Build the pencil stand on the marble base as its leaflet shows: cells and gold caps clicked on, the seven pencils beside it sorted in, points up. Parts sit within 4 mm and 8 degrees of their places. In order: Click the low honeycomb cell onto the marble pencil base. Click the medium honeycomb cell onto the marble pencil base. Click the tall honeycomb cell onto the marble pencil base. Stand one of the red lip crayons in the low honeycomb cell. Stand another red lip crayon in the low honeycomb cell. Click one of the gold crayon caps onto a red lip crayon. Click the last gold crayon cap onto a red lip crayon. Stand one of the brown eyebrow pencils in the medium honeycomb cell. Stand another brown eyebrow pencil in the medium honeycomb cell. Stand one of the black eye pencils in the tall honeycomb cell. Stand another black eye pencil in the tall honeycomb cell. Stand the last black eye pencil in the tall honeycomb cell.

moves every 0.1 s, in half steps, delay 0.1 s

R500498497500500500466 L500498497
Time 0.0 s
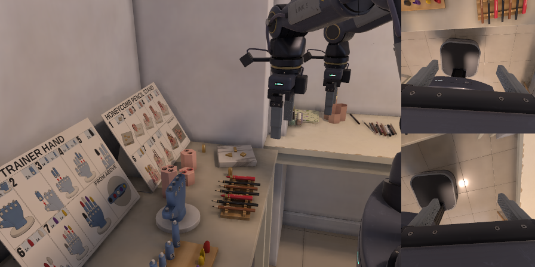C522 R599586499500600500544500590110e644491446 L544572429500600500544500590110e561492355

R498486497501500502500 L501486494501500502500
R492470499502502503500 L500468490502500503500
R472454504505504506500 L495446474503500508500
R446444509506506511500 L487430454506500511500
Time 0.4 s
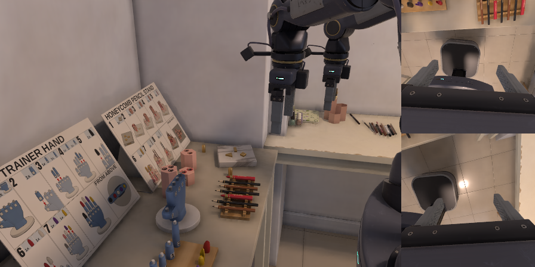C522 R597582500498600501545500589087e645491445 L543568428498600501544500590110e561492353

R427446514507506512500 L482424441507500512500
R418458515508506514500 L478430433505500514500
R430480514508506514500 L482454441505500514500
R456504509506504511500 L487486457506500511500
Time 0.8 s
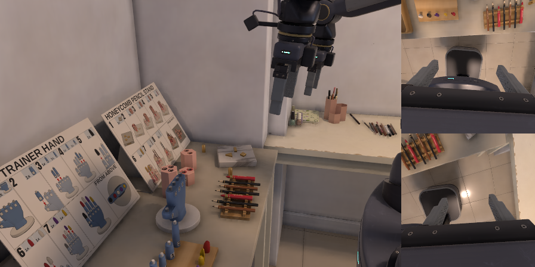C522 R581572503489599507549499587076e643491448 L539553415489599506544500590110e565489338

R478510504503504508500 L493502475503500508500
R493506501
hold
hold
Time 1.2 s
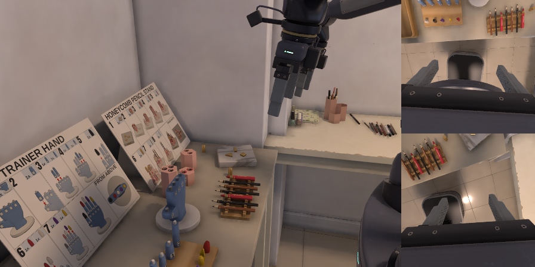C522 R577573504485599509551500586076e641491450 L538552411484598508544500590110e566488331

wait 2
R502498496 L502498496
R504496495 L504498495
hold
R502498496 L502498496
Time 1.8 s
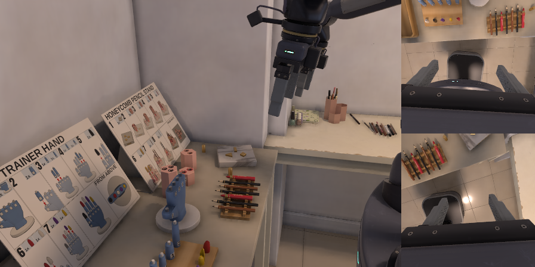C522 R577573504485598509551500586076e642491450 L538552411484598508544500590110e566488331

hold
hold
B501500501
B509499505
B523497512
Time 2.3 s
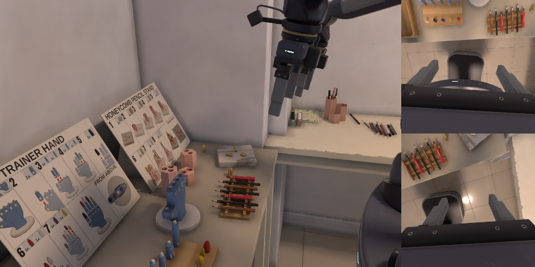C522 R577573504485598509551500586076e641491450 L538552411484598508544500590110e566488330

B538496519
B548496525
B554495528
B556495529
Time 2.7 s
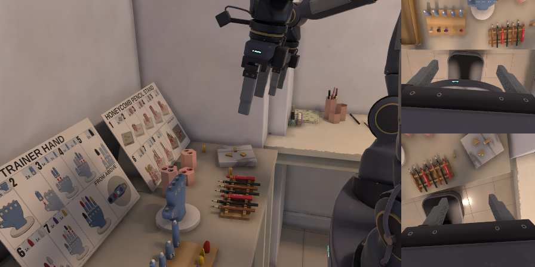C522 R557573509485598508547500588076e625491458 L523552414484598507539500592110e556488335

B551495527
B544496523
B531497516
B517498509
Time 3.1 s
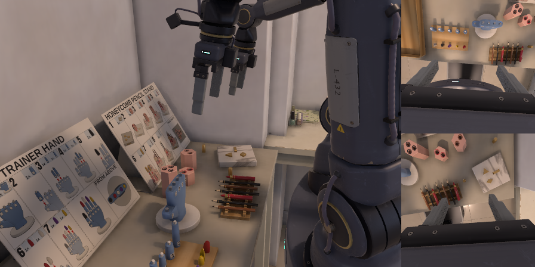C522 R526574516485599507539500592076e599491470 L500553418484599505532500595110e540488342

hold
hold
hold
hold
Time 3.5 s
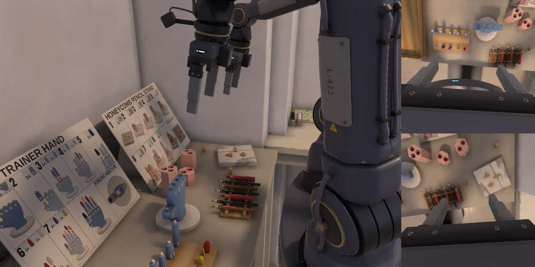C522 R522573516484598507538500593076e594491471 L498552418483598505530500595110e537488342

hold
hold
hold
hold
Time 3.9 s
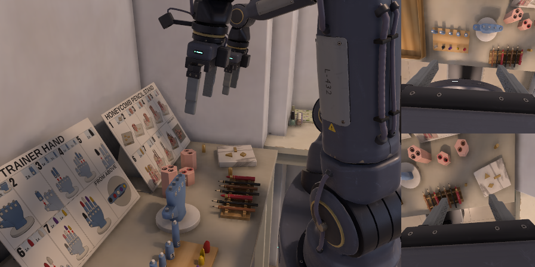C522 R521573516484599507538500593076e593491472 L497552418483598505530500595110e537488343

R500504497 L500506497
R500514497e498516501 L500514497e500516500
R502524499e500528500 L502524499e500528500
R502532499e502538499 L502532499e500538500
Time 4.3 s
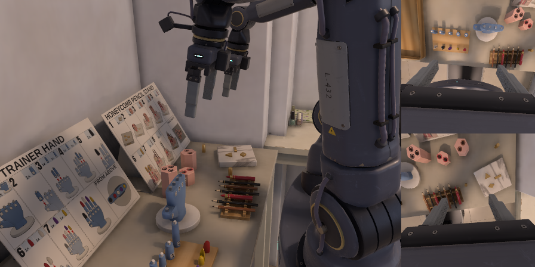C522 R521576516484599507538500593076e593492472 L497555418483598505530500595110e537489343

R502538499e500540500 L502540499e500540500
R503548498e498542501 L502548496e500542500
R503548498e497542502 L502548496e500540500
R500546497e498542501 L502546499e500542500
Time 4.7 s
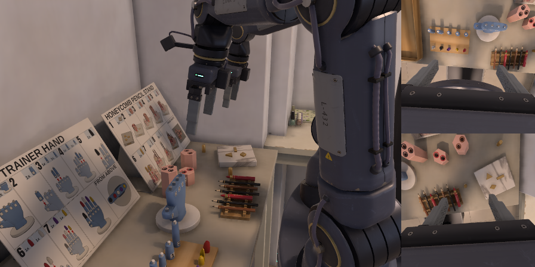C522 R521584516484599507538500593076e593501472 L497563418483598505530500595110e537498343

R500540497e500542500 L502540499e498542501
R503540498e500542500 L503540498e500542500
R503538498e500540500 L503540498e500540500
R502538499e500540500 L502538499e500540500
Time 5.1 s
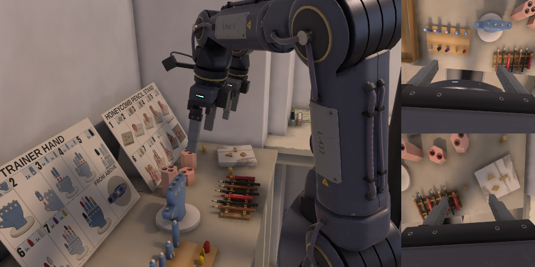C522 R521595516484599507538500593076e593510472 L497574418483598505530500595110e537507343

R502534499e500540500 L500534497e500540500
R502538499e500540500 L500538497e500540500
R500538497e500542500 L502540499e500542500
R500538497e500542500 L502540499e500542500
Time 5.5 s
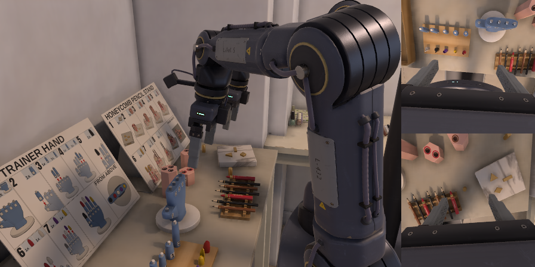C522 R521603516484598507538500593076e593519472 L497582418483598505530500595110e537516343

R502540499e500542500 L503542498e500542500
R503542498e500542500 L502542496e500542500
R503538498e500540500 L500536497e500540500
R500536497e500540500 L502538499e500540500
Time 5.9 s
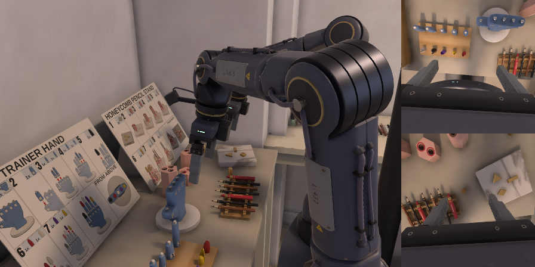C522 R521613516484599507538500593076e593528472 L497592418483598505530500595110e537525343

R502536499e500540500 L502538499e500540500
R502540499e500540500 L502540499e500540500
R502540499e500540500 L503540498e500540500
R500538497e500540500 L503538498e500540500
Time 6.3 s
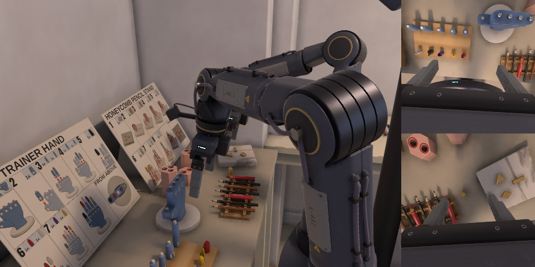C522 R521622516484598507538500593076e593537472 L497601418483598505530500595110e537534343

R500536497e500540500 L500536497e500540500
R502536499e500540500 L500538497e500540500
R502532499e502540499 L502534499e500540500
R502526499e503540498 L502526499e502540499
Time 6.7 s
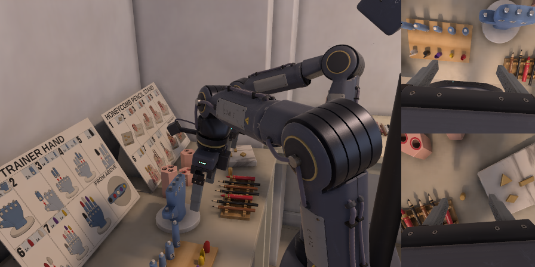C522 R521629516484599507538500593076e593546472 L497608418483598505530500595110e537543343

R502514499e503526498 L502514499e500526500
hold
hold
hold
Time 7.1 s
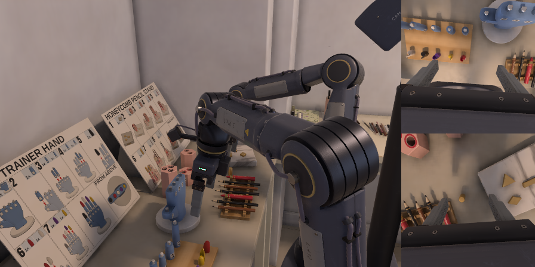C522 R521633516484598507538500593076e594552472 L497612418483598505530500595110e537548343

hold
hold
R494486495
R484474492
R461474485
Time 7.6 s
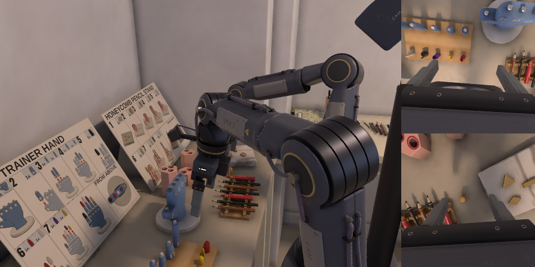C522 R521632516484599507538500593076e593551472 L497612418483598505530500595110e537548343

R438480475
R419488471
R415496470
R414502471
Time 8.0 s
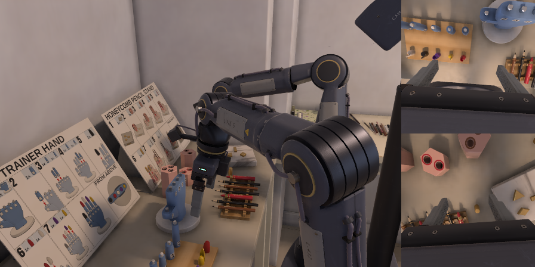C522 R506628511484599507538500593076e587552476 L497612418483598505530500595110e537548343

R413508469
R421514470
R432516474
R454520483
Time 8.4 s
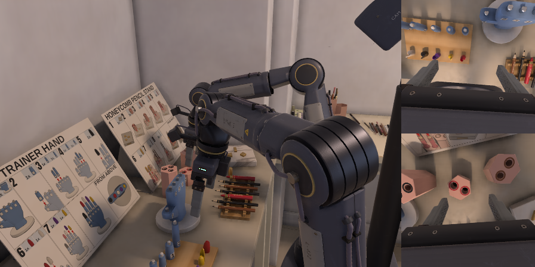C522 R488630505484599506538500593076e573556482 L497612418483598505530500595110e537548343

R477520490
R492512496
hold
hold
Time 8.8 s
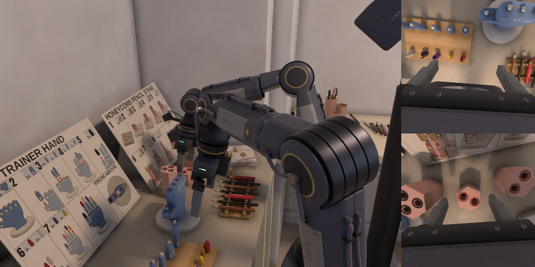C522 R482634503484599507538500593076e566558483 L497612418483598505530500595110e537548343

hold
R504512499
R504526499
R504536499
R503538498
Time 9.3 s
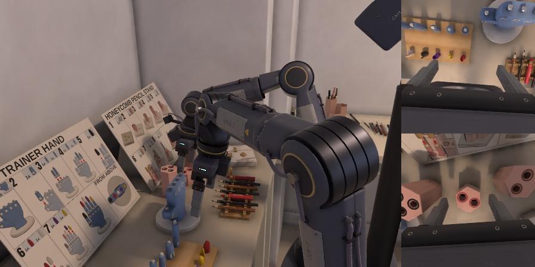C522 R483636503484599507538500593076e566558483 L497612418483598505530500595110e537548343

R502532499
R502522499
R502512499
R502506499
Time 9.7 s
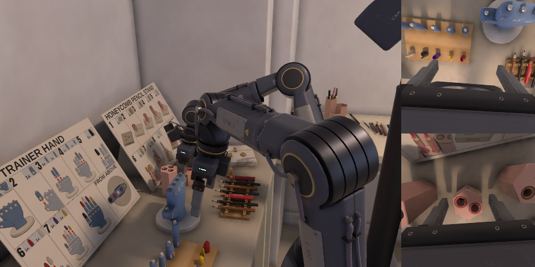C522 R483644503484599507538500593076e564559484 L497612418483598505530500595110e537548343

hold
hold
R500498497500500500460
R500498497500498500460
R502498499500498500460
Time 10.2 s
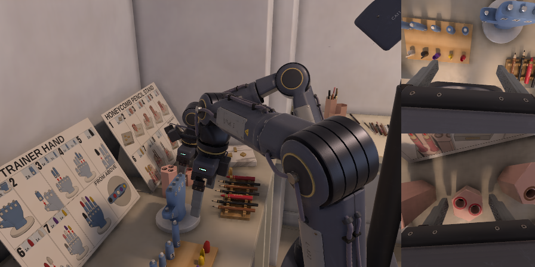C522 R483645503484599507538500593076e564559484 L497612418483598505530500595110e537548343

R502498499500500500500
hold
R502498499500500500460
R502498499500500500460
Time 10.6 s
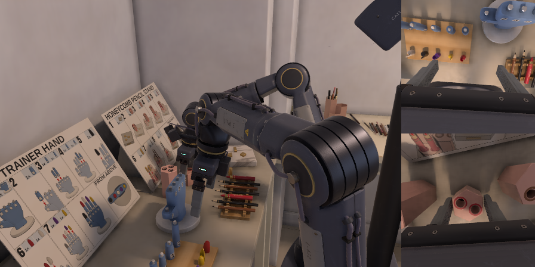C522 R483645503484599506537500593057e564559485 L497612418483598505530500595110e537548343

R502498499500500500490
R500498500500500500490
R500498500500500500490
hold
hold
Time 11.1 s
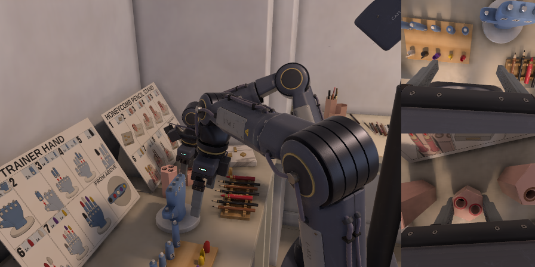C522 R483645503484599506537500593049e564559485 L497612418483598505530500595110e537548343

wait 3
R506480501501494502500
R516464508501486502500
R542458525500474500500
R569462543499464498500
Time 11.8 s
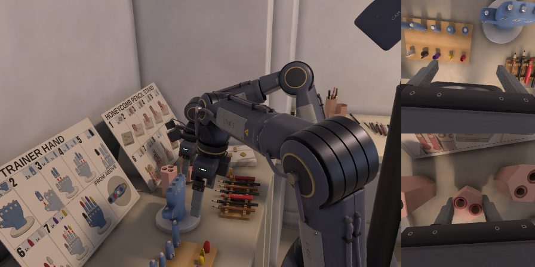C522 R486640505483598505530500595049e567558484 L497612418483598505530500595110e537548343

R586466555500460500500
R594472562500460500500
R600476567502460499500
R602482565502460499500
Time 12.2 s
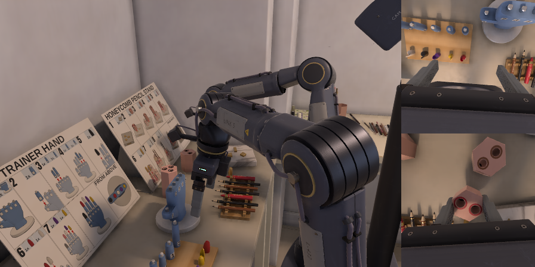C522 R504633517482598500501500600049e580555482 L497612418483598505530500595110e537548343

R602484565500458500500
R599488565500458500500
R594494562502458499500
R581500551502460499500
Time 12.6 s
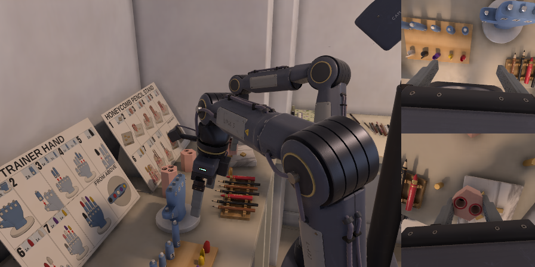C522 R526631532483598495470500596049e587554479 L497612418483598505530500595110e537548343

R554508534502468499500
R532514518502476499500
R513510507500488500500
R506502501500496500500
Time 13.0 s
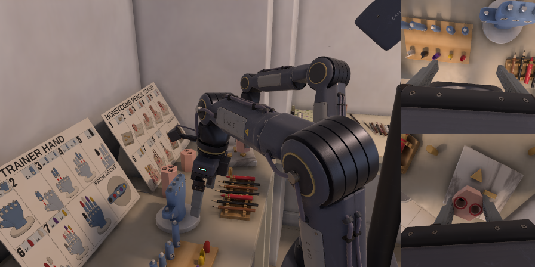C522 R536633539485599492451500587049e587554481 L497612418483598505530500595110e537548343

hold
hold
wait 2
R499496498
R498496497
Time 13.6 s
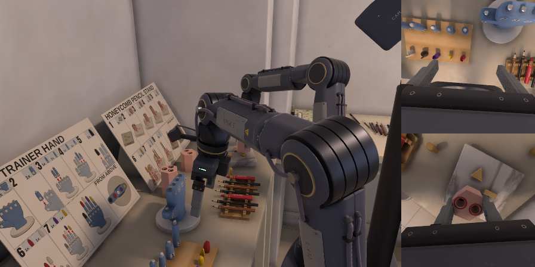C522 R536633539485599492450500587049e587555481 L497612418483598505530500595110e537548343

hold
hold
hold
R502506499
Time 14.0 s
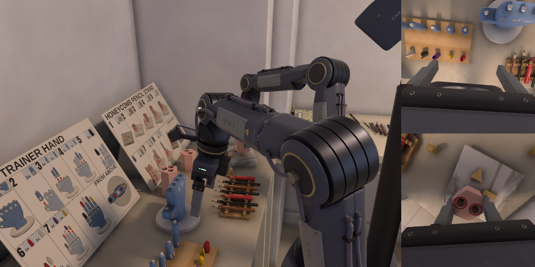C522 R536633539485599492450500587049e587555481 L497612418483598505530500595110e537548343

R504512499
R504512499
R502510499
R500508497
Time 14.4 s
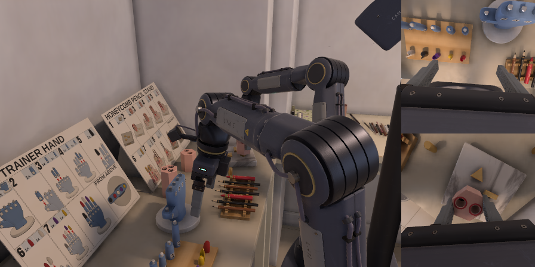C522 R536636539485599492450500587049e587555482 L497612418483598505530500595110e537548343

R502508499
R502508499
R502510499
R502514499
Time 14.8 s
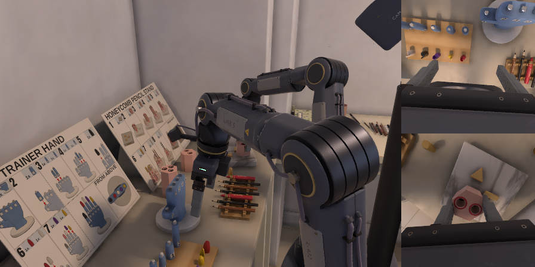C522 R536637539485598492450500587049e586555482 L497612418483598505530500595110e537548343

R502520499
R502524499
R502528499 L500500500
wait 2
R502522499
R502516499
R502514499
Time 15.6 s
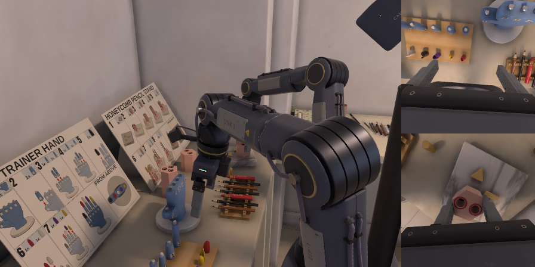C522 R536637539484598491450500587049e586555483 L497612418483598505530500595110e537548343

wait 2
R502506499
R502500499
R501492502
R501484502
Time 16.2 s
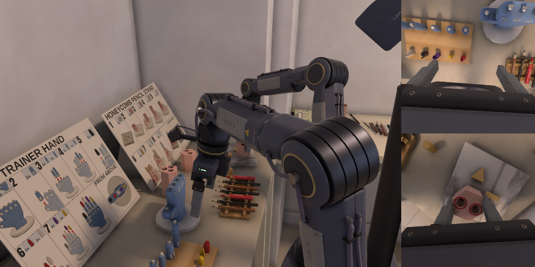C522 R536637539485598491450500587049e586555482 L497612418483598505530500595110e537548343

hold
hold
hold
R499500496
R501504494
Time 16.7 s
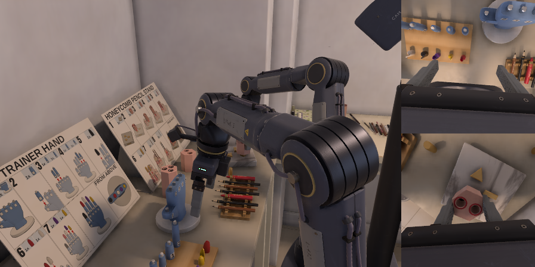C522 R536635539485599492450500587049e587555482 L497612418483598505530500595110e537548343

R499506496
R500508497
R500508497
R500510497
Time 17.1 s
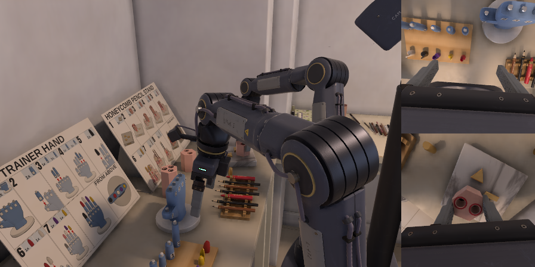C522 R536637539485599492450500587049e587555482 L497612418483598505530500595110e537548343

R500514497
R500516497
R499518498
R499520498
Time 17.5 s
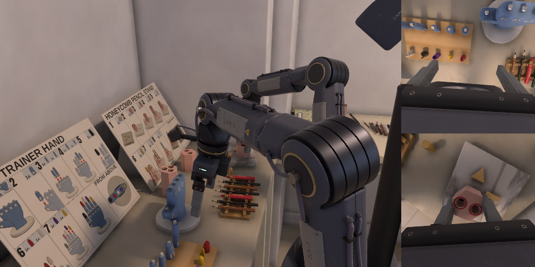C522 R536638539485599492450499587049e587555482 L497612418483598505530500595110e537548343

hold
hold
R499508498
R500504497
R500502497
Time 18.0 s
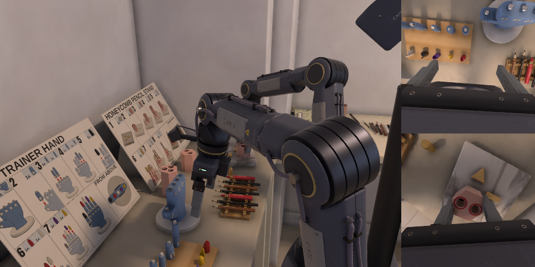C522 R536639539485599492450500587049e586555483 L497612418483598505530500595110e537548343

hold
hold
R502498499
hold
hold
hold
R500498497500500500511
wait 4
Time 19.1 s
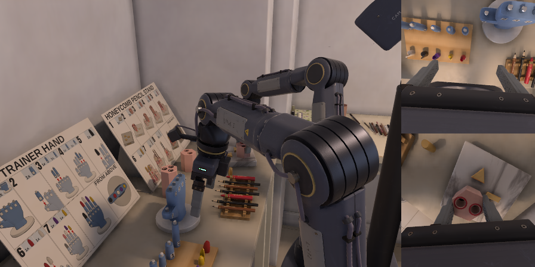C522 R536639539485598491450500587051e586555482 L497612418483598505530500595110e537548343

R502498499
R502492499
R500476497
R496454498501502502516
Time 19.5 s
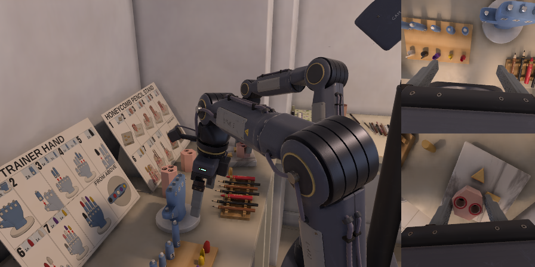C522 R536637539485598491450500587060e586555482 L497612418483598505530500595110e537548343

R489430496501506502500
R475416491500510503500
R453420486499514506500
R432438482498518507500
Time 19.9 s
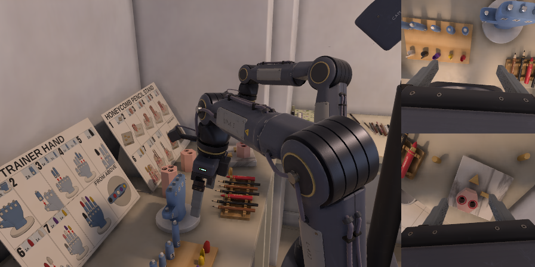C522 R532622538483598493455499589076e588554480 L497612418483598505530500595110e537548343

R413460476496522508500
R405482475496522508500
R402498475499520508500
R402510475499522508500
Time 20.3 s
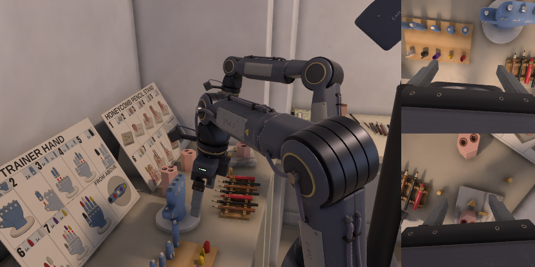C522 R513615533476597493470499595076e584555482 L497612418483598505530500595110e537548343

R405520475497522510500
R410528476499520508500
R416534480499520508500
R432536482499520508500
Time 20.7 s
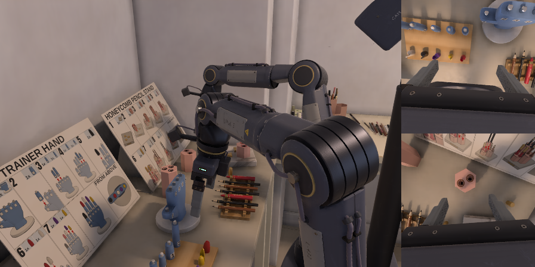C522 R492621528470595497485499599076e575558486 L497612418483598505530500595110e537548343

R459532489498516507500
R481522495499510506500
R495512496
R500502497
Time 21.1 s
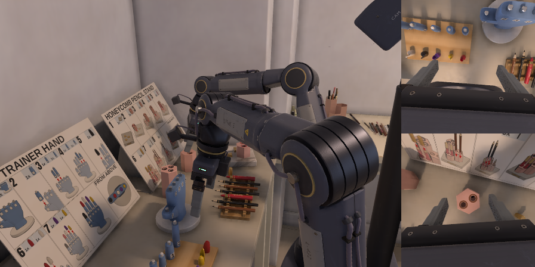C522 R483627526466594499496500600076e570560488 L497612418483598505530500595110e537548343

hold
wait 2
R502510499
R503524498
R504534499
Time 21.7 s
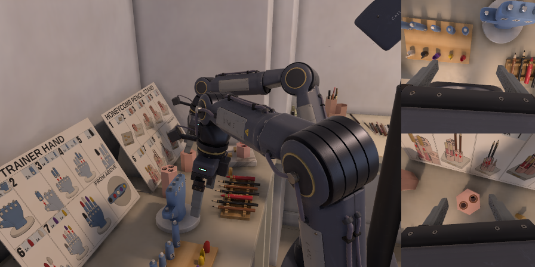C522 R483628526466594499496500600076e570560488 L497612418483598505530500595110e537548343

R503536498
R502532499
R502522499
R502512499
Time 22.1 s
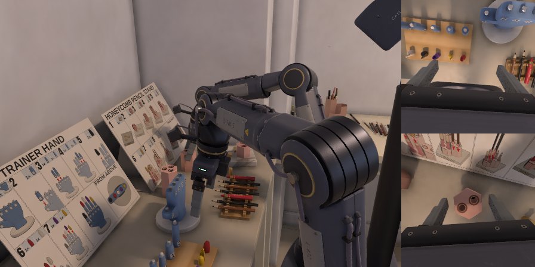C522 R484636527466594499496500600076e569560489 L497612418483598505530500595110e537548343

hold
R500500497
R500498497500500500460
R502498499500500500460
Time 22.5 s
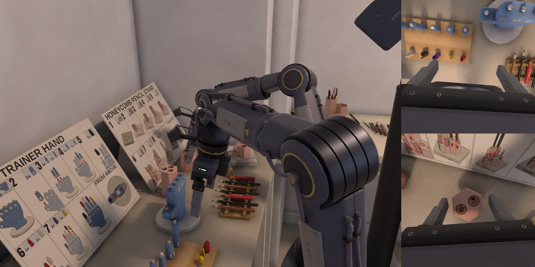C522 R484638526466594499496500600076e569561490 L497612418483598505530500595110e537548343

R502498499500500500460
hold
R500498497500500500460
R502498499500500500460
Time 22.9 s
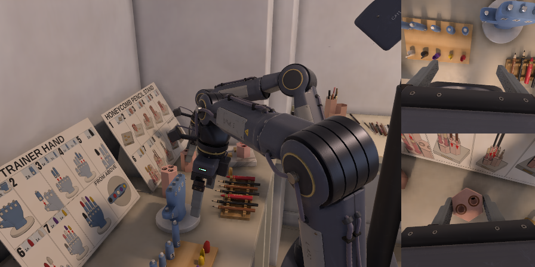C522 R484638527466594499496500600054e569561490 L497612418483598505530500595110e537548343

R502498499500500500490
R502498499500500500490
R500498497500500500490
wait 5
R506480501500502500500
R512462503500506500500
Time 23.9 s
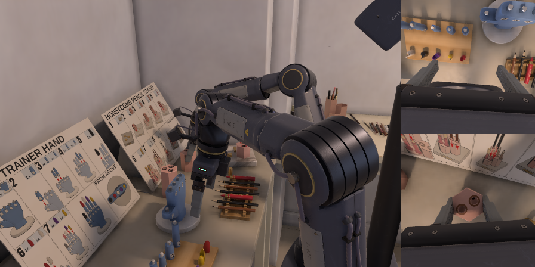C522 R484638526466594499496500600049e569561490 L497612418483598505530500595110e537548343

R534452514500516500500
R556450527500524500500
R572452538500526500500
R583456542500526500500
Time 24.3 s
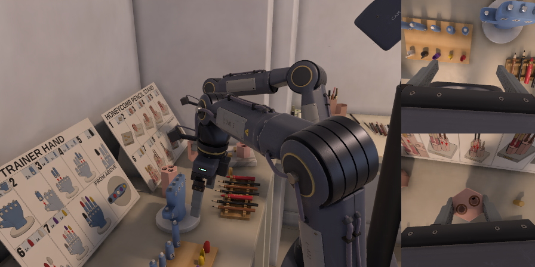C522 R492628531466594503509500600049e574558486 L497612418483598505530500595110e537548343

R584460543500526500500
R584464543502524499500
R587468544502524499500
R586470542500526500500
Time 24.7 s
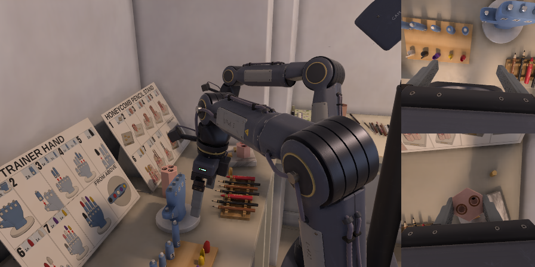C522 R509621540467594509526500597049e584554481 L497612418483598505530500595110e537548343

R579478540500528500500
R571488536500526500500
R548500523500520500500
R527508512502514499500
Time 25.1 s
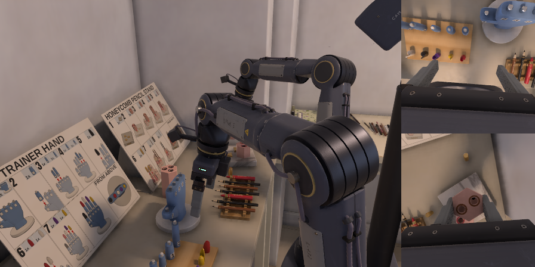C522 R526616549469594515545500590049e589553477 L497612418483598505530500595110e537548343

R510506503
R504500499500502500500
hold
hold
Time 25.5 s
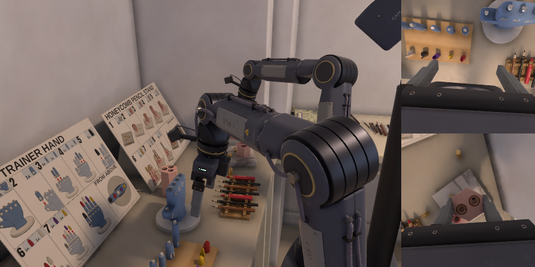C522 R529618551471594517550500586049e590552476 L497612418483598505530500595110e537548343

R500508497
R500518497
R502522499
R502522499
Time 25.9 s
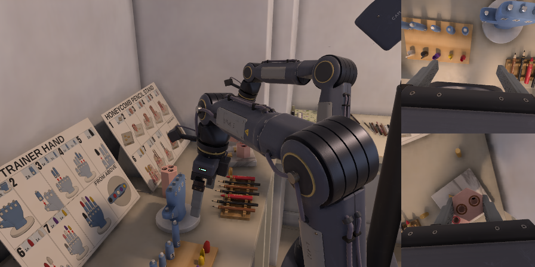C522 R529620551471594517550500587049e590553476 L497612418483598505530500595110e537548343

R502526496
R500528497
R500526497
R502522499
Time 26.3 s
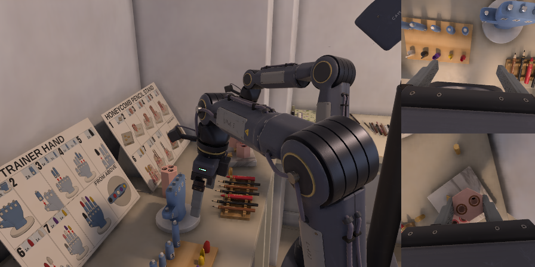C522 R529627551471594517550500586049e589553477 L497612418483598505530500595110e537548343

R503516498
R502512496
R500508497
R502512499
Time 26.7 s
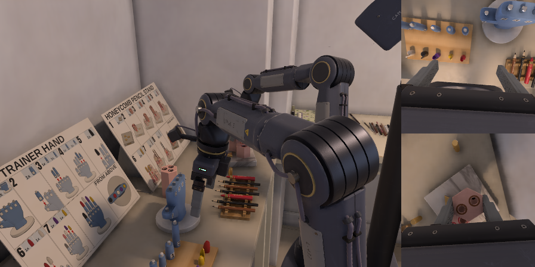C522 R529630551470594517550500586049e588553478 L497612418483598505530500595110e537548343

R502514499
R500518500
R500520500
R500522500
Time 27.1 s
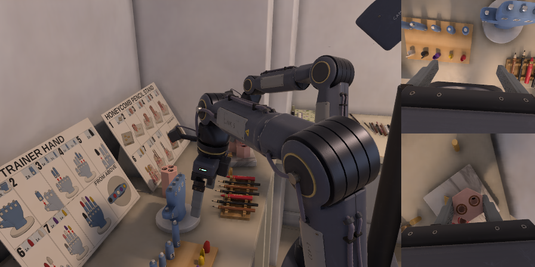C522 R529632551470594517550500587049e588553478 L497612418483598505530500595110e537548343

R502516499
hold
R502510499
R502504499
R500502497
hold
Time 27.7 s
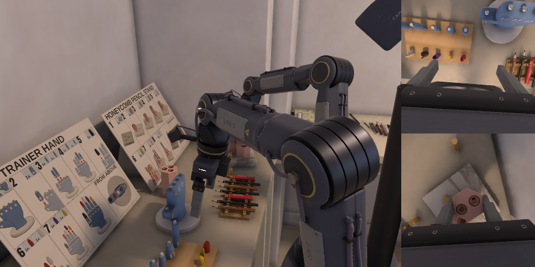C522 R529632551470594517550500587049e588553478 L497612418483598505530500595110e537548343

hold
R502498499
hold
hold
hold
R502498499500500500511
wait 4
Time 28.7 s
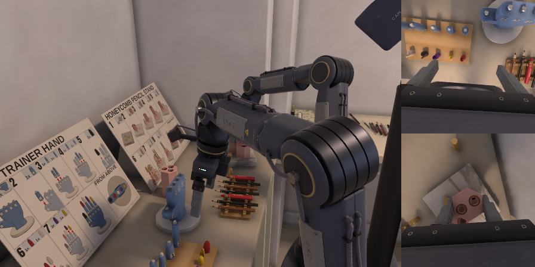C522 R529632551470594517550500587053e588553478 L497612418483598505530500595110e537548343

hold
R502492496
R504476495500498500500
R503456485500492500500
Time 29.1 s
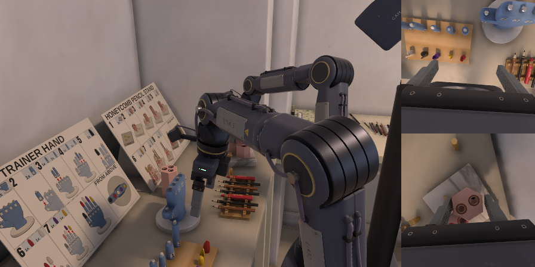C522 R529632551470594517550500586060e588553478 L497612418483598505530500595110e537548343

R500438464500480500500
R492430441500470500500
R473436417500464500500
R457452402500460500500
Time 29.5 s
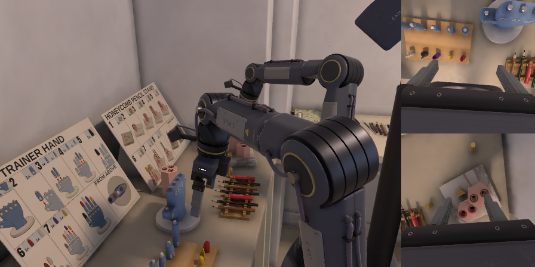C522 R528618542468594512535500594060e592552473 L497612418483598505530500595110e537548343

R443466397500460500500
R434476402500464500500
R428486404500466500500
R425490407500466500500
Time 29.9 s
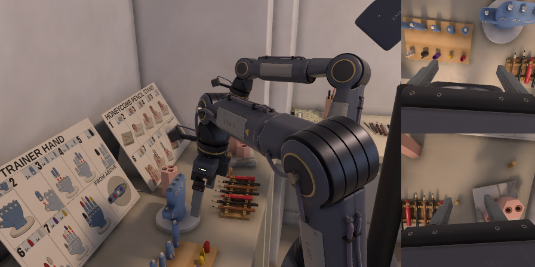C522 R515612521466594503508499600060e596551469 L497612418483598505530500595110e537548343

R422494409497466500500
R419498416498468501500
R415504417498466501500
R413508421500466500500
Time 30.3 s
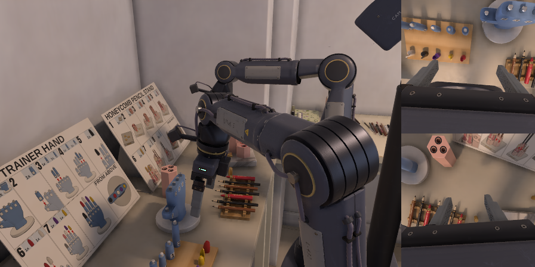C522 R500611504467594495485500599060e591552474 L497612418483598505530500595110e537548343

R408512424500466500500
R411518435498468501500
R419526449500468503500
R435530465501472502504
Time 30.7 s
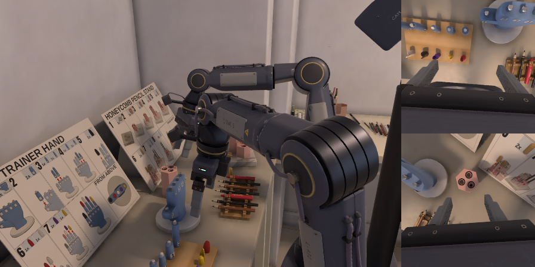C522 R480614488469594486461501592060e575555481 L497612418483598505530500595110e537548343

R457530480500482500500
R479524493498490501500
R494512499500496503500
R500502500
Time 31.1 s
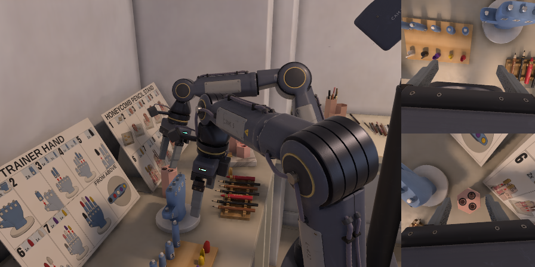C522 R470621483472594482447501585064e564559484 L497612418483598505530500595110e537548343

hold
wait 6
R503498500
hold
hold
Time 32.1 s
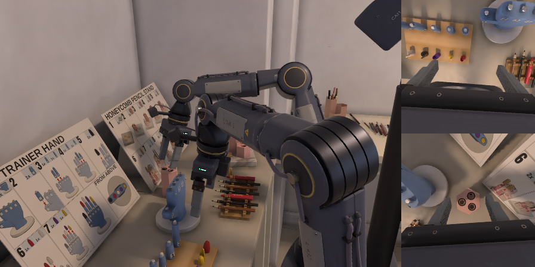C522 R470621483471594482447500585064e564559484 L497612418483598505530500595110e537548343

hold
R500512497
R502524496
R503534498
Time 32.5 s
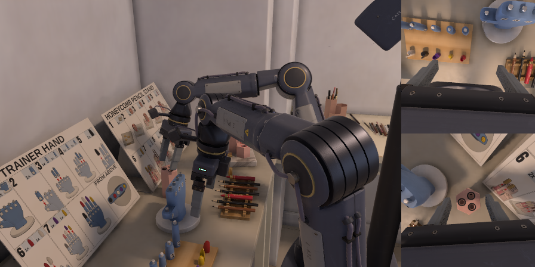C522 R470623483471594482447500585064e564559484 L497612418483598505530500595110e537548343

R502538499
R500532497
R500522497
R502510499
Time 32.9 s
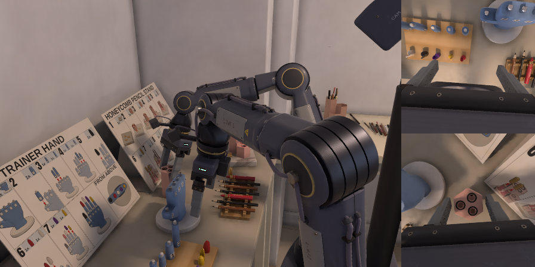C522 R470630483471594482447500585064e563559485 L497612418483598505530500595110e537548343

R503506500
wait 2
R500498497500500500460
R500498497500500500460
R502498499500500500460
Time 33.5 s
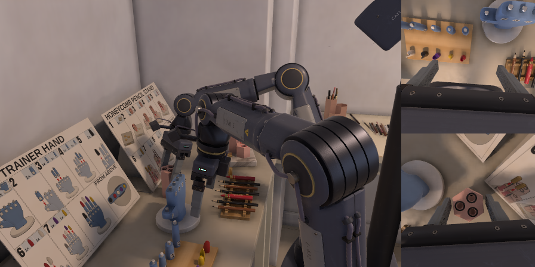C522 R470632483471594482447500585064e563560485 L497612418483598505530500595110e537548343

hold
R502498499500500500460
R502498499500500500460
R502498499500500500490
R502498499500500500490
R502498499500500500490
hold
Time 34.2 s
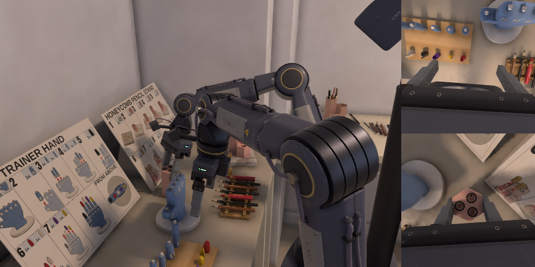C522 R470632483471594482447500585049e563560485 L497612418483598505530500595110e537548343

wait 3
R503484500500506500500
R505470504500514500500
R515464513501530502500
R525466526501544502500
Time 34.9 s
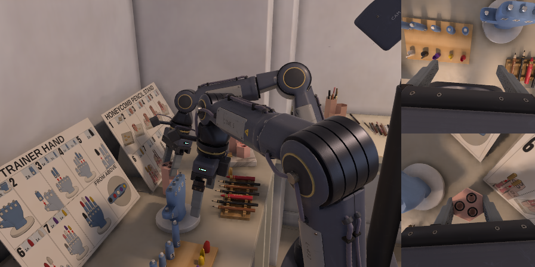C522 R471628484470594484454501589049e564559484 L497612418483598505530500595110e537548343

R538464539500554500500
R549464550500558500500
R557462557500562500500
R561464562500562500500
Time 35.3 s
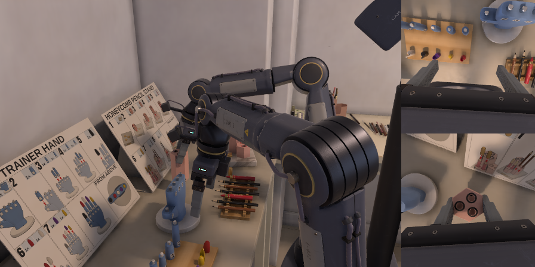C522 R480620494465594498494500600049e574555480 L497612418483598505530500595110e537548343

R563466565502560499500
R567466570502562499500
R567466570500562500500
R567468567500560500500
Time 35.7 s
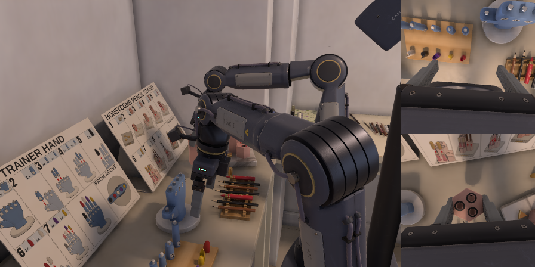C522 R492614507468594512534500594049e585552476 L497612418483598505530500595110e537548343

R568470568500560500500
R567472567500560500500
R563474565502560499500
R564476562502562499500
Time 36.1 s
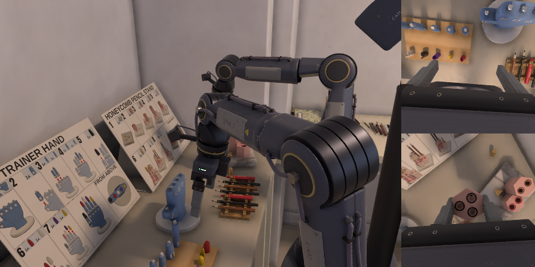C522 R506608522476594525572501569049e591552473 L497612418483598505530500595110e537548343

R560480557500562500500
R556484553500562500500
R543490542500554500500
R535496531502548499500
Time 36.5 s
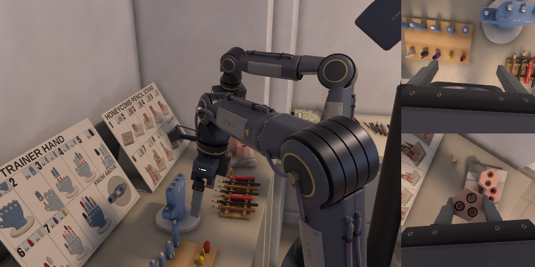C522 R520603536492594533597500524049e591552474 L497612418483598505530500595110e537548343

R522502518502536499500
R511508507500524500500
R504504502
hold
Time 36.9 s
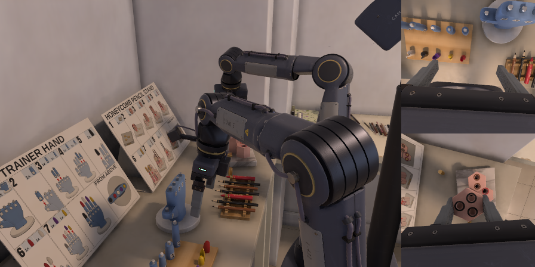C522 R524605540500594534600500500049e588552475 L497612418483598505530500595110e537548343

R503498498501500502500
hold
hold
R500508497
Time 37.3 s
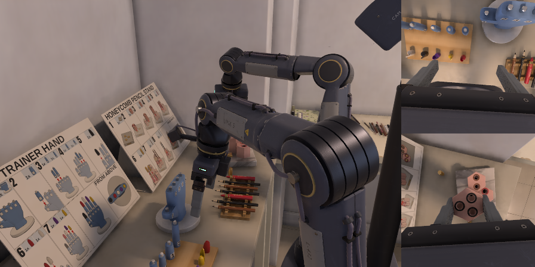C522 R524605540500594535600500500049e588552475 L497612418483598505530500595110e537548343

R500518497
R502522499
R502526499
R502536499
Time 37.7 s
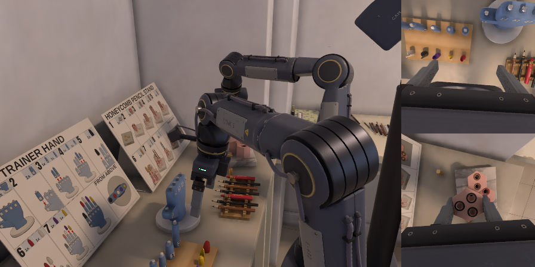C522 R524609540500594535600500500049e588552475 L497612418483598505530500595110e537548343

R502542499
R502542496
R502538496
R502530499
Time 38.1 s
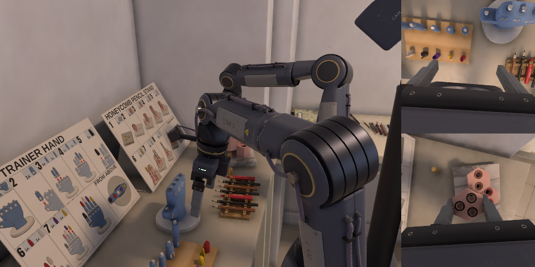C522 R524618540500594535600500500049e588552475 L497612418483598505530500595110e537548343

R502522499
R502514499
R503512498
R500510497
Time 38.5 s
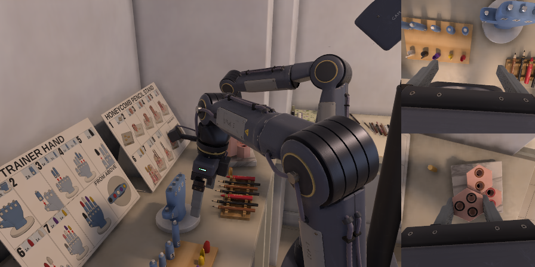C522 R524623540500594535600500500049e587552476 L497612418483598505530500595110e537548343

R500510497
R502512499
R502516499
R502518499
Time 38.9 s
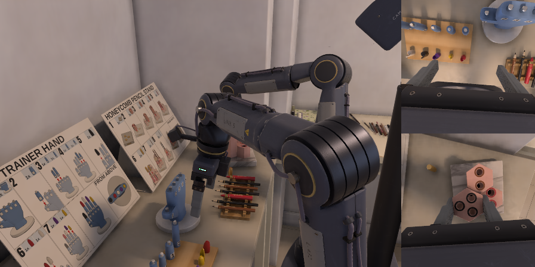C522 R524625540499594535600501500049e587552476 L497612418483598505530500595110e537548343

R502520499499500498500
hold
hold
R502508499
R502502499
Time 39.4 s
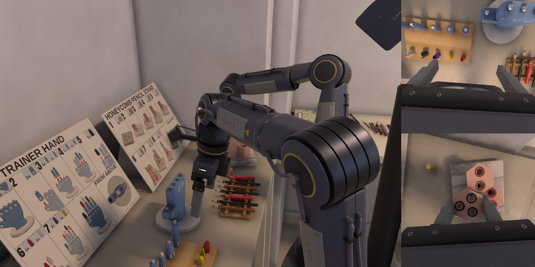C522 R524625540500594535600500500049e586552476 L497612418483598505530500595110e537548343

hold
hold
R502498499
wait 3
R502498499500500500511
hold
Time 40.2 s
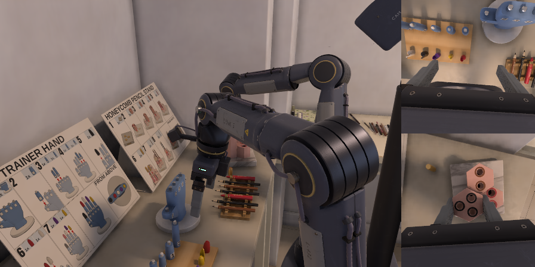C522 R524625540500594535600500500049e586552476 L497612418483598505530500595110e537548343

hold
hold
hold
R503490488500496500500
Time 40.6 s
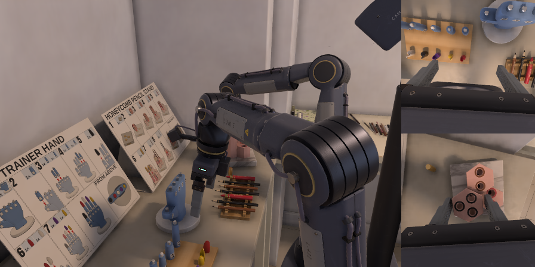C522 R524625540500594535600500500060e586552476 L497612418483598505530500595110e537548343

R503480472498492497500
R505480448492478493500
R508492423487462490461
R510502409483452488500
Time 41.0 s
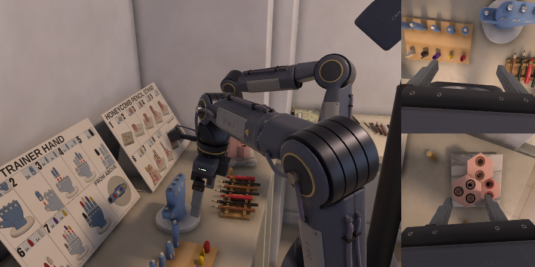C522 R524623535500595532600498508060e589552474 L497612418483598505530500595110e537548343

R509510407481446485500
R508516415481444485500
R510518421481442485500
R510518429481442485500
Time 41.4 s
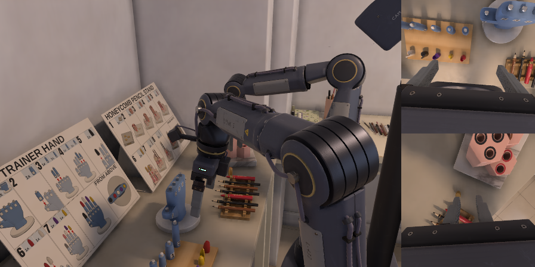C522 R526625514500598517585491551022e595551471 L497612418483598505530500595110e537548343

R508518435478442484500
R507518447479444483500
R506518455481444485500
R506518465482448486500
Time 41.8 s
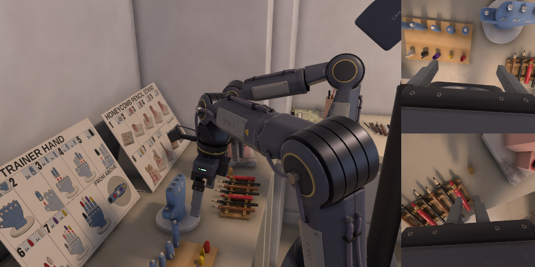C522 R528630501507600504554493584021e595551471 L497612418483598505530500595110e537548343

R505516474483454488500
R504514482487466490500
R504512492492478493500
R502508496496488498500
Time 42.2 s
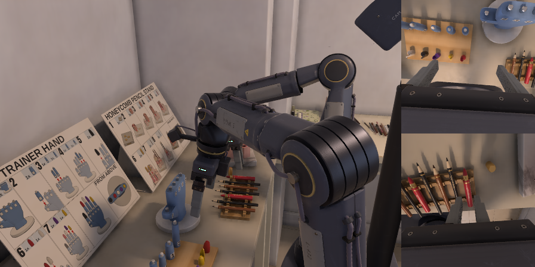C522 R529633496516599496526499597021e590552474 L497612418483598505530500595110e537548343

R502502499499496498500
hold
hold
R502512499
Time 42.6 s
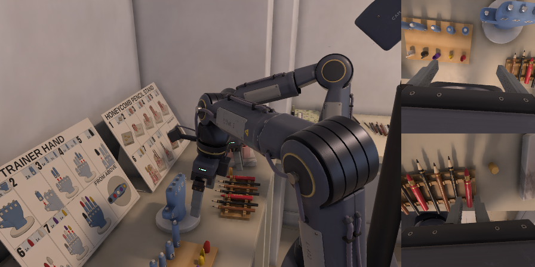C522 R529634496517598496522500598021e589552474 L497612418483598505530500595110e537548343

R502526499
R500534500
R500536500
R502532499
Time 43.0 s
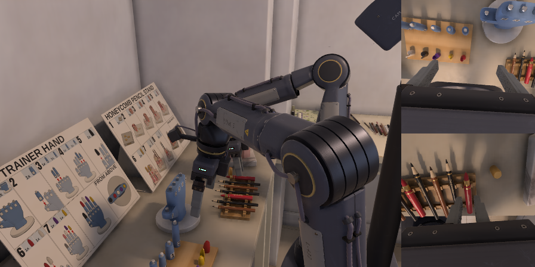C522 R528640496517598496523500597021e587552475 L497612418483598505530500595110e537548343

R503522498
R502512499
R502506499
hold
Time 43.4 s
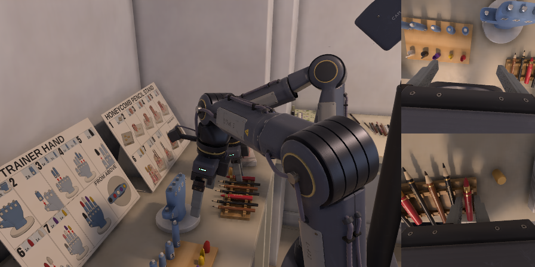C522 R528645496517598496522500597021e585552476 L497612418483598505530500595110e537548343

hold
R502498499500500500479
hold
hold
hold
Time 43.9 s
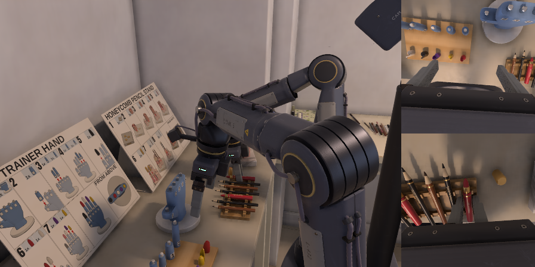C522 R529645496517598496522500597017e585552476 L497612418483598505530500595110e537548343

hold
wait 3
R502478499501500502500
R501458502504500505500
R501442512512506519500
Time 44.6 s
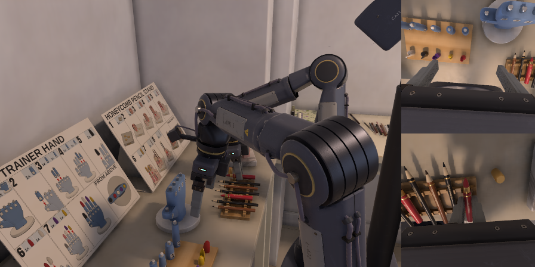C522 R529642496517599496523500597012e586552476 L497612418483598505530500595110e537548343

R504436525520514535500
R506438541527518545500
R507448555530518548500
R509456567532518551500
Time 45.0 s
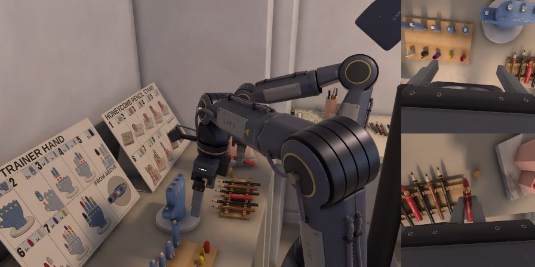C522 R529631502495599509531493595012e602552468 L497612418483598505530500595110e537548343

R514460573533520553500
R512464574533520553500
R512468574533520553500
R512474574532518551500
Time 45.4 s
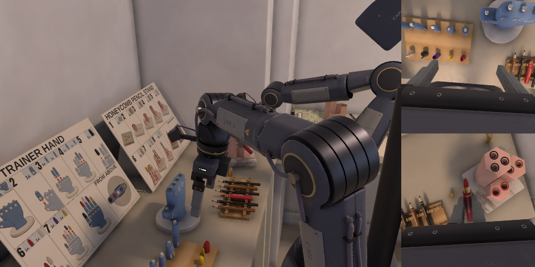C522 R531622517461585535549487586012e619555456 L497612418483598505530500595110e537548343

R513476576532520551500
R512480571533520553500
R511486563532518551500
R511492553530516548500
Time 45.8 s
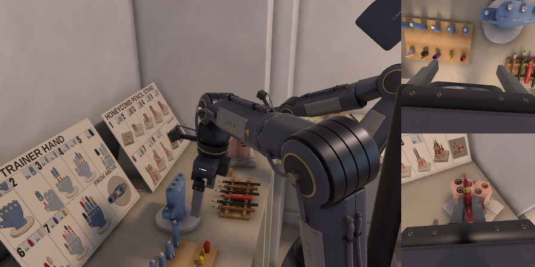C522 R534617535439550562567491574012e621555449 L497612418483598505530500595110e537548343

R509498541526516543500
R507506525519514531500
R505510514513510520500
R504506505507504509500
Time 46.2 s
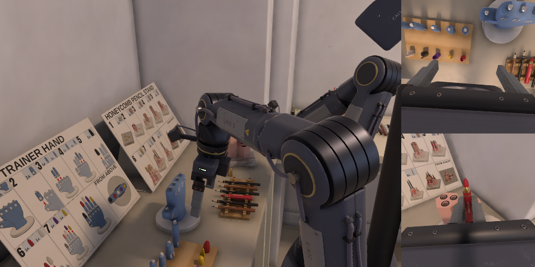C522 R536617543437521574576499565012e609551454 L497612418483598505530500595110e537548343

hold
hold
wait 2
R499500498
R499504498
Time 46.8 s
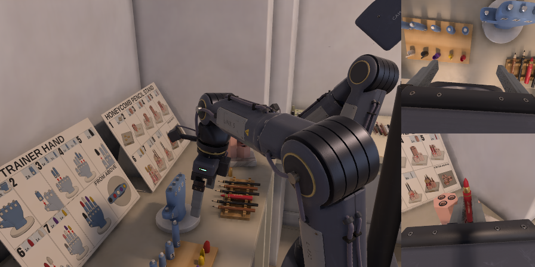C522 R536618544437518575577500564012e606550457 L497612418483598505530500595110e537548343

R499508498
R500510500
R502510499
R500510497
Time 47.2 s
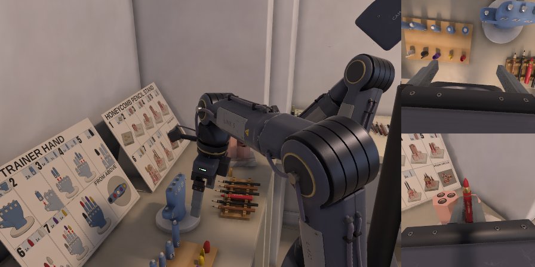C522 R535620544437518575577500564012e604550459 L497612418483598505530500595110e537548343

R500508497
hold
hold
R502496499501500502500
hold
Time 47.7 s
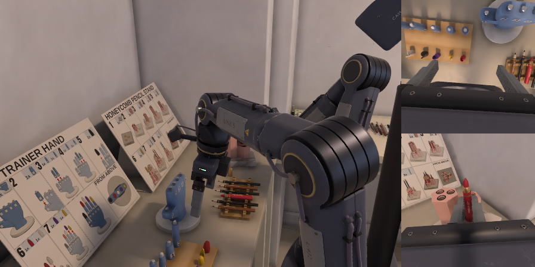C522 R535622543437518575577500564012e603550461 L497612418483598505530500595110e537548343

hold
R500508497
R500518497
R500522500
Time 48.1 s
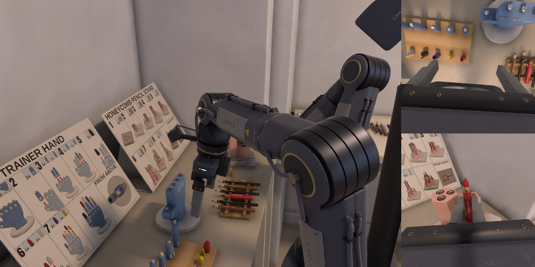C522 R536622543437517575577500564012e602550461 L497612418483598505530500595110e537548343

R500522500
R500518497
R500512497
R502506499
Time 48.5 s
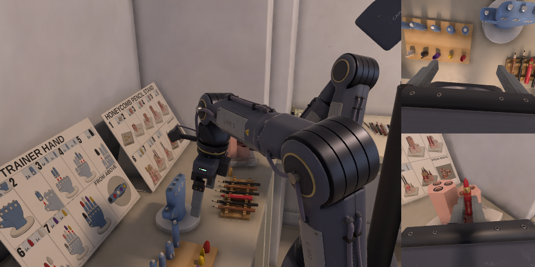C522 R536627543437517575577500564012e598550466 L497612418483598505530500595110e537548343

R500502500500500500510
R500500500500500500507
hold
hold
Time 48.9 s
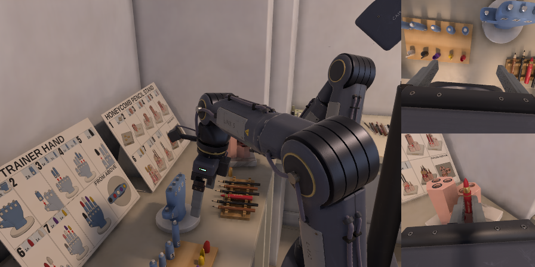C522 R535628544437517575577500564015e597551468 L497612418483598505530500595110e537548343

hold
hold
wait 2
R512490483497500500500 L506490505501500494460
R521478468495500496540 L511482517502500486460
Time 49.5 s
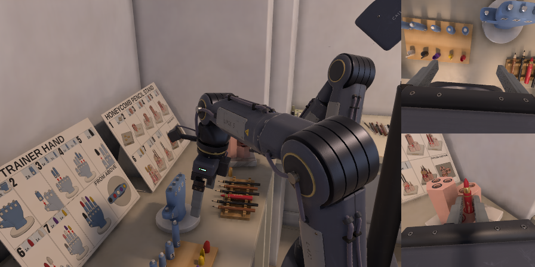C522 R535628544437517575576500564019e597551468 L497612418483598505530500595110e537548343

R521460456487500490540 L524492540501500479460
R515448448478500482540 L536508563502500473500
R501438449472500477540 L541520572503500472460
R478434456468500472540 L538526572503500475460
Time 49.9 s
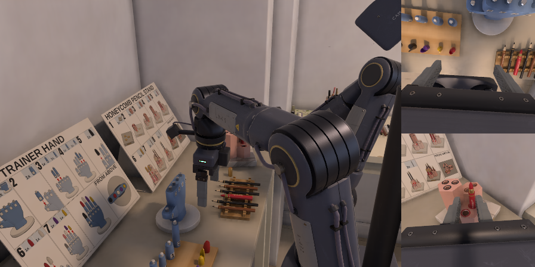C522 R539622537438526574577501564028e613552447 L500611425496600506530496595099e533549351

R458432462464498470540e492502451 L540530578503500475460
R443430466460498468540e475490504 L544536582503500472460
R431426470457500465500e463482554 L548542587503500472471
R423430476455500462500e445476599 L549544589504500469500
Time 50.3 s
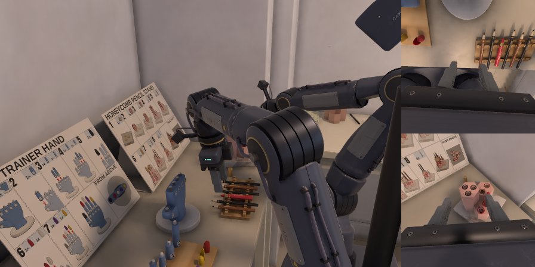C522 R531605527448560561576500564071e614552435 L511618444518598508528487595034e527553367

R425442482456500463500 L544544582504500469500
R432456487459500466500 L541546575504498469500
R451474492465500471500 L535544561505498474500
R472496497474500480500 L521536537502500480500
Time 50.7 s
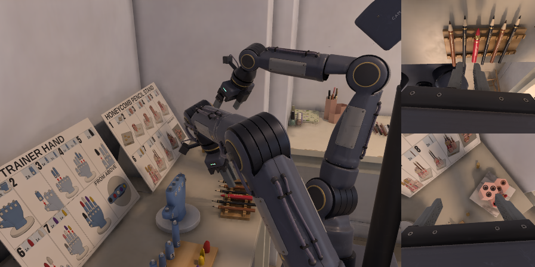C522 R516592522468587538577500564099e600549459 L520628462540591509524480595019e520561383

R488508497486500488500 L511522514503500488500
hold
L502500499
R502500499500500500500
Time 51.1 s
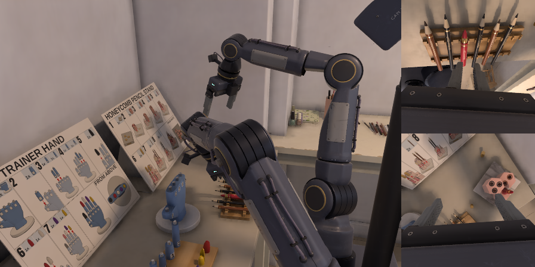C522 R512592521478594526577500564099e594551471 L523634468549586511521476595019e517566388

hold
hold
L500512497
L500526497
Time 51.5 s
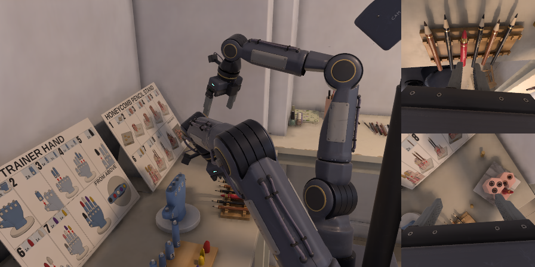C522 R512592522478594526577500564099e594551471 L523634468549586511521476595019e517566388

L500538497
R502498499 L500540497
L500534497
L500522497
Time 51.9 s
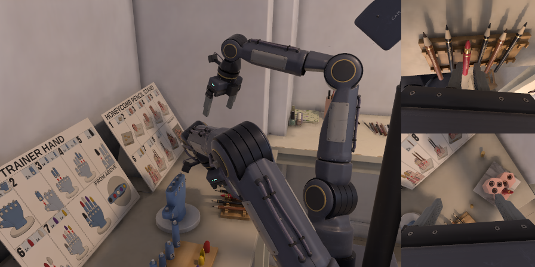C522 R512592522478594526577500564099e593551471 L523641468549586511521476595019e516567389

L500514497
L500506497
hold
hold
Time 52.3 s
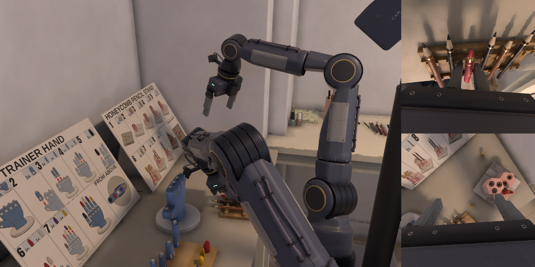C522 R512592522478594526577500564099e593551471 L523645468549586511521476595019e515568390

L502498499500500500481
hold
hold
hold
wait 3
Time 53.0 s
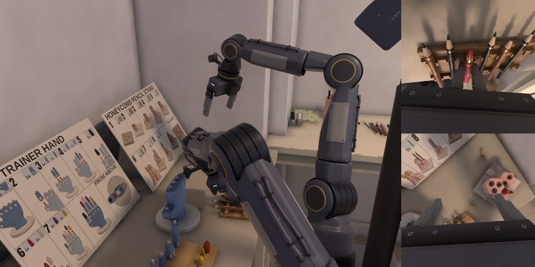C522 R512592522478594526577500564099e593551471 L523645468549586511521476595013e515568390

hold
R497484500 L502480499501502502500
R488470501 L501462502506504505500
R466470509 L504456518518514514500
R443480514 L507460535530524525500
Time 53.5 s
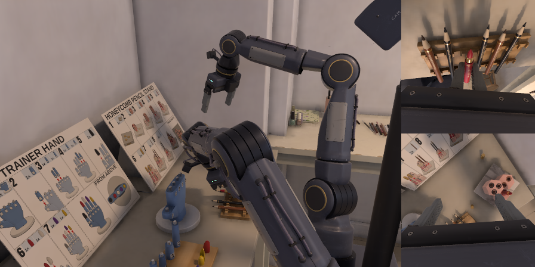C522 R510588522478594526577500564099e592552473 L523640469547587513525473593012e516567389

R434500519 L512464554537530532500
R437516516 L516462569541534534500
R460524511 L517464581544534534500
R482522504 L518466585544534534500
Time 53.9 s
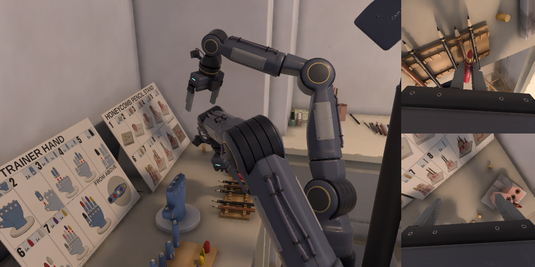C522 R496590527478594526577500564099e581557486 L525632482531591529553458574012e521564389

R494512499 L521464592544534534500
R499504498 L521466595544532534500
L521468595544534534500
L521470595544534534500
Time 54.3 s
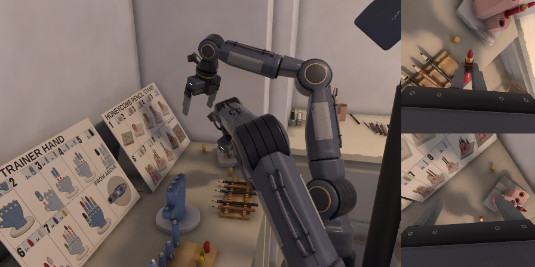C522 R495593527478594526577500564099e579558487 L530625502519584551579456542012e525565394

L521472595544534534500
L520476591544534534500
L519480584544532534500
L517482578544534534500
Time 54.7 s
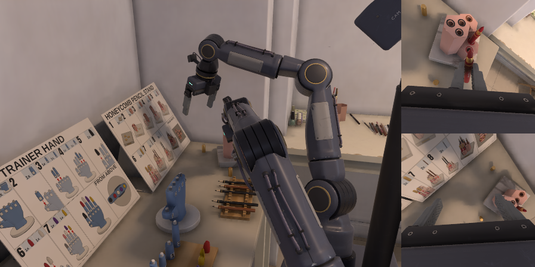C522 R495593527478594526577500564099e579558487 L534619523515568572596471507012e526571402

L515488562542530531500
L510496548536526527500
L506504528526520520500
L503508513518514514500
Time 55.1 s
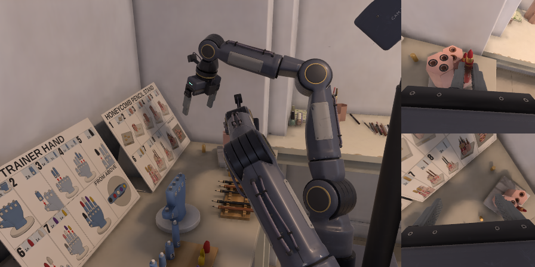C522 R495593527478594526577500564099e579558487 L537618536519550584598495481012e523579408

L504506502509508505500
L502502499
hold
hold
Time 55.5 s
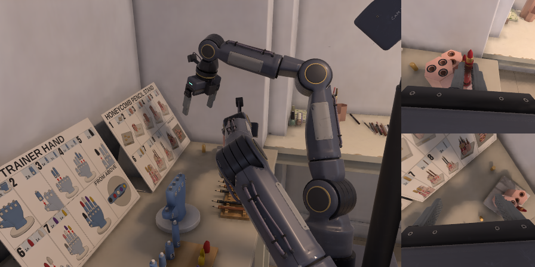C522 R495593527478594526577500564099e579558487 L537619537521546586597500476012e519582409

hold
L500502497
L500506497
L500510497
L502510499
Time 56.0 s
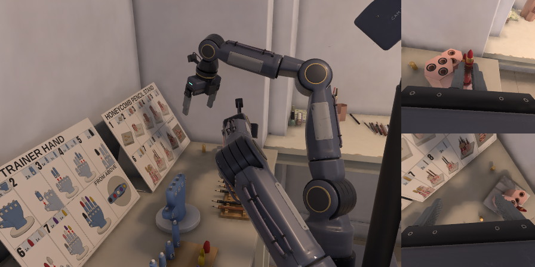C522 R495593527478594526577500564099e579558487 L537620537521546586597500476012e518583409

L503508498
L502508496
hold
hold
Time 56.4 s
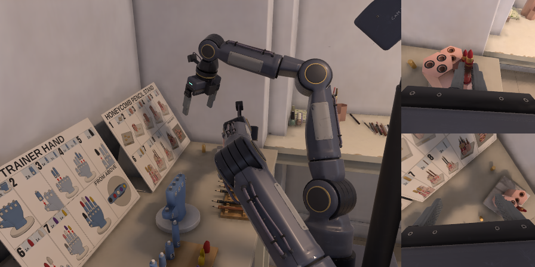C522 R495593527478594526577500564099e579558487 L537622537521546586597500476012e518583409

hold
L502506499
L502516499
L500520497
L500520497
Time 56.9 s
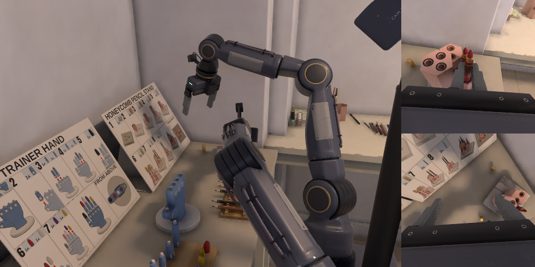C522 R495593527478594526577500564099e579558487 L537624537521546586597500476012e518584409

L500518497
L503514498
L503506498
L500502497501500502510
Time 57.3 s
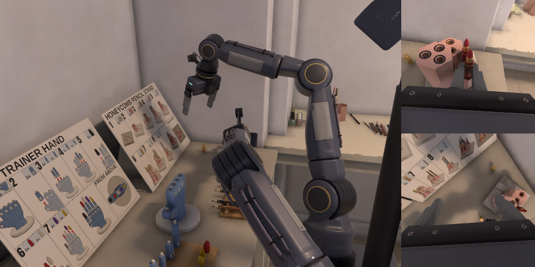C522 R495593527478594526577500564099e579558487 L537628537521546586597500476012e517585410

L500498497500500500507
L500498497500500500500
hold
hold
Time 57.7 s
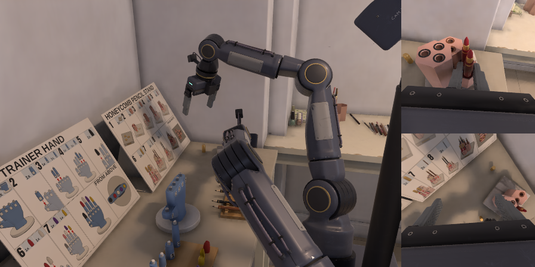C522 R495593527478594526577500564099e579558487 L537629537521546586597500476022e517585410

hold
hold
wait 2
L498486484
L493474465496500501500
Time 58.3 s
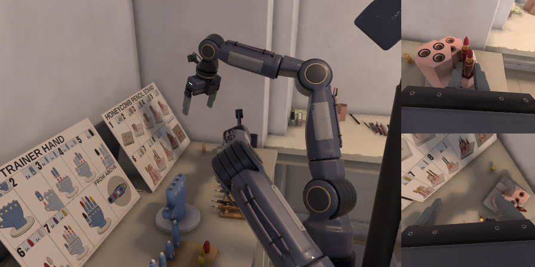C522 R495593527478594526577500564099e579558487 L537629537521546586597500476019e517585410

L486466443490500503500
L480462422485500504500
L475464406481500505500
L472468395478500504500
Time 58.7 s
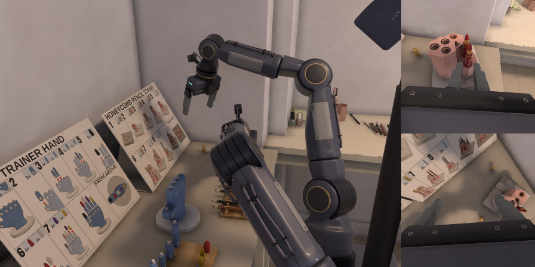C522 R495593527478594526577500564099e579558487 L535624528520550584597501476019e515576400

L470474389478500504500
R503496498500500500460 L467478386478500504500
R513486490499502498460 L468480383476500506500
R525482483499506498460 L467484386476500506500
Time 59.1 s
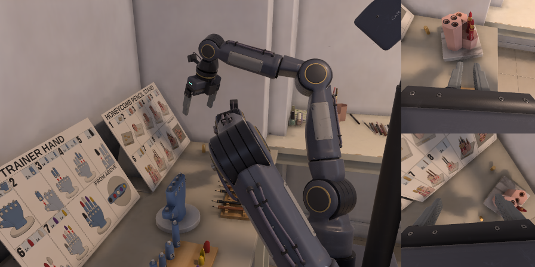C522 R495593527478594526576500564099e579558487 L527617502518564574597500477019e514563382

R545500473497508500500 L468486388478500504500
R563524461495510496500 L469486385478502504500
R571546458495510496460 L468486383479502506500
R566562461495510496461 L466488385479500506500
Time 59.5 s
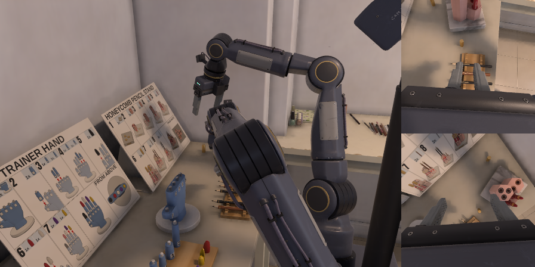C522 R504593522481595525580500560075e587554480 L520614478515576563597500477019e516557364

R560572466496510495500 L467490386478500504500
R552580472498508497500 L466492385478500504500
R543586477496506498500 L466492382478500504500
R534590481496506498500 L466492382476500506540
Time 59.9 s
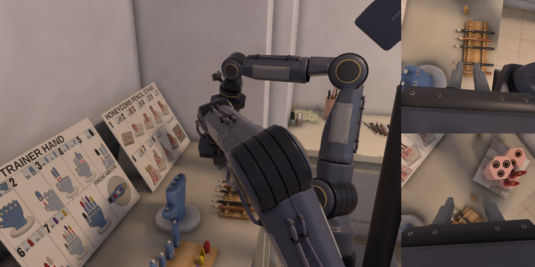C522 R516609515485596524584500554046e596550467 L512611453512585551597500477019e521553347

R521590488 L466494385476500506540
R512584493499504498500 L466496385475500504540
R506564495 L466498382474502505540
R503544498 L466500382472502506540
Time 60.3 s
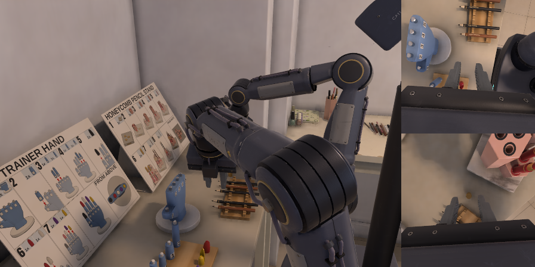C522 R521629512487597522586500551036e597550466 L505610428508593536597500477034e528551334

R503520498 L469502392472500506540
R502504499 L472504408472500506540
L479510430476500506500
L489514460482500504500
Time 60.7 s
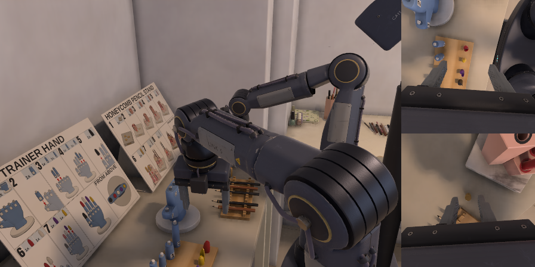C522 R522635512487597522586500551036e596550468 L498611405504598517597500477085e535551328

L495510481488500501500
hold
L500500497498500501500
hold
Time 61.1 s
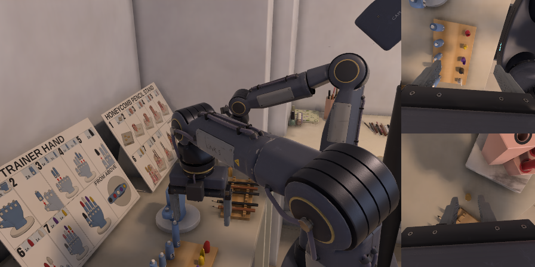C522 R522635512487597522586500551036e596550468 L496613400503600509597499477099e535551328

R502500499
R500512497
R500526497
R500536500
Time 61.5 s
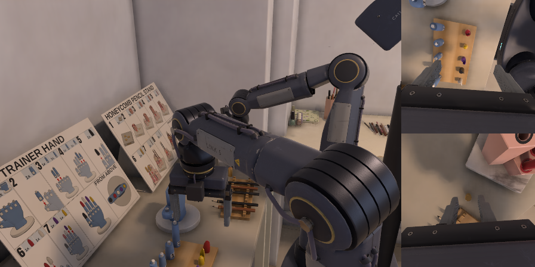C522 R522636512487597522586500551036e595550468 L496613400502600509597500477099e535551328

R500540500
R502534499
R502524499
R502512499
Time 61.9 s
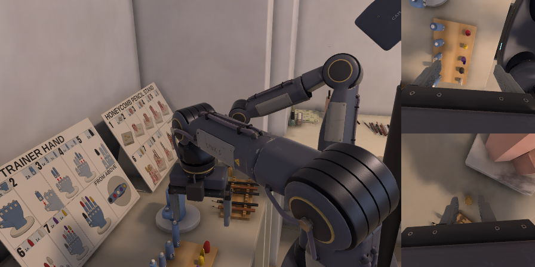C522 R521643512487597522586500551036e593551472 L496613400502600509597500477099e535551328

R502504499
R502500499
R502500499
R502500499500500500464
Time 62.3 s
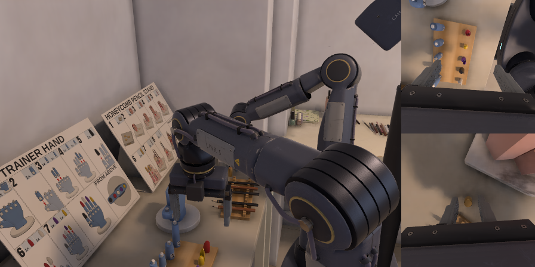C522 R522646512487597522586500551036e593552473 L496613400502600509597500477099e535551328

hold
hold
hold
hold
hold
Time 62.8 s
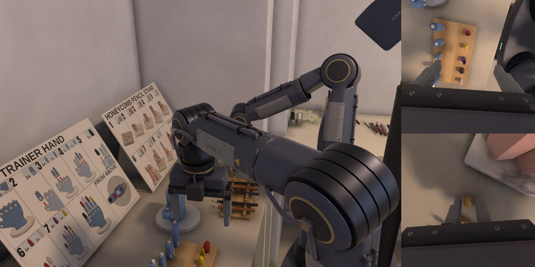C522 R522646512487597522586500551025e593552473 L496613400502600509597500477099e535551328

hold
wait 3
R502478499
R503456500
R504430505
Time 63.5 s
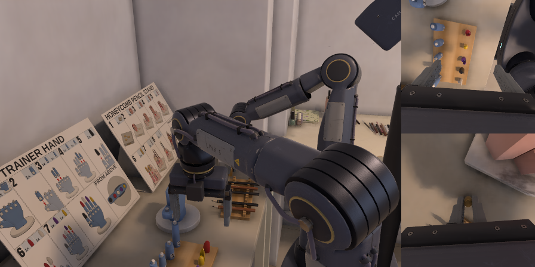C522 R522645512487597522586500551014e593551472 L496613400502600508597500477099e535551328

R510412513
R518408526
R526410540
R535416554e503496478
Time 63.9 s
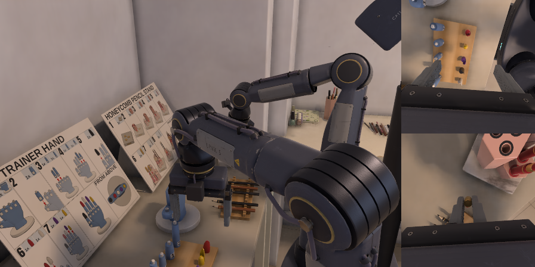C522 R524627515487597522586500551014e597550465 L496613400502600509597500477099e535551328

R542424564
R544440567500502500500
R542458564
R531484549
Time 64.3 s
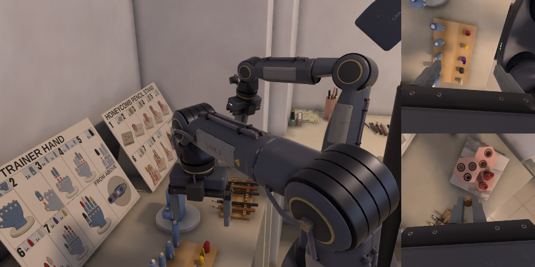C522 R531612526487597522586500551014e597549463 L496613400502600509597500477099e535551328

R520504532
R511508514 L502498499
hold
hold
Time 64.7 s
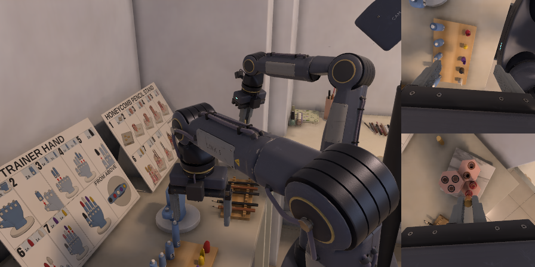C522 R536610536487597522586500550014e596550465 L496613400502600509597500477099e535551328

hold
R500506500
R499514498
R500518497
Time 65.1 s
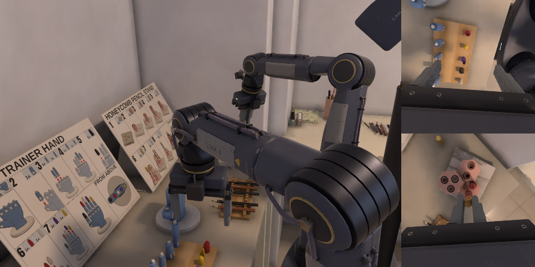C522 R536611536487597522587500550014e596550465 L496613400502600509597500477099e535551328

R502516499
R502514499
R502512499
R502510499
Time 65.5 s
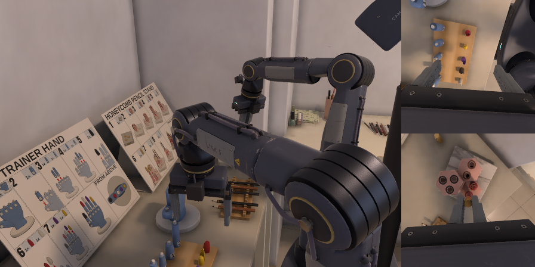C522 R536615536487597522587500550014e596550465 L496613400502600508597500477099e535551328

R502510499
R502510499
R502510499
R502510499
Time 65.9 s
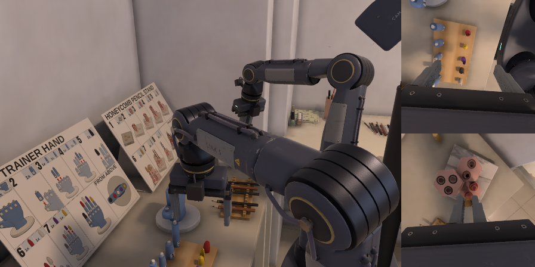C522 R536617536487597522587500550014e596550465 L496613400502600509597500477099e535551328

R502510499
R502512499
R502516499
hold
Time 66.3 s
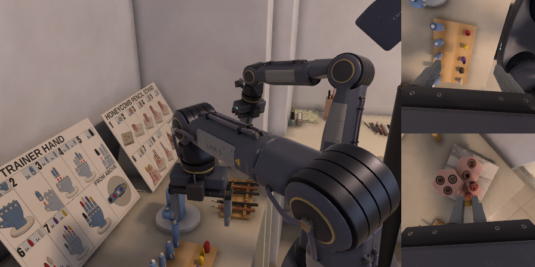C522 R536618536487596523587500550014e596550465 L496613400502600509597500477099e535551328

hold
R502508499
R502502499
R502500499
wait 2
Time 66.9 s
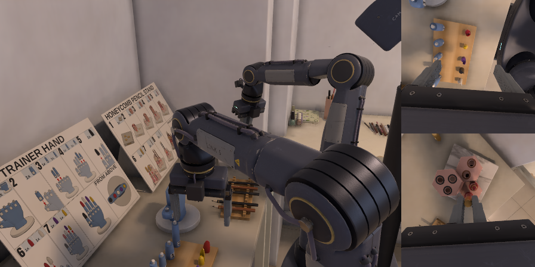C522 R536618536487597522587500550014e596550465 L496613400502600509597500477099e535551328

R502502499501500502510
R502502499501500502508
R500502500500500500500
hold
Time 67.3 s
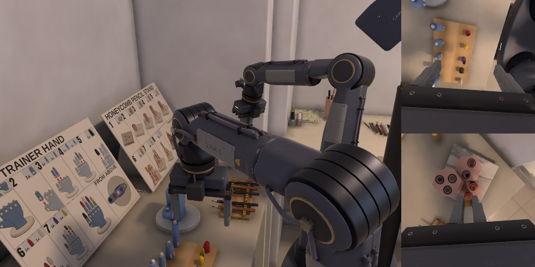C522 R536618536487597522587500550020e596550465 L496613400502600509597500477099e535551328

hold
hold
R500486497
R502468499
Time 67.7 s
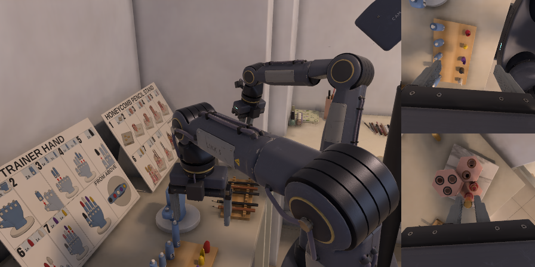C522 R536619536487597522587500550022e596550466 L496613400502600509597500477099e535551328

R492446506500504500514
R477430516500508500500
R456432532500510500500
R434454546500512500500
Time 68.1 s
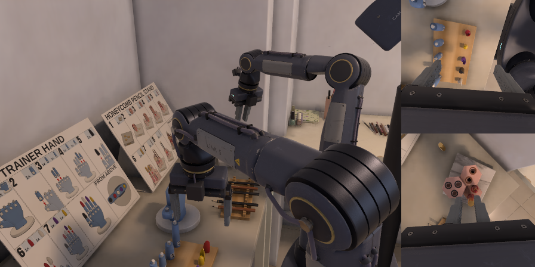C522 R532606539488597523588500547029e595550468 L496613400502600509597500477099e535551328

R422484556500514500500
R417508559500514500500
R420528557501512502500
R423544555501512502500
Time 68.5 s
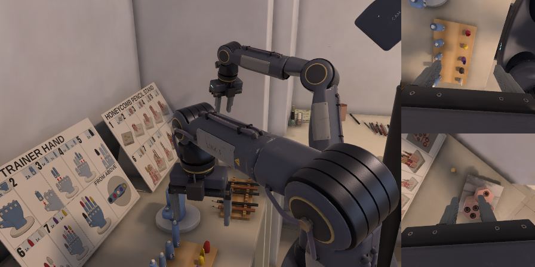C522 R516604551490597523593500538036e584557486 L496613400502600509597500477099e535551328

R436560548503512500500
R445576540503510500500e450546546
R459584529501508502500e465538537
R472590519501508502500e478528527
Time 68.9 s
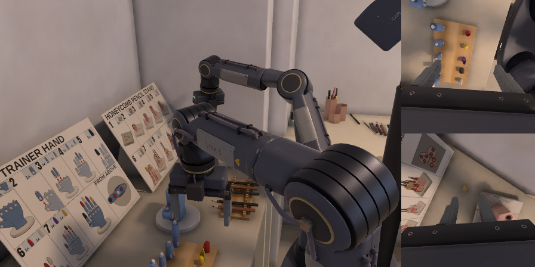C522 R503616560492597525595500531036e570567499 L496613400502600508597500477099e535551328

R486578508
R496560501
R499536498500500500500
R502514499
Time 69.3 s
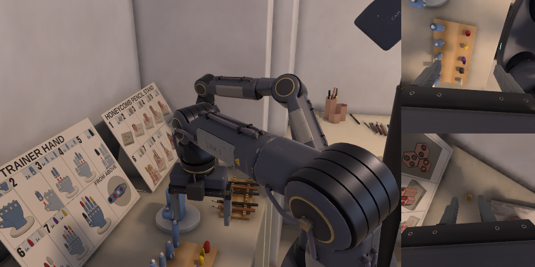C522 R499633563493597525596500527036e567572503 L496613400502600508597500477099e535551328

hold
hold
hold
R502510496
R502524496
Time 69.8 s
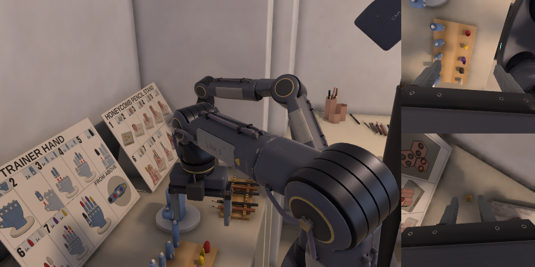C522 R499635563493597525596500527036e567572503 L496613400502600508597500477099e535551328

R502536496
R500538497
R500532497
R502522499
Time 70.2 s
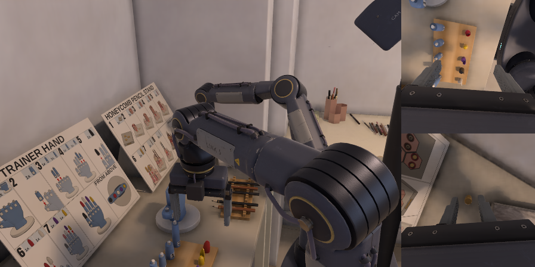C522 R499642563493597525596500527036e567573504 L496613400502600508597500477099e535551328

R502510499
R502504499
hold
hold
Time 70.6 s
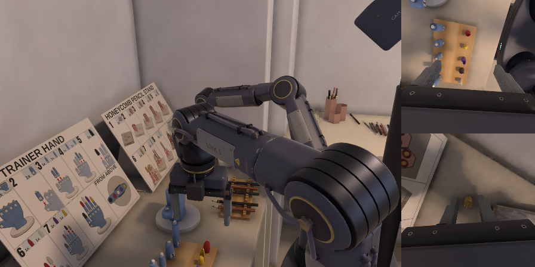C522 R499646563493597525596500527036e567574505 L496613400502600508597500477099e535551328

R500498497500500500464
hold
hold
hold
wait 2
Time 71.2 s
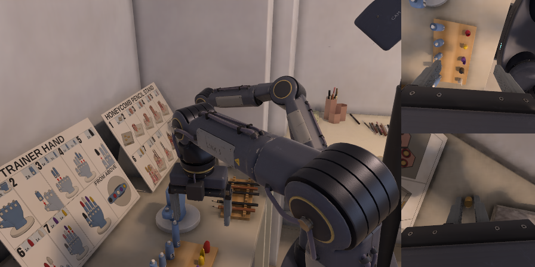C522 R499646563493597525596500527020e567574505 L496613400502600508597500477099e535551328

hold
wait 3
R502478499
R503456498
R511430491
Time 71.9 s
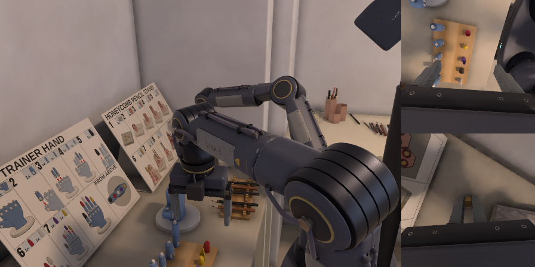C522 R499645563493597525596500527014e567574505 L496613400502600508597500477099e535551328

R522416486
R540410479e535468473
R553418471500502500500e547462466
R566426464e556456454
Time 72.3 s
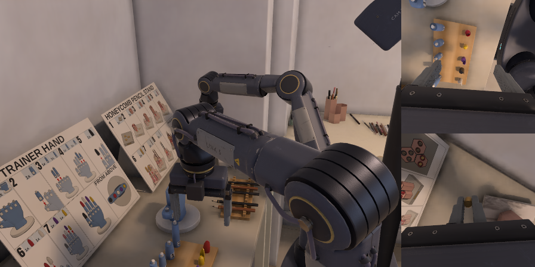C522 R502630561493597525596500527014e572568500 L496613400502600508597500477099e535551328

R575434459
R580446456
R583452453
R584462455
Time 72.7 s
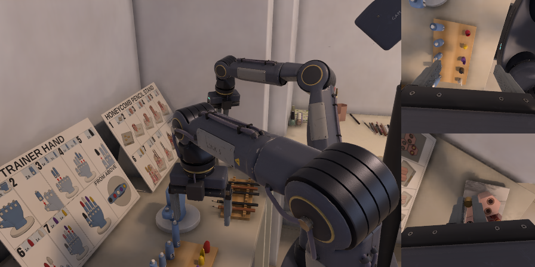C522 R519614552493596525596500526014e584558488 L496613400502600508597500477099e535551328

R578476460
R557494469
R535508480500502500500
R515508491
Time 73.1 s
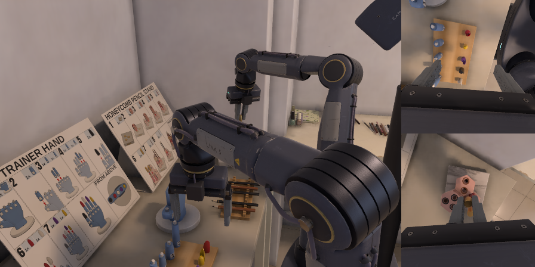C522 R534609544493596525596500526014e593551472 L496613400502600508597500477099e535551328

R508502497
hold
hold
R498504501
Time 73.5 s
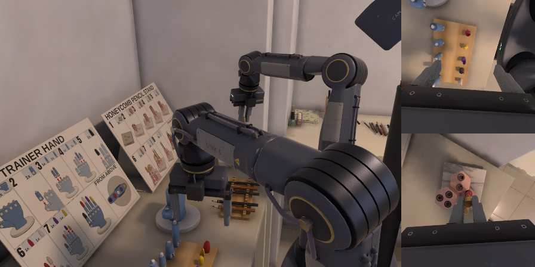C522 R537610543493596525597500526014e594551470 L496613400502600508597500477099e535551328

R497512500
R499516498
R502514499
R502514499
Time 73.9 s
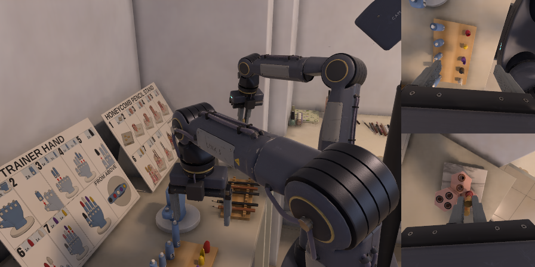C522 R536613543493596525597500526014e594551471 L496613400502600508597500477099e535551328

R502512499
R502510499
R502510499
R502510499
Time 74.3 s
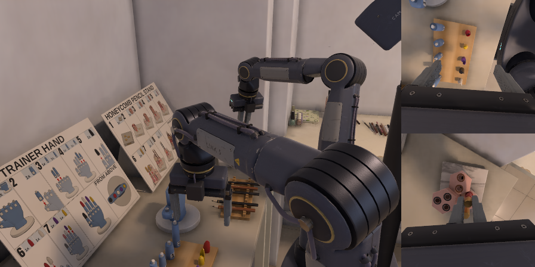C522 R536616543493596525597500526014e593551471 L496613400502600508597500477099e535551328

R502510499
R502510499
R500510497
R500510497
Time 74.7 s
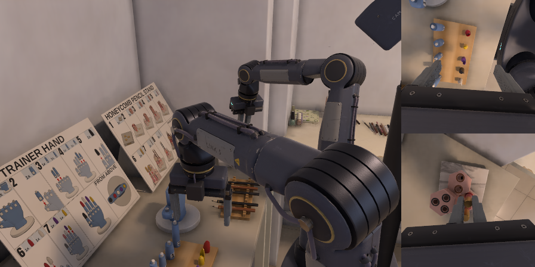C522 R536618543493596526597500526014e593551471 L496613400502600508597500477099e535551328

R502514499
R502514499
hold
R502506499
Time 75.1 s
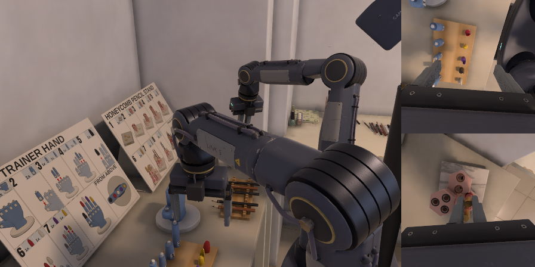C522 R536618543493596526597500526014e593551471 L496613400502600509597500477099e535551328

R502500499
R502500499
hold
hold
R500500497500500500510
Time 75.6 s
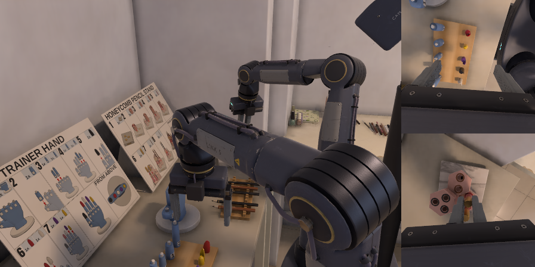C522 R536618543493596525597500526014e593551471 L496613400502600509597500477099e535551328

R500500497500500500508
hold
R502500499
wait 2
R500490497497494500500
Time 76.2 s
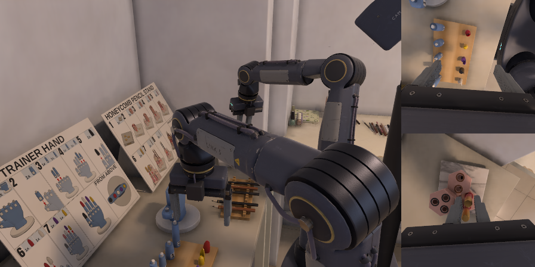C522 R536619543493596525597500526022e593551471 L496613400502600508597500477099e535551328

R500478497495484496500
R497468487494470492500
R492462473491458489500
R482464448487446487496
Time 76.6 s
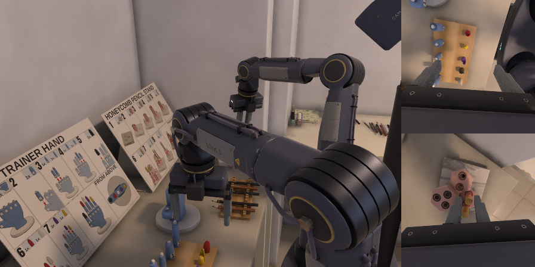C522 R536616543493597522594499533022e593551472 L496613400502600508597500477099e535551328

R471476421486440485500
R464490399486444485500
R459502385487448487500
R458514381489454489500
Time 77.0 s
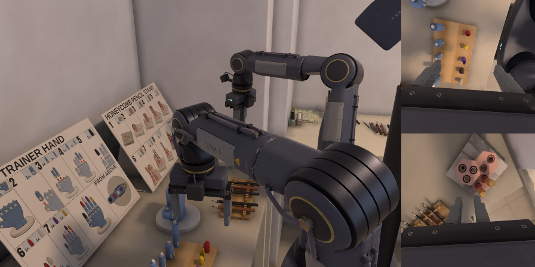C522 R530610526497599510570495572018e593551472 L496613400502600508597500477099e535551328

R460524387490462490500
R461536388488464491500
R461548391489466493500
R468558406492470493500
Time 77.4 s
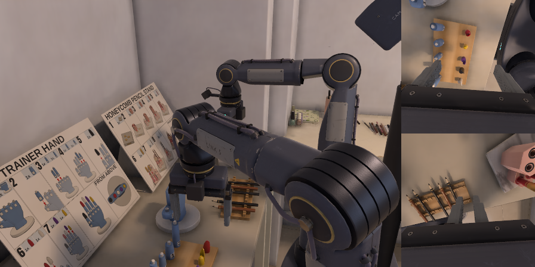C522 R521615501503600502543497590018e592552473 L496613400502600508597500477099e535551328

R474570424492472493500
R483568452495480496500e471514535
R493556478496490498500
R499536493
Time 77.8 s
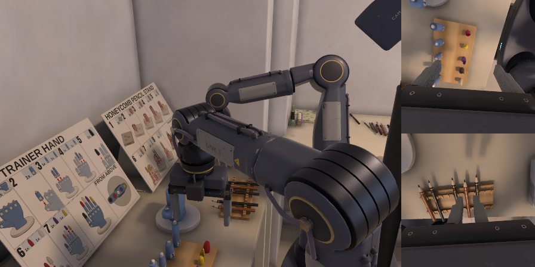C522 R515629485508600498524500597018e586554480 L496613400502600509597500477099e535551328

R500514497
hold
hold
R502512499
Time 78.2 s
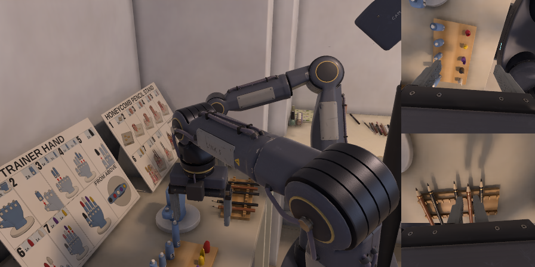C522 R514634484509600497522501597018e585555482 L496613400502600509597500477099e535551328

R501526502
R501536502
R500540500
R502534499
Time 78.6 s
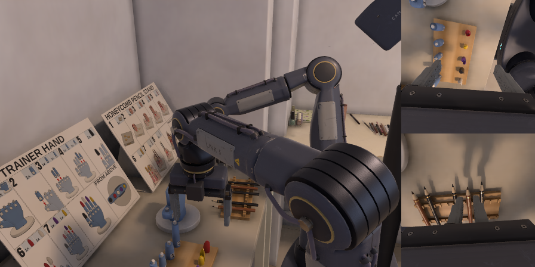C522 R514639484509600497522501597018e583556484 L496613400502600509597500477099e535551328

R502522499
R502512499
R502506499
hold
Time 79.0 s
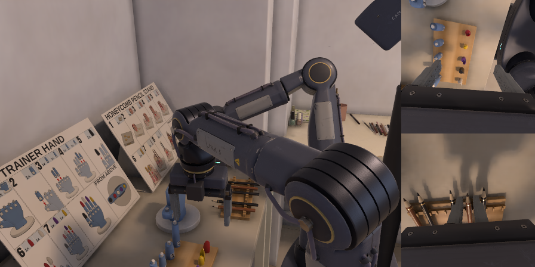C522 R514645484509600497522501597018e582557485 L496613400502600509597500477099e535551328

hold
R502498499500500500482
hold
hold
hold
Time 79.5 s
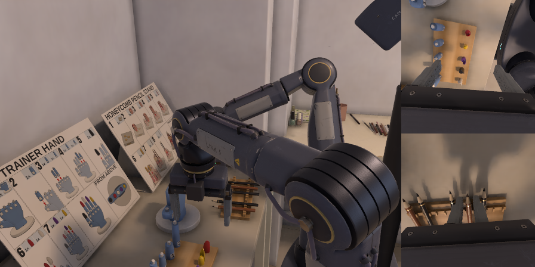C522 R514645484509600497522501597012e582557485 L496613400502600509597500477099e535551328

hold
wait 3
R502478499501500502500
R501454502501500504500
R503426510504500515500
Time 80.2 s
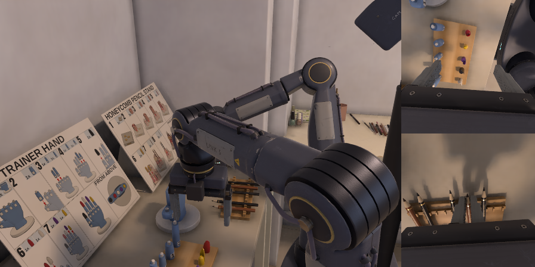C522 R514644484508600498522501597009e582556485 L496613400502600508597500477099e535551328

R504408522505500526500
R509400541508498537500
R514400560510498545500
R515404575510498548500
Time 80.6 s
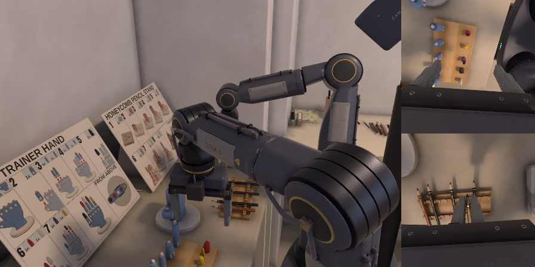C522 R515626490490600501522501598009e595551469 L496613400502600508597500477099e535551328

R515408582510500548500
R519412589511500550500
R522416594512498551500
R522424597512498551500
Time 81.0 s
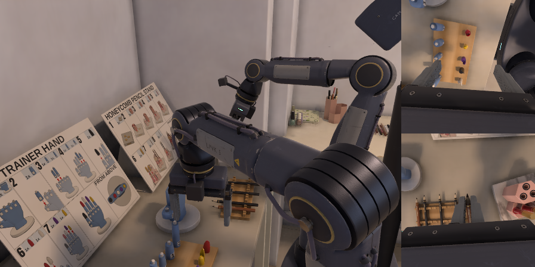C522 R519605507454589508521502598009e605549452 L496613400502600509597500477099e535551328

R523428601512500551500
R523436604513500556500
R525446607514498560500
R524464606514498563500
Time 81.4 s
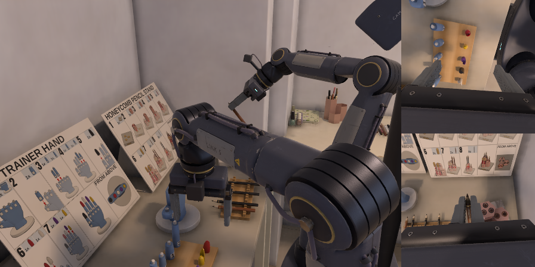C522 R523590529424563514519501598009e607550453 L496613400502600509597500477099e535551328

R521488595512498561500
R516522576511500557500
R512552551510500545500
R507558525506500528500
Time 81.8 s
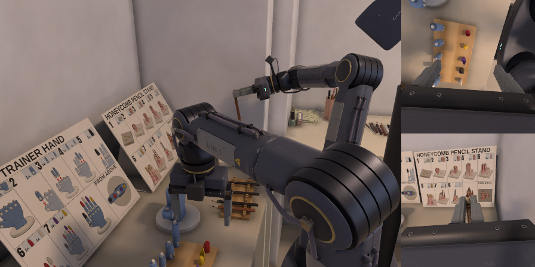C522 R528586548405527516517500599009e599550467 L496613400502600509597500477099e535551328

R503544508503500513500
R500524497
hold
R500500497500500500500
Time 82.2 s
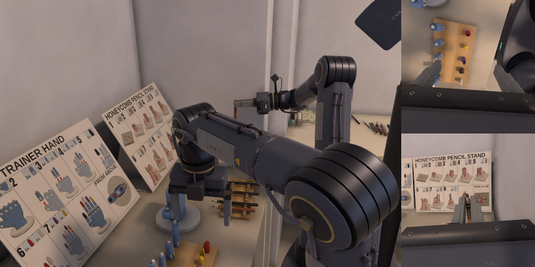C522 R529597554402509517517500598009e590552476 L496613400502600509597500477099e535551328

hold
hold
R500502497
R499506496
R500510497
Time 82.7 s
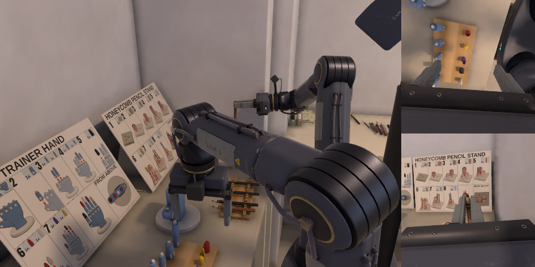C522 R529598554402509517517500598009e589552476 L496613400502600508597500477099e535551328

R500510497
R500508497
R500508497
R502506499
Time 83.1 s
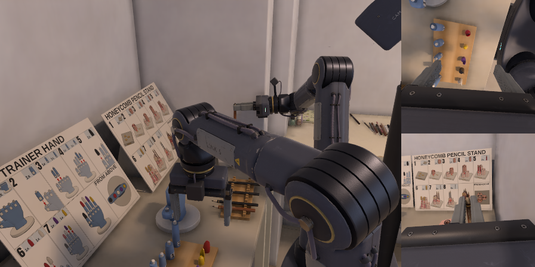C522 R529600553402509517517500598009e588553477 L496613400502600508597500477099e535551328

hold
hold
R502510499
R502524499
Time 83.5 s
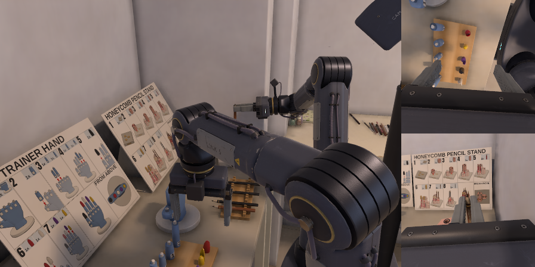C522 R529601553402509517517500598009e588553478 L496613400502600508597500477099e535551328

R502532499
R500536497e490510520
R500536497
R502532499
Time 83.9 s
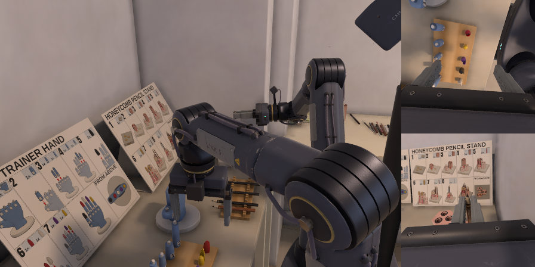C522 R529609553402509517517500598009e585555481 L496613400502600508597500477099e535551328

R500522497
R502514496
R503506498
R502500499500500500510
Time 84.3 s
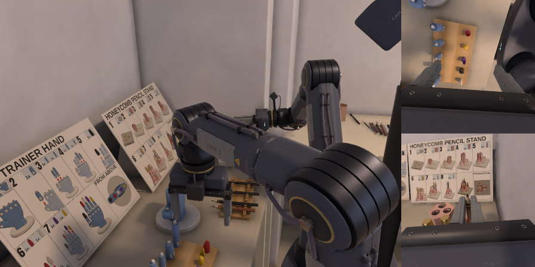C522 R529614553402509517517500598009e583556484 L496613400502600508597500477099e535551328

R502498499500500500507
hold
hold
hold
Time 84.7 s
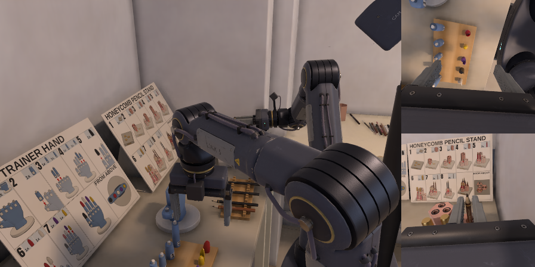C522 R529614553402509517517500598019e583556485 L496613400502600508597500477099e535551328

hold
hold
hold
R511486494500500497500
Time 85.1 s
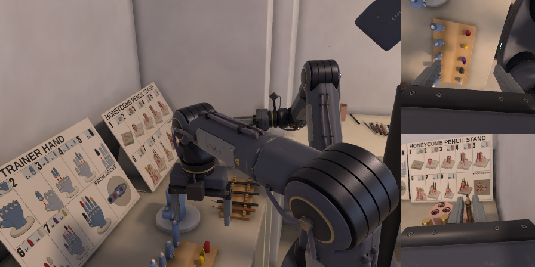C522 R529614553402509517517500598016e583556485 L496613400502600508597500477099e535551328

R523472487498500491500
R529462462492498481500
R525462435489496466500
R511478410486494455500
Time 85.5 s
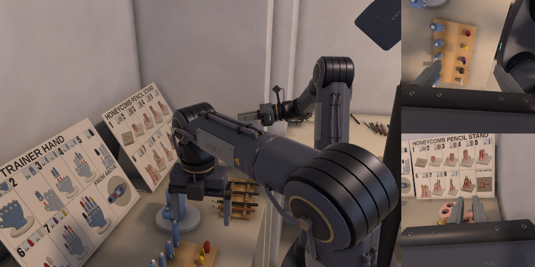C522 R533608548403520516517502599016e589553477 L496613400502600508597500477099e535551328

R498492393483494452500
R485504390484496454500
R478512390486496455500e541504425
R474518388487496457500e519502437
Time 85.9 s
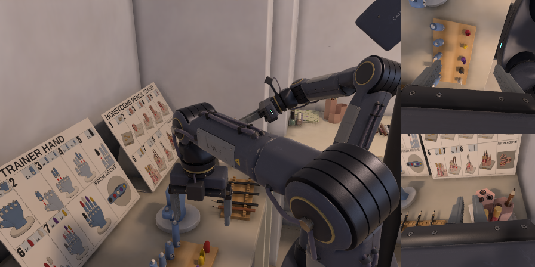C522 R531607525416553508515508599016e608551454 L496613400502600508597500477099e535551328

R474522391486496460500
R470524389486494460500
R468526393485494461500
R466528392485496461500
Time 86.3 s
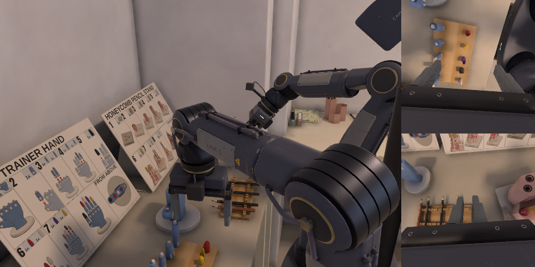C522 R525612502435576500515512598016e611551443 L496613400502600508597500477099e535551328

R466530395485496461500
R467532396485496461500e470490523
R467534399486496460500
R465538400485496458500
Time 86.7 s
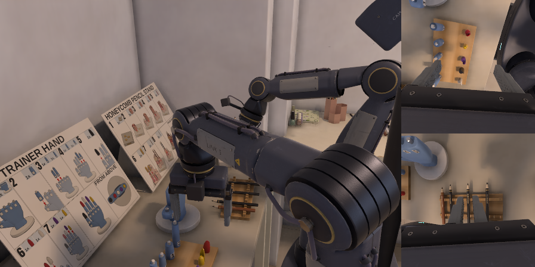C522 R518619479461592490517518597016e607550445 L496613400502600508597500477099e535551328

R465542400484494457500
R471544414484496459500
R477542432485496464500e409542657
R486540455489498473500
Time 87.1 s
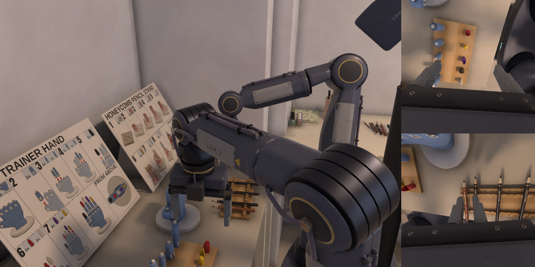C522 R511628460492597479520523595016e594551470 L496613400502600509597500477099e535551328

R494534476495498484500
R500518490497500492500
hold
R502500499500500500500
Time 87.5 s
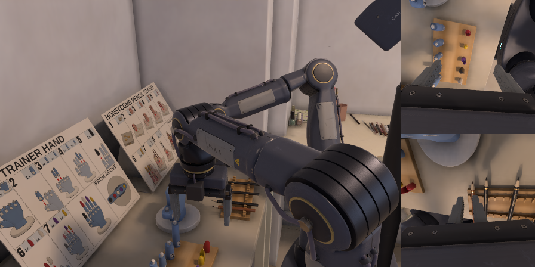C522 R509634455503597475522524595016e581557486 L496613400502600509597500477099e535551328

hold
hold
R503510500
R503524500
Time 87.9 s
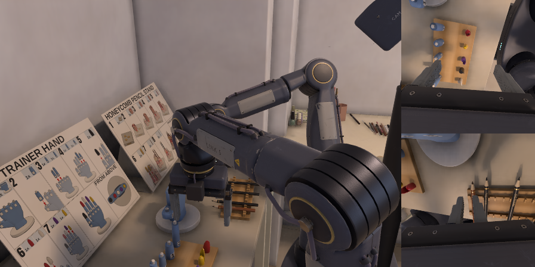C522 R509635455503597475522524595016e581557486 L496613400502600509597500477099e535551328

R503536500
R503540500
R501532502
R502522499
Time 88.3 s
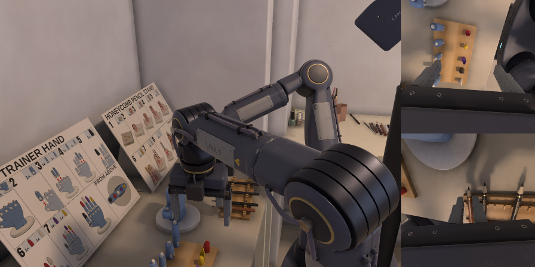C522 R509642456503597475522524595016e579559489 L496613400502600509597500477099e535551328

R502512499
R502506499
hold
hold
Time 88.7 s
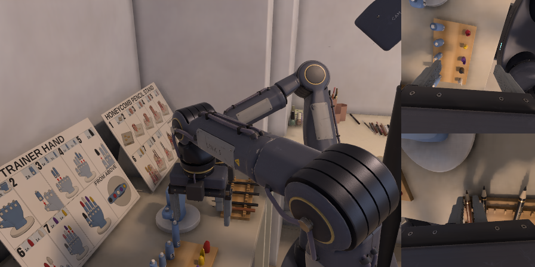C522 R509645456503597475522524595016e578560490 L496613400502600509597500477099e535551328

R502500499500500500484
hold
hold
hold
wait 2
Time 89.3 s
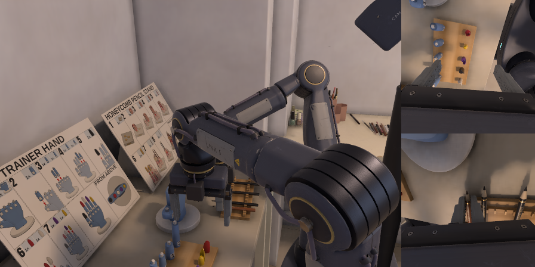C522 R509646455503597475522524595009e578560490 L496613400502600509597500477099e535551328

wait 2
R500482500501502502500
R501468502507506502500
R501470504519516508500
R502478509531528514500
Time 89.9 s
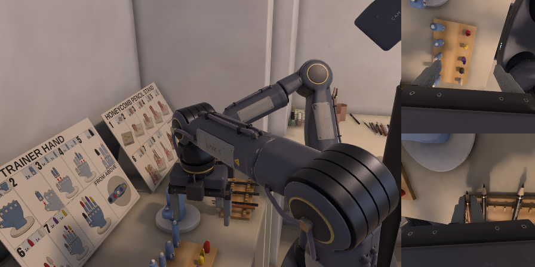C522 R509642456502597477523522595009e580558488 L496613400502600509597500477099e535551328

R504474515539534518500
R506468524543538520500
R507462538546538520500
R510456548546538520500
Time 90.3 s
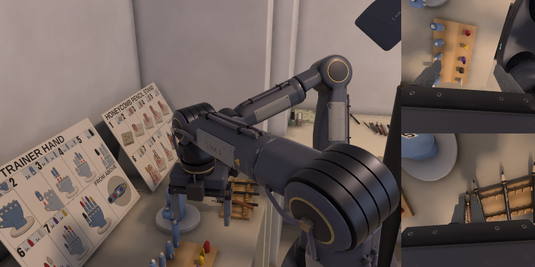C522 R510637459487599506545501589009e588553477 L496613400502600508597500477099e535551328

R514448560546540520500
R517440571546540520500
R520436581545540518500
R523430591545540518500
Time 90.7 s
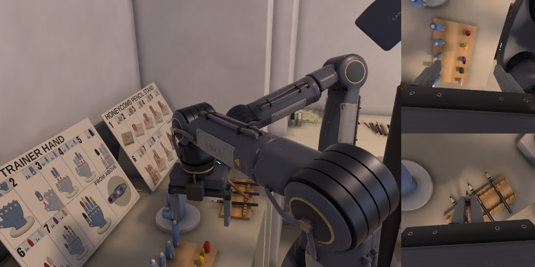C522 R512626472480588543570482569009e595551471 L496613400502600509597500477099e535551328

R525426600543538520500
R525426604542536518500
R527428606541534516500e508496481
R528432605537532515500
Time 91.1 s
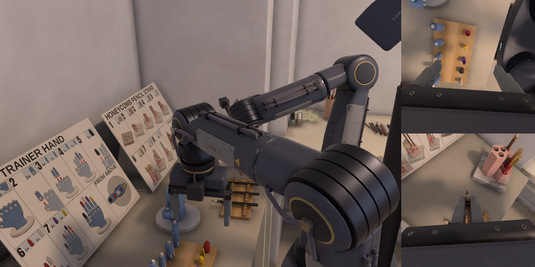C522 R517610493486567573589476539009e599551467 L496613400502600509597500477099e535551328

R528436605534532514500
R528438608534530514500
R528444608535530513500
R529450609535530513500
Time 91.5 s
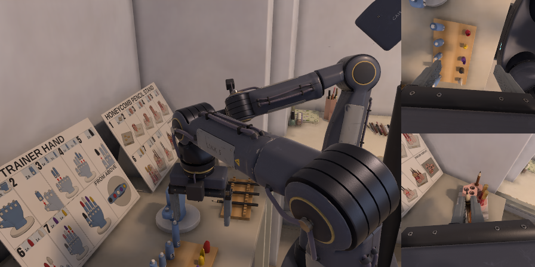C522 R522598513497547588597479514009e599550465 L496613400502600509597500477099e535551328

R530462613537532515500
R529480609535532516500
R524516590533528513500
R518548559526520510500
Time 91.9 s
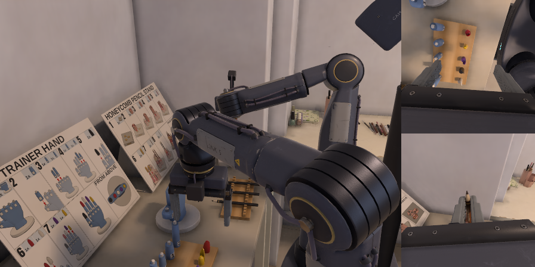C522 R528588540518520596598493483009e592552474 L496613400502600509597500477099e535551328

R512556531516514505500
R505544509507506502500
R502524499
hold
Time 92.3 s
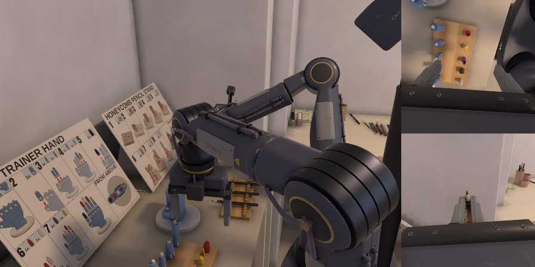C522 R531598549527508596596500473009e584557486 L496613400502600509597500477099e535551328

hold
hold
R502502499
R502506499
R502510499
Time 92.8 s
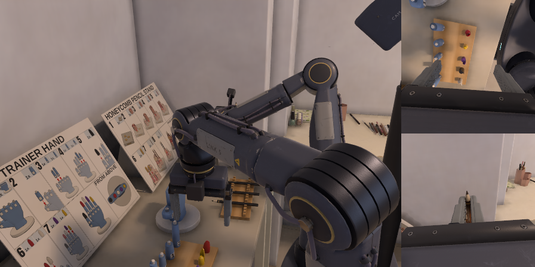C522 R531599549527509596596500473009e584557486 L496613400502600509597500477099e535551328

R502510499
R502508499e499508511
R503508498
R503508498
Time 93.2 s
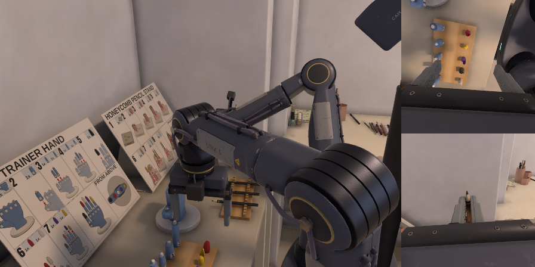C522 R531601549527509596596500473009e583558488 L496613400502600509597500477099e535551328

hold
hold
hold
R502512499
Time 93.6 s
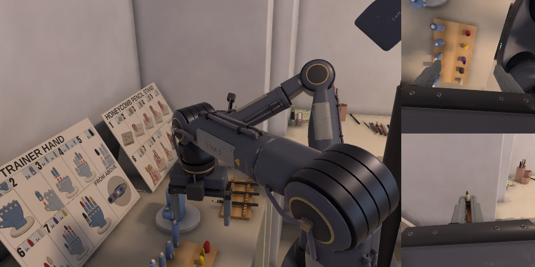C522 R531603548527509596596500473009e583559488 L496613400502600509597500477099e535551328

R502524499
R502532499
R502536499
R500538497
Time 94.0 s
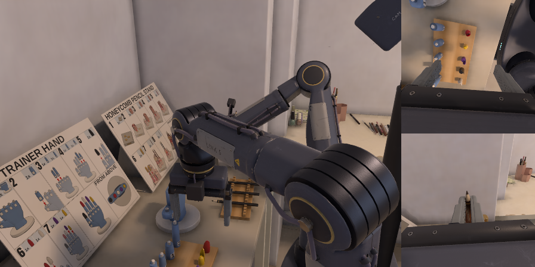C522 R531607549527509596596500472009e581560491 L496613400502600509597500477099e535551328

R500532497
R502522499
R502514499
R502506499
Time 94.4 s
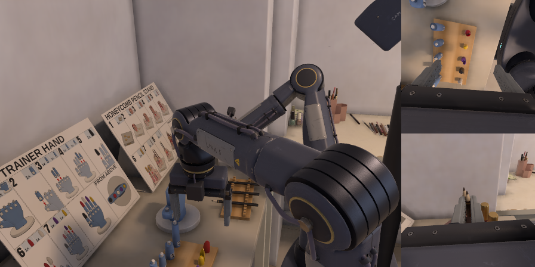C522 R531615549527509596596500473009e578563495 L496613400502600509597500477099e535551328

R502502499500500500510
R502500499500500500507
hold
hold
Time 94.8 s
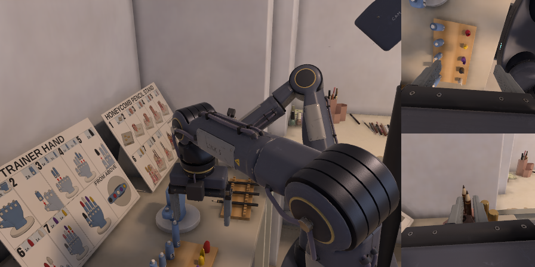C522 R531616549527509596596500473019e577564495 L496613400502600509597500477099e535551328

hold
hold
hold
hold
R499490496494496495500
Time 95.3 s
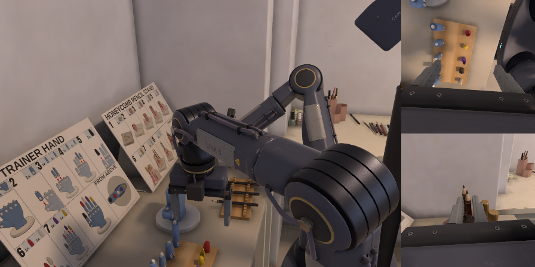C522 R531616549527509596596500473016e577564495 L496613400502600508597500477099e535551328

R497482490484490489500
R494482476475482481500
R490488465465476474500
R486496450459470471500
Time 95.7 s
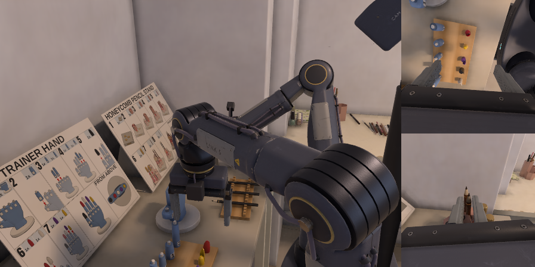C522 R530613545519520596598486483016e582559489 L496613400502600508597500477099e535551328

R482500438457468468500
R480506432456468466500
R478512429454468467500
R478514426454468467500
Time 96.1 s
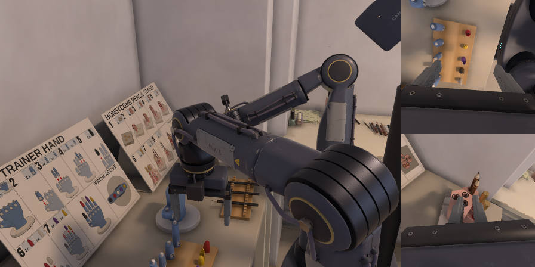C522 R526614534507543590593465510016e591552475 L496613400502600508597500477099e535551328

R478516423454468467500
R479520420453466466500
R479524420453466466500
R481526424453468466500
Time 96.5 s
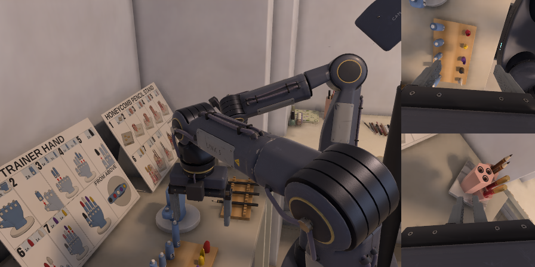C522 R520618515501574568572452550016e594551470 L496613400502600509597500477099e535551328

R482528428456470466500
R483532432456468466500
R486534437456468466500e454526561
R489536447458470469500
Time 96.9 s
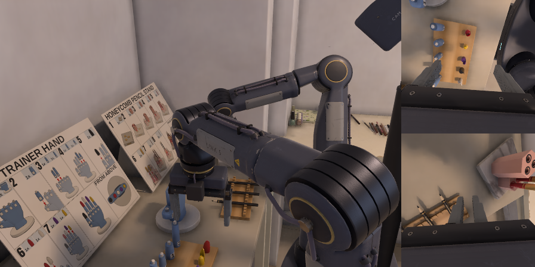C522 R516624501508589544548458577016e588554478 L496613400502600509597500477099e535551328

R493536462464476473500
R495536474472482481500
R500530487483490488500
R502516496494494495500
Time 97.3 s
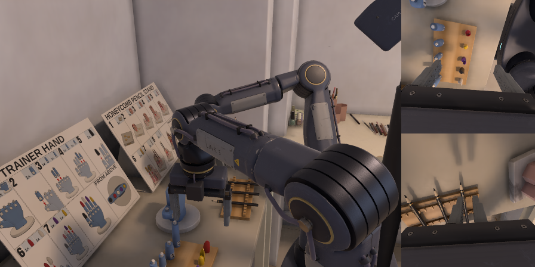C522 R514633492521596521524475594016e578560490 L496613400502600509597500477099e535551328

R502506499499498498500
hold
hold
R500510500
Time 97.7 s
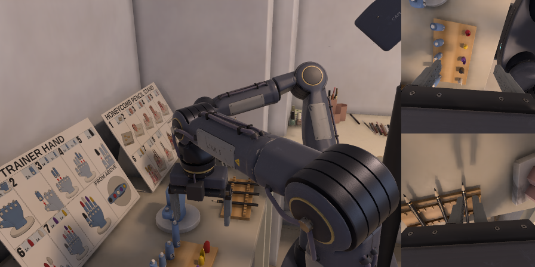C522 R514634492523596519522476595016e577561492 L496613400502600509597500477099e535551328

R501526502
R503538500
R502540499
R502534499
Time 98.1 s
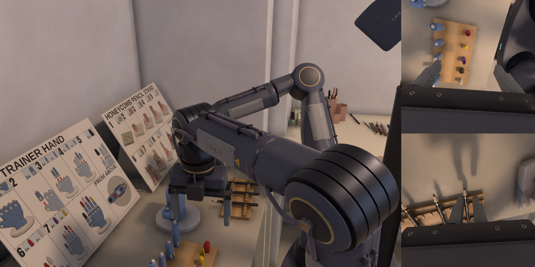C522 R514641492523596519522476595016e576562493 L496613400502600509597500477099e535551328

R502524499
R502514499
hold
R502500499
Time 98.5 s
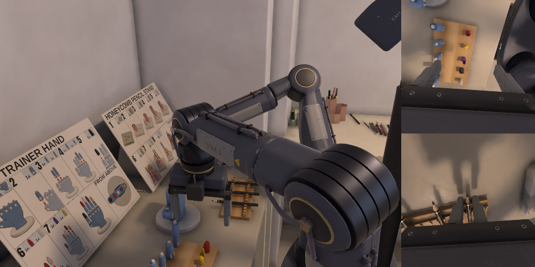C522 R514645492522596519522476595016e574564495 L496613400502600509597500477099e535551328

R502500499500500500484
hold
hold
hold
hold
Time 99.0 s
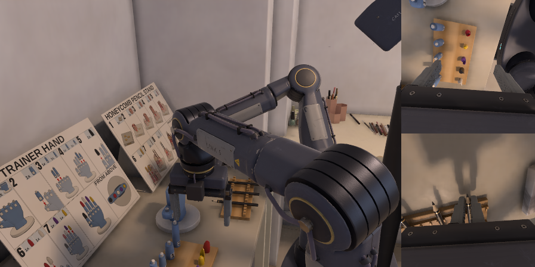C522 R514646492523596519522476595008e574564495 L496613400502600509597500477099e535551328

hold
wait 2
R502478499
R503456500502502503500
R503428508511508511500e535474470
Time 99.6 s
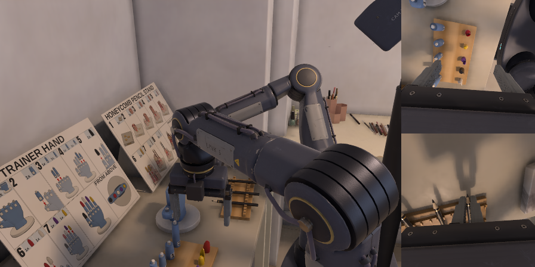C522 R514644492523596519522476595007e574563494 L496613400502600508597500477099e535551328

R504410518522516521500
R509408534531524529500
R512408549537530535500
R513414559541532536500
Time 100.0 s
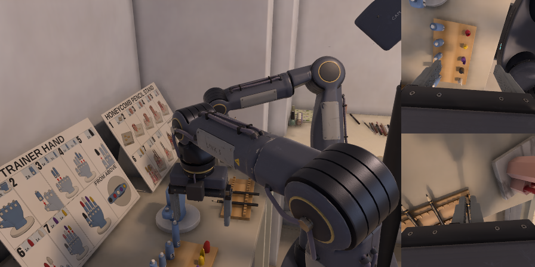C522 R516624498509594534540465585007e585555483 L496613400502600508597500477099e535551328

R513418566542530538500
R517424571542530538500
R518428572541530539500
R518432575541532539500
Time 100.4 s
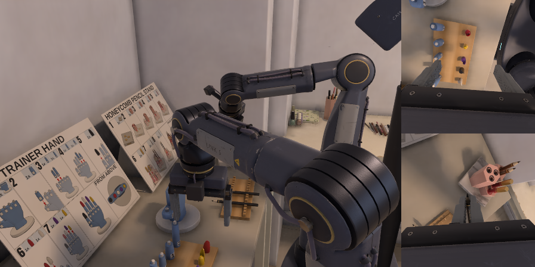C522 R518607513495579561569458559007e597550466 L496613400502600508597500477099e535551328

R518438572542532538500
R518444572542532538500
R518448569542530538500e496496478
R519454566542530538500
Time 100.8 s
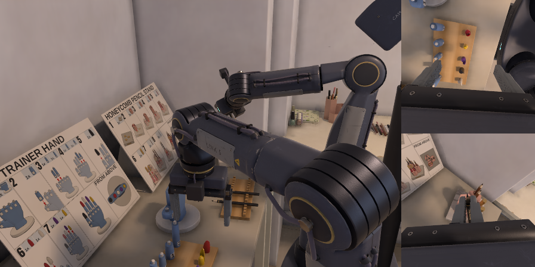C522 R522595527493558581589466532007e600549457 L496613400502600509597500477099e535551328

R517462558539530538500
R514472547537526535500
R511482537533524530500
R507496522526518523500
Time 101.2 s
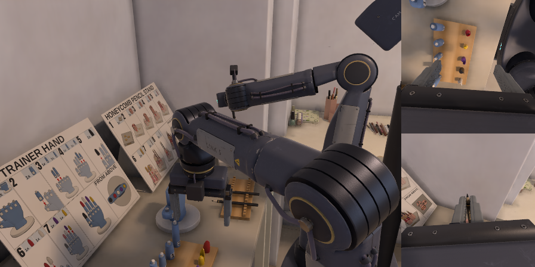C522 R525587541501527596599490501007e597549460 L496613400502600509597500477099e535551328

R505504509517512515500
R504504502509506508500
hold
hold
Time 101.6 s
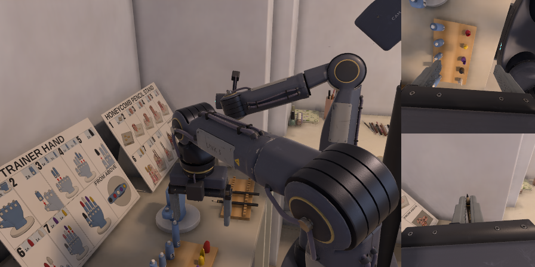C522 R526587543507518598600500493007e594550469 L496613400502600509597500477099e535551328

hold
R500502497
R500506497
R500508497
R502508499
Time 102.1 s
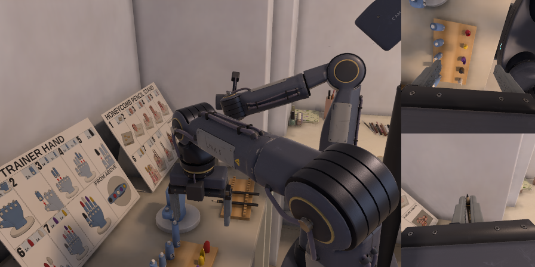C522 R526588543507518598600500493007e594551470 L496613400502600509597500477099e535551328

R502508499
R502510499
R502508499
hold
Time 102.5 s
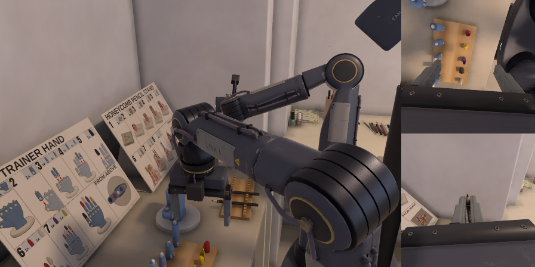C522 R526590543507518598600500493007e593551471 L496613400502600509597500477099e535551328

hold
hold
R502514499
R502532499
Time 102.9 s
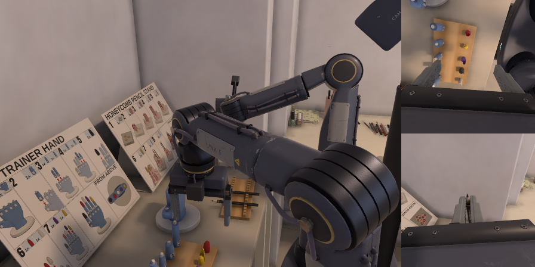C522 R526591543507518598600500493007e593551472 L496613400502600509597500477099e535551328

R502546499
R502552499
R502554499
R502550499
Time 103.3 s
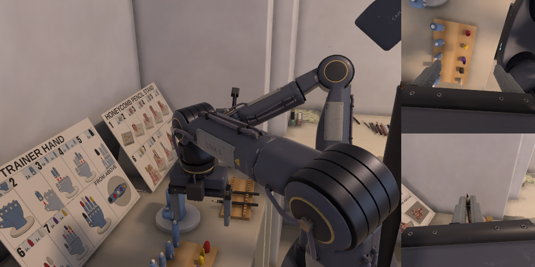C522 R526602543507518598600500493007e591554479 L496613400502600509597500477099e535551328

R502538499
R503524498
R503512498
R502506499500502500510
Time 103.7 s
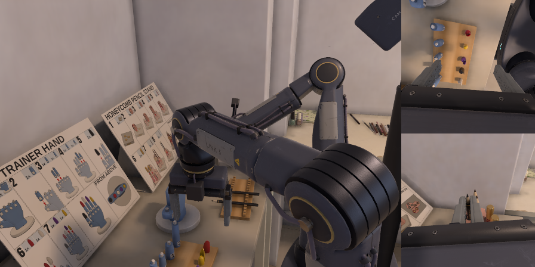C522 R526609543507518598600500493007e588557485 L496613400502600509597500477099e535551328

R502502499500502500507
hold
hold
hold
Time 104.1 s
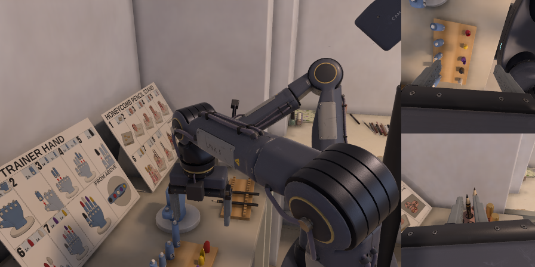C522 R526610543508518598600500492017e587558487 L496613400502600508597500477099e535551328

hold
hold
hold
R499496486494494495500
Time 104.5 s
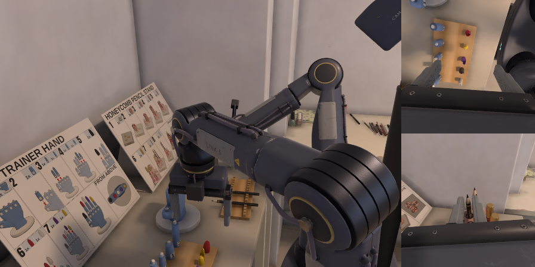C522 R526610543507518598600500492014e587558487 L496613400502600509597500477099e535551328

R496496472487490490500
R495496458480484480500
R492504448472478474500
R490510435467474467500
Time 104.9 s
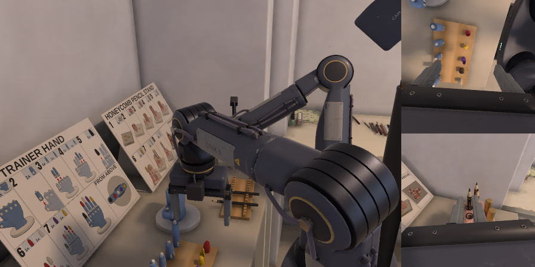C522 R525610537501529596599489502014e590554479 L496613400502600508597500477099e535551328

R485518425463472465500
R483522419460470465500
R483524417460470465500e513492462
R484526414461470462500e507498487
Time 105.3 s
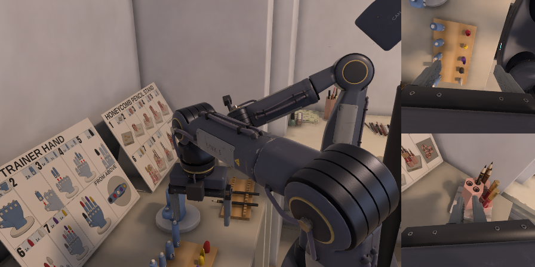C522 R522614523493551586592470525014e596550465 L496613400502600508597500477099e535551328

R484528414461470462500
R482530415461470462500
R485532418462472464500
R486534420462472464500
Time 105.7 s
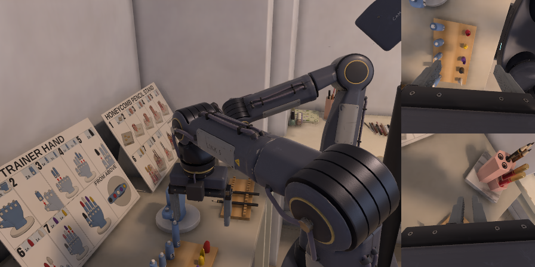C522 R517621502494578562569458559014e596550466 L496613400502600509597500477099e535551328

R487532424462472464500
R489532427461472462500
R490532432462472464500e428546586
R491530446466474466500
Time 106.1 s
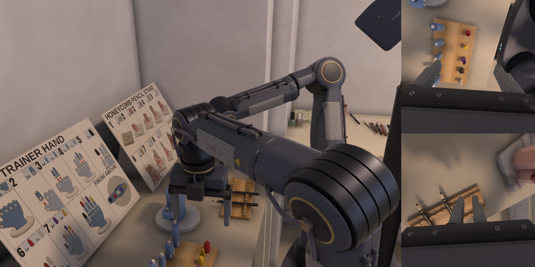C522 R515627487505591540546462580014e585556484 L496613400502600509597500477099e535551328

R495526461469476471500
R499522476478484479500
R502516486486490488500
R501508494492494493500
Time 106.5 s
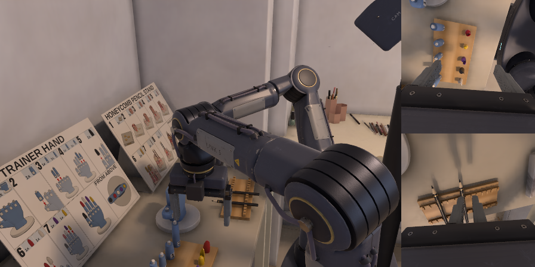C522 R513633478521596521523475594014e572564496 L496613400502600509597500477099e535551328

R502502499
hold
hold
R500512500
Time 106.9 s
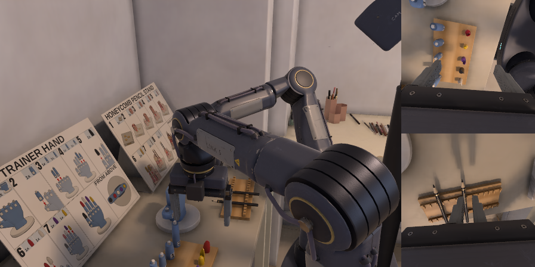C522 R513634477522596519521476595014e571566497 L496613400502600509597500477099e535551328

R500526500
R500536500
R500540500
R502534499e488514514
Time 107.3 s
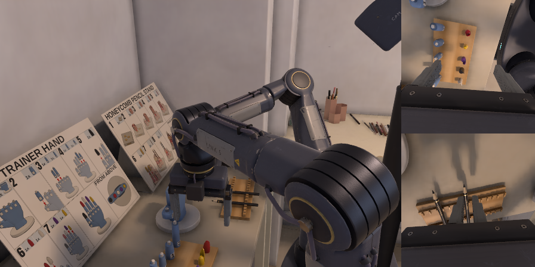C522 R513640478522596519521476595014e569567498 L496613400502600509597500477099e535551328

R502524499e491512512
R502512499
R502506499
hold
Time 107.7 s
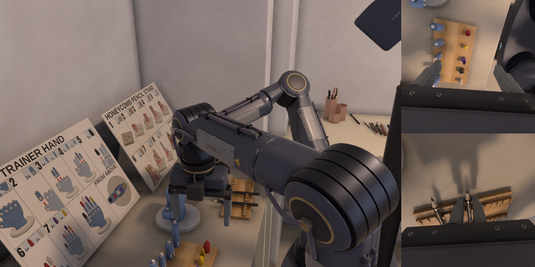C522 R513645478522596519521476595014e567569500 L496613400502600509597500477099e535551328

hold
R500498500500500500485
hold
hold
hold
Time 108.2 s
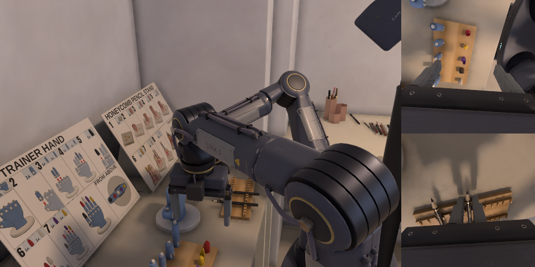C522 R513646478522596519521476595014e567570500 L496613400502600509597500477099e535551328

hold
hold
hold
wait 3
R502478499501502502500
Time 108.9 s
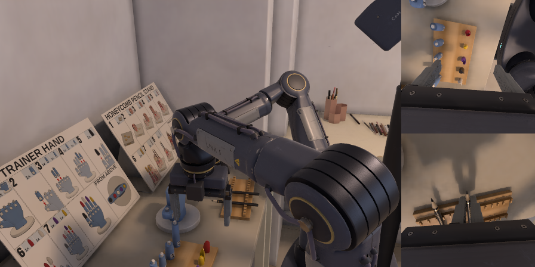C522 R513646478522596519521476595007e567570500 L496613400502600509597500477099e535551328

R503456500505504504500
R504436515515512513500
R505426532528522523500
R508420549539532531500e563454444
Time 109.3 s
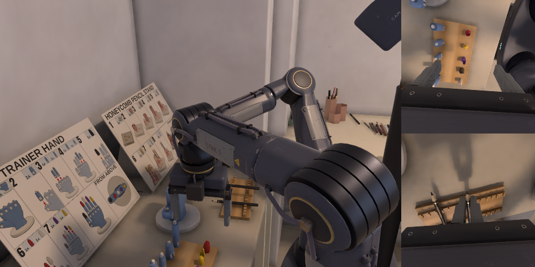C522 R513639478520596521524474594007e572565496 L496613400502600509597500477099e535551328

R509422564543534532500
R509424574544534534500
R511424580544534534500
R512426584544536534500
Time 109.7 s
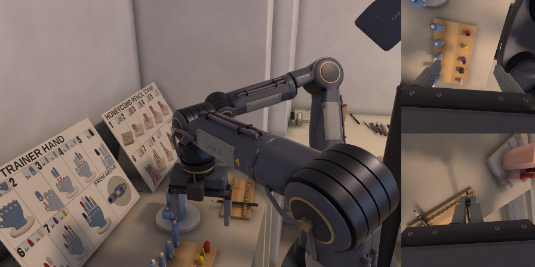C522 R514623490507589545552459575007e586555483 L496613400502600509597500477099e535551328

R515430587544536534500
R513432589545534536500
R515434587544534534500
R514436586544534534500
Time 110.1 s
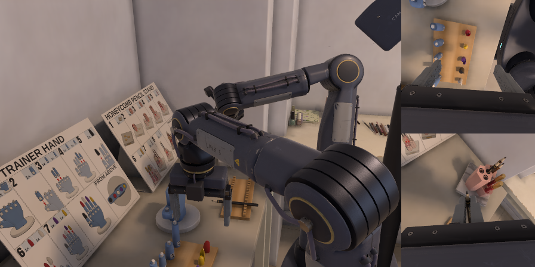C522 R516607509502571570579456542007e593552472 L496613400502600509597500477099e535551328

R514442583544534534500
R513448579544534534500
R512456571544534534500
R511468557542532531500
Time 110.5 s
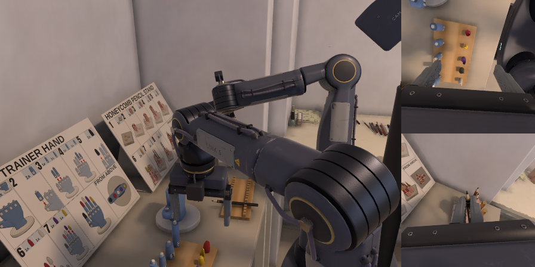C522 R519593530509542590597474503007e591553475 L496613400502600509597500477099e535551328

R510480543536528527500e464526558
R507492525526520520500
R504502512518514514500
R501504502
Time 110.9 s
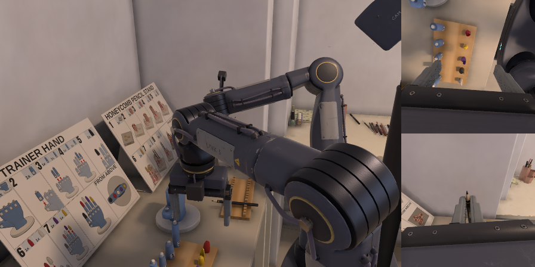C522 R521588540522521595598497478007e585557486 L496613400502600509597500477099e535551328

R502502499503502500500
hold
R502500499
hold
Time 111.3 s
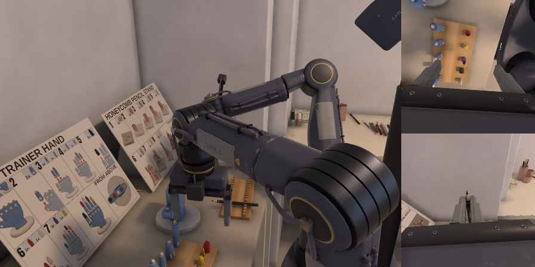C522 R521589540524517596597500476007e583558488 L496613400502600509597500477099e535551328

hold
R502500499
R499504498
R497508500
R500508500
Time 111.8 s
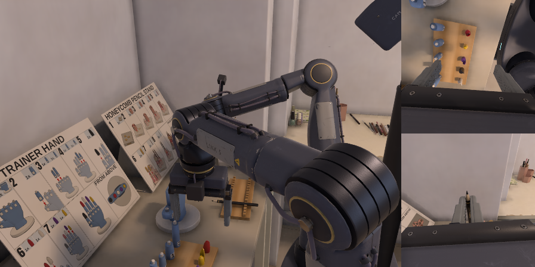C522 R521589540524517596597500476007e582559489 L496613400502600509597500477099e535551328

R502508499
R502510499
R502508499
hold
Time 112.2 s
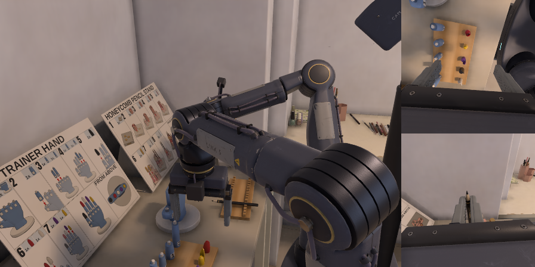C522 R521592541524517596597500476007e582559490 L496613400502600509597500477099e535551328

hold
hold
R502516499
R500534497
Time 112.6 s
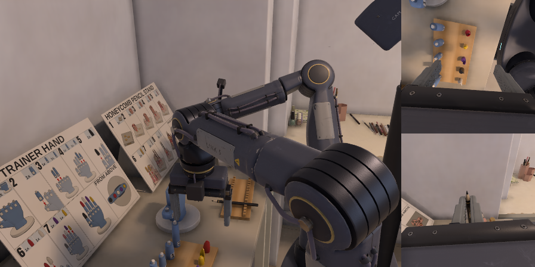C522 R521593541524517596597500476007e581559490 L496613400502600509597500477099e535551328

R500546497
R502552499e480510513
R502554499e479512512
R500550497
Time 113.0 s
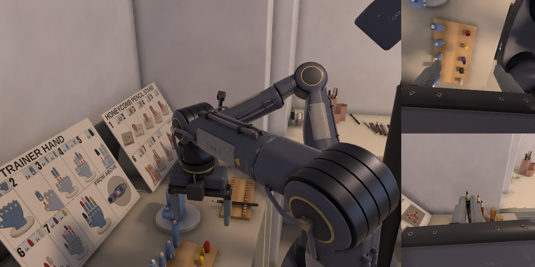C522 R521602541524517596597500475007e578562493 L496613400502600509597500477099e535551328

R502538499
R502526499e486504505
R502514499e490498497
R502506499500500500510e494498495
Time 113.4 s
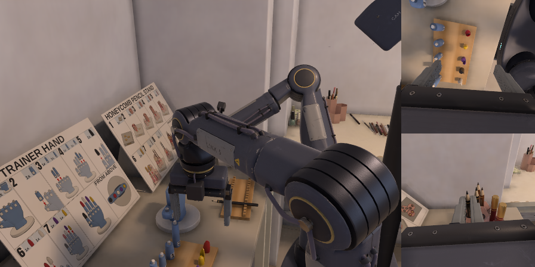C522 R521611540524517596597500476007e575564495 L496613400502600509597500477099e535551328

R502502499500500500507
hold
hold
hold
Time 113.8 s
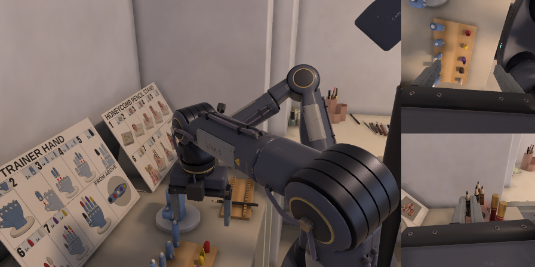C522 R521612540524517596597500476007e574564495 L496613400502600509597500477099e535551328

hold
hold
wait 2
R499494486493494498500
R495494471487486493500
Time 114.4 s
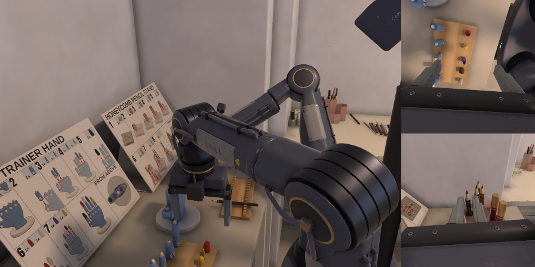C522 R521612540524517596597500476014e574564495 L496613400502600509597500477099e535551328

R492496453477478487500
R488502439468470482500
R486510427463464478500
R485516415460460475500
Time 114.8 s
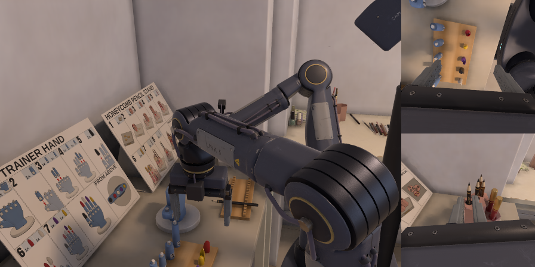C522 R519612531511531594599488492014e581558487 L496613400502600508597500477099e535551328

R483518409459458476500
R482522405459458476500
R482524402458458475500
R483526399458458475500
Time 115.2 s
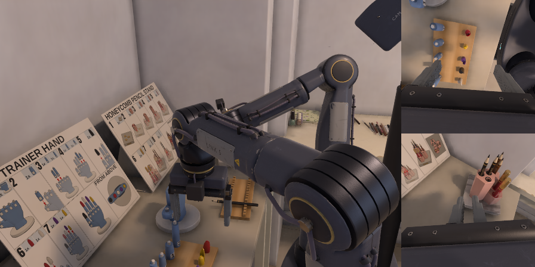C522 R515616512492558581592473528014e591552475 L496613400502600508597500477099e535551328

R484526401458460475500
R484528401458460475500
R485530403456458476500
R487528409456458476500
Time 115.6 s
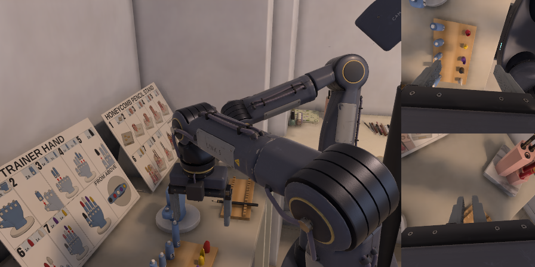C522 R511622490484582555572471564014e594551471 L496613400502600509597500477099e535551328

R488528413458460475500
R489530420459460474500
R491528436462462477500e453520554
R495526451464466480500e456524554
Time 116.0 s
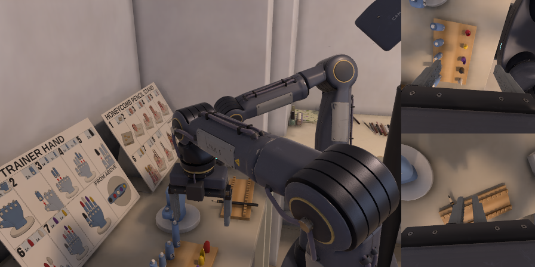C522 R508629471489597522543484589014e588553477 L496613400502600509597500477099e535551328

R499522470473476485500
R499516483484484489500
R501508492492492493500
hold
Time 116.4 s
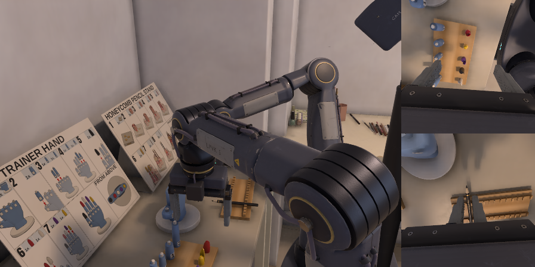C522 R507633464498600502525498597014e581557486 L496613400502600509597500477099e535551328

hold
hold
R503512500
R503528500
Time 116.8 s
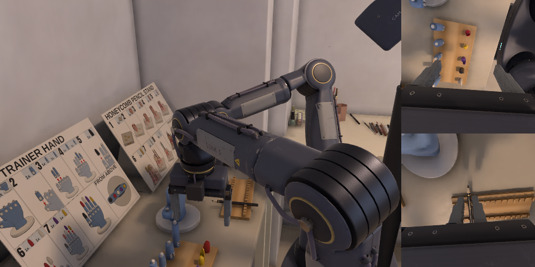C522 R507634463500600500523500597014e580558487 L496613400502600509597500477099e535551328

R503538500
R503542500
R502536499
R502524499
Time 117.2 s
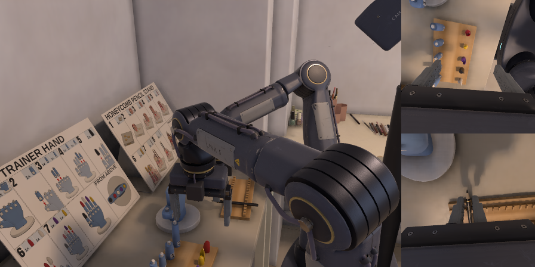C522 R508643464500600500523500597014e578559489 L496613400502600509597500477099e535551328

R502512499
R501506502
hold
hold
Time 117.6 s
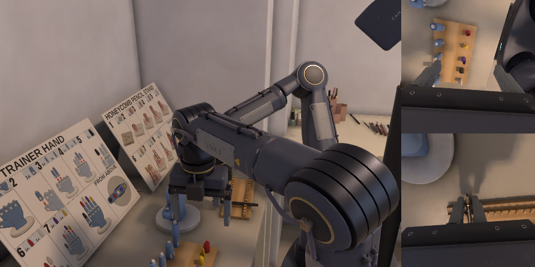C522 R508646464500600500523500597014e576560490 L496613400502600509597500477099e535551328

R502498499500500500485
hold
hold
hold
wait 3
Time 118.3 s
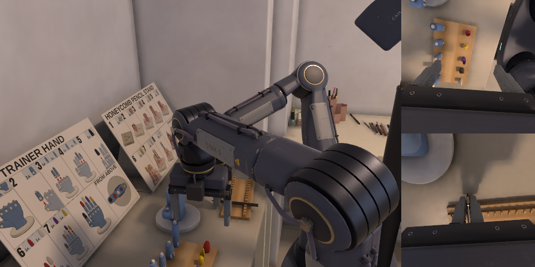C522 R508646464500600500523500597008e576560490 L496613400502600509597500477099e535551328

hold
R502478499502502503500
R502458499506506508500
R501446504519514518500
R501442512529522528500
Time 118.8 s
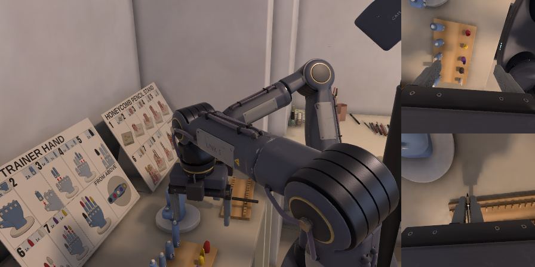C522 R508640464496600504526498596008e579558487 L496613400502600509597500477099e535551328

R504436522538528536500
R507436532541530539500
R511432550544532540500
R515428565544534540500e571490409
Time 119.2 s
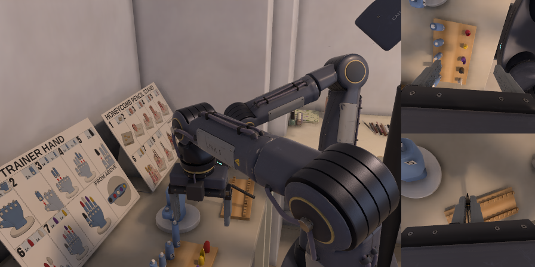C522 R508626470474590535549481585007e594551471 L496613400502600509597500477099e535551328

R520426578541532539500e565496401
R523424588541530539500
R527424600539530538500
R529428609540530535500
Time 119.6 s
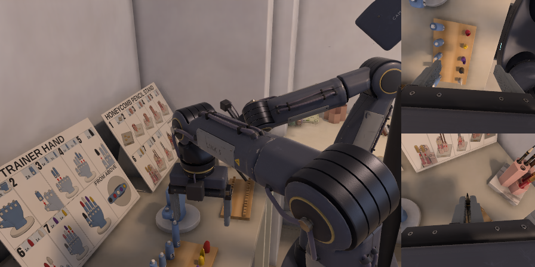C522 R513610488463564567574477563007e608550451 L496613400502600509597500477099e535551328

R530432611537530535500
R532434612536528533500
R532436617536526533500
R532444612533524530500
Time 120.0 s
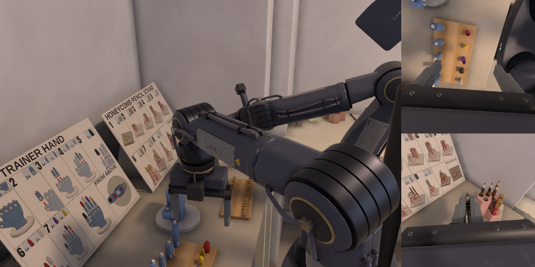C522 R518597510466537586589482542007e609550436 L496613400502600509597500477099e535551328

R530454606533524530500
R527466596531522529500
R519486566523518523500
R514500540517514515500
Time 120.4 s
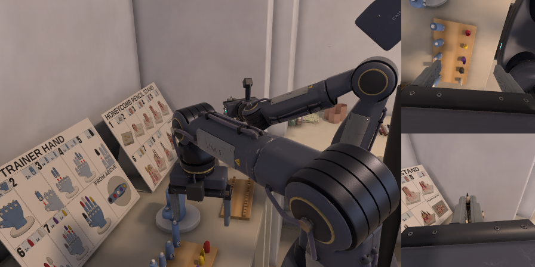C522 R524587532477509597597495523007e599548440 L496613400502600509597500477099e535551328

R508502517509506508500
hold
hold
hold
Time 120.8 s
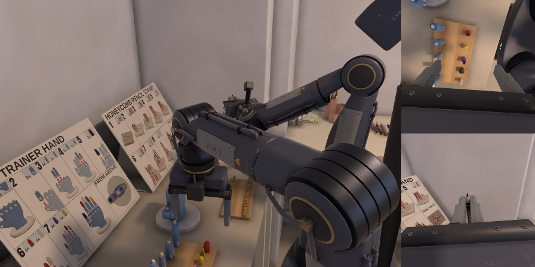C522 R526587537482500598598501518007e596547449 L496613400502600509597500477099e535551328

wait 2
R500502500
R500506500
R500510500
R500510500
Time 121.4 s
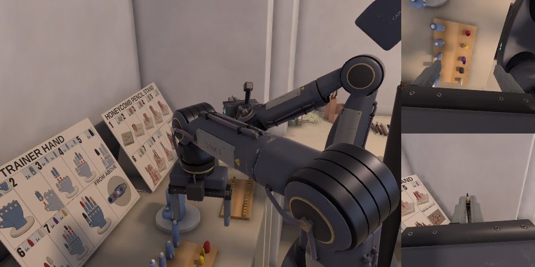C522 R525587538482500598598501518007e596547450 L496613400502600509597500477099e535551328

R500510500
R502508499
R502508499
hold
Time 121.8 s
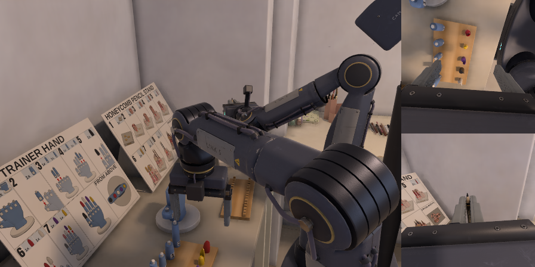C522 R525590538482500598598501518007e596547453 L496613400502600509597500477099e535551328

hold
hold
R502516499
R502534499
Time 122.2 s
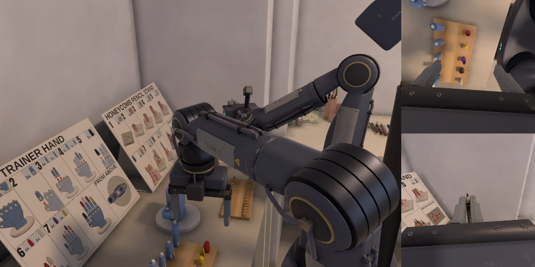C522 R525591538482500598598501518007e595548454 L496613400502600509597500477099e535551328

R502546499
R500552500
R501554502
R502550499
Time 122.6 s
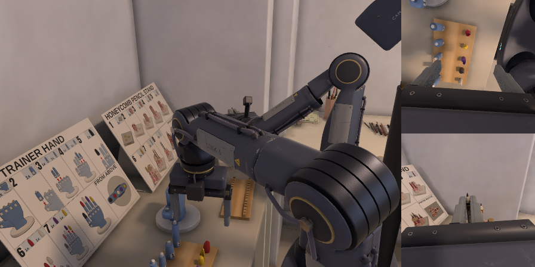C522 R525600538482500598598500518007e594550466 L496613400502600509597500477099e535551328

R500536497
R502526499
R502514499
R502506499501502502510
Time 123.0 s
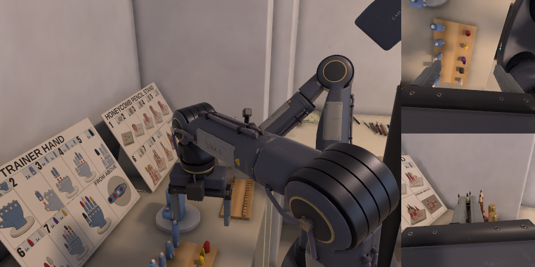C522 R525609538482500598598501518007e592554480 L496613400502600509597500477099e535551328

R502502499500502500507
R502500499500500500500
R502498499
hold
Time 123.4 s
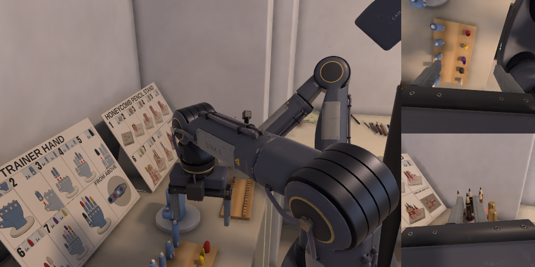C522 R525610538483500599599501517017e591555482 L496613400502600509597500477099e535551328

hold
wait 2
R505494484
R509486465500500500540
R513474445500500500540
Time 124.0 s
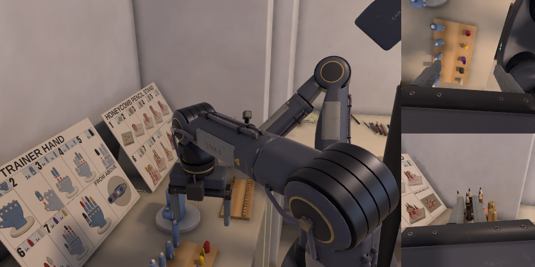C522 R525610537483500599599501517014e591555481 L496613400502600508597500477099e535551328

R517462434500500500540
R519454437500500500540e527468372
R518454445500500500530e531480364
R516476462
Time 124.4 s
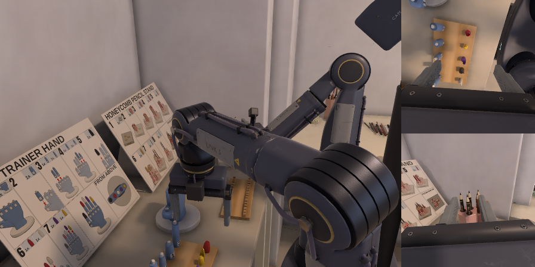C522 R528602524483500598598501517045e595549461 L496613400502600508597500477099e535551328

R511498481
R506506495
hold
hold
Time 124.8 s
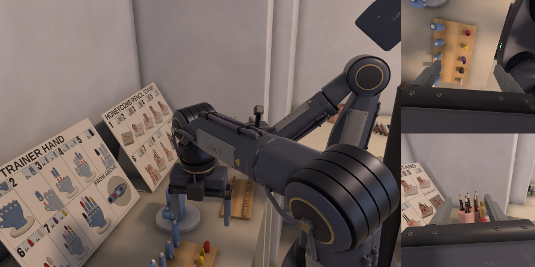C522 R531600519483500599599501517060e598548451 L496613400502600509597500477099e535551328

hold
hold
hold
hold
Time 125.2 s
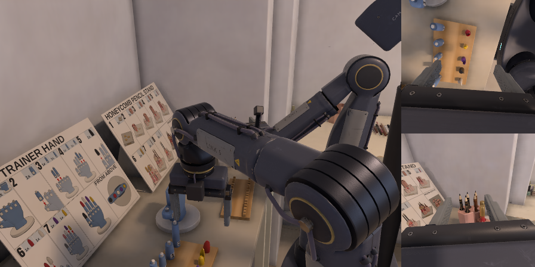C522 R531600519483500599599501517060e598548451 L496613400502600509597500477099e535551328

hold
hold
hold
hold
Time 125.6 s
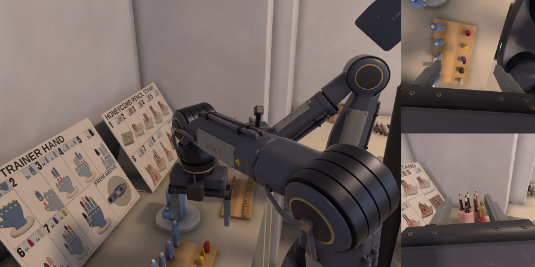C522 R531600519483500599599501517060e598548451 L496613400502600509597500477099e535551328

done
